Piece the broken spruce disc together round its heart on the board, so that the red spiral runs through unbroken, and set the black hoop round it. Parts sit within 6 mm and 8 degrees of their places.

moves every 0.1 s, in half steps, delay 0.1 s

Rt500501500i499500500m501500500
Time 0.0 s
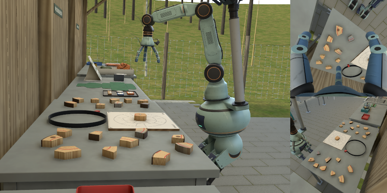C509 R501517719500600500516500401142t500418647i571541647m429541647e584439697

R494508500t500512500i490494500m510494500
R484520498
R463542495500504500500t500511499i491495499m509495499
R443566494500510500500t500507499i491495499m509495499
R431582492500514500500t500506500i490495500m510495500
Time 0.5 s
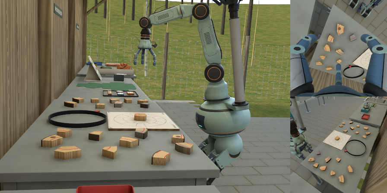C509 R496523718500600500514500401121t500431647i560534647m440534647e580440698

R426590493500516500500t500505500i490494500m510494500
R422592491499516502500t500505500i489494500m511494500
R421594491499516502500t500507500i490494500m510494500
R422592491501516503500t500508500i490494500m510494500
R422592491501518503500t500509500i490494500m510494500
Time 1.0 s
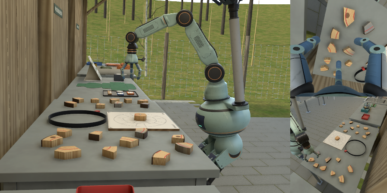C509 R475548717501600500500500400091t500441647i544526647m456526647e556451702

R421590491499518502500t500509500i490494500m510494500
R421590491499516502500t500509500i496497500m504497500
R426582493501514503500t500510500i496497500m504497500
R439562493501510503500t500512500i497498500m503498500
R460540494t500503500i493496499m507496499
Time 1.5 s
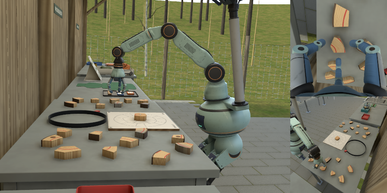C509 R455571715501600500485501401067t500456647i535520647m465520647e535471703

R480520497t500510498i483491495m517491495
R491508501t500504499i495498499m505498499
R497502501t500512498i491495498m509495498
R500502500t500499501i509505502m491505502
Ri509505502m491505502
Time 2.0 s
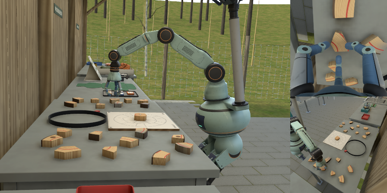C509 R451575714500600500484500401041t500468645i523513644m477513644e530477703

Ri509505502m491505502
hold
hold
R502506501t500499500
R504518501498500499500
R503528503
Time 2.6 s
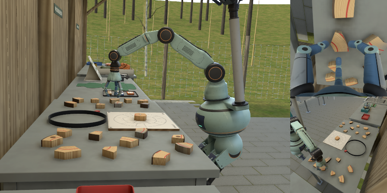C509 R451575714500600500484500401058t500463646i532519646m468519646e530477703

R501532503t500501500i499499500m501499500
R500526500t500502500i497498500m503498500
R501516498t500506499i492496498m508496498
R501508498t500504500i496498500m504498500
Rt500504500i496498500m504498500
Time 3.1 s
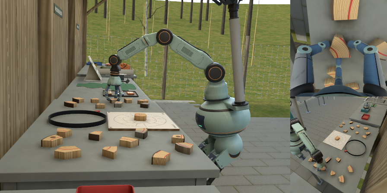C509 R451582714500600500484500401052t500465646i529517646m471517646e528480704

Rt500501500i499499500m501499500
Rt500505499i493496498m507496498
Rt500509497i488493495m512493495
Rt500510497i487493495m513493495
R500490500
R500472500
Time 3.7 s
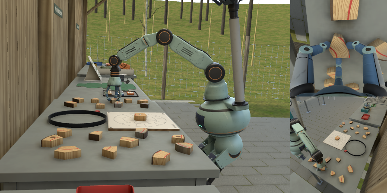C509 R452582714500600500484500401046t500468646i526515646m474515646e528480704

R505454491500498500500
R513442475500496500500
R528448444500488500500
R546466414500476500500
R557484395500468500500
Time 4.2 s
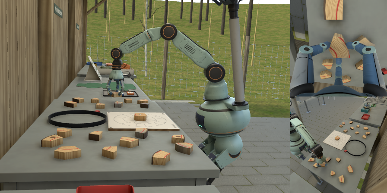C509 R456570706500600500491500400046t500468646i526515646m474515646e533472701

R560494387500466500500
R560498386499466497500
R559500389499466497500
R558500391500464500500
R561500390500464500500
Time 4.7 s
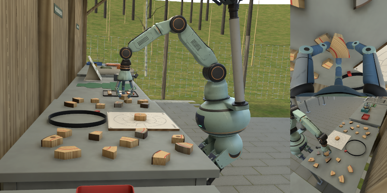C509 R471569676500600500523500403046t500468646i526515646m474515646e544462689

R559500389498466499500
R560500387499466497500
R560500387499466497500
R558498391498466499500
R558500391498464499500
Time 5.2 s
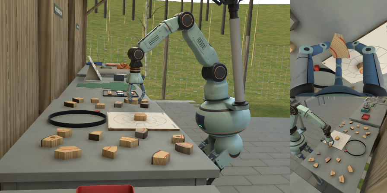C509 R487569645500600500553500415046t500468646i526515646m474515646e551458678

R559500387498464499500
R559500389498466499500i489492496
R559502389498468499500
R553506400500474500500
R544508420500484500500
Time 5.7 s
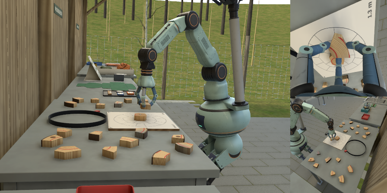C509 R503570615500600500577500436046t500468646i526515646m474515646e556458666

R530506447
R514504473498498499500
R505502491
R501504498
hold
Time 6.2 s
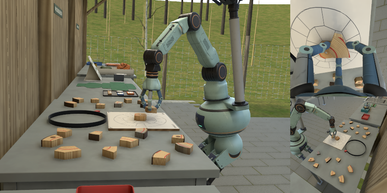C509 R508571605500600500580500440046t500468646i526515646m474515646e557461659

hold
R500502500i488494496m511493496
R504510501
R506522500
R504530499
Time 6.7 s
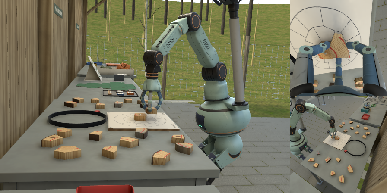C509 R509573605500600500580500440046t500468646i526515646m474515646e557461659

R501532498
R497524497
R495516496
R495508496
R496504499t500507498i491495497m508495497
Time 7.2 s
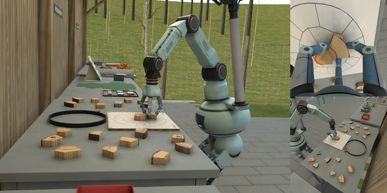C509 R509579604500600500580500440046t500468646i526515646m474515646e555464656

Rt500502499i497498499m503498499
Rt500499500i501501500m499500500
Rt500497500i503502500m497501500
Rt500497500i503502500m497502500
Rm498501500
Ri502501500m497502500
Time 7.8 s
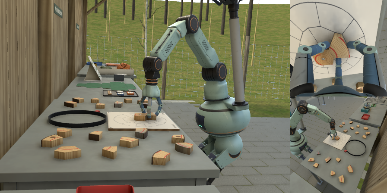C509 R508580604500600500580500440052t500464646i529517646m471517646e554465656

Ri502501500
Rm498501501
Rt500499501i502501501
Rm499501501
Rt500499500
hold
R500498500
R500484500
R499468502t500498500i501501500m498501500
R499458515500504500500
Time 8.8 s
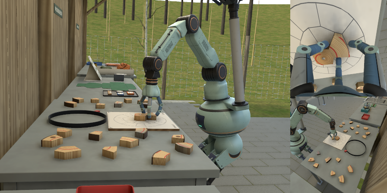C509 R508578604500600500580500440059t500463646i533519647m468519647e555464657

R499460533500510500500
R495470566500530500500
R491482597500550500500i501500500
R489492615501566498500
R490496617501574498500
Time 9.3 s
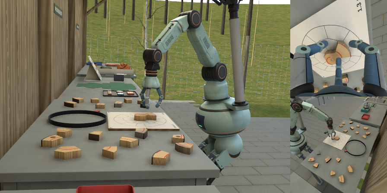C509 R507570618500600499565500424062t500461646i533520647m466520647e559456666

R491500614500576500500
R491500614502578501500
R491500614503576499500
R490500617503578499500
R490500616502576501500
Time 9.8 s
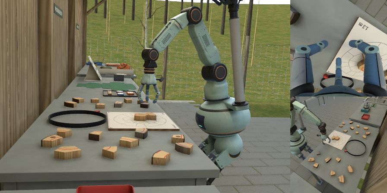C509 R505569649500600499499499400062t500461646i534519647m466520647e562449681

R491500614502576501500
R491500614500576500500
R490500617501578498500
R490500617503578499500
R490502616503576499500
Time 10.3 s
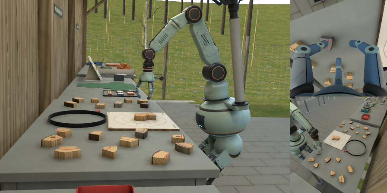C509 R503569681500600498433499426062t500461646i534519647m466520647e565447691

R491508614502574501500
R490514611502568501500
R492520593502548501500
R493522572502528501500
R496518541
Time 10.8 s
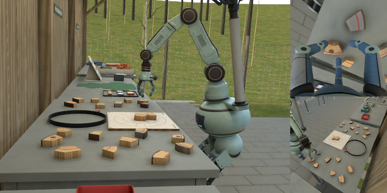C509 R501572710500600499402499480062t500461646i534519647m466520647e561448699

R498510518503502499500
R499506504
hold
R501502498
hold
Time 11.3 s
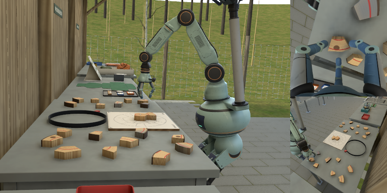C509 R500575716500600500401500484062t500461646i534519647m466520647e558450702

hold
R502512501
R501526503
R499532502
R500530500i499500500m501499500
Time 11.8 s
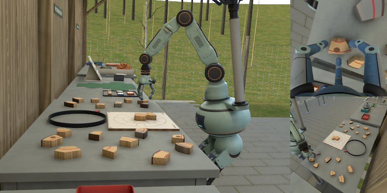C509 R500579716500600500401500484062t500461646i534519647m466520647e557451702

R500524500t500503500i495497499m505497499
R500514500t500504500i495497500m504497500
R500506500t500504500m505497500
Rt500504500i496498500m504498500
Rt500504500i496497500m505498500
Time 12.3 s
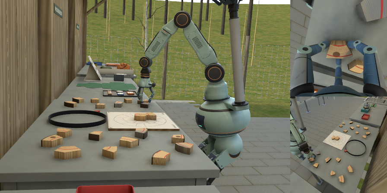C509 R500583716500600500401500484051t500466646i529517647m472516647e553453702

Rt500504500i495497500m505498500
Rt500502500i496498499m504498499
Rt500506498i491495497m509495497
Rt500510496i486492494m514492494
R500498500t500511496i485492494m514492494
R500484500t500510497
R499466497500498500500
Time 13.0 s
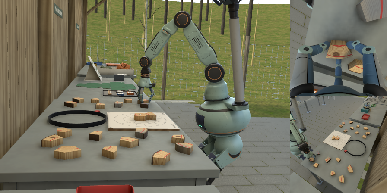C509 R500582716500600500401500484047t500467646i527516646m473515646e554453702

R500450483500494500500
R500442464500488500500
R500454430500470500500
R499470397500448500500
R498488380500434500500
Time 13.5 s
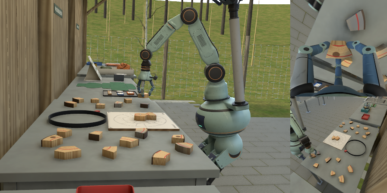C509 R500570705500600500405500468047t500467646i527516646m473515646e562448698

R498496376498428499500
R497500378498428499500
R498502376498426499500
R497502378498428499500
R498500376498426499500
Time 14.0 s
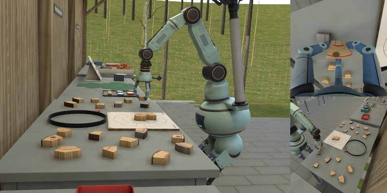C509 R499569672500600500446500416047t500467646i527516646m473515646e562448689

R497500378498426499500
R498500376498426499500
R499502379498428499500
R499502379498428499500
R498500376498426499500
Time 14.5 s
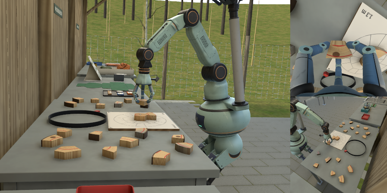C509 R498569639500600501512500401047t500467646i527516646m473515646e557453676

R498500376498426499500
R498502380497428501500
R497502378497428501500
R497502378498432499500
R498504382498438499500
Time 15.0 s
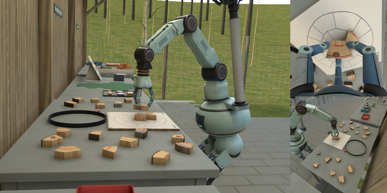C509 R498569605501600500572500431047t500467646i527516646m473515646e553464660

R498506399497458501500
R499508421499478502500
R499506455499492502500
R499504478
R500502494498500499500
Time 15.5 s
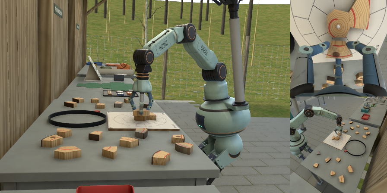C509 R497571584500600501588500453047t500467646i527516646m473515646e550477646

hold
R500502500
hold
hold
hold
R505514504
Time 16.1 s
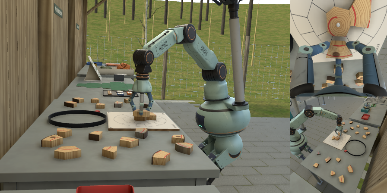C509 R497571584501600500588500453047t500467646i527516646m473515646e550478645

R509528505
R507536505
R502534505
R500526506
R498514506
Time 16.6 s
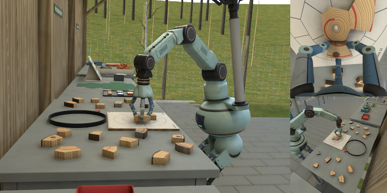C509 R498578585501600500588500453047t500467646i527516646m473515646e549479645

R499508504
R499504504t500508498i490494496m510495496
Rt500502499i497498499m504498499
Rt500499500i501500500m499500500
Rt500497500i503501500m497501500
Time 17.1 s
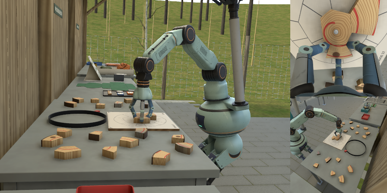C509 R498580586500600500588500453049t500466646i528516646m472515646e549479645

Rt500495500i504502500m496502500
R500502500t500494500i506504500m494504500
Rt500497500i504503500m496503500
hold
hold
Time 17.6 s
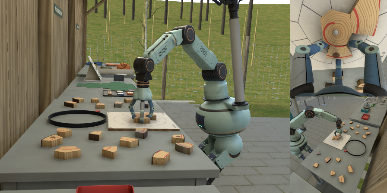C509 R498580586501600500588500453062t500461646i534520647m466519646e549479645

hold
R500482500
R500462500500502500500t500504500i496497500m504498500
R504450499500512500500
R512448502500528500500i496498500m504498500
R532452505500550500500t500499501i499500500m501500500
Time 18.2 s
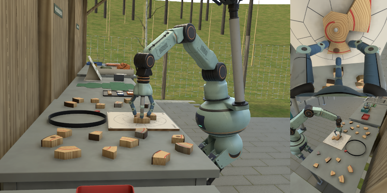C509 R498574586500600500587500450056t500464646i531518647m469518646e550476646

R552458508500566500500t500503500i495497499m505497499
R559472508500564500500t500503500i498499500m502499500
R554486509500554500500t500504499i495497499m504498499
R538496507501534498500t500499500i501500500m499500500
R518498502501514498500t500500501m499501501
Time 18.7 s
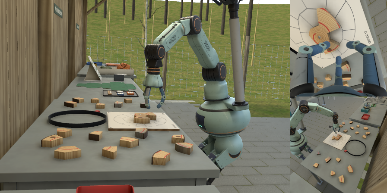C509 R511565588500600499551500414048t500467646i527516646m473516646e558465651

R508502501t500500501i502501501
hold
R500502500
hold
hold
hold
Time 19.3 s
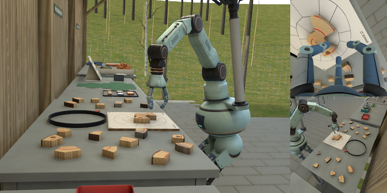C509 R513565588500600500545500411050t500467647i529516647m471517647e559464651

hold
B502503500
B504507500
B505510499
B507513499
B509516499
B511519500
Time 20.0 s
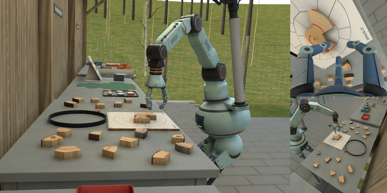C509 R512565584500600500545500411050t500467647i529516647m471517647e557464647

B512523499
B513525499
B515527499
B516530499
B517532498
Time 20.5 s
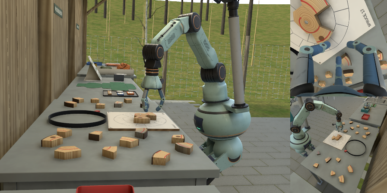C509 R507565571500600500545500411050t500467647i529516647m471517647e553464634

B519534498
B520535498
B520537499
B520538499
B521538498
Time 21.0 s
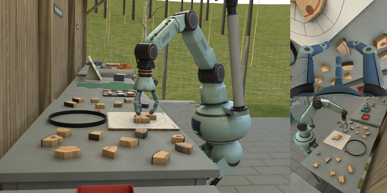C509 R499565552500600500544499410050t500467647i529516647m471517647e545464614

B522539498
B521539498
B521540498
B521539498
B522539499
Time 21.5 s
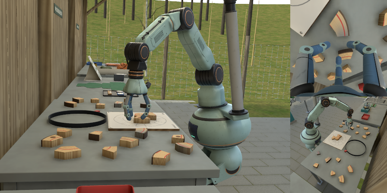C509 R490565529500600500544500410050t500467647i529516647m471517647e537464592

B521538499
B520536498
B519535498
B518533499
B517531499
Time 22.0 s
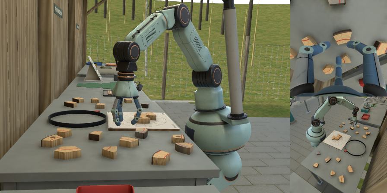C509 R482565508500600500543500410050t500467647i529516647m471517647e529464571

B516529498
B514526498
B513524499
B511521500
B510518500
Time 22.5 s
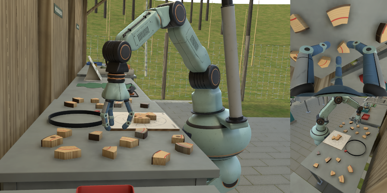C509 R475565492500600500543500409050t500467647i529516647m471517647e523464555

B508515499
B506512499
B505509499
B503505500
hold
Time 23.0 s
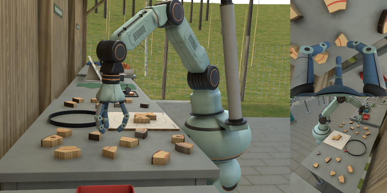C509 R472565485500600500542500409050t500467647i529516647m471517647e520464546

hold
hold
hold
R501502498
R502512492500502500500
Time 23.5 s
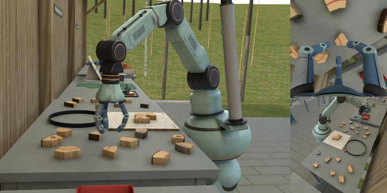C509 R472565484500600500542500409050t500467647i529516647m471517647e519464546

R504524487500504500500
R504540487500506500500
R503546490500506500500
R503536497
R501516498499502502500
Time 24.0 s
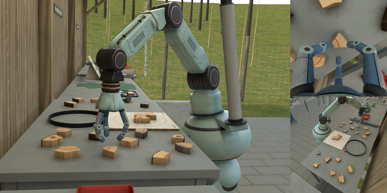C509 R473573482501600500539500408050t500467647i529516647m471517647e518468543

R500508500
hold
R500502500
hold
hold
R503512503
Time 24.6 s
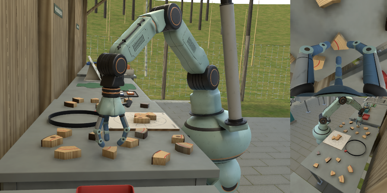C509 R473575481500600500538500408050t500467647i529516647m471517647e517469542

R507524504501498498500
R507530504
R503532503t500501500i499500500m501499500
R500524500t500505498i494497498m506496498
R500514500t500505500i495498500m505497500
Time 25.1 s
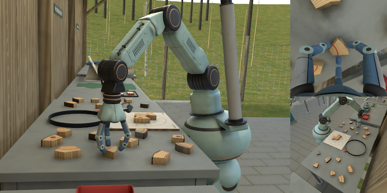C509 R474581482501600500539500408050t500467647i529516647m472517647e516471541

Rt500505500i496498500m504497500
Rt500503501i497498501m503498501
Rt500499500i496497500m501500500
Rt500502499i497498499m503498499
Rt500507497i492496496m509495496
Rt500510497i491495496m511494496
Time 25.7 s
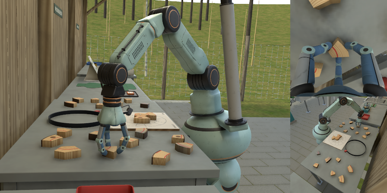C509 R474583482501600500539500408038t500472646i523513646m476513647e516471540

Rm510494496
R500498500t500508498
R500484500
R499466502500502500500m510493496
R501450515500508500500
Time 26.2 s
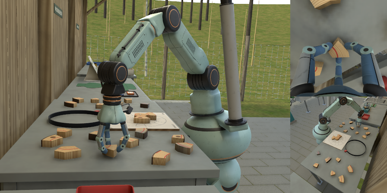C509 R474581482500600500539500408037t500473646i522513646m477513646e516471541

R503442535500518500500t500508497
R506452561500540500500i491495497
R508470580500560500500t500509497i491495496m511493495
R508486585501572498500i490494496m512492495
R507496582501576498500t500510496i488493495m513491494
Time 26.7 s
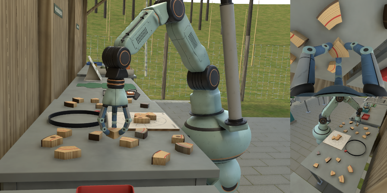C509 R475569497500600499504499400037t500473646i522513646m477513646e521460551

R506500580502576501500t500511496
R507500582502578501500
R509500583501578498500
R508500580501576498500
R508500580503578499500
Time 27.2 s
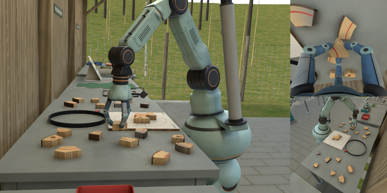C509 R478569521500600499431499427036t500474646i522513646m477513646e526450566

R508500580502578501500
R508500580500578500500
R508498580500578500500
R507498582502578501500
R508500580503578499500
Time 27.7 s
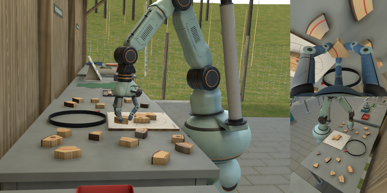C509 R480569540500600499401500484036t500474646i522513646m477513646e530446575

R507500582501580498500
R508500580500578500500
R507500582502578501500
R507500582502578501500
R508500578502576501500
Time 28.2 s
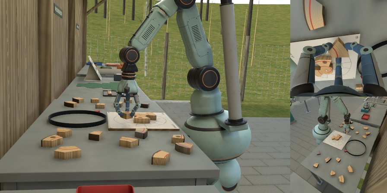C509 R482569563500600499417500555036t500474646i522513646m477513646e536442583

R508500578500576500500
R508498580500578500500
R507500582503578499500
R508500580503576499500
R508500580503576499500
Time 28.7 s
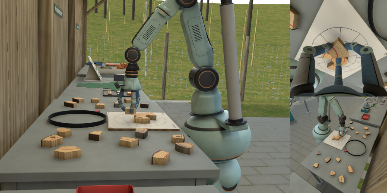C509 R484569584500600499475501597036t500474646i522513646m477513646e540441588

R508502585502576501500
R508504587502570501500
R507506582502552501500
R506508573503532499500m513490494
R504506547
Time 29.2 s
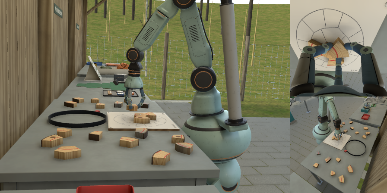C509 R486570607499600500534501594036t500474646i522513646m477513646e540440591

R501504521
R500502506502500501500
R499502502
R500502500
hold
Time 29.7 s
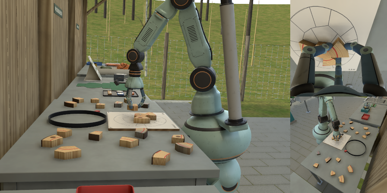C509 R487571611500600501537500593036t500474646i522513646m477513646e539441592

hold
R501514503498496499500
R502528507498492499500
R501536504
R501532498
R503524497
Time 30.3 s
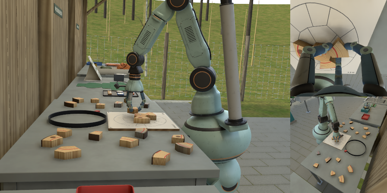C509 R487576612500600500534500594036t500474646i522513646m477513646e534443594

R504514495
R504508495
R503504497t500508497i492495497m510493496
Rt500503499i497498499m503497499
R500502500t500499500i501500500m499500500
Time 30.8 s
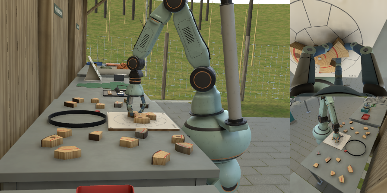C509 R488580611500600500534500594036t500474646i522513646m477513646e531444594

Rt500497500i503501500m497501500
Rt500496500i503502500m497502500
hold
Ri502501500
hold
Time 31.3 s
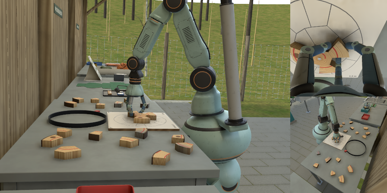C509 R488580611500600500534500594045t500469646i526515646m473515647e531444595

hold
Ri501500500
hold
Rm500501500
hold
R500496500
R500482500
R501468498t500494500i505503500m495503500
R497458489500498500500t500489500i510506500m490505500
R490456474500494500500t500490500
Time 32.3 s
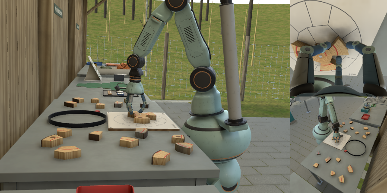C509 R488577611500600500534500594048t500468646i528516646m472516647e534443594

R477466440500478500500
R467480407500462500500
R460492390500444500500
R458498383498430499500
R457500381498422499500
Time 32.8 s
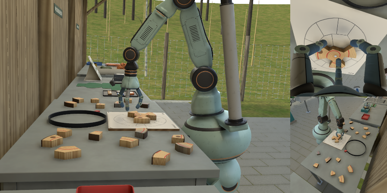C509 R481569593500600501508499600068t500458647i537521646m463521647e538441589

R457502381498420499500
R458502383498424499500
R458502383498424499500
R458502383498422499500
R458502383498422499500
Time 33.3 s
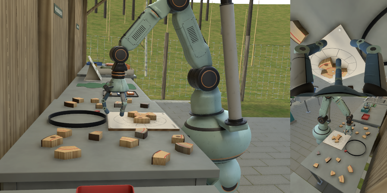C509 R469569562500600501441499580069t500458647i537521646m463521647e528446581

R458502383497424501500
R458502383497424501500
R459502386498424499500
R459502386498424499500
R459502386497426501500
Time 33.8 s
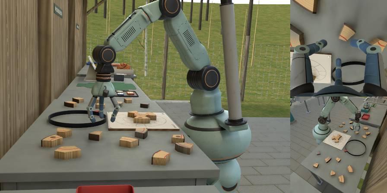C509 R458569530500600501402500520069t500458647i537521646m463521647e517455567

R458500383497424501500
R458502383498424499500
R458504383498424499500
R458508383499428502500
R459512388499438502500
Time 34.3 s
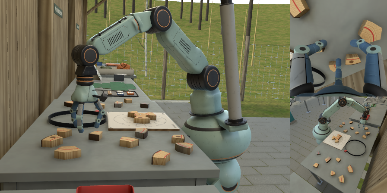C509 R447569499501600501412501452069t500458647i537521646m463521647e507472550

R465520407497458501500
R474524431497478501500
R484518459
R492512480
hold
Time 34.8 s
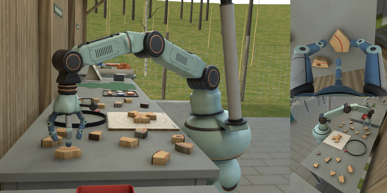C509 R439574477501600501434501425069t500458647i537521646m463521647e501497535

R498502499
hold
R500502500500498500500
hold
hold
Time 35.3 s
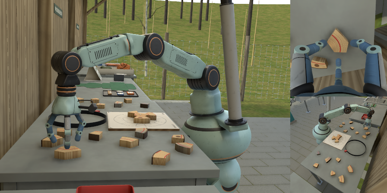C509 R438575477500600500434500425069t500458647i537521646m463521647e501498535

R506512502500498500500
R509524505500496500500
R507530504
R502530501m501500500
R500524500t500504499i495497499m505497499
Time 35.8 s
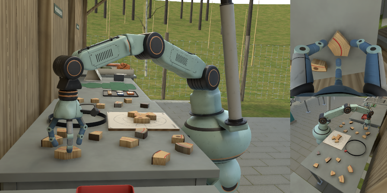C509 R440579477500600500436500423069t500458647i537521646m463521647e501497535

R500514500t500505500i496498500m504498500
R500504500i496498500m504498500
Rt500504500i496498500m504498500
Rt500504500i496498500m504498500
Rt500501500i499500500m501499500
Rt500504499i494497499m507496498
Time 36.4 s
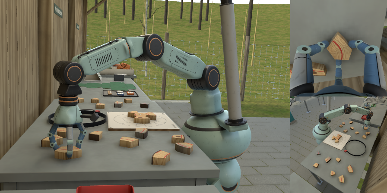C509 R440583477500600500436500423059t500463647i532519647m468519647e501498535

Rt500509498i489493497m512493496
Rt500511497i486491496m515491495
R500498500
R500486500i487493496
R499468502
R504450514500502500500
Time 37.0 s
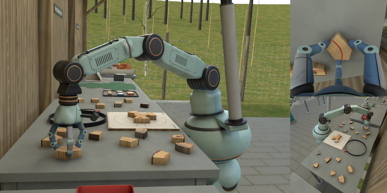C509 R440582477500600500436500423056t500464646i531518646m469518646e501498535

R509444530500508500500
R515452564500522500500
R522470593500538500500
R527484610500548500500
R530492615501554498500
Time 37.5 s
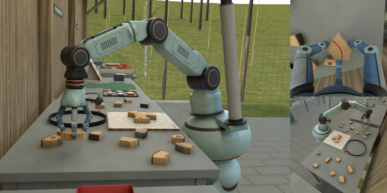C509 R443570490500600500424500435056t500464646i531518646m469518646e505480544

R529498612501554498500
R528500614501556498500
R529500617501556498500
R530500615503556499500
R530500615503556499500
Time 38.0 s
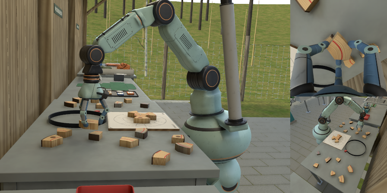C509 R451569521500600499402500481056t500464646i531518646m469518646e512461562

R529500612501556498500
R528498614500556500500
R528498614502554501500
R528500614503556499500
R530500615503556499500
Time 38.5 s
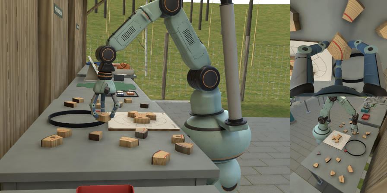C509 R459569552499600499405500532056t500464646i531518646m469518646e521451577

R528500614501556498500
R528500614501556498500i486494495m513492496
R528502614503552499500
R528504608502544501500
R525506592502532501500
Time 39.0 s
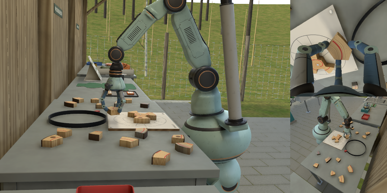C509 R467569582500600499434501575056t500464646i531518646m468518646e528445587

R517506571503516499500
R508506540503506499500
R505504518
R503502505
R500502500i488493496m514493496
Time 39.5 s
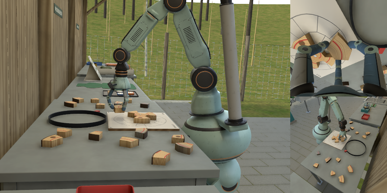C509 R471571599500600500447500585056t500464646i531518646m468517646e530445591

hold
hold
hold
R504514501500496500500
R505528504500494500500
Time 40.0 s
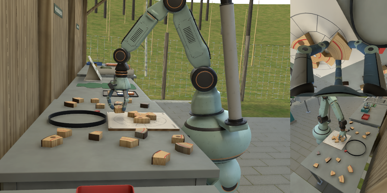C509 R471571599500600500447500585056t500464646i531518646m469518646e530445591

R503534503500494500500
R502534501
R500526500
R500516500t500508498i490495497m510494497
R500508500t500503499i497498499m504498499
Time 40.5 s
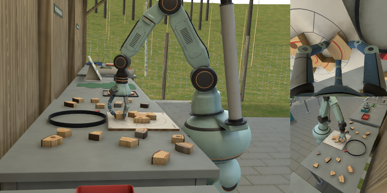C509 R472579599500600500444500583056t500464646i531518646m469518646e524448592

Rt500499500i501500500m499501500
Rt500497500i503501500m497501500
Rt500496500i503502500m497502500
Rm498501500
hold
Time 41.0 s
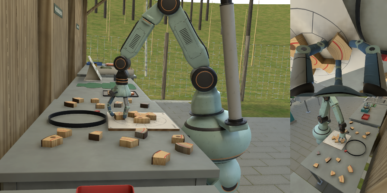C509 R472580599500600500444500583063t500461646i534520646m466520646e523448592

Rt500499500m499501500
R500496500
R500476500
R496456501500502500500t500505500i496497500m505497500
R475466505500506500500t500511500i491494500m510494500
R453488508500512500500t500511500i491495500m510494500
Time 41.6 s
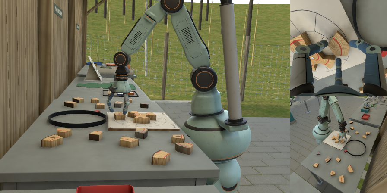C509 R471574599500600500445500583061t500462646i533519646m467519646e527446591

R436500511500522500500t500501500i499500500m501499500
R436504511500526500500t500504499i494497499m506497498
R456516507500522500500t500503500i497498500m503499500
R480528504499514502500i497498501
R504526501499506502500t500500501i500500501m500500501
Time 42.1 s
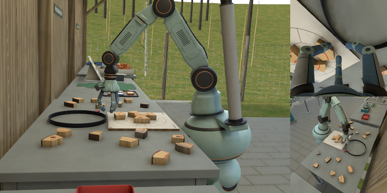C509 R457576602501600500461500592041t500471646i525514646m476514646e518451593

R521516500t500505499i494496498m506496498
R530506499t500502499i497498499m502498499
R534502500t500506499i493496498m507496498
R534500500t500498501i502502501m497502501
R534500500
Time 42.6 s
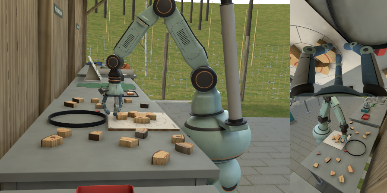C509 R464579602500600500462500593031t500476645i520511645m480511645e519451593

R532500500
R528500499i502501501m498501501
R521500499
R517500499
hold
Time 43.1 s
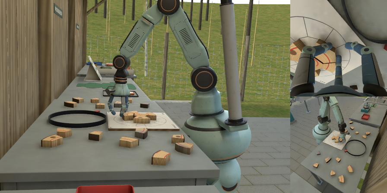C509 R471579602500600500462500593039t500473647i524514647m476514646e523448592

hold
R500500500
hold
R500498500
R498484499
R494470498t500494500i505503500m495503500
R490462486500502500500t500482500i516509500m484509500
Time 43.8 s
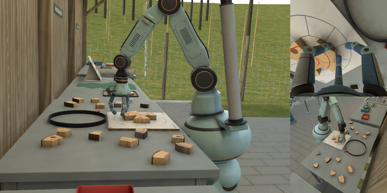C509 R471578602500600500462500593039t500473647i524514647m476514647e525447592

R481462469m485508500
R467472441500504500500i511506500
R453484413500508500500
R447494399500510500500
R444498395500510500500
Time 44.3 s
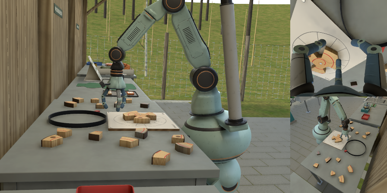C509 R464570589500600500465500594074t500455647i539522647m461522647e527446589

R443500397498510499500
R445500398498510499500
R445502396499510502500
R444502394499510502500
R445500398497510501500
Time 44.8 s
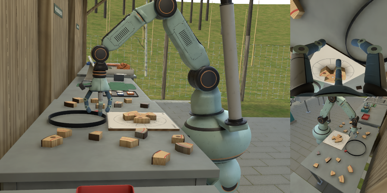C509 R447569558500600501476499597075t500455647i539523647m461522647e513456576

R445500398497512501500
R445500396498512499500
R445502398498510499500
R444502395499510502500
R443504397499510502500
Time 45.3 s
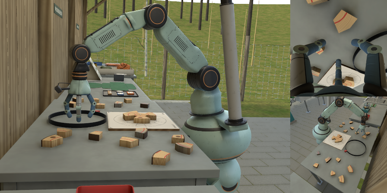C509 R434569533501600500485500599075t500455647i539523647m461522647e504468566

R444510395499510502500
R446516400499510502500
R456520421497506501500
R465522438
R479516466499502502500
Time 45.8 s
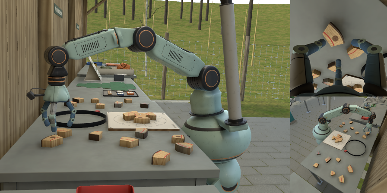C509 R420572507501600501493499600075t500455647i539523647m461522647e493493550

R490510486
R497504497
hold
R500500500
hold
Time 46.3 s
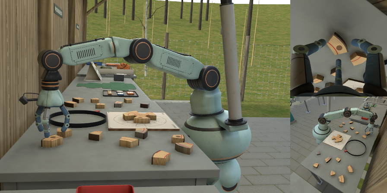C509 R417575503500600500494500600075t500455647i539523647m461522647e491502547

hold
R504512501
R506526502
R504532501
R502532501i499500500m501500500
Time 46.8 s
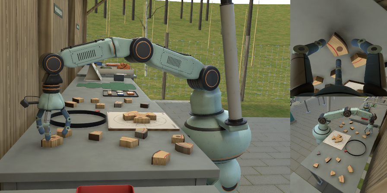C509 R418578503500600500494500600075t500455647i539523647m461522647e491501547

R502524501t500504499i495497499m505497499
R500514500t500505500i496498500m504498500
Rt500505500i496497500m504498500
Rt500504500i496498500m504498500
Rt500505500i496498500m504498500
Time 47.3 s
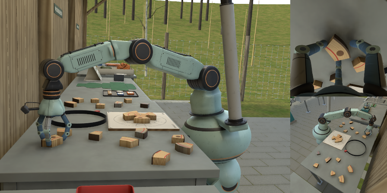C509 R418583503500600500494500600065t500459646i535520647m465521646e491503547

Rt500499500i496498500m499500500
Ri496498500
Ri496497500
Ri496497500
Ri496498500
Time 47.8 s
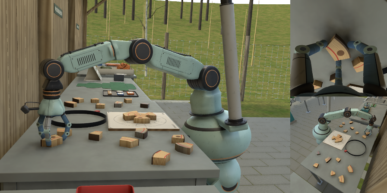C509 R418583503500600500494500600061t500459646i529517646m464521646e491503547

Ri496498500
Ri496498500
Ri496498500
Ri496498500
Ri496497500
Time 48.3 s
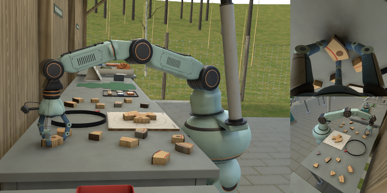C509 R418583503500600500494500600058t500458646i524514647m464521646e491503547

Rt500503500i497498499m504498500
Rt500507499i493496497m509495498
Rt500512497i488493494m515492496
Rt500512497m514491496
R500498500
R500484500
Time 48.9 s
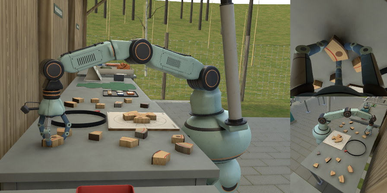C509 R418583503500600500494500600054t500460646i521512646m466520646e491503547

R501464503
R508448515
R516442535
R531454567
R545470595500502500500
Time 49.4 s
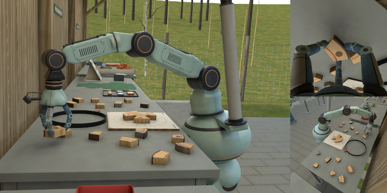C509 R420573506500600500494500600054t500460646i521512646m466520646e493493550

R551486607
R555496610501502498500
R556500613501502498500
R555500610501504498500
R556500613
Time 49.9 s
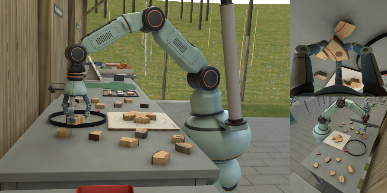C509 R433569534499600500496500600054t500460646i521512646m466520646e504467566

R556500613501502498500
R554500612501502498500
R553500610i489494496m513490497
R553500610503502499500
R554500612
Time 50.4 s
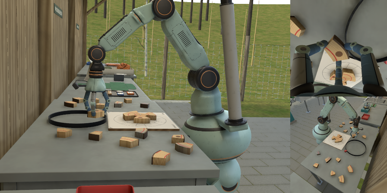C509 R448569564500600499498501600054t500460646i521513646m465520646e515454580

R553498610501502498500
R553500610501504498500
R552502612
R553504610503502499500
R544504590
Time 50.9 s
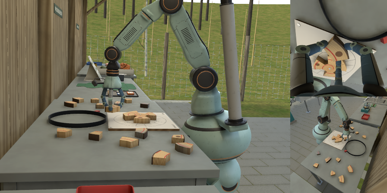C509 R463570594500600499500501600054t500460646i521513646m465520646e525447590

R534506570
R518506542
R508504520
R502502507
R501504503
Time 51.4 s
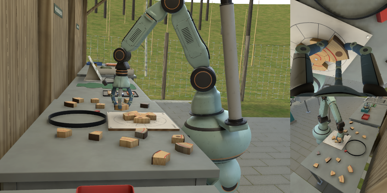C509 R471571610500600500501500600054t500460646i521513646m465520646e528445594

R500502500
hold
hold
R497514501500494500500
R494528504500490500500
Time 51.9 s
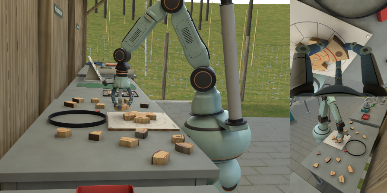C509 R471571610500600500500500600054t500460646i521513646m465520646e528445594

R496534505500492500500
R502532501
R505524497
R505516497
R505508497
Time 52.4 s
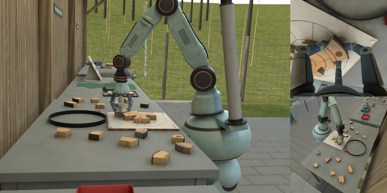C509 R471579611500600500496500600054t500460646i521513646m465520646e522449596

R503504499t500508498i493495497m510492497
Rt500503499i498498499m504497499
Rt500499500i501501500m499501500
Rt500497500i503502500m497502500
Rt500495500i504503500m496503500
Rt500492500i517510500m493504500
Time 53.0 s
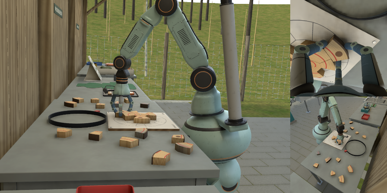C509 R471580611500600500496500600057t500458646i523513646m463521646e522449596

Rt500496500i515508500m496502500
Rt500501500m501500500
Ri505502500m502499500
hold
hold
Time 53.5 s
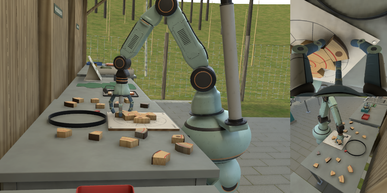C509 R471580611500600500496500600074t500455646i538522646m460523646e522449596

R502486501
R501470498t500505500i496498500m504497500
R497458491
R488456479500496500500t500505500i496498500m504498500
R469466452500488500500t500504500i496498500m504498500
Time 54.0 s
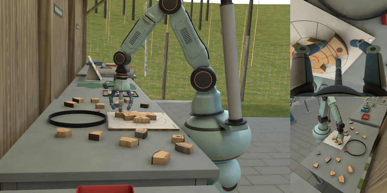C509 R471573609500600500495500600067t500459646i536521647m463521647e526447594

R453478426500482500500t500504500i496498500m504498500
R444490406500474500500t500501500i498499500m502499500
R440498401498470499500t500505499i493496498m507496498
R438500400498468499500t500502500i497498500m503499500
R438500400497468501500t500506499i493496498m507496498
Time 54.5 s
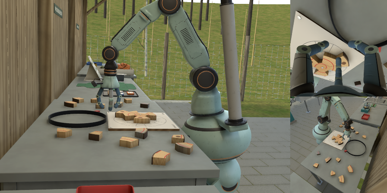C509 R457569588501600500474500597055t500464646i530517646m469518646e523448589

R438500398499466502500t500499501i502501501m499501501
R438502398499468502500m498501501
R438502398497468501500
R440502401498468499500
R440502401498468499500
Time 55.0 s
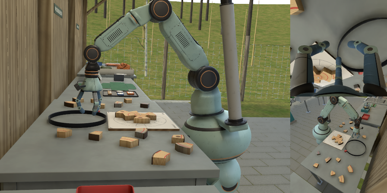C509 R440569560500600500446500584055t500464647i531518646m469518647e511457579

R440504401499468502500
R440508401499468502500
R440514405497470501500
R451520423497480501500
R465524445499490502500
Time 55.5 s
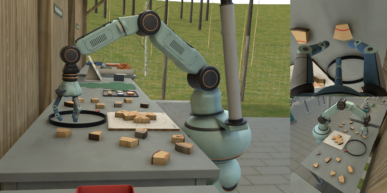C509 R424571534501600500425500566056t500464647i531518647m469518647e499473566

R481518469499496502500
R492510487
R499504497
R500504500
hold
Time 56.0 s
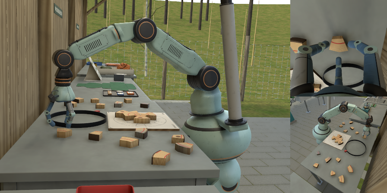C509 R420575528500600500423500564056t500464647i531518647m469518647e495481561

hold
hold
R502512501
R504524499500502500500
R503532499
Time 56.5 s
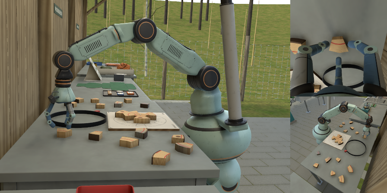C509 R421577528500600500423500564056t500464647i531518647m469518647e494481561

R500530500t500501500i499500500m501499500
R500524500t500505499i495497499m506497499
R500514500t500505500i496498500m504497500
Rt500505500i496498500m504497500
Rt500504500i497498500m504498500
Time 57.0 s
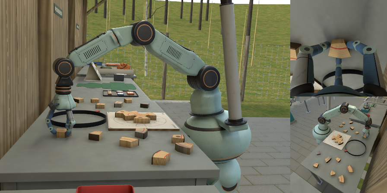C509 R421583528500600500423500564048t500468646i528516646m473516646e493484561

Rt500501500i500499500m501500500
Rt500504499i495497498m506497498
Rt500508497i489494496m511494496
R500498500t500511496i485492494m514492494
R500484500i486492495
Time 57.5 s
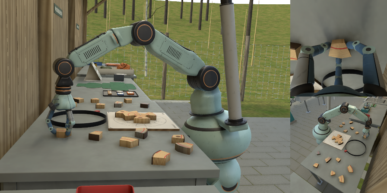C509 R421583528500600500423500564044t500470646i527516646m475515646e493484561

R501468503
R511452512
R521444526
R542452552
R560470574501502498500
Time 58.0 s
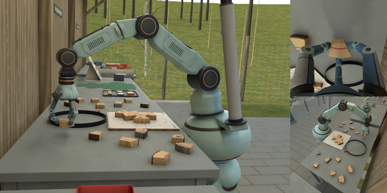C509 R424572532499600500423500564043t500471646i527515646m475515646e497477563

R572484589
R573494591
R577498594500502500500
R577500594
R575500592
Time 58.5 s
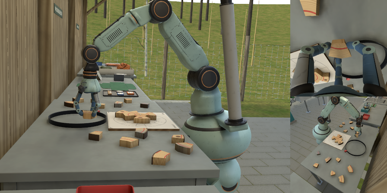C509 R444569556499600499425500566043t500471646i527515646m475515646e511458576

R575500592
R575500592
R573498591501502498500
R573498591
R575500592503502499500
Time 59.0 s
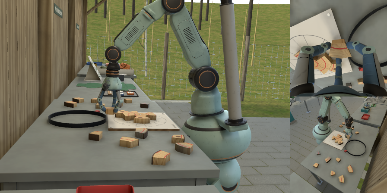C509 R464569581499600499425500566043t500471646i527515646m475515646e525447586

R573500591
R573500591
R573500591501502498500
R575500594
R572502591
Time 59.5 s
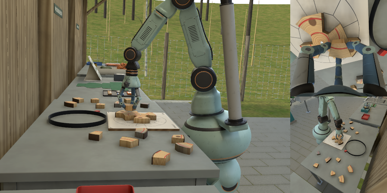C509 R485569605499600499426500567043t500471646i527515646m475515646e539441591

R570504588
R560506574503502499500
R547506557
R525504533
R510504516
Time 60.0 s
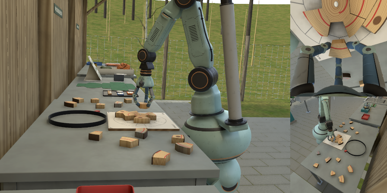C509 R501571624499600499427500568043t500471646i527515646m475515646e544439593

R502504507
hold
hold
hold
R501514503501502498500
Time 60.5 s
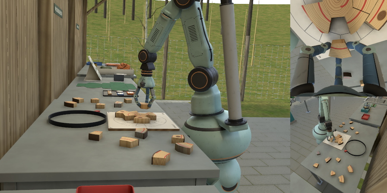C509 R502571626500600500427500568043t500471646i527515646m475515646e544440594

R503528505501504498500
R501536503
R499534502
R500526500
R500516500t500508498i489494497m509495497
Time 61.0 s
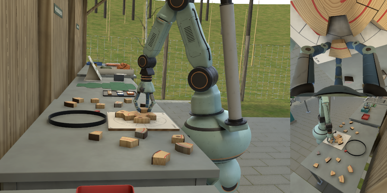C509 R502579626501600500428501569043t500471646i527515646m475515646e537442597

R500506500t500503499i496498499m503498499
Rt500499500i501500500m499501500
Rt500497500i503501500m497502500
Rt500496500i503502500m497502500
hold
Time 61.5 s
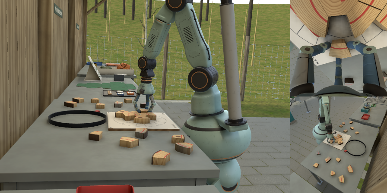C509 R502580626500600500428500569048t500468646i529516646m473516646e535443598

Rt500498500i501501500m498501500
Rt500498500m498501500
R500498500i501500500
R500476500
R501456504t500506500i496498500m504498500
R507466523499504502500t500510500i492495500m508495500
R510488545500506500500t500503499i496498499m504498499
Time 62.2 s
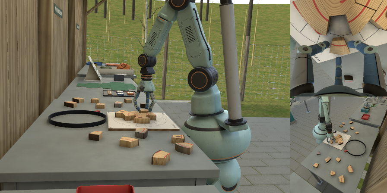C509 R502575627500600500428500569053t500466646i530517646m470517646e540441596

R511500556500510500500t500503500i497498500m503498500
R512506554500510500500t500502500i498499500m502499500
R508522532500508500500t500507499i493496498m507496498
R503534505501506498500t500501500i499500500m501500500
R497526484t500504499i494497498m506497498
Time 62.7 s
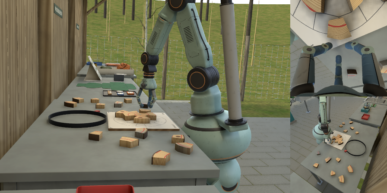C509 R505576639500600499433500575037t500474646i523513646m477513646e537442601

R494510473502500501500t500498501i502501501m497501501
R494502467t500503499i497498499m503498499
R492500468t500498501i503501502m497501502
R492500468t500502500i498499500m502499500
R493498468t500503499i496498499m504498499
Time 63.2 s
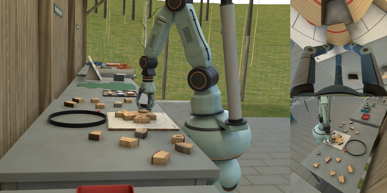C509 R503579632500600500434500575031t500476646i520512645m479512645e536443600

R493498468t500502499i497498499m503498499
R494500473
R495500477
R497500484t500499501i501500501m499501501
R499500491i502501501
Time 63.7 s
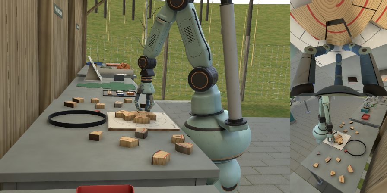C509 R502579624500600500434500575027t500478645i518511645m482510645e537442597

Rt500499501m498501501
Rt500499500
Rt500499500i501501500
R500498500t500498501i503502501m498502501
R499484502
R501478504
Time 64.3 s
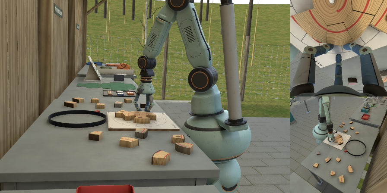C509 R501579623500600500434500575032t500476646i520512646m480512646e537442596

R501486504
Rm499500500
R500500500
R500500500t500498500i501501500m498501500
R495484488t500486500i511507500m488507500
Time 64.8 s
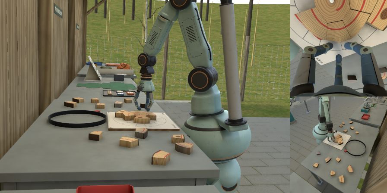C509 R501576624500600500434500575035t500474647i522513647m478513647e540441595

R488466473t500481500i516509500m483509500
R474464443500504500500
R463478414500508500500
R459490394500512500500
R463498387498514499500
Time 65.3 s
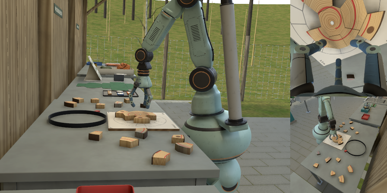C509 R496570612500600501436500577071t500456647i537522647m462521647e546439591

R472500379497516501500
R484500379497516501500
R495500379497514501500
R503500379497514501500
R510502377498516499500
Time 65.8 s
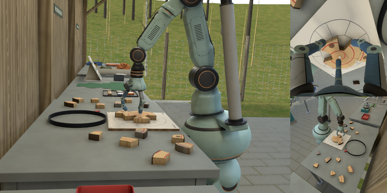C509 R490569581500600501447499585073t500455647i538522647m461522647e545439588

R516502379496516499500
R522502381496516501500
R526500380498516499500
R529500379498514499500
R530502381496514499500
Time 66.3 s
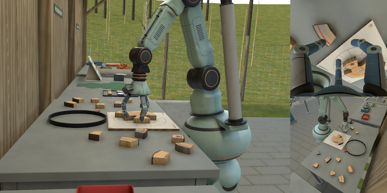C509 R494569549500600501460499592073t500455647i538522647m461522647e541441581

R534502381496516499500
R536502383498516499500
R535502385498516499500
R536502383498516499500
R534502383498514499500
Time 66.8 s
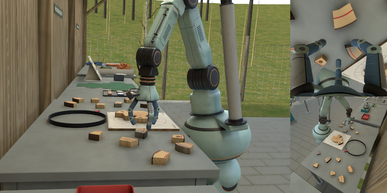C509 R503569517500600501474499596073t500455647i538522647m461522647e536445568

R534504381498514499500
R533508385498514499500
R531512384498514499500
R526520401498510499500
R519524422
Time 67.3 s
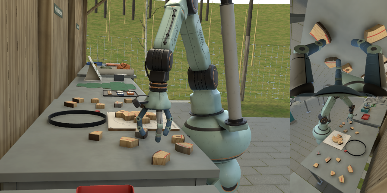C509 R512570486500600501487499599073t500455647i538522647m461522647e535453549

R508520454
R503512478
R501508492
R501504498
hold
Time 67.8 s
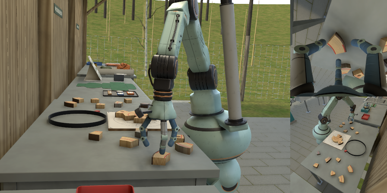C509 R514575474500600500489500599073t500455647i538522647m461522647e534459540

hold
R503512503498502499500
R504526506
R505534504
R502534501t500501500i499500500m501500500
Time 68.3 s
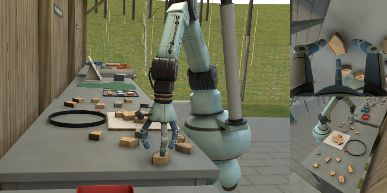C509 R515578475500600499490501599073t500455647i538522647m461522647e534460539

R500524500t500505499i495497499m506497499
R500514500i496498500m504498500
R499506502t500505500i496497500m505498500
Rt500505500i496498500m504498500
Ri496497500m504498500
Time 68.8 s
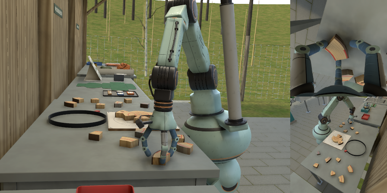C509 R515583475500600499490501599064t500460646i535520647m465520647e533462537

Rt500499500i496498500m500499500
Rt500499500i496498500m499500500
Ri496498500
Ri496498500
Ri496498500
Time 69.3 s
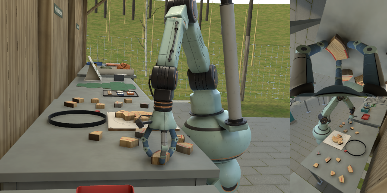C509 R515583475500600499490501599059t500461647i529517646m466520647e533462537

Ri496498500
Ri496498500
Ri496497500
Ri500499500
Rt500505499i495497498m506496499
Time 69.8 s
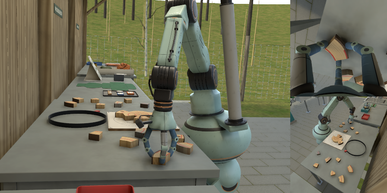C509 R515583475500600499490501599055t500460647i524514647m465520647e533462537

Rt500510498i491495496m512493497
Rt500512497i487493494m515491495
R500498500m514491496
R500484500
R499466502
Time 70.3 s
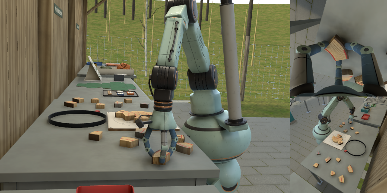C509 R515583475500600499490501599052t500462646i522513646m467520646e533462537

R495448515
R487440534500504500500
R475452565500510500500
R463470593502516501500
R458486608502520501500
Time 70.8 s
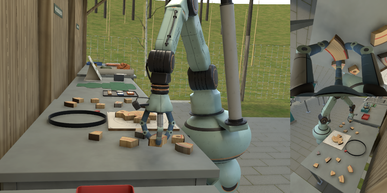C509 R511570485500600499494501600052t500462646i522513646m467519646e535454547

R457496612500524500500
R456500616501526498500
R457500614503524499500
R459500613502524501500
R460500615502524501500
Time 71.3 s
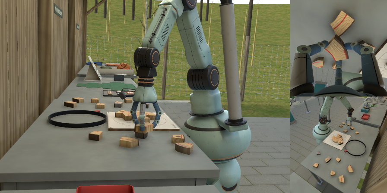C509 R500569516501600499517501599052t500462646i522513646m467519646e535446566

R462500616502524501500
R463500614502526501500
R463500614502526501500
R464500619502524501500
R467500620502524501500
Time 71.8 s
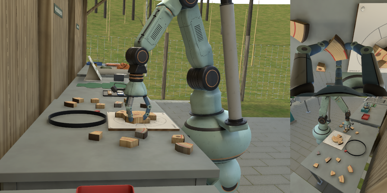C509 R490569547500600499539501592052t500462646i522513646m467519646e538442579

R470500619504524501500
R474500620504526501500
R478500621502526501500t500511497i489494496m513490496
R486500622502524501500
R497500621503524499500
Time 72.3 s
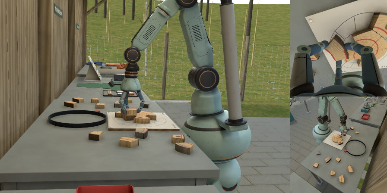C509 R483569580500600498560501580052t500462646i522513646m467519646e540441587

R512500619503524499500
R524500619502524501500
R531502619504524501500
R533504614504520499500
R524506596503512499500
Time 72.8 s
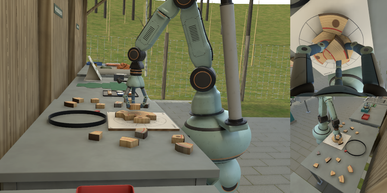C509 R489569612499600499576501565052t500462646i522513646m467519646e541440592

R513508576503506499500
R504506547
R499504523
R498504508
hold
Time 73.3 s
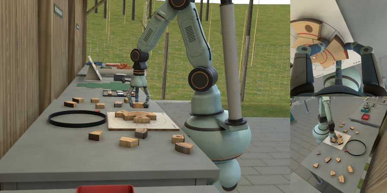C509 R492571626500600500579500562052t500462646i522513646m467519646e538441596

hold
hold
R499516502
R499532504500498500500
R497536503
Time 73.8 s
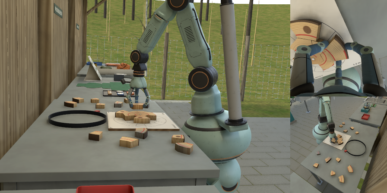C509 R492574627500600500579500562052t500462646i522513646m467519646e537442597

R498532499
R501524496
R502516492
R502508494
R501504496t500508498i492496497m510492497
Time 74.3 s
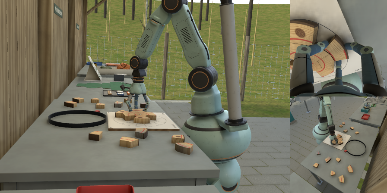C509 R491580626500600500578500562052t500462646i522513646m467519646e531445599

Rt500503499i497498499m503497499
Rt500499500i501500500m499500500
Rt500497500i503501500m497502500
Rt500495500i504502500m496502500
Rt500492500i515509500m494504500
Rt500496500i513508500m497502500
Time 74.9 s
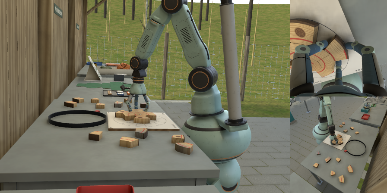C509 R491581626500600500578500562058t500459646i525514646m464521646e530445599

Rt500499500i510506500m499500500
Rt500502500m501499500
hold
hold
hold
R500486500
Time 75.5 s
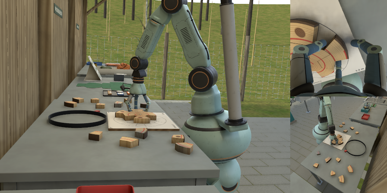C509 R491581626500600500578500562072t500456646i538522646m462522646e530445599

R500468500t500506500i495497500m505497500
R493448502500498500500t500512500i490494500m510494500
R481438506500492500500m510494500
R452446518500478500500t500503499i496497499m505497499
R423460530498466499500t500502500i498498500m503498500
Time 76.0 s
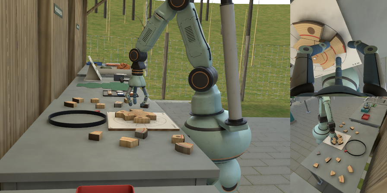C509 R486568627499600500573500568051t500467646i529517646m471517646e537442596

R402478537498458499500t500503500i497498500m503498500
R392492541500454500500t500508499i492495498m508495498
R390500540500452500500t500501500i498499500m502499500
R390500540500452500500i501501501m499501501
R392500541501452503500t500497501
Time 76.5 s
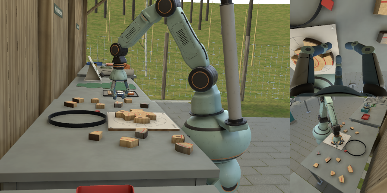C509 R461565637501600499542500591041t500471646i525514645m476514645e524449603

R392500541501454503500
R390500540499454502500
R397502538499456502500
R414502533501468503500
R433500525501482503500
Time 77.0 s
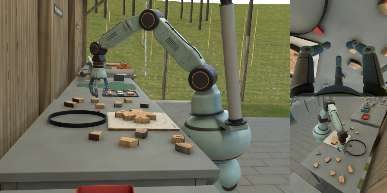C509 R433565648501600499502501600046t500469646i527516647m473515647e505464612

R462498515501492503500
R483500507
R495500503
R498502499
hold
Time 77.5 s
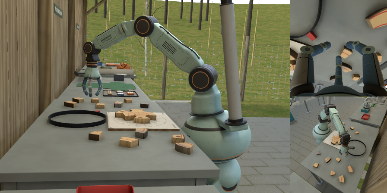C509 R426565651500600500496500600046t500469646i527516647m473515647e499472615

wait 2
B500499500
B500496500
B499491500
B498485500
B498480500
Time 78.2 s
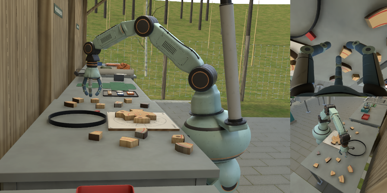C509 R426565652500600500496500600046t500469646i527516647m473515647e499472617

B498476500
B498473501
B498470501
B497467500
B497465500
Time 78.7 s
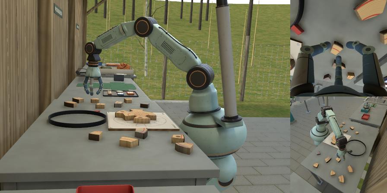C509 R425565667500600500496500600046t500469646i527516647m473515647e498472634

B497464500
B497463501
B497462501
B497464500
B497466500
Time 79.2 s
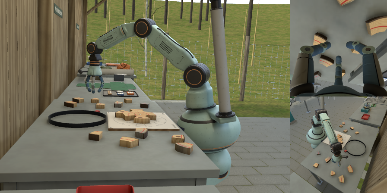C509 R424565687500600500496500600046t500469646i527516647m473516647e497472654

B497467500
B497469501
B497473501
B498476500
B498480500
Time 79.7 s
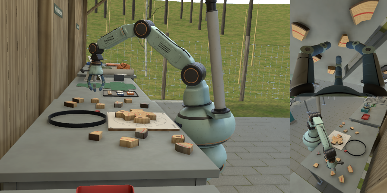C509 R423565703500600500496500600046t500469646i527516647m473516647e496472667

B499485500
B499489500
hold
hold
hold
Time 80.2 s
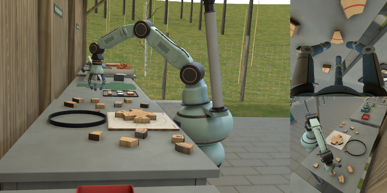C509 R422565710500600500496500600046t500469646i527516647m473516647e496472675

hold
hold
hold
hold
R499512496
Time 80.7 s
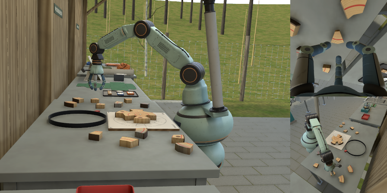C509 R423565710500600500496500600046t500469646i527516647m473516647e496472674

R499526491
R499540491
R499546496500498500500
R499534497
R499516497
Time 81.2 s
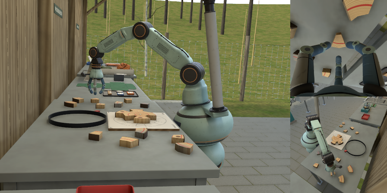C509 R422573708500600500495500600046t500469646i527516647m473516647e494474674

R501506498
R500504500
hold
hold
hold
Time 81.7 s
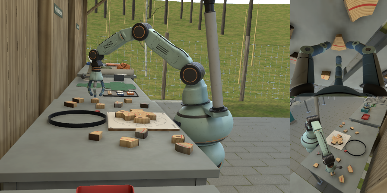C509 R422575708500600500495500600046t500469646i527516647m473516647e493475675

R499512502
R499524504
R499532502
R502532501m501499500
R500524500t500504499i495497498m505497498
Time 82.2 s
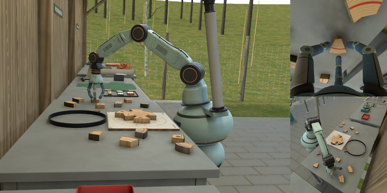C509 R422581708500600500495500600046t500469646i527516647m473515647e492478676

R500514500t500504500i496498500m504497500
R500506500t500504500i496498500m504498500
Rt500504501i498499501m503498501
Rt500504500i497498500m504498500
Rt500501500i500499500m501500500
Rt500504498i494497498m506497497
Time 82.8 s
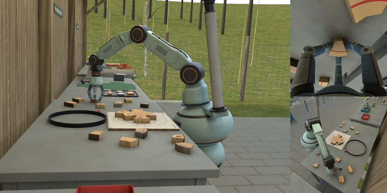C509 R422583708500600500495500600036t500474647i523513647m478513647e491479676

Rt500508497i489494496m511494495
Rt500511495i485492493m514492493
R500498500t500510496m513492494
R500484500
R501466498i487492494
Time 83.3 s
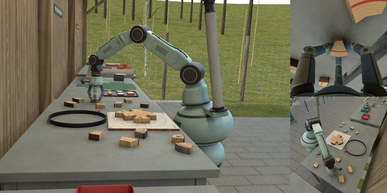C509 R422583708500600500495500600033t500475646i522513646m479512646e491479676

R507450485500496500500
R514442469500486500500
R526452441500466500500
R536470417501446498500
R539486408501434498500
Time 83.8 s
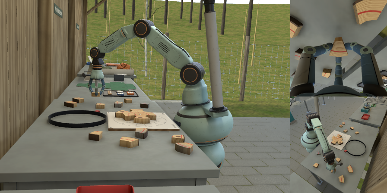C509 R425571701499600500482500598033t500475646i522513646m479512646e497469671

R540494410498428499500
R540498412498426499500
R540500412500426500500
R540500410501424498500
R540500410499424497500
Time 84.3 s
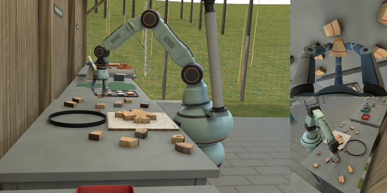C509 R436569677499600501425499566033t500475646i522513646m479512646e506458658

R538500409498424499500
R538500409498424499500
R540498410498424499500
R540500410499424497500
R538500409500424500500
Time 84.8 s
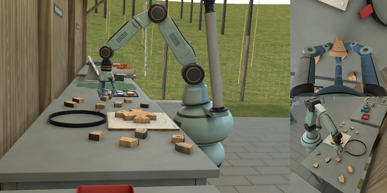C509 R446569652500600500400500501033t500475646i522513646m479512646e514452649

R538500409500424500500
R540498410498424499500
R540500410499426497500
R540500410499424497500m513494494
R540500412498426499500
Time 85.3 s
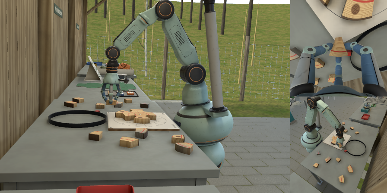C509 R457569627500600501424500435033t500475646i522513646m479512646e520448642

R540500410498424499500
R540500412500426500500
R538500409500424500500
R538500409498426499500
R541502406498428499500
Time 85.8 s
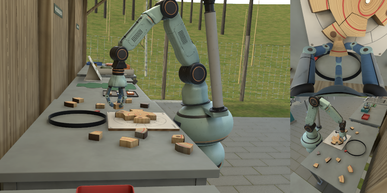C509 R467569603499600501485501401033t500475646i522513646m480512646e523448634

R542504404499436497500
R536506415499456497500
R528506435498476499500
R517506461
R508504482
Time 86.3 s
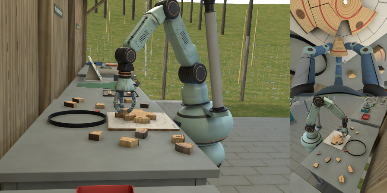C509 R477570580500600501534500406033t500475646i522513646m480512646e523450625

hold
R500502500
R499502502500500500500
hold
hold
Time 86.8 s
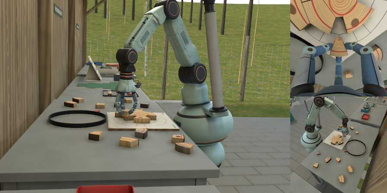C509 R478571578500600500534500406033t500475646i522513646m480512646e523451624

R501514503500504500500m512493495
R503530505500508500500
R503538505
R501534503
R502526501
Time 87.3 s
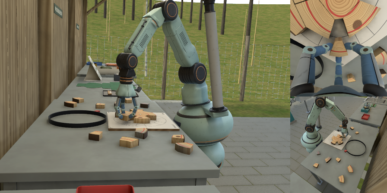C509 R479577578500600500531500405033t500475646i522513646m479512646e521452622

R501516498t500507497i489494495m509495496
R500508500t500502499i496498499m503498499
R500502500t500499500i501501500m499501500
Rt500497500i503502500m497502500
Rt500497500i503502500
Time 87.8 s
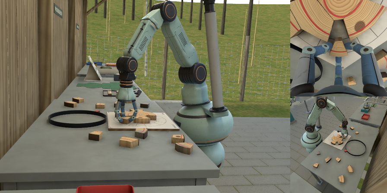C509 R479580578500600500531500405036t500473646i523514646m478512646e519454621

Ri502501500
Rm497502500
Rt500499500i501500500
R500496500
R500476500t500499500i501501500
R497456497t500504500i496498500m503498500
R483464480
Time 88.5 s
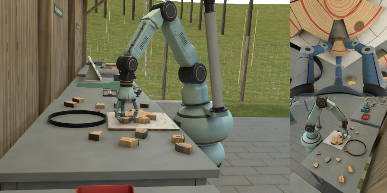C509 R479578578500600500531500405044t500470646i526515646m474515646e520453622

R470488463
R465506459t500504500i496498500m503498500
R470512465i496498500m503498500
R487522483t500503500m503498500
R503530503t500500501i499499500m501500500
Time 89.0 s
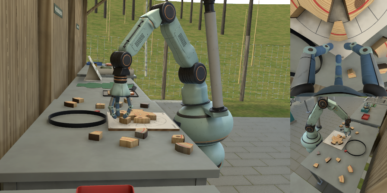C509 R472575570500600500531500405032t500476646i520512646m478512646e518456618

R515522518t500504499i495497498m505497498
R520508523t500501500i498499500m502499500
R523500526t500505498i493496497m507496498
R523498526t500500501i500500501m499500500
R519500525t500504499i497498499m503498499
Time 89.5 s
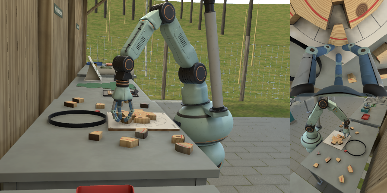C509 R475579574500600500531500405023t500479646i516509645m483510645e518455619

R518500523t500504499i497498499m504498499
R515500518t500503499i498499499m503499499
R513500513t500499500i501500500m501500500
R506500506i503501501m498501501
R501500503t500497501i503502501
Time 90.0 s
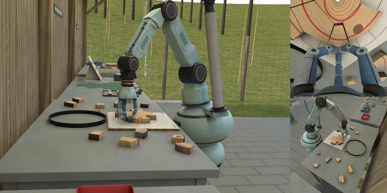C509 R480579580500600500531500405016t500483645i513508644m486508644e521453622

Ri503502501m497501501
Rt500498501m498501501
R500496500t500492501i508505502m492505502
R499482497t500488501i511506501m489507501
R496466492t500493501i506503501m494504501
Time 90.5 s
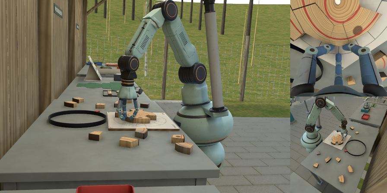C509 R480579580500600500531500405029t500477646i519511646m481511646e521452622

R500460475500504500500t500486500i513507500m487507500
R503460453500510500500t500487500i512507500m488507500
R507472416500522500500
R510486387499534497500
R512496373499538497500t500499500m498501500
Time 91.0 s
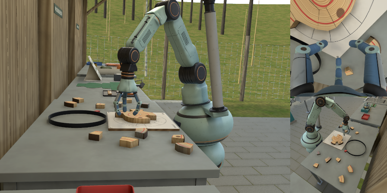C509 R481569566500600500520500402065t500459647i535520647m465520647e523452620

R511500371499540497500
R513502372499540497500
R512504373499538497500
R511508371499540497500
R511512377497538497500
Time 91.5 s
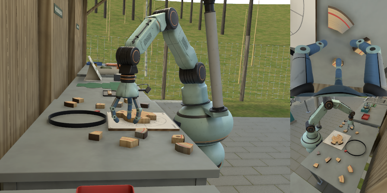C509 R484569532503600500483501401067t500458647i536521647m464521647e521465600

R510520394497530497500
R507524420498520499500
R503520453
R501512477
R500506494
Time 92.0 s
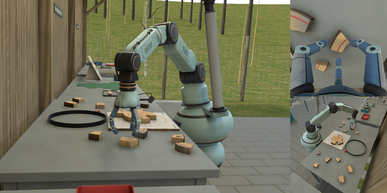C509 R486574510504600499464501407067t500458647i536521647m464521647e520482584

hold
hold
hold
R503514503
R507526504
R505534504
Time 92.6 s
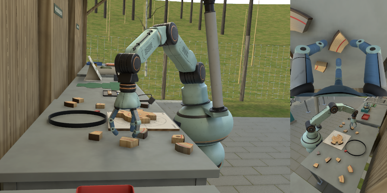C509 R486576510504600498464500407067t500458647i536521647m464521647e520483583

R502534501t500501500
R500526500t500505499i495497499m505497499
R500514500t500505500i496498500m504498500
Rt500505500i496498500m504498500
Rt500505500i496498500m504498500
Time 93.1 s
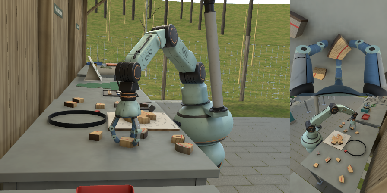C509 R487583510504600498464500407060t500462646i533519646m467519646e519485582

R500500500t500505500i496498500m504498500
Rt500505500i501500500m499500500
Rt500505500i501501500m499501500
Rt500505500
Rt500505500
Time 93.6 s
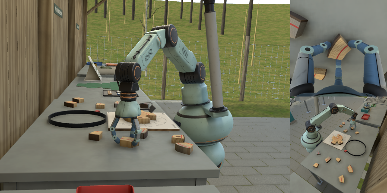C509 R487583510504600498464500407054t500469647i533518647m468518647e519485582

Rt500505500
Rt500502499i496498499m503498499
Rt500504498i490494498m509495498
Rt500508497i485491496m515492496
R500498500t500509496i485492495m515492495
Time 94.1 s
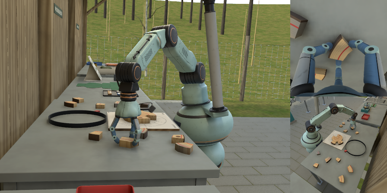C509 R487583510504600498464500407051t500474646i532518646m468518646e519485582

R500484500m515493496
R499466502m514494496
R498450512500490500500
R495444528500474500500
R489454545499454502500
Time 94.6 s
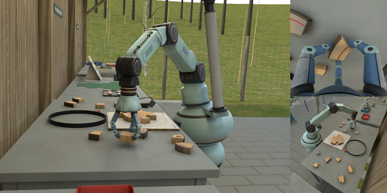C509 R487577511504600498467500406049t500474646i531517646m469517646e520481584

R487472559499438502500
R486484567499428502500
R487494572501426503500
R487498572501424503500
R485500571501424503500i485494496m515494496
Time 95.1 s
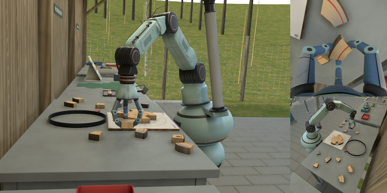C509 R484569527502600499523499403049t500474645i531517646m469517646e520469596

R485500571502422501500
R485500571502422501500
R485498571502422501500
R485498571502424501500
R486500573502422501500
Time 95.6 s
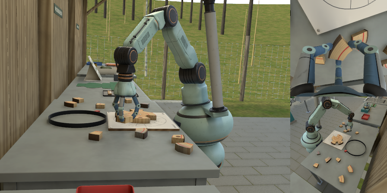C509 R480569546501600501581500442049t500475645i531518646m469518646e520461607

R485500571502424501500
R484500573504422501500
R484500573504422501500
R487502572504424501500
R488504570503428499500
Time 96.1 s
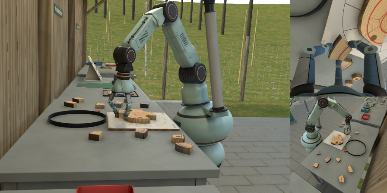C509 R476569566499600503599501511049t500475645i531518646m469518646e521454617

R487504565503442499500t500508498i484494496m516495496
R487506559502460501500
R491506539502480501500
R496502518
R498502506
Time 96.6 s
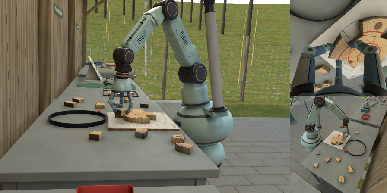C509 R473571582498600503585500553049t500475646i532518647m469519646e522451625

hold
R500502500
Rt500507497i483494495
hold
hold
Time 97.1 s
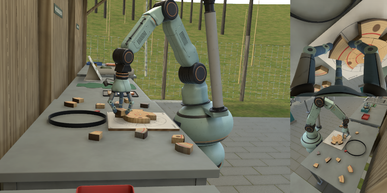C509 R472571583498600504585500553049t500475646i532518647m469519646e522451625

R501514498500502500500
R501528498500506500500
R501534498
R502534501
R504526501
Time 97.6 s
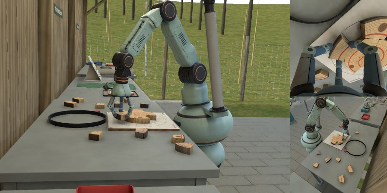C509 R473577582498600504586500551049t500475646i531519647m469519646e519453623

R505516504
R505508504t500506498i484495495m516494495
Rt500504499i487496497m512495497
R502502501t500502499i496499499m504498499
Rt500499500i501500500m499501500
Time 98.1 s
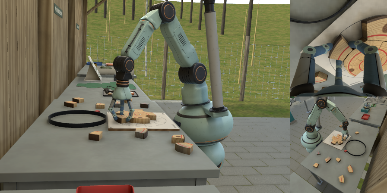C509 R473580583498600504586500551050t500475646i532519647m469518646e518454622

Rt500497500i503502500m497502500
Rt500495500i504503500m496503500
Rt500485500i508505500m492505500
Rt500487500i504502500m496503500
Ri500499500m500499500
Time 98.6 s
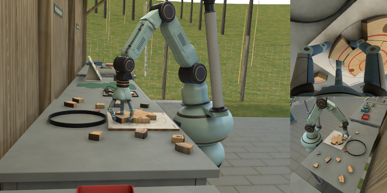C509 R474580583498600504586500551066t500464646i538522647m463522647e518454622

Rm502498500
hold
hold
hold
R500482500
R499464497t500504501i495498500m504498500
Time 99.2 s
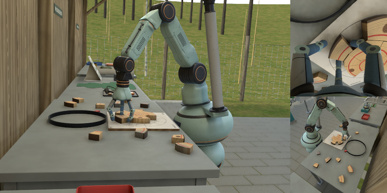C509 R474580583498600504586500551067t500459646i536521647m464521647e518454622

R496454488500504500500
R490456472500512500500t500504500i495498500m504498500
R480468441500534500500t500505500i496497500m504498500
R470484412497558501500t500505500i496497500m504497500
R465494394496572501500m504497500
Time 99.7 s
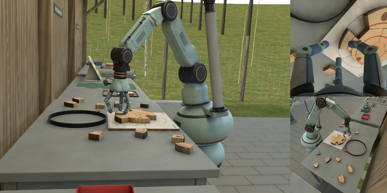C509 R470570574498600504594500535056t500465647i531518647m468518647e520453621

R462498386496580501500t500503499i495497499m505497499
R460502384496582501500t500501500i499500500m501500500
R462504384496582501500m501500500
R462508384496582501500
R464512387497580501500
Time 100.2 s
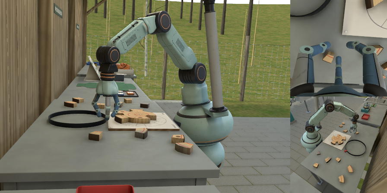C509 R460570543500600502593501462048t500468647i527516647m472516646e512468604

R469520403497562501500
R474524424496544501500
R483518455497524501500
R492510479
R497504495
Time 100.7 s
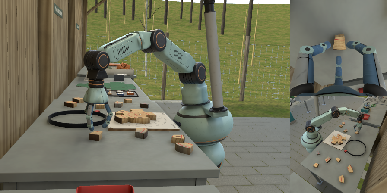C509 R454574524500600501568500427048t500468647i528516647m472516646e507490589

R498504499
hold
hold
hold
R503512503
R507524504
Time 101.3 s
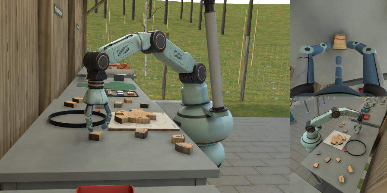C509 R453575523500600500569500427048t500468647i528516647m472516646e507492588

R504532501
R502532501t500501500i500499500
R500524500t500504499i495497499m505497499
R500514500t500505500i496497500m504498500
Rt500505500i496498500m504498500
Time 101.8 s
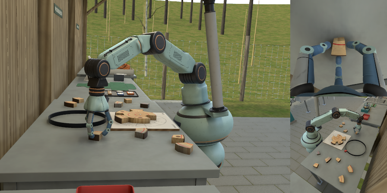C509 R454582524500600500569500427046t500469647i527516647m473516646e506493588

Rt500504500i496498500m503498500
Rt500500501i496498500m504498500
Rt500502499i498499499m502499499
Rt500506497i493496497m506496497
Rt500511496i489493495m511494495
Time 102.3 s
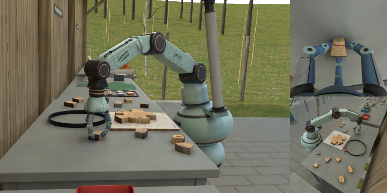C509 R454583524500600500569500427038t500472647i523514647m477513647e506493588

Rt500512496i487491494m512493495
R500498500t500511496
R500484500
R501464503498502499500
R503448518498508499500
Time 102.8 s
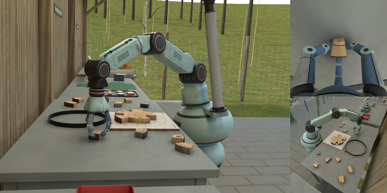C509 R454582524500600500569500427035t500475646i522514646m478513646e506493588

R506440540500516500500
R512452573500538500500
R516470604500562500500
R518488619501574498500
R520496625501578498500
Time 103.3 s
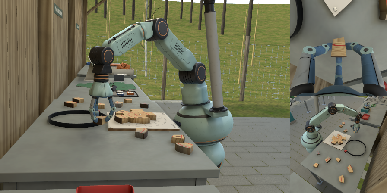C509 R457570538499600499546500411035t500475646i522514646m478513646e510474600

R520500625503580499500
R520500625503578499500
R519500622501578498500
R518498624501580498500
R520498625503580499500
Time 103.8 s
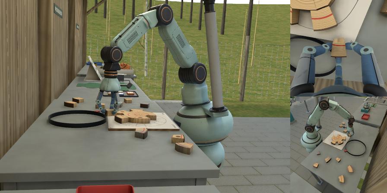C509 R462569572500600499474499403035t500475646i522514646m478513646e516457620

R519500622503578499500
R518500624503578499500
R519500622503578499500
R519502622500576500500
R519504620500572500500i488490494
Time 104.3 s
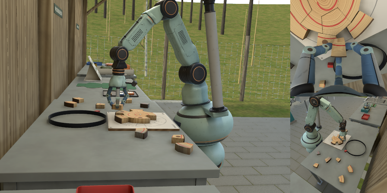C509 R468569605500600500415500447035t500475646i522514646m478513646e524447636

R516504600503552499500
R512506578503528499500
R507506549502512501500
R501504521
R500502506
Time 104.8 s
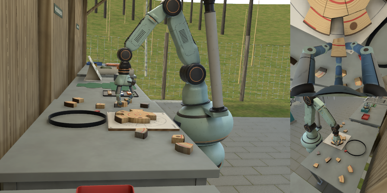C509 R472571630500600499401500486035t500474646i523513646m479513645e529444644

R499502502
R500502500
Rm510492496
hold
hold
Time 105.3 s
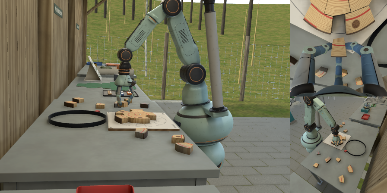C509 R472571631500600500401500485035t500474646i523513646m478513646e529444644

R502514501500502500500
R504530499500506500500
R503538499
R500534500
R500526500
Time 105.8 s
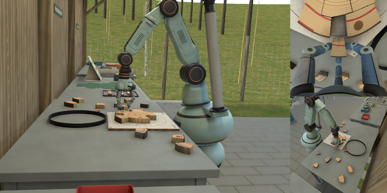C509 R472577630500600500401500488035t500474646i522513646m478512646e525446643

R500516500t500508497i491492496m508495497
R502508501t500503499i497497499m503498499
Rt500499500i501501500m499500500
R500500500t500497500i503502500m497502500
Rt500496500i503502500m496502500
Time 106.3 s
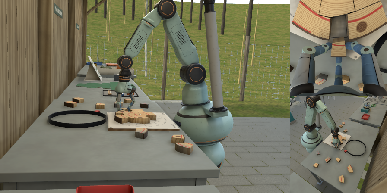C509 R472580631500600500401500488038t500473646i524514646m477513646e522447642

hold
hold
Rt500499500i501501500m498501500
R500496500
R500474500t500499500i501500500
R497456503t500505500i495497500m504498500
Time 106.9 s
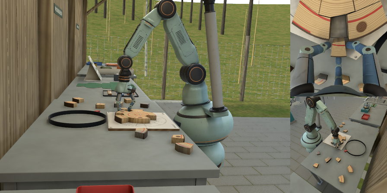C509 R472580631500600500401500488046t500469646i527516646m473515646e524446642

R485468520500502500500t500511500i490494500m509495500
R470488539501504498500t500511500i490494500m509495500
R464500545501506498500t500511500i491494500m510494500
R467506542500506500500t500502499i497498499m502499499
R482522523t500506498i493496497m507496497
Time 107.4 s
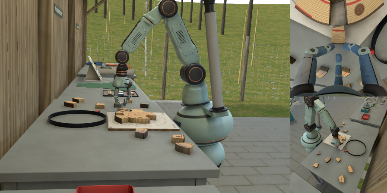C509 R467574637500600500400500491024t500480646i517510647m482511646e524446645

R497534503502502501500t500501500i499499500m501500500
R511526487t500505499i494497498m505497499
R518508477t500507498i491495496m508495497
R521500473t500499500i500500501m499500500
R521500473t500502499i497499499m503498499
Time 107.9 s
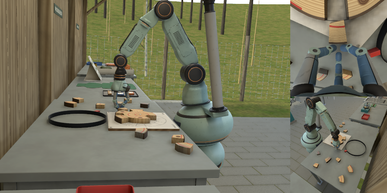C509 R467579638500600500400500493009t500487645i510506644m488507644e520448644

R520500473t500498501i503502502m497502502
R519500475t500503500i498499499m503498500
R519500475t500505498i494496497m506496497
R518500477498502499500t500505498
R514500482t500501500i498499499m503499499
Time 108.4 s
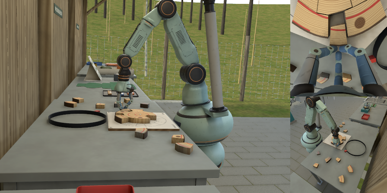C509 R472579631500600501400500493004t500489644i508505644m491505644e523447642

R511500487t500498501i502501501m499501501
Rt500494503i508505504m494504504
R501500498
hold
Ri502501501
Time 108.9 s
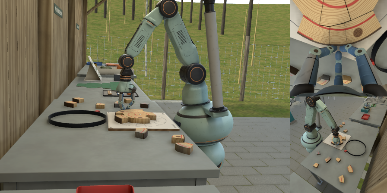C509 R474579628500600500400500494011t500486646i512507646m488506646e524446641

hold
hold
R499482502t500492500i507504500m493504500
R497462501t500494500i505503500m495503500
R504444487t500484500i514508500m486509500
R516438463500502500500t500484500i515508500m486509500
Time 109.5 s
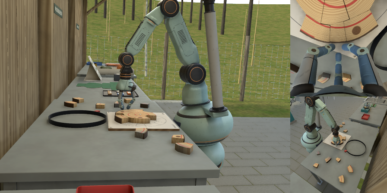C509 R474574628500600500400500494026t500479647i518510647m482510647e529444643

R531452430500504500500i512507500
R543472402500504500500
R548488387499506497500
R550496382498508499500
R550500386496508499500
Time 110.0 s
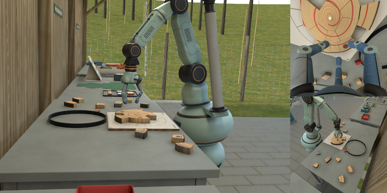C509 R483565607500600500400500497056t500464647i531518647m469518647e536442641

R551502384496508499500
R551502382496508499500
R552502380496508499500
R551500384499508497500
R551500382499508497500
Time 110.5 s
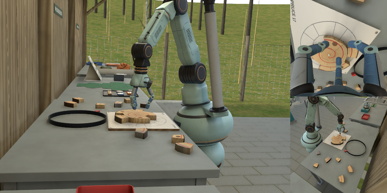C509 R496564576500600499400500505057t500464647i531518647m469518647e534444630

R550502382496508499500
R551502382496508499500
R551502382496508499500
R549502383496508499500
R550502382498508499500
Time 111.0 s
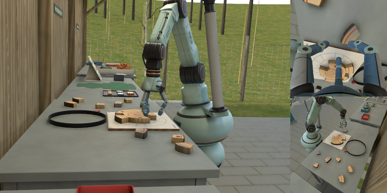C509 R509564545500600498401500512057t500464647i531518647m469518647e533451612

R549502383498508499500
R551502382496508499500
R551500384496506499500
R551500382498506499500
R551502382498508499500
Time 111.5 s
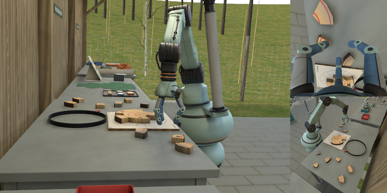C509 R523564513501600497402501519057t500464647i531518647m469518647e537463591

R549502383496508499500
R547500389496506499500
R540500404497504501500
R532502422497502501500
R520500452
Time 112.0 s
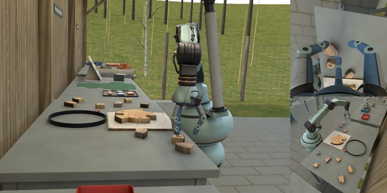C509 R536564483501600497403501525057t500464647i531518647m469518647e546485570

R509500480
R500500494
R499502497
hold
hold
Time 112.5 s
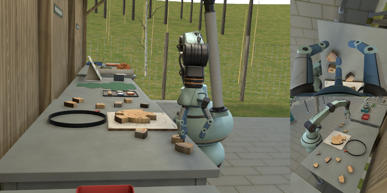C509 R538564477501600496403502526057t500464647i531518647m469518647e548494565

hold
B500498500
B499493500
B498485501
B498477501
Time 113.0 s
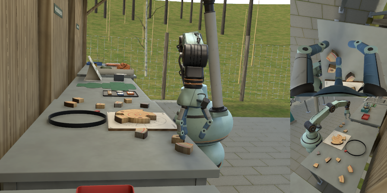C509 R538565478501600496403502526057t500464647i531518647m469518647e548494567

B497471501
B497469501
B497469501
B497471501
B497475501
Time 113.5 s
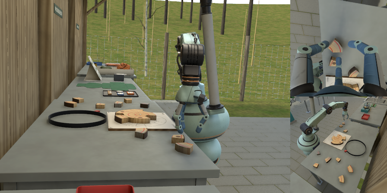C509 R538564494501600495403502525057t500464647i531518647m469518647e548494581

B498480501
B499488500
hold
hold
hold
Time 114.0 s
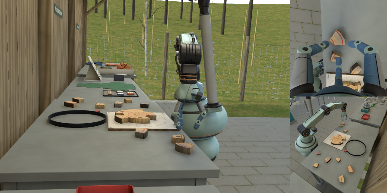C509 R538564501501600495403502525057t500464647i531518647m469518647e548494590

hold
hold
hold
R499514497
R499528496
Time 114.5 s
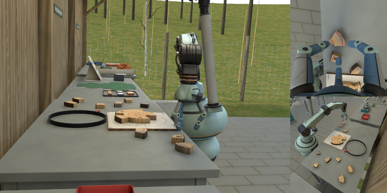C509 R538564501501600495403502525057t500464647i531518647m469518647e548494590

R499542496
R499546496
R501536498
R500518500
R500506500
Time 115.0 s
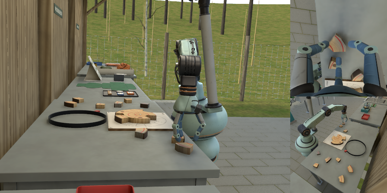C509 R538574500501600496403502525057t500464647i531518647m469518647e547498588

R500504500
hold
hold
hold
R505512504500502500500
R508524507
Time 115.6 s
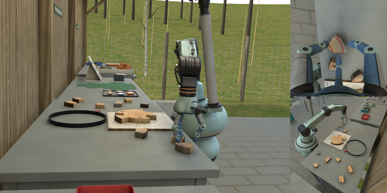C509 R538575500501600495403502525057t500464647i531518647m469518647e547499588

R505530504
R502532501t500501500m500499500
R500526500501500498500t500504499i495497499m505497499
R500516500t500505500i496497500m504497500
Rt500505500i496498500m504498500
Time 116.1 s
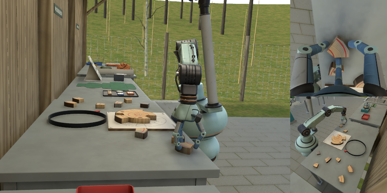C509 R539582501501600496403502526055t500465647i531518647m469518647e547500588

Rt500504500i496498500m504498500
Rt500505500i496498500m504498500
Rt500501500i499499500m501499500
Rt500505499i494496498m506496498
Rt500509496i489493495m512493495
Rt500511496i486492494m515491494
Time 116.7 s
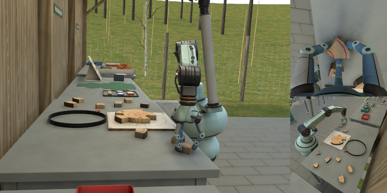C509 R539583501501600496403502526045t500470647i527515647m473515647e547500588

R500498500
R500484500
R499466504m513492495
R496448518502492501500
R492440535502482501500
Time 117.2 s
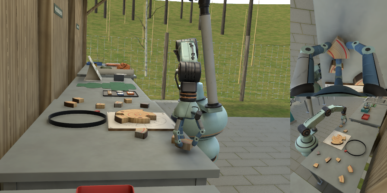C509 R539578502501600496403502525044t500470646i526515646m474515646e547498588

R485452564502460501500
R478470592502438501500
R473486605502428501500
R472494609502426501500
R473498613502422501500
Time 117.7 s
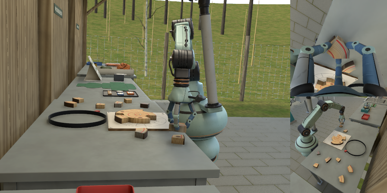C509 R534569523502600497403501477044t500470646i526515646m474515646e542475602

R474500616502420501500
R473500613503422499500
R473500613504422499500
R473500611503422499500
R474500609503424499500
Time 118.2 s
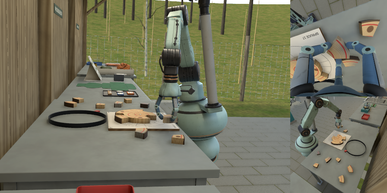C509 R527569554502600499443501418044t500470646i526515646m474515646e537457622

R474502609503424499500
R474504607503428499500
R477506594503446499500
R482506572503468499500
R489506545502484501500
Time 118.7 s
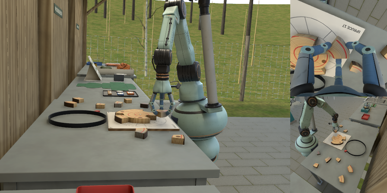C509 R521570581504600501499501400044t500470646i526515646m474515646e535448640

R496504520
R498504506
hold
hold
hold
R502516501
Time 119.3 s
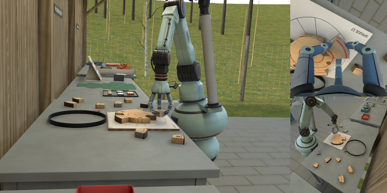C509 R520571585503600502504502400044t500470646i526515646m474515646e535447643

R503530503499500497500
R503536503
R501534503
R500526500
R500516500t500508497i490495497m510494496
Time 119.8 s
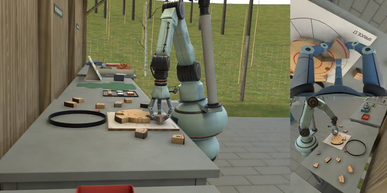C509 R520578586504600502504502400044t500470646i526515646m474515646e533449639

R500508500t500503499i497498499m504498499
Rt500499500i501500500m499501500
Rt500497500i503501500m497502500
Rt500496500i503502500
Rm498501500
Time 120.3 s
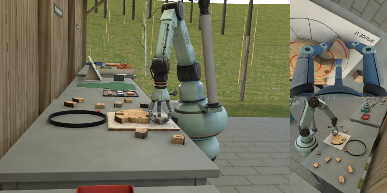C509 R520580586504600502504502400048t500469646i528516646m472516646e532450637

Rm498501500
Rt500499500
R500496500
R500474500i501500500
R503454497t500504500i496498500m504497500
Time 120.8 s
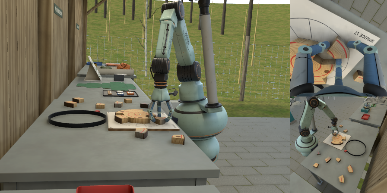C509 R520580586504600502504502400053t500465646i530517646m470518646e533450638

R521464488499500502500
R543486479t500504500
R554498472499500504500t500504500i496498500m504498500
R552504471498500506500i497498499m504498499
R534522482i498499500m502499500
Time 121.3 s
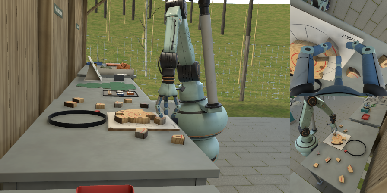C509 R529573581501600501503501400042t500471646i525515646m475515646e537447640

R510536495497498501500t500503499i496497499m505497499
R490530505t500499500i501500500m499500500
R477512511t500503499i496498499m504498499
R472502516t500499501i501501501m498501501
R472500516
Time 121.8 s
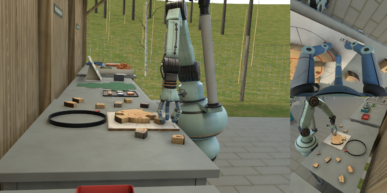C509 R528579581500600500504500400035t500474646i522513646m478513646e536449636

R472500516i502501501
R472500516
R472500516
R475500513
R480500510
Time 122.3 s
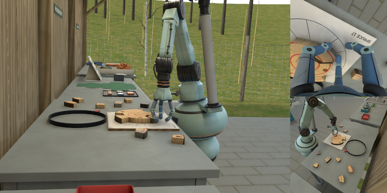C509 R521579585500600500504500400039t500472647i524514647m476514647e534449638

R485500508
R492500506
hold
R500500500
hold
R500498500
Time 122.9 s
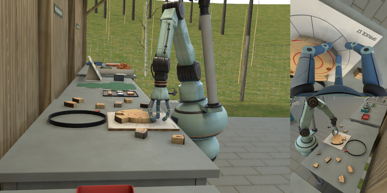C509 R518579587500600500504500400039t500472647i524514647m476514647e533449639

R503484499
R503468499t500494500i505503500m494503500
R490460509500502500500i506503500
R473462525500504500500
R447472550500508500500m498501500
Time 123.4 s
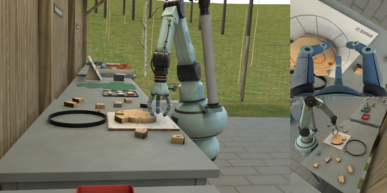C509 R517573588500600500503500400049t500467647i528516647m472516647e535447643

R426482570500512500500
R414492581502516501500
R413498583502518501500
R411500584502518501500
R411500584502518501500
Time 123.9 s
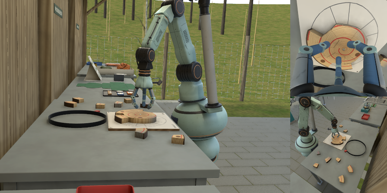C509 R497569608501600499490499400051t500466647i529517647m471517647e533444655

R411502584502518501500
R411502582501518503500
R409500583501520503500
R411500584502520501500
R411502582502518501500
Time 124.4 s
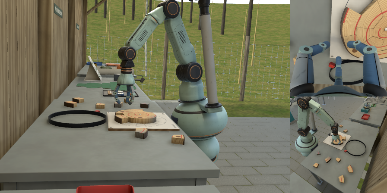C509 R473569630501600499473499404052t500466647i529517647m471517647e527445661

R411502582501518503500
R409502583501518503500
R410504586502518501500
R411510584502518501500
R414514579502516501500
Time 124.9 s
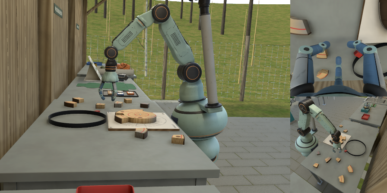C509 R449570653501600499458500409052t500466647i529517647m471517647e516450666

R430520565502512501500
R447524550
R470520528501502503500
R485512512
R497506503
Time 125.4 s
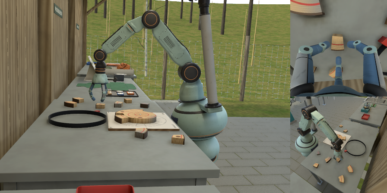C509 R435574667501600500451500413052t500466647i529517647m471517647e504459670

hold
R500502500
hold
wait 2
R500512500
R502524501500502500500
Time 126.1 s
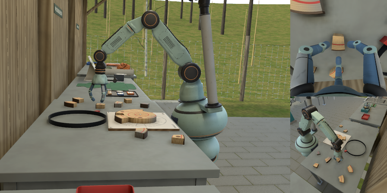C509 R435575667500600500451500413052t500466647i529517647m471517647e503459670

R502532501
R500532500t500501500i499500500m501500500
R500526500t500504499i495497499m505497499
R500514500t500505500i496498500m505497500
R500506500t500505500i496498500
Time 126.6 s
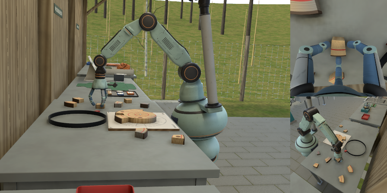C509 R435582667500600500450500413049t500467647i528516646m472516647e500462670

Rt500504500i497498500m504498500
Rt500505500i496498500m504497500
Rt500501500i499499500m502499500
Rt500505498i494496497m506496497
Rt500509496i489493495m512493494
Rt500511496i486492494m514492494
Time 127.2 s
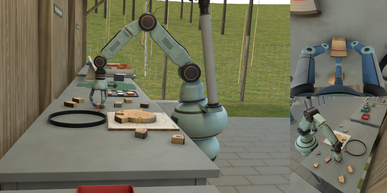C509 R435583667500600500450500413039t500472647i524514646m477513647e500463670

R500496500t500511496
R500484500m512493495
R501468498
R508450488500496500500
R518442472500490500500
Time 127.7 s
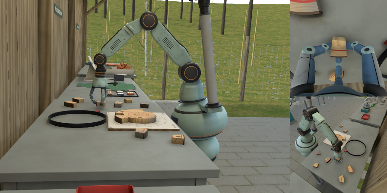C509 R435578667500600500451500413037t500473646i524514646m478513646e501461670

R536452444500476500500
R553470419500462500500
R562486403500454500500i488491494
R565494400501450498500
R565498401501448498500
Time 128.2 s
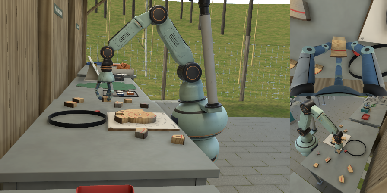C509 R447569647499600500479500402037t500473646i524514646m478513646e512453665

R565500401498446499500
R566502398498446499500
R565500400498448499500
R565500400499448497500
R565500400499448497500
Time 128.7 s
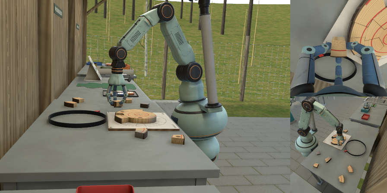C509 R465569620499600500528501404037t500473646i524514646m478513646e520450657

R566500398498448499500i489490495
R565500400498448499500
R565500400498448499500
R565502401498448499500
R563502401500450500500
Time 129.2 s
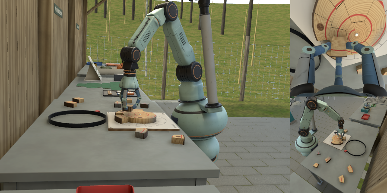C509 R483569593499600500570501429037t500473646i524513646m478513646e524451646

R562504403501454498500
R553506419499470497500i488491495m510494496
R539508439498484499500
R522506465
R510502484
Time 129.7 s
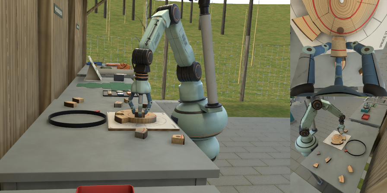C509 R496571571500600501588501453037t500473646i524513646m478513646e526455634

R504502495
hold
R499502502
hold
hold
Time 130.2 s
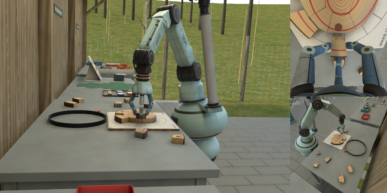C509 R497571570500600500588500453037t500473646i524513646m478513646e526456632

hold
R503516499
R504530499
R504536501
R501532503498502499500
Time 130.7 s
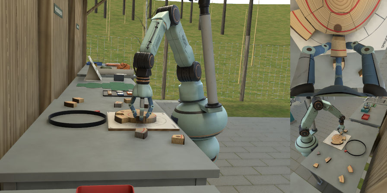C509 R498575570500600500588500453037t500473646i524513646m478513646e526457631

R501524504
R500516506500500500500
R500508506t500511496i488490495m509493497
R501504504t500509497i491493496m507495497
Rt500503499i497497499m502498499
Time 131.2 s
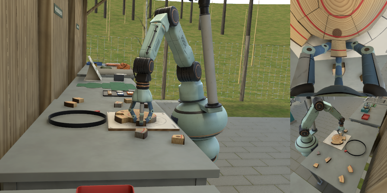C509 R498580571500600500588500453037t500473646i524513646m478513646e524459629

R500502500t500499500i501500500m499501500
Rt500497500i503501500m498502500
Rt500496500i503502500m497502500
hold
Rm497501500
Rm497501500
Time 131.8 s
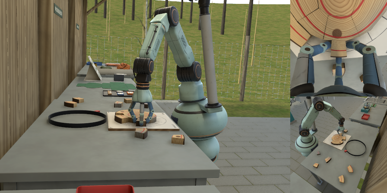C509 R498581571500600500588500453046t500468646i528516646m475515646e524459629

hold
Rm498501500
Rt500499500
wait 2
R500484500
R501466498t500497500i503502500m497502500
R506456494500502500500
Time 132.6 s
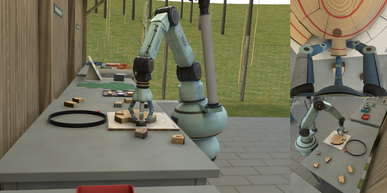C509 R498578571500600500588500453049t500467646i528516646m472516646e525458630

R515458482500504500500
R536466455500514500500
R557478431500526500500
R569490413500532500500
R573498408500534500500
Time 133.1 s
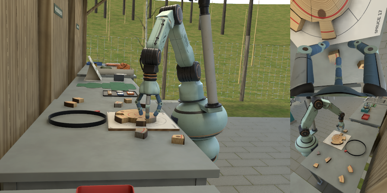C509 R507569560499600500581500441056t500464646i531518646m469518646e530456629

R575502409501534498500
R577502410499536497500
R577508408498536499500
R572514412500534500500
R560522427498526499500
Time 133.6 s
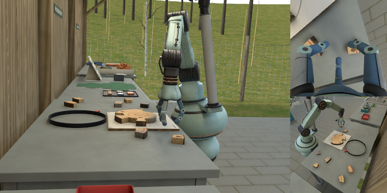C509 R527570535500600501557501418056t500464646i531518646m469518646e537466612

R543524447498516499500
R523516470
R509510486498502499500
R503506497
hold
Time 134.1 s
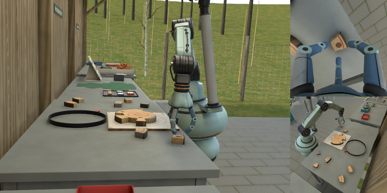C509 R535575525500600500548500412056t500464646i531518646m469518646e542475603

R500502500
hold
hold
hold
R503512503
R507524504
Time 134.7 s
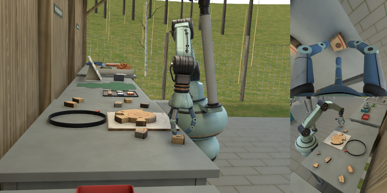C509 R535575524500600500548500412056t500464646i531518646m469518646e542475602

R505532504500502500500
R502532501t500503500i497499500m503498500
R500524500500500500500t500503499i496498499m504498499
R500514500t500503500i498499500m503499500
R500506500t500504499i496497499m505497499
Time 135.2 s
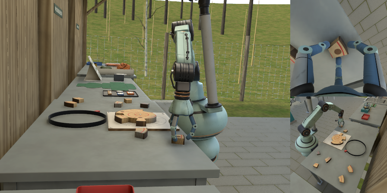C509 R536582525500600500548500412051t500466646i529517646m471517646e542477601

Rt500499501i501500501m499500501
Rt500503499i496497499m504497499
Rt500507498i491495497m509495497
Rt500511497i486492495m514492495
hold
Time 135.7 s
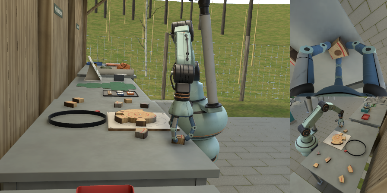C509 R536583525500600500548500412043t500469646i525514645m475515646e542478600

hold
Rt500509497
hold
R500498500
R500482500
R499464504
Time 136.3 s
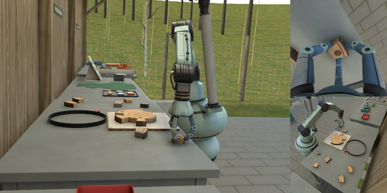C509 R536583525500600500548500412041t500470646i524514645m476514645e542477600

R490446518500498500500
R479440537500494500500
R461454567500484500500
R445472593502478501500
R440488609502476501500
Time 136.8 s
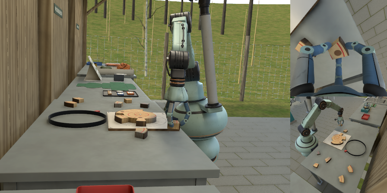C509 R530570536500600499555500416041t500470646i524514645m476514645e540467610

R439496612500474500500
R443500614500474500500m511492496
R447500613502474501500
R450500618502472501500
R458498619502474501500
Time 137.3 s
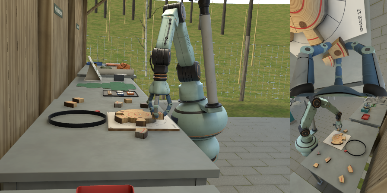C509 R515569567500600499573499432041t500470646i524514645m475514646e534453630

R473498619502474501500
R489500621502474501500
R515500619502474501500
R537502609502476501500
R543504592502482501500
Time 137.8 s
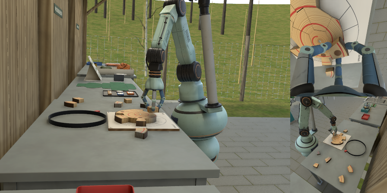C509 R513569599500600499588499452041t500470646i524514645m475514646e536444652

R537508573503490499500
R523506546503496499500
R510504520
R503502505
R500502500
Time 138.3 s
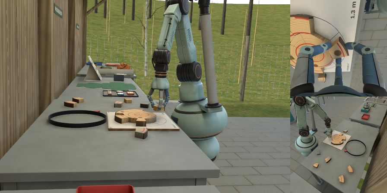C509 R520571613500600500591500458041t500470646i524514645m475514646e541440662

R500502500
Rt500510497i491494497m511492495
hold
hold
R502514501
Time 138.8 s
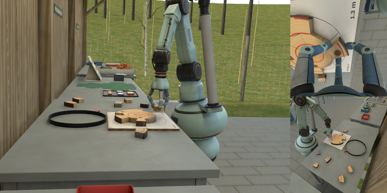C509 R520571613500600500591500458041t500470646i524513645m475514646e541440662

R503530503500498500500
R501536503
R500534500
R497524497
R495516496
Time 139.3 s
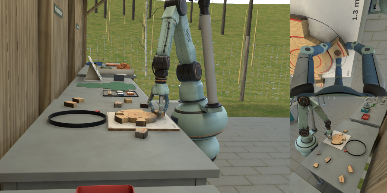C509 R520579613500600500591500459041t500470646i524513645m475514646e537442656

R495508496
R496504499t500507498i492496498m508494497
Rt500503499i497498499m503498499
Rt500499500i501500500m499501500
Rt500497500i503501500m497501500
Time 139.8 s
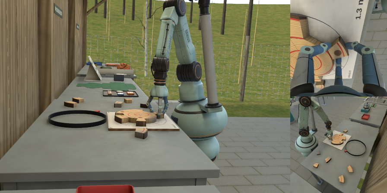C509 R519580613500600500591500459043t500469646i525514646m474515646e536443654

Rt500496500i504502500m497502500
hold
Ri503502500m498502500
Ri503502500m498501500
Rt500499501i502502501m498501501
hold
Ri501501501
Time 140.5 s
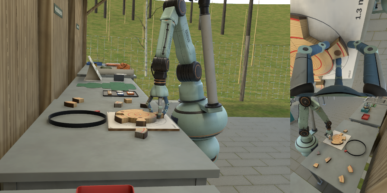C509 R519580613500600500591500459055t500465647i531518647m469518647e536443654

hold
Rm499500500
R500498500
R500484500
R499468502t500495500i504503500m496503500
R492458506t500493500i506503500m495504500
R478456516500502500500m495503500
R450466536500506500500
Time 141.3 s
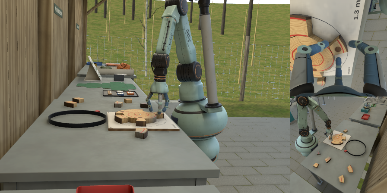C509 R518574613500600500591500459062t500461647i534520647m466520647e539441659

R423478554500510500500
R408492566502516501500
R402498571502522501500
R398500571502524501500
R399502574502522501500
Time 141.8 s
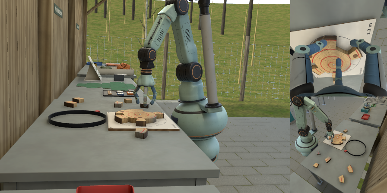C509 R499569628501600499586499448068t500458647i537521647m464521647e539440666

R399502574501522503500
R400502572501524503500
R401502570502524501500
R397502573504524501500
R402502573503522503500
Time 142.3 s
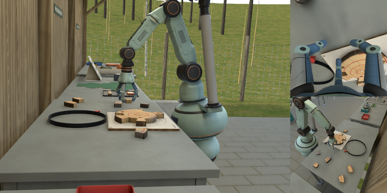C509 R472569647501600499573499431068t500458647i537521647m463521647e528444667

R402502573501522503500
R399502574502524501500
R397502573502524501500
R398502571502522501500
R400502572501522503500
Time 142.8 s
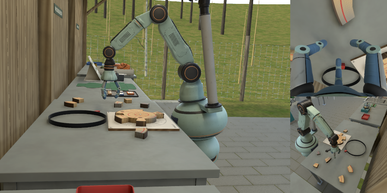C509 R445569667501600500556499417068t500458647i537521647m463521647e513452671

R402502571501524503500
R402502571501524503500
R401502570502522501500
R400504572502522501500
R402508571499520502500
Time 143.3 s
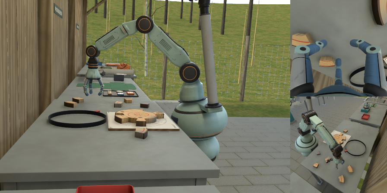C509 R419569687501600500538500407068t500458647i537521647m463521647e495467678

R406514567499518502500
R420522557501512503500
R440524541501506503500
R465518524
R484510509
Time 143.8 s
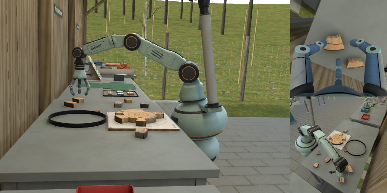C509 R396573703501600500525500403068t500458647i537521647m463521647e480492688

R495504503
hold
R500502500
hold
hold
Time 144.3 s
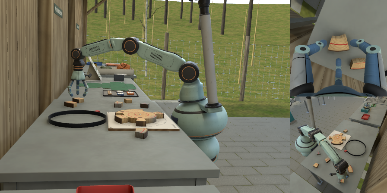C509 R394575704500600500525500403068t500458647i537521647m463521647e478496688

hold
R500512500
R500526500
R502534501
R502532501t500501500i499500500m501500500
R500524500t500505499i494497499m505497499
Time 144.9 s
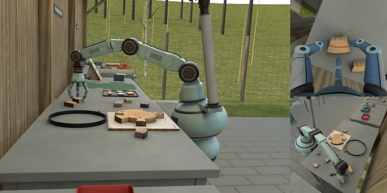C509 R395580704500600500525500403068t500458647i537521647m463521647e478497688

R498514499t500505500i496498500m504498500
Rt500505500i496498500m504497500
Rt500505500i496498500m504498500
Rt500505500i496498500m504498500
Rt500501500i500499500m504498500
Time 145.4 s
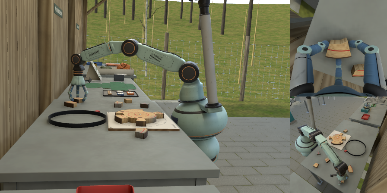C509 R394583704500600500525500403057t500464647i532519647m468518647e477499689

Rt500499500i501500500m504498500
Rm504497500
Rt500501500i499499500m501500500
Rt500506498i493496498m505497498
Rt500510497i488493496m510494496
R500498500t500513497i485491495m514492495
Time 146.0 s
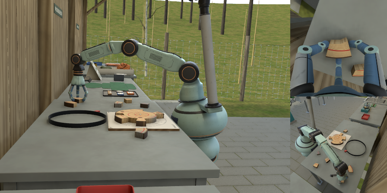C509 R394583704500600500525500403054t500464647i532519647m473516647e477499689

R500484500
R503468497t500511497
R508450488
R518442472
R534452442500498500500
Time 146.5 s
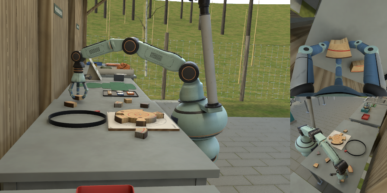C509 R395577703500600500525500403051t500466646i531519646m474515646e479495688

R550470415500494500500
R560484404501494498500
R563494399501492498500
R561498400500492500500
R561500400498492499500
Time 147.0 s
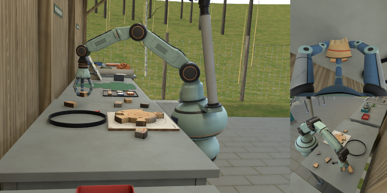C509 R408569682500600501529501404051t500466646i531519646m474515646e489475676

R562500398499490497500
R561498400499490497500
R560498398500492500500
R559500400500492500500
R562500396498492499500
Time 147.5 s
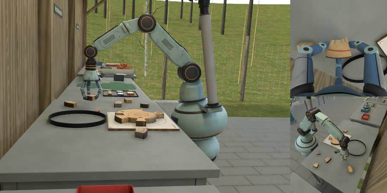C509 R424569654499600501537501407051t500466646i531519646m474515646e499463665

R562500398498492499500
R561498400499492497500
R561500400499492497500
R562500398498492499500
R561500400500492500500
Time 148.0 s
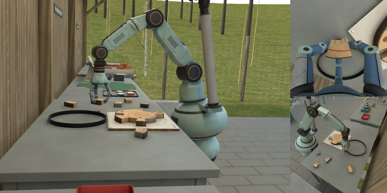C509 R441569626500600500544500410051t500466646i531519646m474515646e507459655

R561500400500490500500
R562500396498490499500
R562500398498492499500
R559500400499492497500
R562500396499492497500
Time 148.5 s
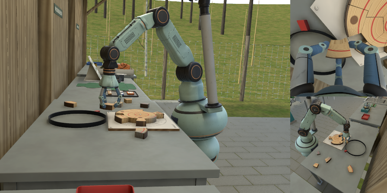C509 R457569599499600501551501414051t500466646i531519646m474515646e513458644

R562500398498492499500
R561502400498492499500
R558504403498494499500
R549506417500496500500
R536506438
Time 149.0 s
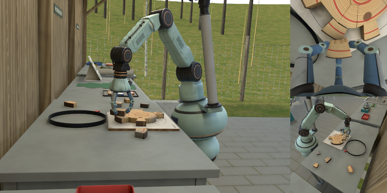C509 R475570569500600500557500418051t500466646i531519646m474515646e518463629

R521504463498498499500
R510504484
R503502497
R500502500
R500502500
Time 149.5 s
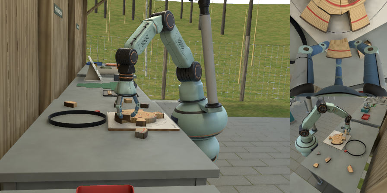C509 R479571562500600500558500418051t500466646i531519646m474515646e519465626

hold
hold
hold
R503514503
R505528504
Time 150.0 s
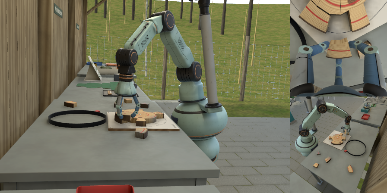C509 R479572562500600500558500418051t500466646i531519646m474515646e518465626

R504536501
R502536501
R502528501
R500516500t500509498i489493497m509495497
Rt500503499i496498499m503498499
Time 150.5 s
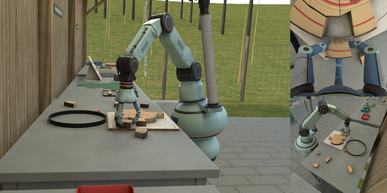C509 R480580562500600500558500419051t500466646i531519646m474515646e517468623

Rt500499500i501501500m499500500
Rt500497500i503501500m497501500
Rt500495500i504502500m496502500
Rt500493500i506503500m491505500
Rt500496500i503501500m493504500
Ri501500500
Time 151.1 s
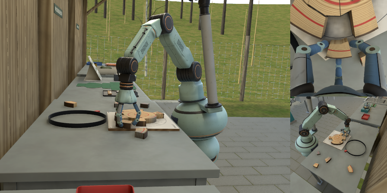C509 R480580562500600500558500418061t500460647i535521646m469518646e517468623

R500496500
R500476500
R499458497t500506500i495497500m505497500
R489466475t500512500i490494500m510494500
R480486451t500512500i490494500m510494500
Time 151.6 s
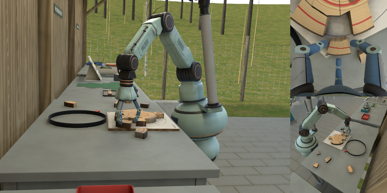C509 R480576562500600500558500418065t500460647i536521646m465520646e518466625

R476502439t500512500i490494500m510494500
R477506442t500505500i492495500m504498500
R486520466t500505500i496498500m504498500
R496534492t500501500i500499500m501500500
R504528514t500504498i496498498m505497498
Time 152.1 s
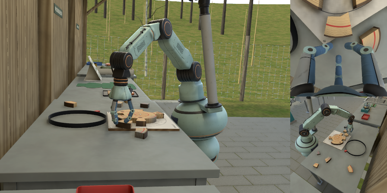C509 R475576549500600500558500419036t500475647i522513646m476514646e515476616

R512512527t500501500i498499500m502498500
R514500532t500504499i495497499m504497499
R514498532t500506498i492495497m507496497
R514500534t500499501i501500501m499501501
R514500532t500501500i499499500m502499500
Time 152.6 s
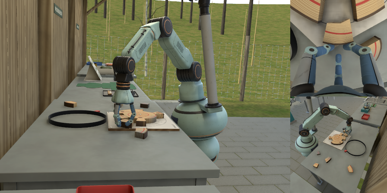C509 R477579556500600500558500418025t500480645i518510645m482510645e516472620

R514498532t500499501
R513500530
R509500524
R505500516t500499500
R503500509i501501500m499501500
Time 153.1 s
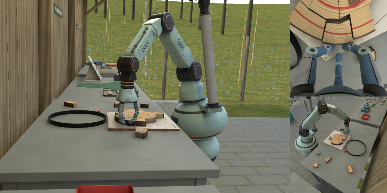C509 R481579563500600500558500418023t500480646i517510645m483510645e517467624

R501500503i502501501m498501501
Rt500498501
Rm498501501
R500498500t500492501i507504501m493504501
R499484497t500491500i509505500m491505500
R497468497t500495500i505503500m495503500
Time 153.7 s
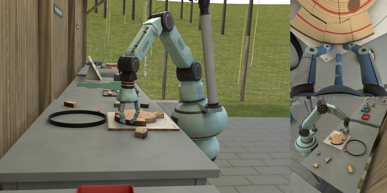C509 R481579565500600500558500418030t500476647i519511646m480511646e518466625

R485458512t500486500i512507500m488507500
R468460532t500481500i517510500m483510500
R445470562500502500500
R428484583500504500500
R418494595500506500500
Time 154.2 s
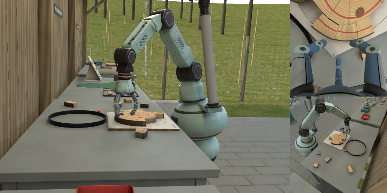C509 R475570571500600500558500418073t500454647i538522647m462522646e518462631

R415498596
R415500596502504501500
R415500596502506501500
R415500596502506501500
R418500595502506501500
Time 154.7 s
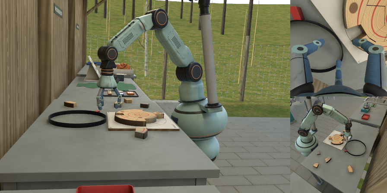C509 R452569597500600500554500416080t500452647i542524646m458524646e510461643

R418500593
R418502595499504502500
R418502595499506502500
R418500595502506501500
R417500597502506501500
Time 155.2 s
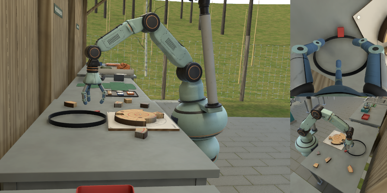C509 R430569623500600499550499413080t500452647i542524646m458524646e500465653

R418500595
R416502594502504501500
R416502594502506501500
R415508596501506503500
R421514592499504502500
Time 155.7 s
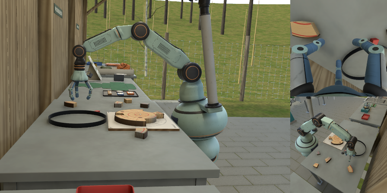C509 R407569650501600500545500411080t500452647i542524646m458524646e488478663

R434520577
R445524562502502501500
R467520535
R487512513
R497504503
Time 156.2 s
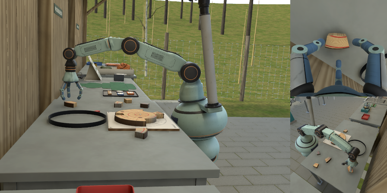C509 R392574668501600500543500410080t500452647i542524646m458524646e477497671

R497502501499500502500
hold
hold
hold
R502512501
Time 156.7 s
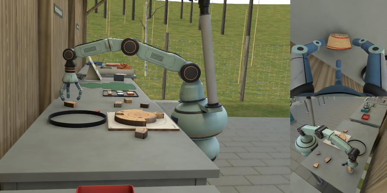C509 R391575669500600500543500410080t500452647i542524646m458524646e477497671

R501526503
R501534503
R500532500i499500500m501500500
R500522500t500504500i495497500m505497500
R500514500t500503500i498499500m502499500
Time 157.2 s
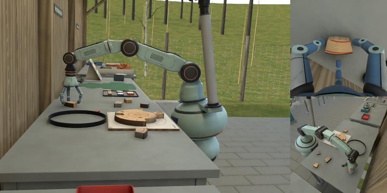C509 R391581669500600500543500410080t500452647i542524646m458524646e476499671

Rt500505500i495497500m505497500
Rt500501500i501500500m499500500
Rt500505500i496497500m504497500
Rt500505500i496497500m504498500
Rt500505500
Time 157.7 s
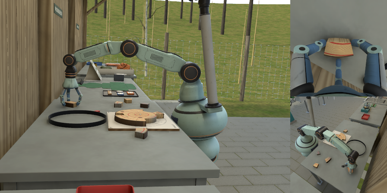C509 R391583669500600500543500410070t500457647i538522646m463521646e476500671

Rt500499500i501500500m504498500
Rm504498500
Rm504498500
Rm504498500
Rm504498500
Rm504498500
Rm504498500
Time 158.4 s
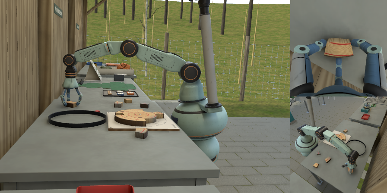C509 R391583669500600500543500410064t500457647i538522647m472517646e476500671

Rm503498500
Rm503497500
Rm503498500
Rm504498500
Rm504498500
Rt500501500m500500501
Rt500505499i494497499m504497498
Rt500510498i488493498m509494496
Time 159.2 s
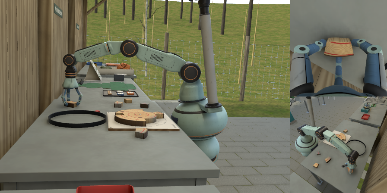C509 R391583669500600500543500410061t500457647i538522646m477514647e476500671

Rt500512497i484491496m513492493
hold
Rt500511498i486491497m512494495
hold
hold
R500482500
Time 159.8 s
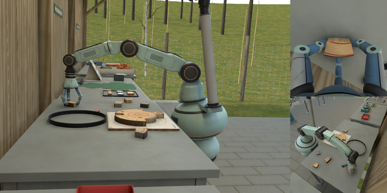C509 R391583669500600500543500410057t500458646i537521646m478513645e476500671

R502462501500504500500
R508444501500516500500
R517434499500534500500
R534440501500554500500
R546454503500570500500
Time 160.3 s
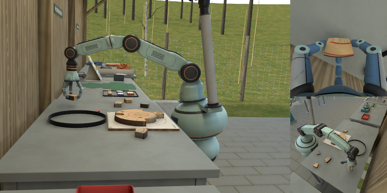C509 R394571669500600500526500404057t500458646i537521646m478513645e479493671

R556470504501578498500
R562482504501578498500
R565490503500580500500
R565496503500580500500
R564500505499578497500
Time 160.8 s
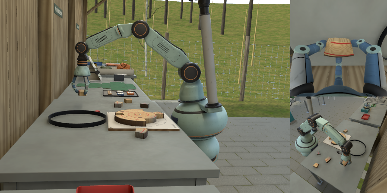C509 R410565670499600500455500410057t500458646i537521646m478513645e490473671

R564500505499578497500
R562498504500578500500
R565498503500580500500
R565498503501580498500
R564498505501580498500
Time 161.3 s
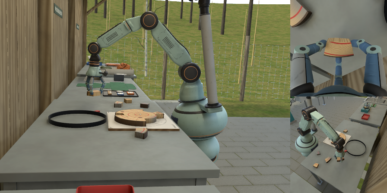C509 R427565671499600500407500464057t500458646i537521646m478513645e502460672

R565500503500580500500
R566498503498580499500
R566498503498580499500
R562500504501578498500
R562500504501578498500
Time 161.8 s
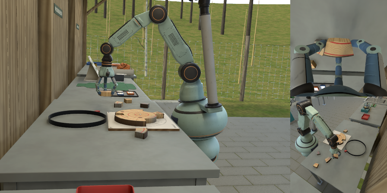C509 R445564671500600500407500537057t500458646i537521646m478513645e514451672

R565498503500576500500
R565498503500564500500
R560500503501546498500
R541500503501524498500
R521498501
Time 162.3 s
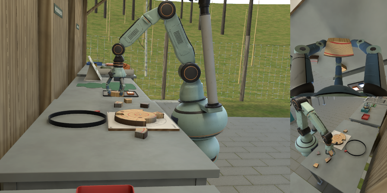C509 R461564672500600500441500581057t500458646i537521646m478513645e525445672

R506500500
R502502501i486490496m511495496
hold
hold
hold
B499502500
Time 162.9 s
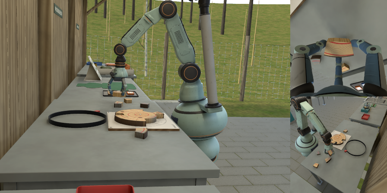C509 R463565672500600500442500581057t500458646i537521646m478513646e527444672

B495506500
R501500498 B489511500
B483517499
B478522499
B474527499
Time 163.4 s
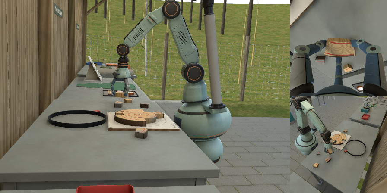C509 R469565668500600500442500581057t500458646i537521646m478513646e532444669

B471531499
B468533499
B465535499
B465536499
B465536499
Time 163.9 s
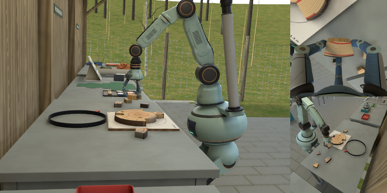C509 R488565653500600500442500581057t500458646i537521646m478513646e550444655

B467535499
B469532499
B472529499
B476525500
B480520500
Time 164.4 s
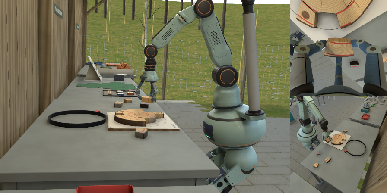C509 R508565638500600501442500582057t500458646i537521646m478513646e570444639

B484516500
B490510499
B496504499
hold
hold
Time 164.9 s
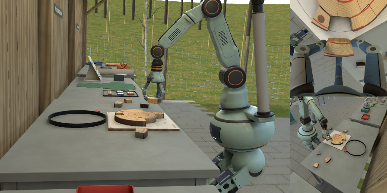C509 R514565634500600501442500582057t500458646i537521646m478513646e579444633

R500500500
hold
hold
hold
R499518502
R501532504
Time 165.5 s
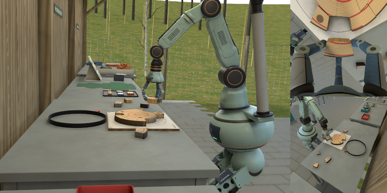C509 R514565634500600500442500582057t500458646i537521646m478513646e578444633

R501532504
R499520502
R499510502
R500504500
hold
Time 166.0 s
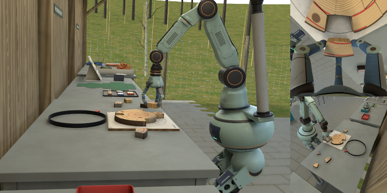C509 R514571635500600500442500582057t500458646i537521646m478513646e574446633

hold
R500500500
hold
R500502500
R500514500
R501528498
R501534498
R502534501
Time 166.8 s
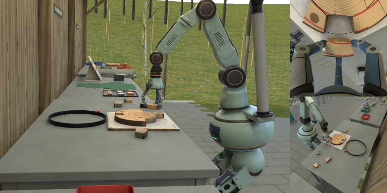C509 R514574634500600500442500582057t500458646i537521646m478513646e572447633

R500526500
R500518500t500508498i489493497m508496497
Rt500503499i496498499m503499499
Rt500499500i501500500m499501500
Rt500497500i503501500m497502500
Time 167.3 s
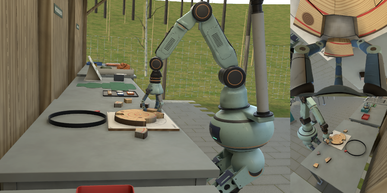C509 R514580634500600500442500582057t500458646i537521646m478513646e568450633

Rt500495500i504502500m496502500
Rt500491500i507504500m482510500
Rt500495500i505503500
Rt500500501i500500501m487507500
R500496500i498499500
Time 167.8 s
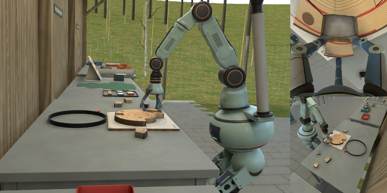C509 R514580634500600500442500582078t500450646i543525646m464521646e567450633

R500476500t500502500
R503456505t500506500i495497500m505497501
R511466525t500512499i489494500m510494500
R521488547498502499500t500512500m510494500
R523500558t500512500i490494500m511494500
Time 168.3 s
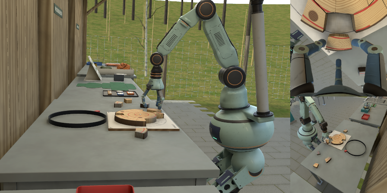C509 R515574636500600500442500582070t500457647i538522647m463521647e573447634

R522504555500502500500t500512500i490494500m510494500
R515520532t500501500i498499500m502499500
R504534508t500505498i493496498m506496498
R492528485t500503500i496498500m503498500
R488510473
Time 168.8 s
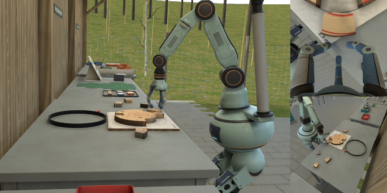C509 R519578647500600499443501582045t500470646i527515646m474515646e572447637

R485500468t500499501i501500501m499501501
R485500470t500504499i494497498m506497498
R483500469t500507497i490494496m510495496
R485500468t500505499i494497498m506497498
R486500470
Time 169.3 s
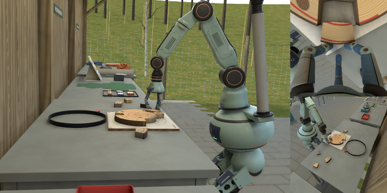C509 R515579639500600500443500582029t500476645i519511645m481511645e569449635

R486500472i501501501m498501501
R488500477
R493500483
R496500492i501500501
R499500497t500499501i502501501m499501501
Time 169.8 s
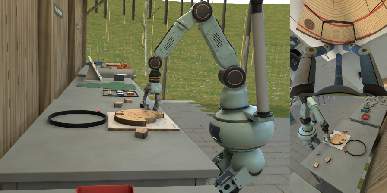C509 R512579632500600500443500582026t500478645i517510645m482510645e567450633

Rt500498501i502501501m498501501
Ri502501501m498501501
R500498500i502501501m498501501
R501484503t500498500i503501501m497501501
R501468509500502500500t500495501i505503501m495503501
R498458525500510500500t500489500i510505500m490505500
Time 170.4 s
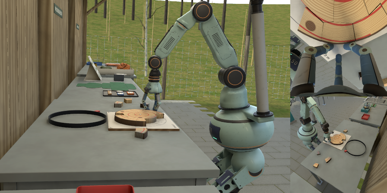C509 R512578632500600500443500582031t500476646i520512646m480512646e568449633

R492460546500520500500i509505500m491505500
R483474579500542500500
R477486608500562500500t500498500
R477494623502572501500
R476500625502574501500
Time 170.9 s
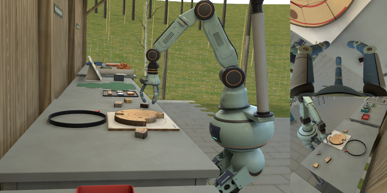C509 R509570649500600499470501596053t500465646i530517647m470517646e571447637

R476508625502576501500
R476514620503572499500
R481520603503558499500
R485524577502540501500
R492520546502520501500
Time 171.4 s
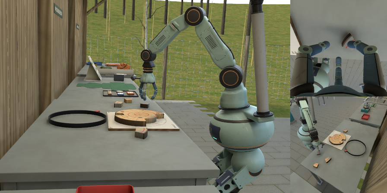C509 R504572680501600499534500594054t500465646i530517647m470517646e563454650

R495512522502506501500
R498506506
R499504502
hold
hold
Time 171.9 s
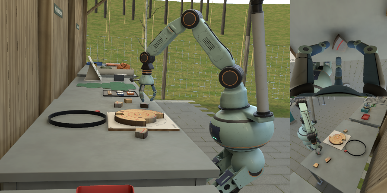C509 R502575687500600500542500591054t500465646i530517647m470517646e560457654

hold
R499512502
R499526504
R501534503
R500532500
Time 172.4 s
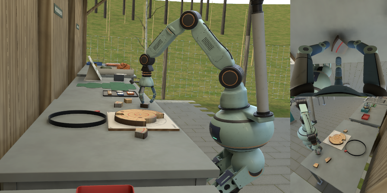C509 R502579687500600500542500591054t500465646i530517647m470517646e559458654

R500524500t500504499i495497499m505498499
R500514500t500504500i496498500m504498500
R500506500t500504500i496498500
Rt500503501i496498501m503498501
Rt500504500i496498500m503498500
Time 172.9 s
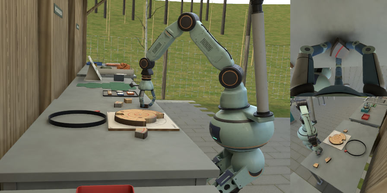C509 R502583687500600500542500591045t500469646i526515646m473516646e556460656

Rt500505500i496498500m504498500
Rt500505500i499500500m500501500
Rt500502500m500501500
Rt500503499i493496498m506497498
Rt500506497i488493495m512492495
Rt500510496i484491493m516490493
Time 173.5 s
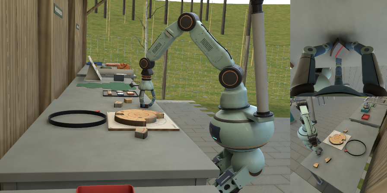C509 R502583687500600500542500591040t500474647i525514647m474515647e556460655

R500498500m515492494
R500484500
R501466498
R503448484500496500500
R507442465500490500500
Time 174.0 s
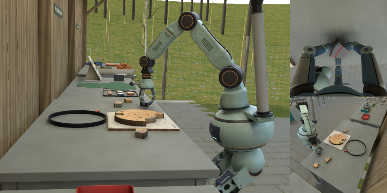C509 R502580687500600500542500591038t500475646i523513646m475513646e558459655

R513454433500476500500
R519470403500460500500
R521484383500452500500
R524496382498450499500
R524500380498446499500m515494494
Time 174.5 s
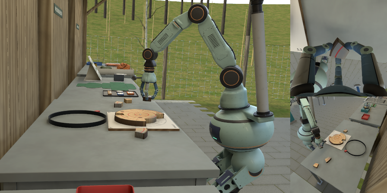C509 R506569667499600501517499599038t500475646i523513646m475513646e568450644

R522500379498446499500
R522500381498448499500
R522500379499448497500
R524500382498448499500
R524500382498448499500
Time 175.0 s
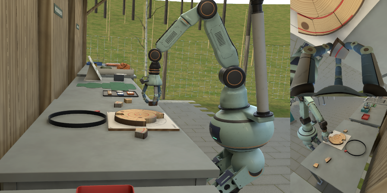C509 R512569635500600501468499595037t500475646i524513646m475514646e574446633

R522502381498450499500
R520502378498448499500
R522502379498448499500
R521504383498452499500i485494494m515494495
R518506401498468499500
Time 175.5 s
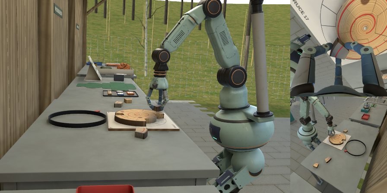C509 R518569602500600501427499569037t500475646i524513646m475514646e576446625

R514508425498482499500
R508506454
R503504478498498499500
R501504492
hold
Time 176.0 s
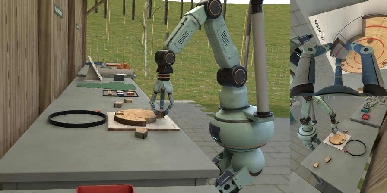C509 R521571585500600501417499555038t500475646i523513646m475514646e574448619

hold
hold
R500516500
R500532500500498500500
R500538500
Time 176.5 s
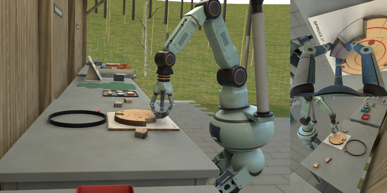C509 R522573585500600500417500555038t500475646i523513646m475514646e573448618

R499532502
R497524503
R495514503
R495508503
R497506501t500507497i488495496m512496496
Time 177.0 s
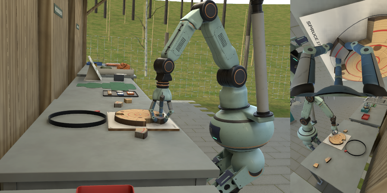C509 R521580585500600500416500555038t500475646i523513646m475514646e569451616

Rt500502499i496498499m504498499
Rt500499500i501501500m499501500
Rt500497500i503502500m497502500
Rt500495500i504502500m496503500
Rt500492500i505503500m495503500
Rm498502500
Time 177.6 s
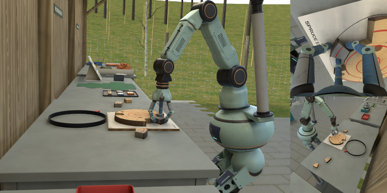C509 R520581585500600500416500555046t500471646i527515647m472516646e568452615

hold
Rm501500500
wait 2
R500482500
R497464501t500493501i506503500m494503500
R494456511i506504500m493504500
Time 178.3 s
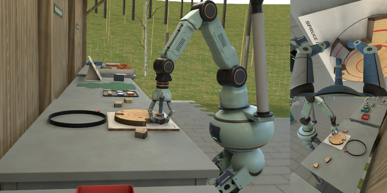C509 R520579585500600500416500555053t500465646i530517647m470517646e569451616

R486456525t500494500
R466466554
R450480583500498500500
R439492602500496500500
R436496607500496500500
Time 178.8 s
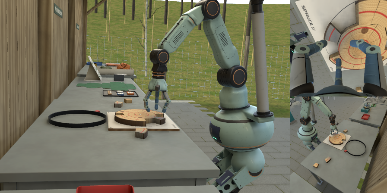C509 R512569599500600499416500554067t500458646i536521647m464521646e571448624

R438500606
R436502607502496501500
R433502609
R436500607502496501500
R438500606
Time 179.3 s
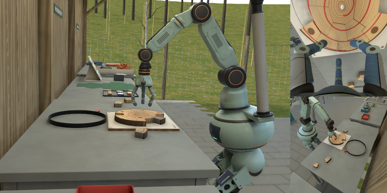C509 R497569626500600499414501551068t500458646i536521647m464521646e564452631

R436502606502496501500
R436502606
R437500604502498501500
R438500606502496501500
R438504606
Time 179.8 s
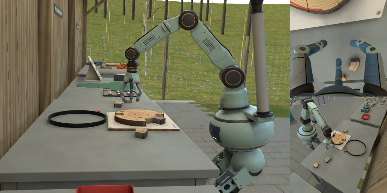C509 R480569655501600499413501549068t500458646i536521647m464521646e552461642

R436508606501496503500
R438514602
R449520586
R462524565
R477520539
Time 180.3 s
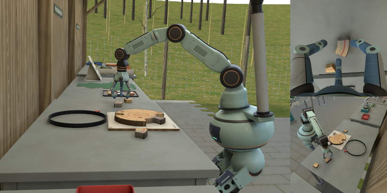C509 R463572684500600499411500546068t500458646i536521647m464521646e539481657

R488512517
R497506503
hold
hold
hold
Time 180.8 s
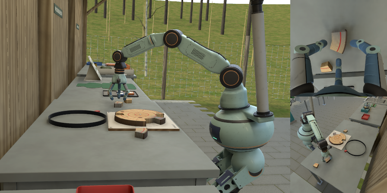C509 R461575688500600500411500546068t500458646i536521647m464521646e538483659

R501514498500498500500
R501526498
R501532498
R500532500i500499500
R500526500t500504500i495497499m505497499
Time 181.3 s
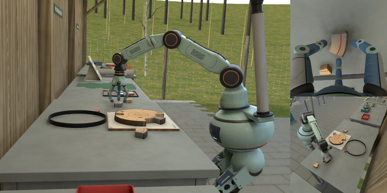C509 R461579687500600500411500545068t500458646i536521647m464521646e537485659

R500514500i496497500m504498500
Rt500505500i496498500m504498500
R500502500t500505500i496498500m503498500
Rt500505500i496498500m504498500
Rt500505500i496498500m504498500
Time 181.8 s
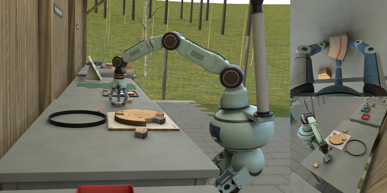C509 R461583687500600500411500546057t500463646i531518647m468519646e536487659

Rt500504500i496498500m504498500
Rt500501500i500499500m499500500
Rt500504499i494496498m505497499
Rt500508498i489493496m510494497
Rt500511496i485491494m514492495
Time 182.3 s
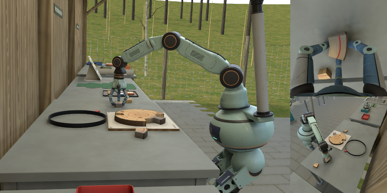C509 R461583687500600500411500546052t500467647i529517647m470517646e536487659

R500498500m512493496
R500484500m509495497
R501466498i488490495
R507450485500496500500
R514442469500488500500
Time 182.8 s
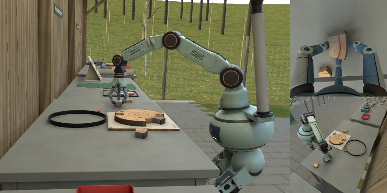C509 R461580687500600500411500546047t500468646i527517646m474515645e537485659

R526452439501472498500
R539468412501456498500
R547484395500444500500i489489495
R548494391500438500500
R548498390499436497500
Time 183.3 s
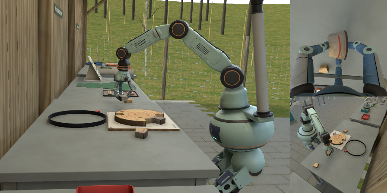C509 R469569669500600500401499516047t500468646i527517646m474515645e545470648

R549500388499434497500
R548500391498436499500
R548500391498436499500
R548498391500436500500
R548498390501436498500
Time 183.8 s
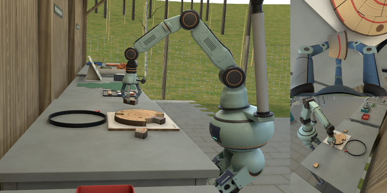C509 R483569636500600500413500451047t500468646i528516646m474515645e556457633

R548500391499436497500t500511497i489489496
R547500393498436499500
R545500393498436499500
R548500390499436497500
R549500388498436499500i488488495m507496498
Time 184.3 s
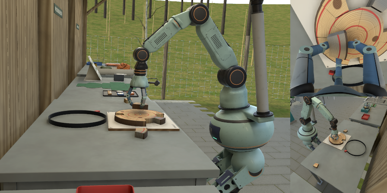C509 R495569610500600501451500413047t500468646i528516646m475515645e562454625

R548500391498436499500
R548502391498440499500
R544504397500448500500
R539506412500464500500
R530506432498480499500
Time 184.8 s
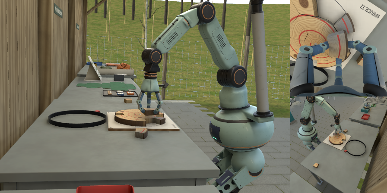C509 R507570580500600501506501400046t500468646i529515646m475515645e566453614

R517504461
R507504483
R502504494m506497498
hold
hold
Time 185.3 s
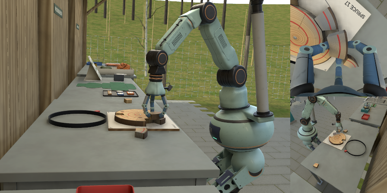C509 R512571570500600500514500401047t500468646i529515646m475515645e566454610

hold
hold
R501516498500520500500m505497499
R501530496500536500500
R499536496500528500500
R499534497
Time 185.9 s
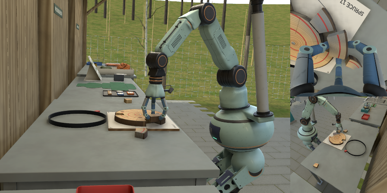C509 R512574569500600500501500400047t500468646i529516646m475515646e565456609

R500526500
R501516503t501508497i490491496m503498498
R500508500t500503499i497497499m501499499
Rt500499500i501500500m499501500
R500500500t500497500i503502500m497502500
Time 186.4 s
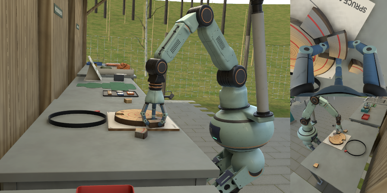C509 R512581569500600500496500400047t500467646i529516646m474515646e562458607

Rt500496500i503502500m496502500
hold
Rt500499500m496502500
Rm497502501
R500496500t500499500i500501500
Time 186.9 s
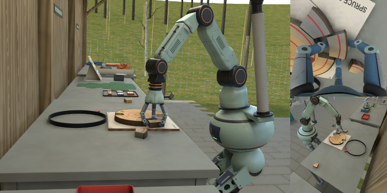C509 R512581569500600500497500400056t500463646i532518646m470517646e562458607

R500476500t500499500
R501456496500502500500t500505500i495498500m505497500
R516466482501512498500t500511500i490494500m510494500
R532486466501524498500t500511500i490494500m510494500
R539500458500538500500t500511500i490494500m509495500
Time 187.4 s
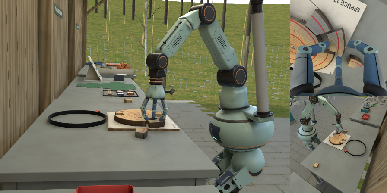C509 R513574568500600500493500400049t500467646i529516646m472516646e565456608

R534502461500544500500t500503500i496498499m504498499
R526510471500540500500t500503500i497498500m503498500
R519522481500532500500t500502500i496498499m504498499
R505526497500518500500t500507498i491495497m509495497
R494522513498508499500t500501500i498499500m502499500
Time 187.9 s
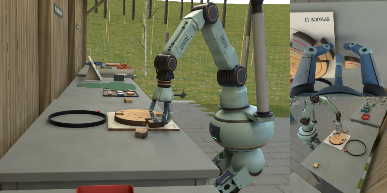C509 R521576559500600500459500409029t500477646i520511646m481511646e567456604

R486512525t500505498i495497498m505497498
R483504528t500498501i504502502m496502502
R481500527
R481500525
R484500522
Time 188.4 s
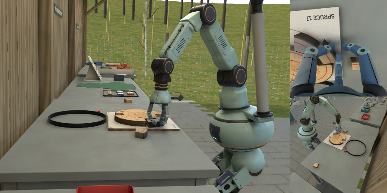C509 R518579564500600500456500410023t500480646i517509646m484510646e565457606

R489500515
hold
R499500502
hold
hold
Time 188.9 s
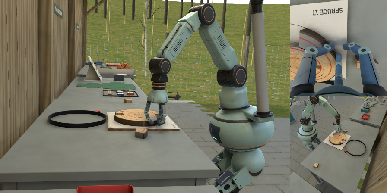C509 R515579568500600500456500410026t500479646i518510646m482510647e564457607

R501482498t500494500i505503500m494504500
R501464492500498500500m492504500
R488454477500492500500t500483500i515509500m484509500
R473458460502484501500t500484500i514508500m486508500
R449478431502472501500t500488500m490506500
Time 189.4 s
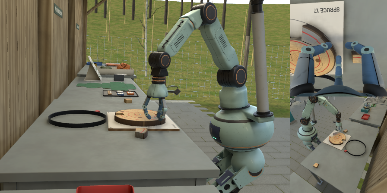C509 R514572564500600500460500408049t500467646i527516647m471516647e566455608

R435500409500462500500
R439518415500464500500
R453528432500472500500
R471524459498484499500
R487514483
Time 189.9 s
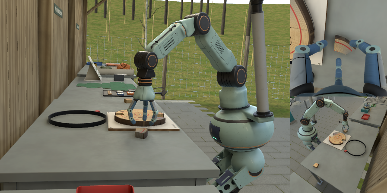C509 R499574544501600501488501401066t500459646i535520647m464521647e557469596

R495506496
R498504499499500502500
R500502500
hold
hold
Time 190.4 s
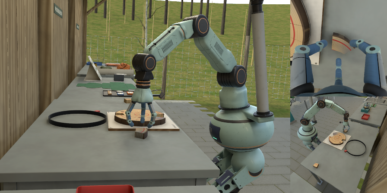C509 R498575543500600500488500401066t500459646i535520647m464521647e555471594

R504512501
R506526502
R504532501
R502532501m501500500
R500524500t500504499i495497499m505497499
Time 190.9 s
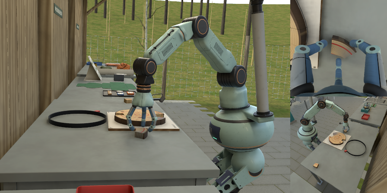C509 R499580544500600500488500401066t500459646i535520647m464521647e555473593

R500514500t500504500i496498500m504498500
R500506500t500504500i496498500m504497500
Rt500504501i496498501m504498501
Rt500504500i496498500m504498500
Rt500504500i500501500m501500500
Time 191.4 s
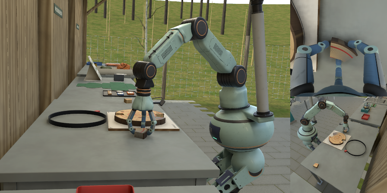C509 R499583544500600500488500401055t500464647i531518647m469518647e554474593

Rt500505500i500501500
Rt500505500
Rt500505500
Rt500502500
Rt500503499i494496498m506496498
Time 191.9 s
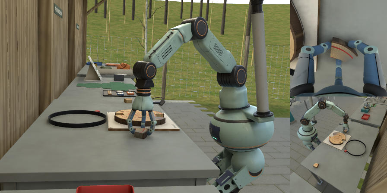C509 R499583544500600500488500401052t500471647i531519647m469518647e554474593

Rt500506497i488493496m512493496
Rt500510496i484491494m516491494
R500498500i485492495m515493495
R500482500
R501464503
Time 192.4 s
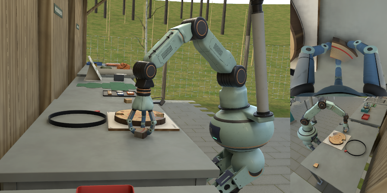C509 R499583544500600500488500401048t500472646i530517646m471516646e554474593

R508448515
R517442533500498500500m515494496
R532454565500494500500
R546470593500492500500
R553484608500490500500
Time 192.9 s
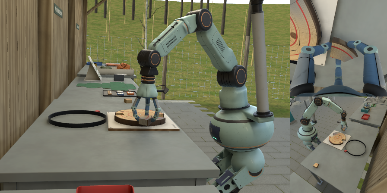C509 R504570554500600500491500400047t500472646i530517646m471516646e560464600

R555494610501490498500
R557500611503492499500
R557502611503492499500
R557502611503490499500
R553502608501490498500t500508497i485494495m515495495
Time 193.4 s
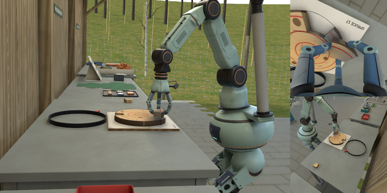C509 R519570583500600500500500400047t500472646i530517646m471516646e572449617

R546504591
R535506568502496501500
R521506540
R510504520
R502504507
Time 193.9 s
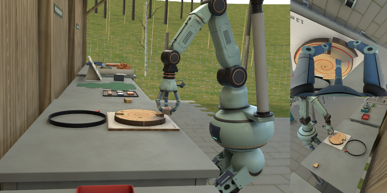C509 R529571602499600500504500400047t500473645i530517646m471516646e582443626

hold
hold
R500500500
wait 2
R501516503500494500500
R503530505500488500500i484494495m516496495
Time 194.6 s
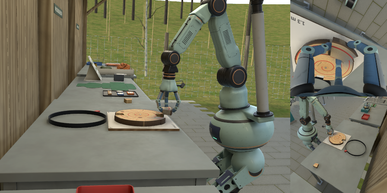C509 R529571603500600500504500400047t500473645i530517646m471516646e581443626

R501536503
R500534500
R500526500
R502518501t500505499i488496497m512496497
Rt500502499i496499499m504499499
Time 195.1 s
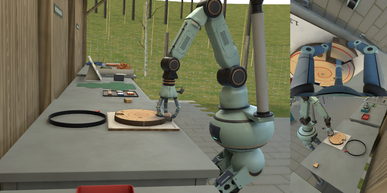C509 R529580603500600500510500400047t500473645i530517646m471517646e575446624

Rt500499500i501500500m499501500
Rt500497500i502501500m497502500
Rt500495500i504502500m496503500
Rt500489500i506504500m494504500
Rt500491501i504503500m496502500
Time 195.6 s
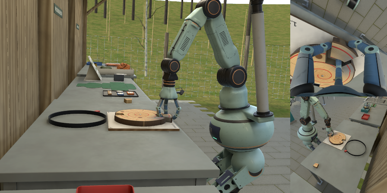C509 R530581603500600500510500400054t500470646i533518646m468519646e575446623

Ri500501500m498500500
R497496501
R497476501t500499500
R504458499500498500500t500506500i496497500m505497500
R525466495500488500500t500512500i490494500m510495500
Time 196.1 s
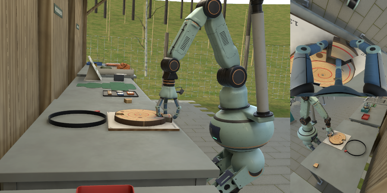C509 R529579603500600500510500400065t500461646i535521646m465520646e576446624

R542486493501478498500t500512500i490494500m510495500
R549498491501468498500t500510500i490494500m510494500
R551500491500460500500t500505500i496498500m504498500
R547502492500460500500t500503500i496498500m504498500
R540506492501464498500i498499500
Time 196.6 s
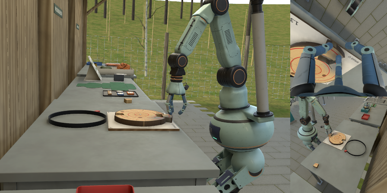C509 R539574601500600500532501405037t500475647i524514646m476513646e585442626

R521522494499474497500t500505498i494496498m507496498
R501534496498484499500t500502499i498499499m502499499
R484526499500492500500t500505498i494496497m506496497
R475508500t500499500i500500501m500499500
R471502499t500502500i496498499m504497499
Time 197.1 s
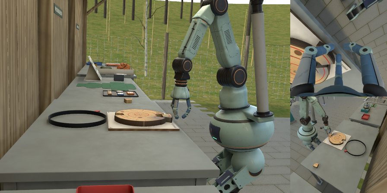C509 R543579600500600500552500414027t500479645i519511645m481511645e582443624

R469500498t500496502i503502502m497502502
R469500498
R473500500t500497501
R477500499
R483500501
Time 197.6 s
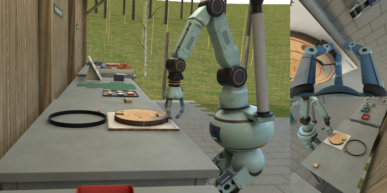C509 R535579600500600500552500414030t500477647i520512646m480511646e578445623

hold
R498500499
hold
hold
R502484501
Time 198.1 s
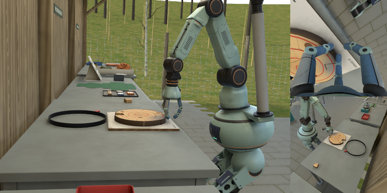C509 R533579600500600500551500414031t500476646i520512646m480512646e577445623

R503468503t500494500i506503500m494503500
R498460514500504500500t500485500i513507500m487508500
R486462531500510500500m488507500
R468470559500528500500
R456482584500548500500
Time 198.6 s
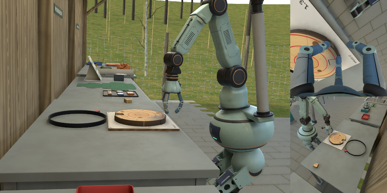C509 R532572603500600500549500413054t500464647i530517646m470517646e583443626

R453492594500564500500
R453498592500572500500
R451500593502576501500
R453502594502576501500
R453502592502578501500
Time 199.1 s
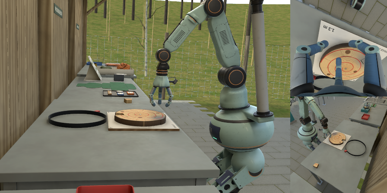C509 R520569627500600499493499400061t500462646i533519646m467519646e580443632

R453500592503576499500
R451500591503576499500
R451502591502576501500
R453502592502574501500
R453500592502576501500
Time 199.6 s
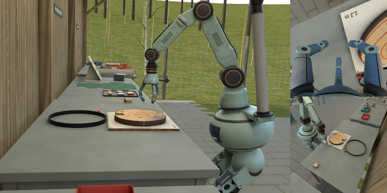C509 R508569652501600499429500429061t500462646i533519646m467519646e570448638

R454500590502576501500
R454500590501574503500
R454500590502574501500
R453500592502576501500
R452502590502574501500
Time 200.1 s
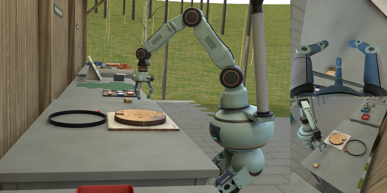C509 R495569677501600499400501493061t500462646i533519646m467519646e560456649

R454502590502574501500
R454502590501574503500
R453502592501574503500
R451508593502572501500
R451516593500566500500
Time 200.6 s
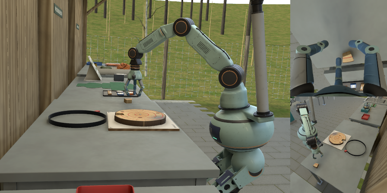C509 R483569702500600500419500559061t500462646i533519646m467519646e550469662

R459522581499546502500
R470522560501524503500
R483516534
R491510514502502501500
R497506503
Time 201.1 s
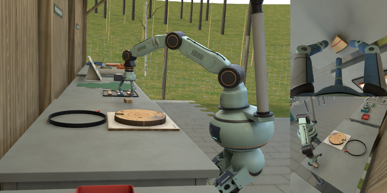C509 R474574720500600499445501584061t500462646i533519646m467519646e543486675

hold
hold
hold
R500514500
R497526501
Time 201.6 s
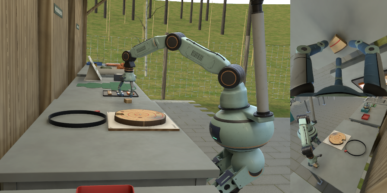C509 R473575721500600500445500584061t500462646i533519646m467519646e542487675

R497532501
R500532500
R501526498t500504499i495497499m505497499
R500514500t500504500i496498500m504498500
Rt500504500i496498500m504498500
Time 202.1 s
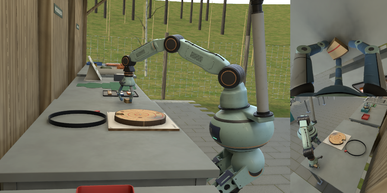C509 R473583721500600500445500584056t500463646i531518646m469518646e541490676

Rt500504501i497498501m503498501
Rt500504500i496498500m503498500
Rt500499500i496498500m499500500
R500502500t500499500i496498500m499500500
Ri496498500
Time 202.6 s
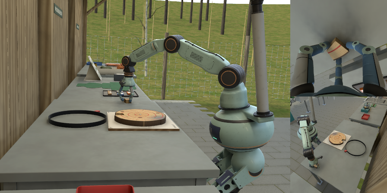C509 R473583721500600500445500584049t500466647i526515646m471517647e541490676

Ri496498500
Ri496498500
Ri496498500
Ri496497500
Ri496497500
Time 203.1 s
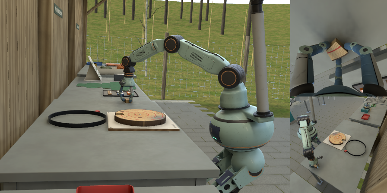C509 R473583721500600500445500584046t500466647i521512647m471517647e541490676

Ri496497500
Ri495497500
Ri495497500
Ri495497500
Ri495497500
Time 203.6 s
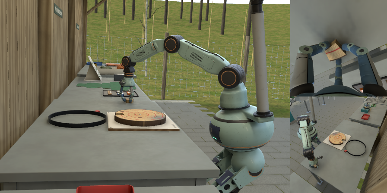C509 R473583721500600500445500584041t500465647i515508647m470517647e541490676

Rt500505499i496498498m506497499
Rt500510497i492496495m511493496
Rt500513496i489494492m516490494
R500496500m514490494
R500484500i490494494
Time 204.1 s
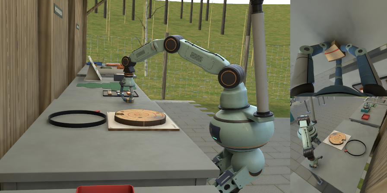C509 R473583721500600500445500584036t500467646i512507645m472517646e541490676

R501468498m513490495
R498450487500498500500i491495495
R498442468500494500500
R494452433500482500500
R493468405500472500500
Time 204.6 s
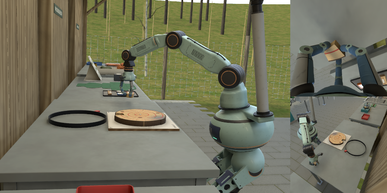C509 R473572716500600500442500582036t500467646i512507645m472517646e543485673

R491484386500464500500
R493494380500460500500
R492500382499458497500i492495496m512489495
R491500384499458497500
R491500384500460500500
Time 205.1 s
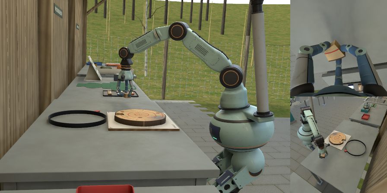C509 R470569685500600500417500556036t500467646i512507645m472516646e544473657

R491500379499458502500
R491498379498458499500
R490500381498458499500
R492500382498460499500
R491500384498460499500
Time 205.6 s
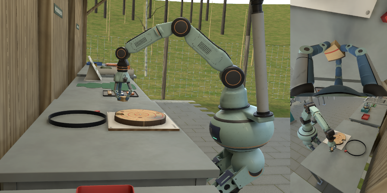C509 R467569653500600500402500521036t500467646i512507645m472516646e545469643

R492500382500458500500m512488495
R491500384500458500500
R492500382498460499500
R490502381498460499500
R491502384500462500500i493496497
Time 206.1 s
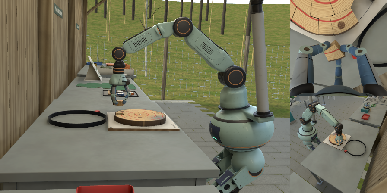C509 R465569621500600500402500482036t500467646i511506645m472516646e544470629

R493504386500466500500
R493506405498476499500
R494508429498488499500
R495506456
R499504483
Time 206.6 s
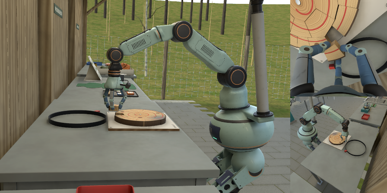C509 R463571596501600500408501460036t500467646i512507646m472516646e541476617

R500502494
hold
hold
R499500502i494496497
hold
hold
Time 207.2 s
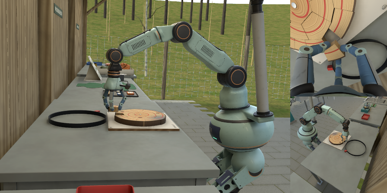C509 R463571594500600500408500461036t500467646i512507646m472516646e541477616

R503514490499468502500
R506530481499442502500
R505538485500458500500
R502536494i495496497
R500526500500498500500
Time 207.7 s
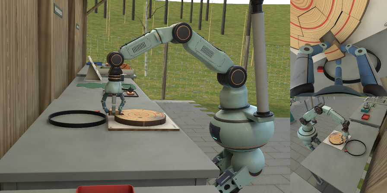C509 R464577592500600500422500437036t500467646i512507646m472516646e540479615

R502516501t500509497i497497498m509491496
R500508500t500503499i499499499m503497499
Rt500499500i501501500m499500500
Rt500497500i503502500m497501500
Rt500495500i504502500m496502500
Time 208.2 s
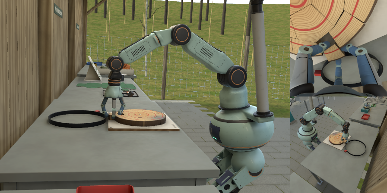C509 R464581592500600500423500437038t500466646i513507646m471516646e539481615

Rt500491500i518511500m491505500
Ri519511500m490506500
Rt500499500i515509500m490506500
R500496500t500504500m492505500
R500476500m494504501
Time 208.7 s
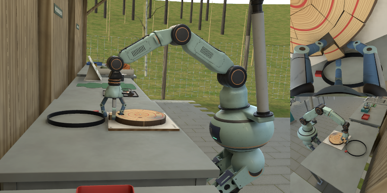C509 R464580592500600500423500437064t500457646i530518646m464520646e539481615

R496458501500498500500t500505500i495497501m503499501
R475464505500488500500t500512500i490494501m510495501
R455486510500478500500t500512500m510494500
R443500513501466498500t500512500i490494500m511494500
R446504512500458500500t500505500i495497500m511494500
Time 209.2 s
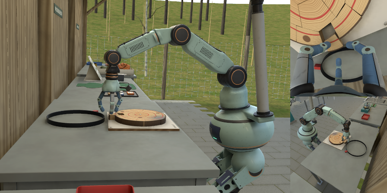C509 R459574593500600500428500430049t500471647i525515647m466520647e538482615

R460512508500462500500t500505500i496498500m511494500
R473522506500472500500t500502500i497498499m502499499
R494526504500484500500t500506498i492496497m504497498
R513522504499494502500t500501500i498499499m502498499
R527512502t500504499i495497498m508495498
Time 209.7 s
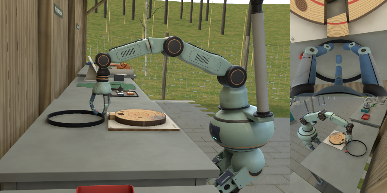C509 R450578595501600500451500413030t500479646i517510646m477514646e531495616

R533504502t500498501i503502501m502499501
R533500502t500500501i502501501m499501501
R528498503t500498501i504502502m500500502
R524500504m501500501
R518500502t500499500
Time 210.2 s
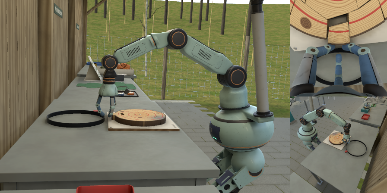C509 R457579596500600500452499412026t500479647i517510646m480512646e536485616

Ri501500500
hold
R500500500
hold
R500498500
R496484501
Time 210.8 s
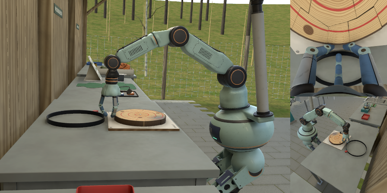C509 R460579596500600500452500412027t500479647i519511647m481511647e537483617

R494470500500502500500t500498500i502501500m498501500
R492464506500512500500
R490466511497524501500
R486476517495544503500
R483486520493562502500
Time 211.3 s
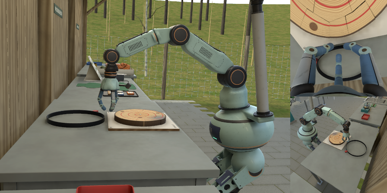C509 R458572598499600498440498420031t500477647i520512647m480512647e538481618

R481492521489572501500
R480494523490576499500
R479494525490576499500
R480496523488574498500
R479498525487574496500
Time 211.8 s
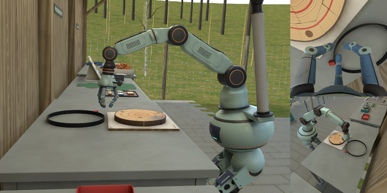C509 R452569604496600491403494475031t500477647i521512647m480512647e537481622

R479500525487576496500
R479500525487576496500
R482500524487576494500
R480500523486574491500
R479502525484574491500
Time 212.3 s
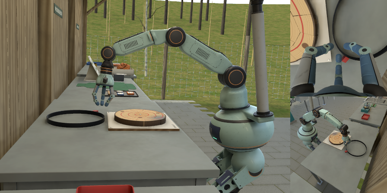C509 R447569610492598483411500545031t500477647i521512647m480512647e535483627

R479504525484572491500
R479504525485574489500
R480502523485572487500
R480504523483572486500
R480508523482574486500
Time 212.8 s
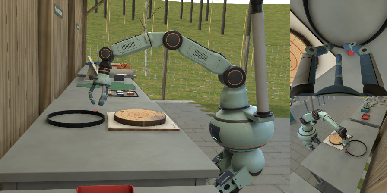C509 R441570616488596476459518590031t500477647i521512647m480512647e533486632

R479508525482574486500
R482508524482572484500
R482510524480568483500
R481514521484556484500
R483514520487542487500
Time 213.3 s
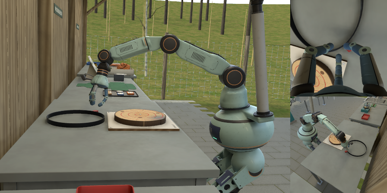C509 R436572622484593468526535590031t500477647i521512647m480512647e530491637

R487512513494526494500
R493508508
R497504503500502500500
R499504502
hold
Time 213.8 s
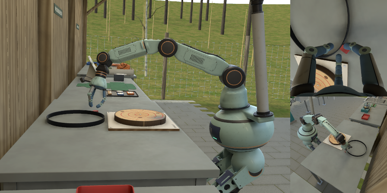C509 R434575625483593467542537583031t500477647i521512647m480512647e528496640

hold
hold
R504518499
R506534500500498500500
R504538499
R502534501
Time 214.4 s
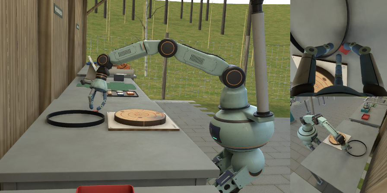C509 R434579625483593467541537583031t500477647i521512647m480512647e528497640

R500524500
R498514499
R500508500
hold
R500504500
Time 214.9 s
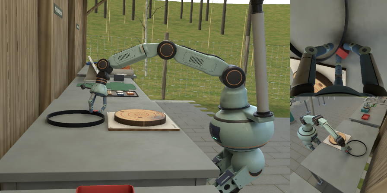C509 R434584625483593467541537583030t500477647i520511647m480511646e527499640

Rt500505500i495498500m504498500
hold
Rt500505500m504498500
Rt500505500i500501500m500501500
R501504498t500505500
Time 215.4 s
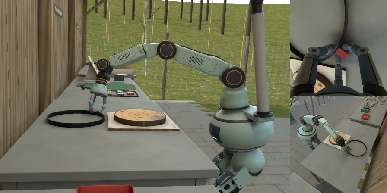C509 R434584625483593467541537583023t500482647i518509647m482509647e527499640

Rt500505500
Rt500505500
Rt500506499
Rt500508496i489495496m510495496
Rt500515490i479488488m521489488
Rt500520486i471484480m529484480
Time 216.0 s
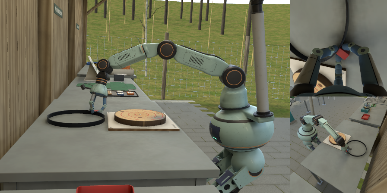C509 R434584625483593467541537583016t500490646i517509646m483509646e527499640

Rt500518488i472486481m528486481
Rt500517489
Rm527488482
Ri472488481
hold
R500494500
R500488500
R500474500
R500462500
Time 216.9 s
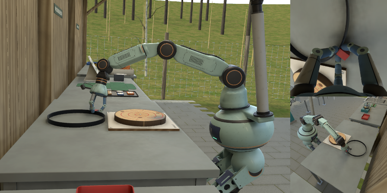C509 R435584625484593467541537583013t500492644i516507645m484507645e527499640

R497450501i472489482m527489482
R497446501497500501500
R500448500
R500452500
R500464500t500516490m528489482
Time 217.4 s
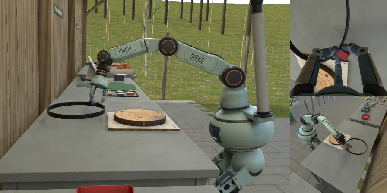C509 R434571625483593467541537583013t500492644i516508645m484508645e529494640

R500478500
R500488500
hold
hold
hold
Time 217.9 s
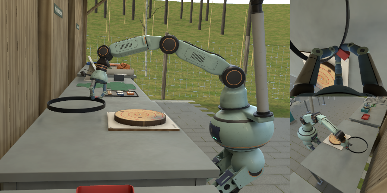C509 R434566625483593467541537583013t500491645i516508645m484508645e530492640

R512498502
R529498501498502499500i471490482m528490482
R554498503497504501500
R577498502499504502500
R598496502500506500500t500515491m529490482
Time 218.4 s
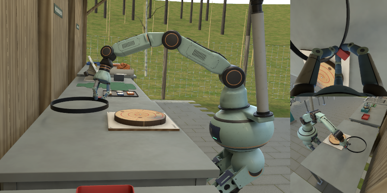C509 R440566625483593466542538582013t500492645i516508645m484508645e534483639

R611498502498506499500
R614500505498506499500
R615500503501506498500
R616500504501506498500
R617500502499506497500
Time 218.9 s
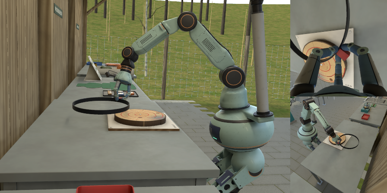C509 R472566626480593468547538580013t500491645i516508645m484508645e558456638

R615500503499506497500
R613500503499506497500
R613500503499506497500
R611498502501506498500t500514492i470490481
R592498502500506500500
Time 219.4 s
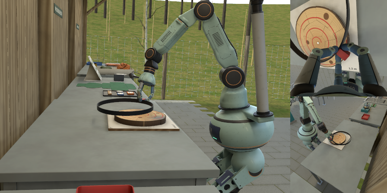C509 R500566627478593469552538577013t500492645i516508645m484508645e574446636

R571500502498504499500
R544500502
R521500500
R506500500
Rt500513492m530491481
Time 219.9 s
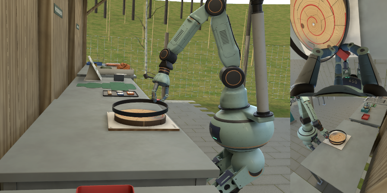C509 R516566627477593470554538575013t500491645i516508645m484508645e585441635

R500500500
hold
hold
hold
R501504496500504500500
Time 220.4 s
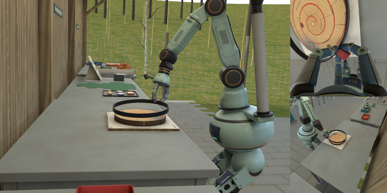C509 R516566627478593470554537575013t500491645i516508645m485508645e585441635

R502508494500506500500
R501514496
R500518500
R500522500
R500524500t500512493i469491481
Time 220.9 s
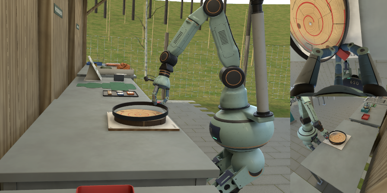C509 R517570626477593471556537574013t500491645i516508645m485508645e583442635

R500524500
R500524500
R500518500
R500512500
R502508501497500503500
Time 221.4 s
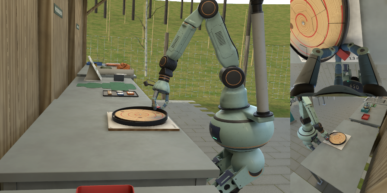C509 R516576626477593471556537574013t500491645i516508645m485508645e577445636

R502504501i469491480
R500502500
R500500500t500511494
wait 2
R502502501490500505500t500509495i471493483m528493483
R504502501481500513500t500504498i475496487m524496487
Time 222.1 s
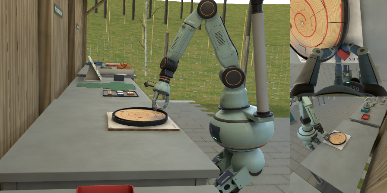C509 R517577626476592470556539573013t500491645i516508645m485508645e575445636

R506506502475500517500t500502499i479497490m520497490
R506508502472500520500t500501499i482497492m517498492
R505508504470500522500i485497493m515498493
R504508506470500522500t500502499i487497494m514497494
R504510506472500520500t500502499i488497494m513497495
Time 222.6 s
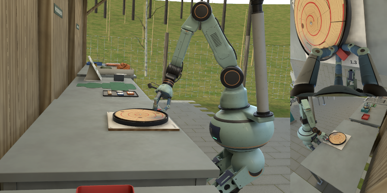C509 R517579626463579451548562562016t500489646i516510646m484510645e570449642

R504510506475500517500i488497495m512498495
R503510505486500510500t500502499i489497495m511498495
R499510502t500501500i492498497m508498497
Rt500501500i497499499m503499499
R499506497t500500499i501501500m499501500
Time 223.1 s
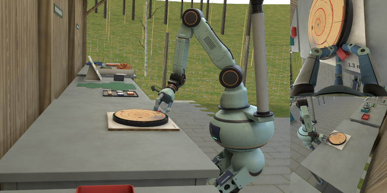C509 R518580627453564439539577551018t500487646i516510646m483510646e561455651

Rt500498500i503502500m497502500
hold
Rt500499500
Rt500499500i499500500m501500500
Rt500499500i497498500m503498500
hold
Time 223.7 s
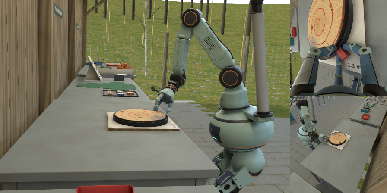C509 R518580628453564439539577551023t500486646i519511646m481511646e561456651

Ri498499500
Rt500499501m503499500
R499500497t500491501i502502500m499501500
R501494498t500479501i511507500m490507500
R502486501t500476500i513508499m487508499
R504468506503500497500t500488500i509505500m490506500
R507452511508500494500t500499500i503502500m496502500
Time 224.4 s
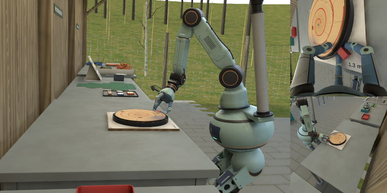C509 R518579627453564439539577551045t500467647i526515646m475515646e562454651

R509440511514500490500
R509434511517500487500t500503500
R507432511525498481500
R505434510531498476500
R505436510535500476500
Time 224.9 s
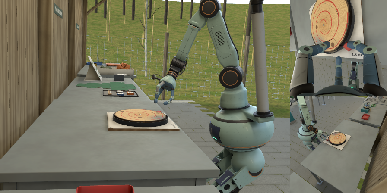C509 R521564630461577449547564561051t500467647i529517646m471517646e584442640

R504444508533500475500
R502458507528500480500
R500476506519502485500
R499490504
R500498500
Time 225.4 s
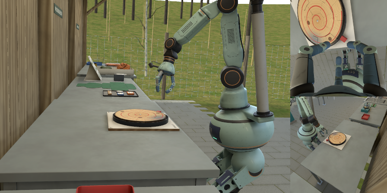C509 R522551633478593472557536574051t500467647i529517646m471517646e601437633

hold
hold
hold
hold
hold
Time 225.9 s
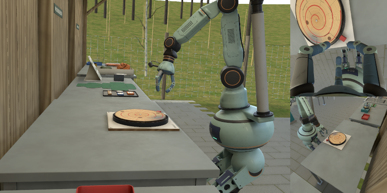C509 R522551633479594473557535574051t500467647i529517646m471517646e601437633

hold
hold
hold
hold
hold
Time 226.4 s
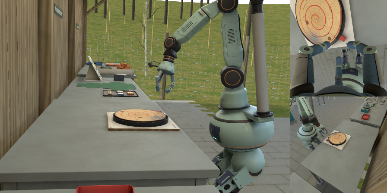C509 R522551633479594473557535574051t500467647i529517646m471517646e601437633

done
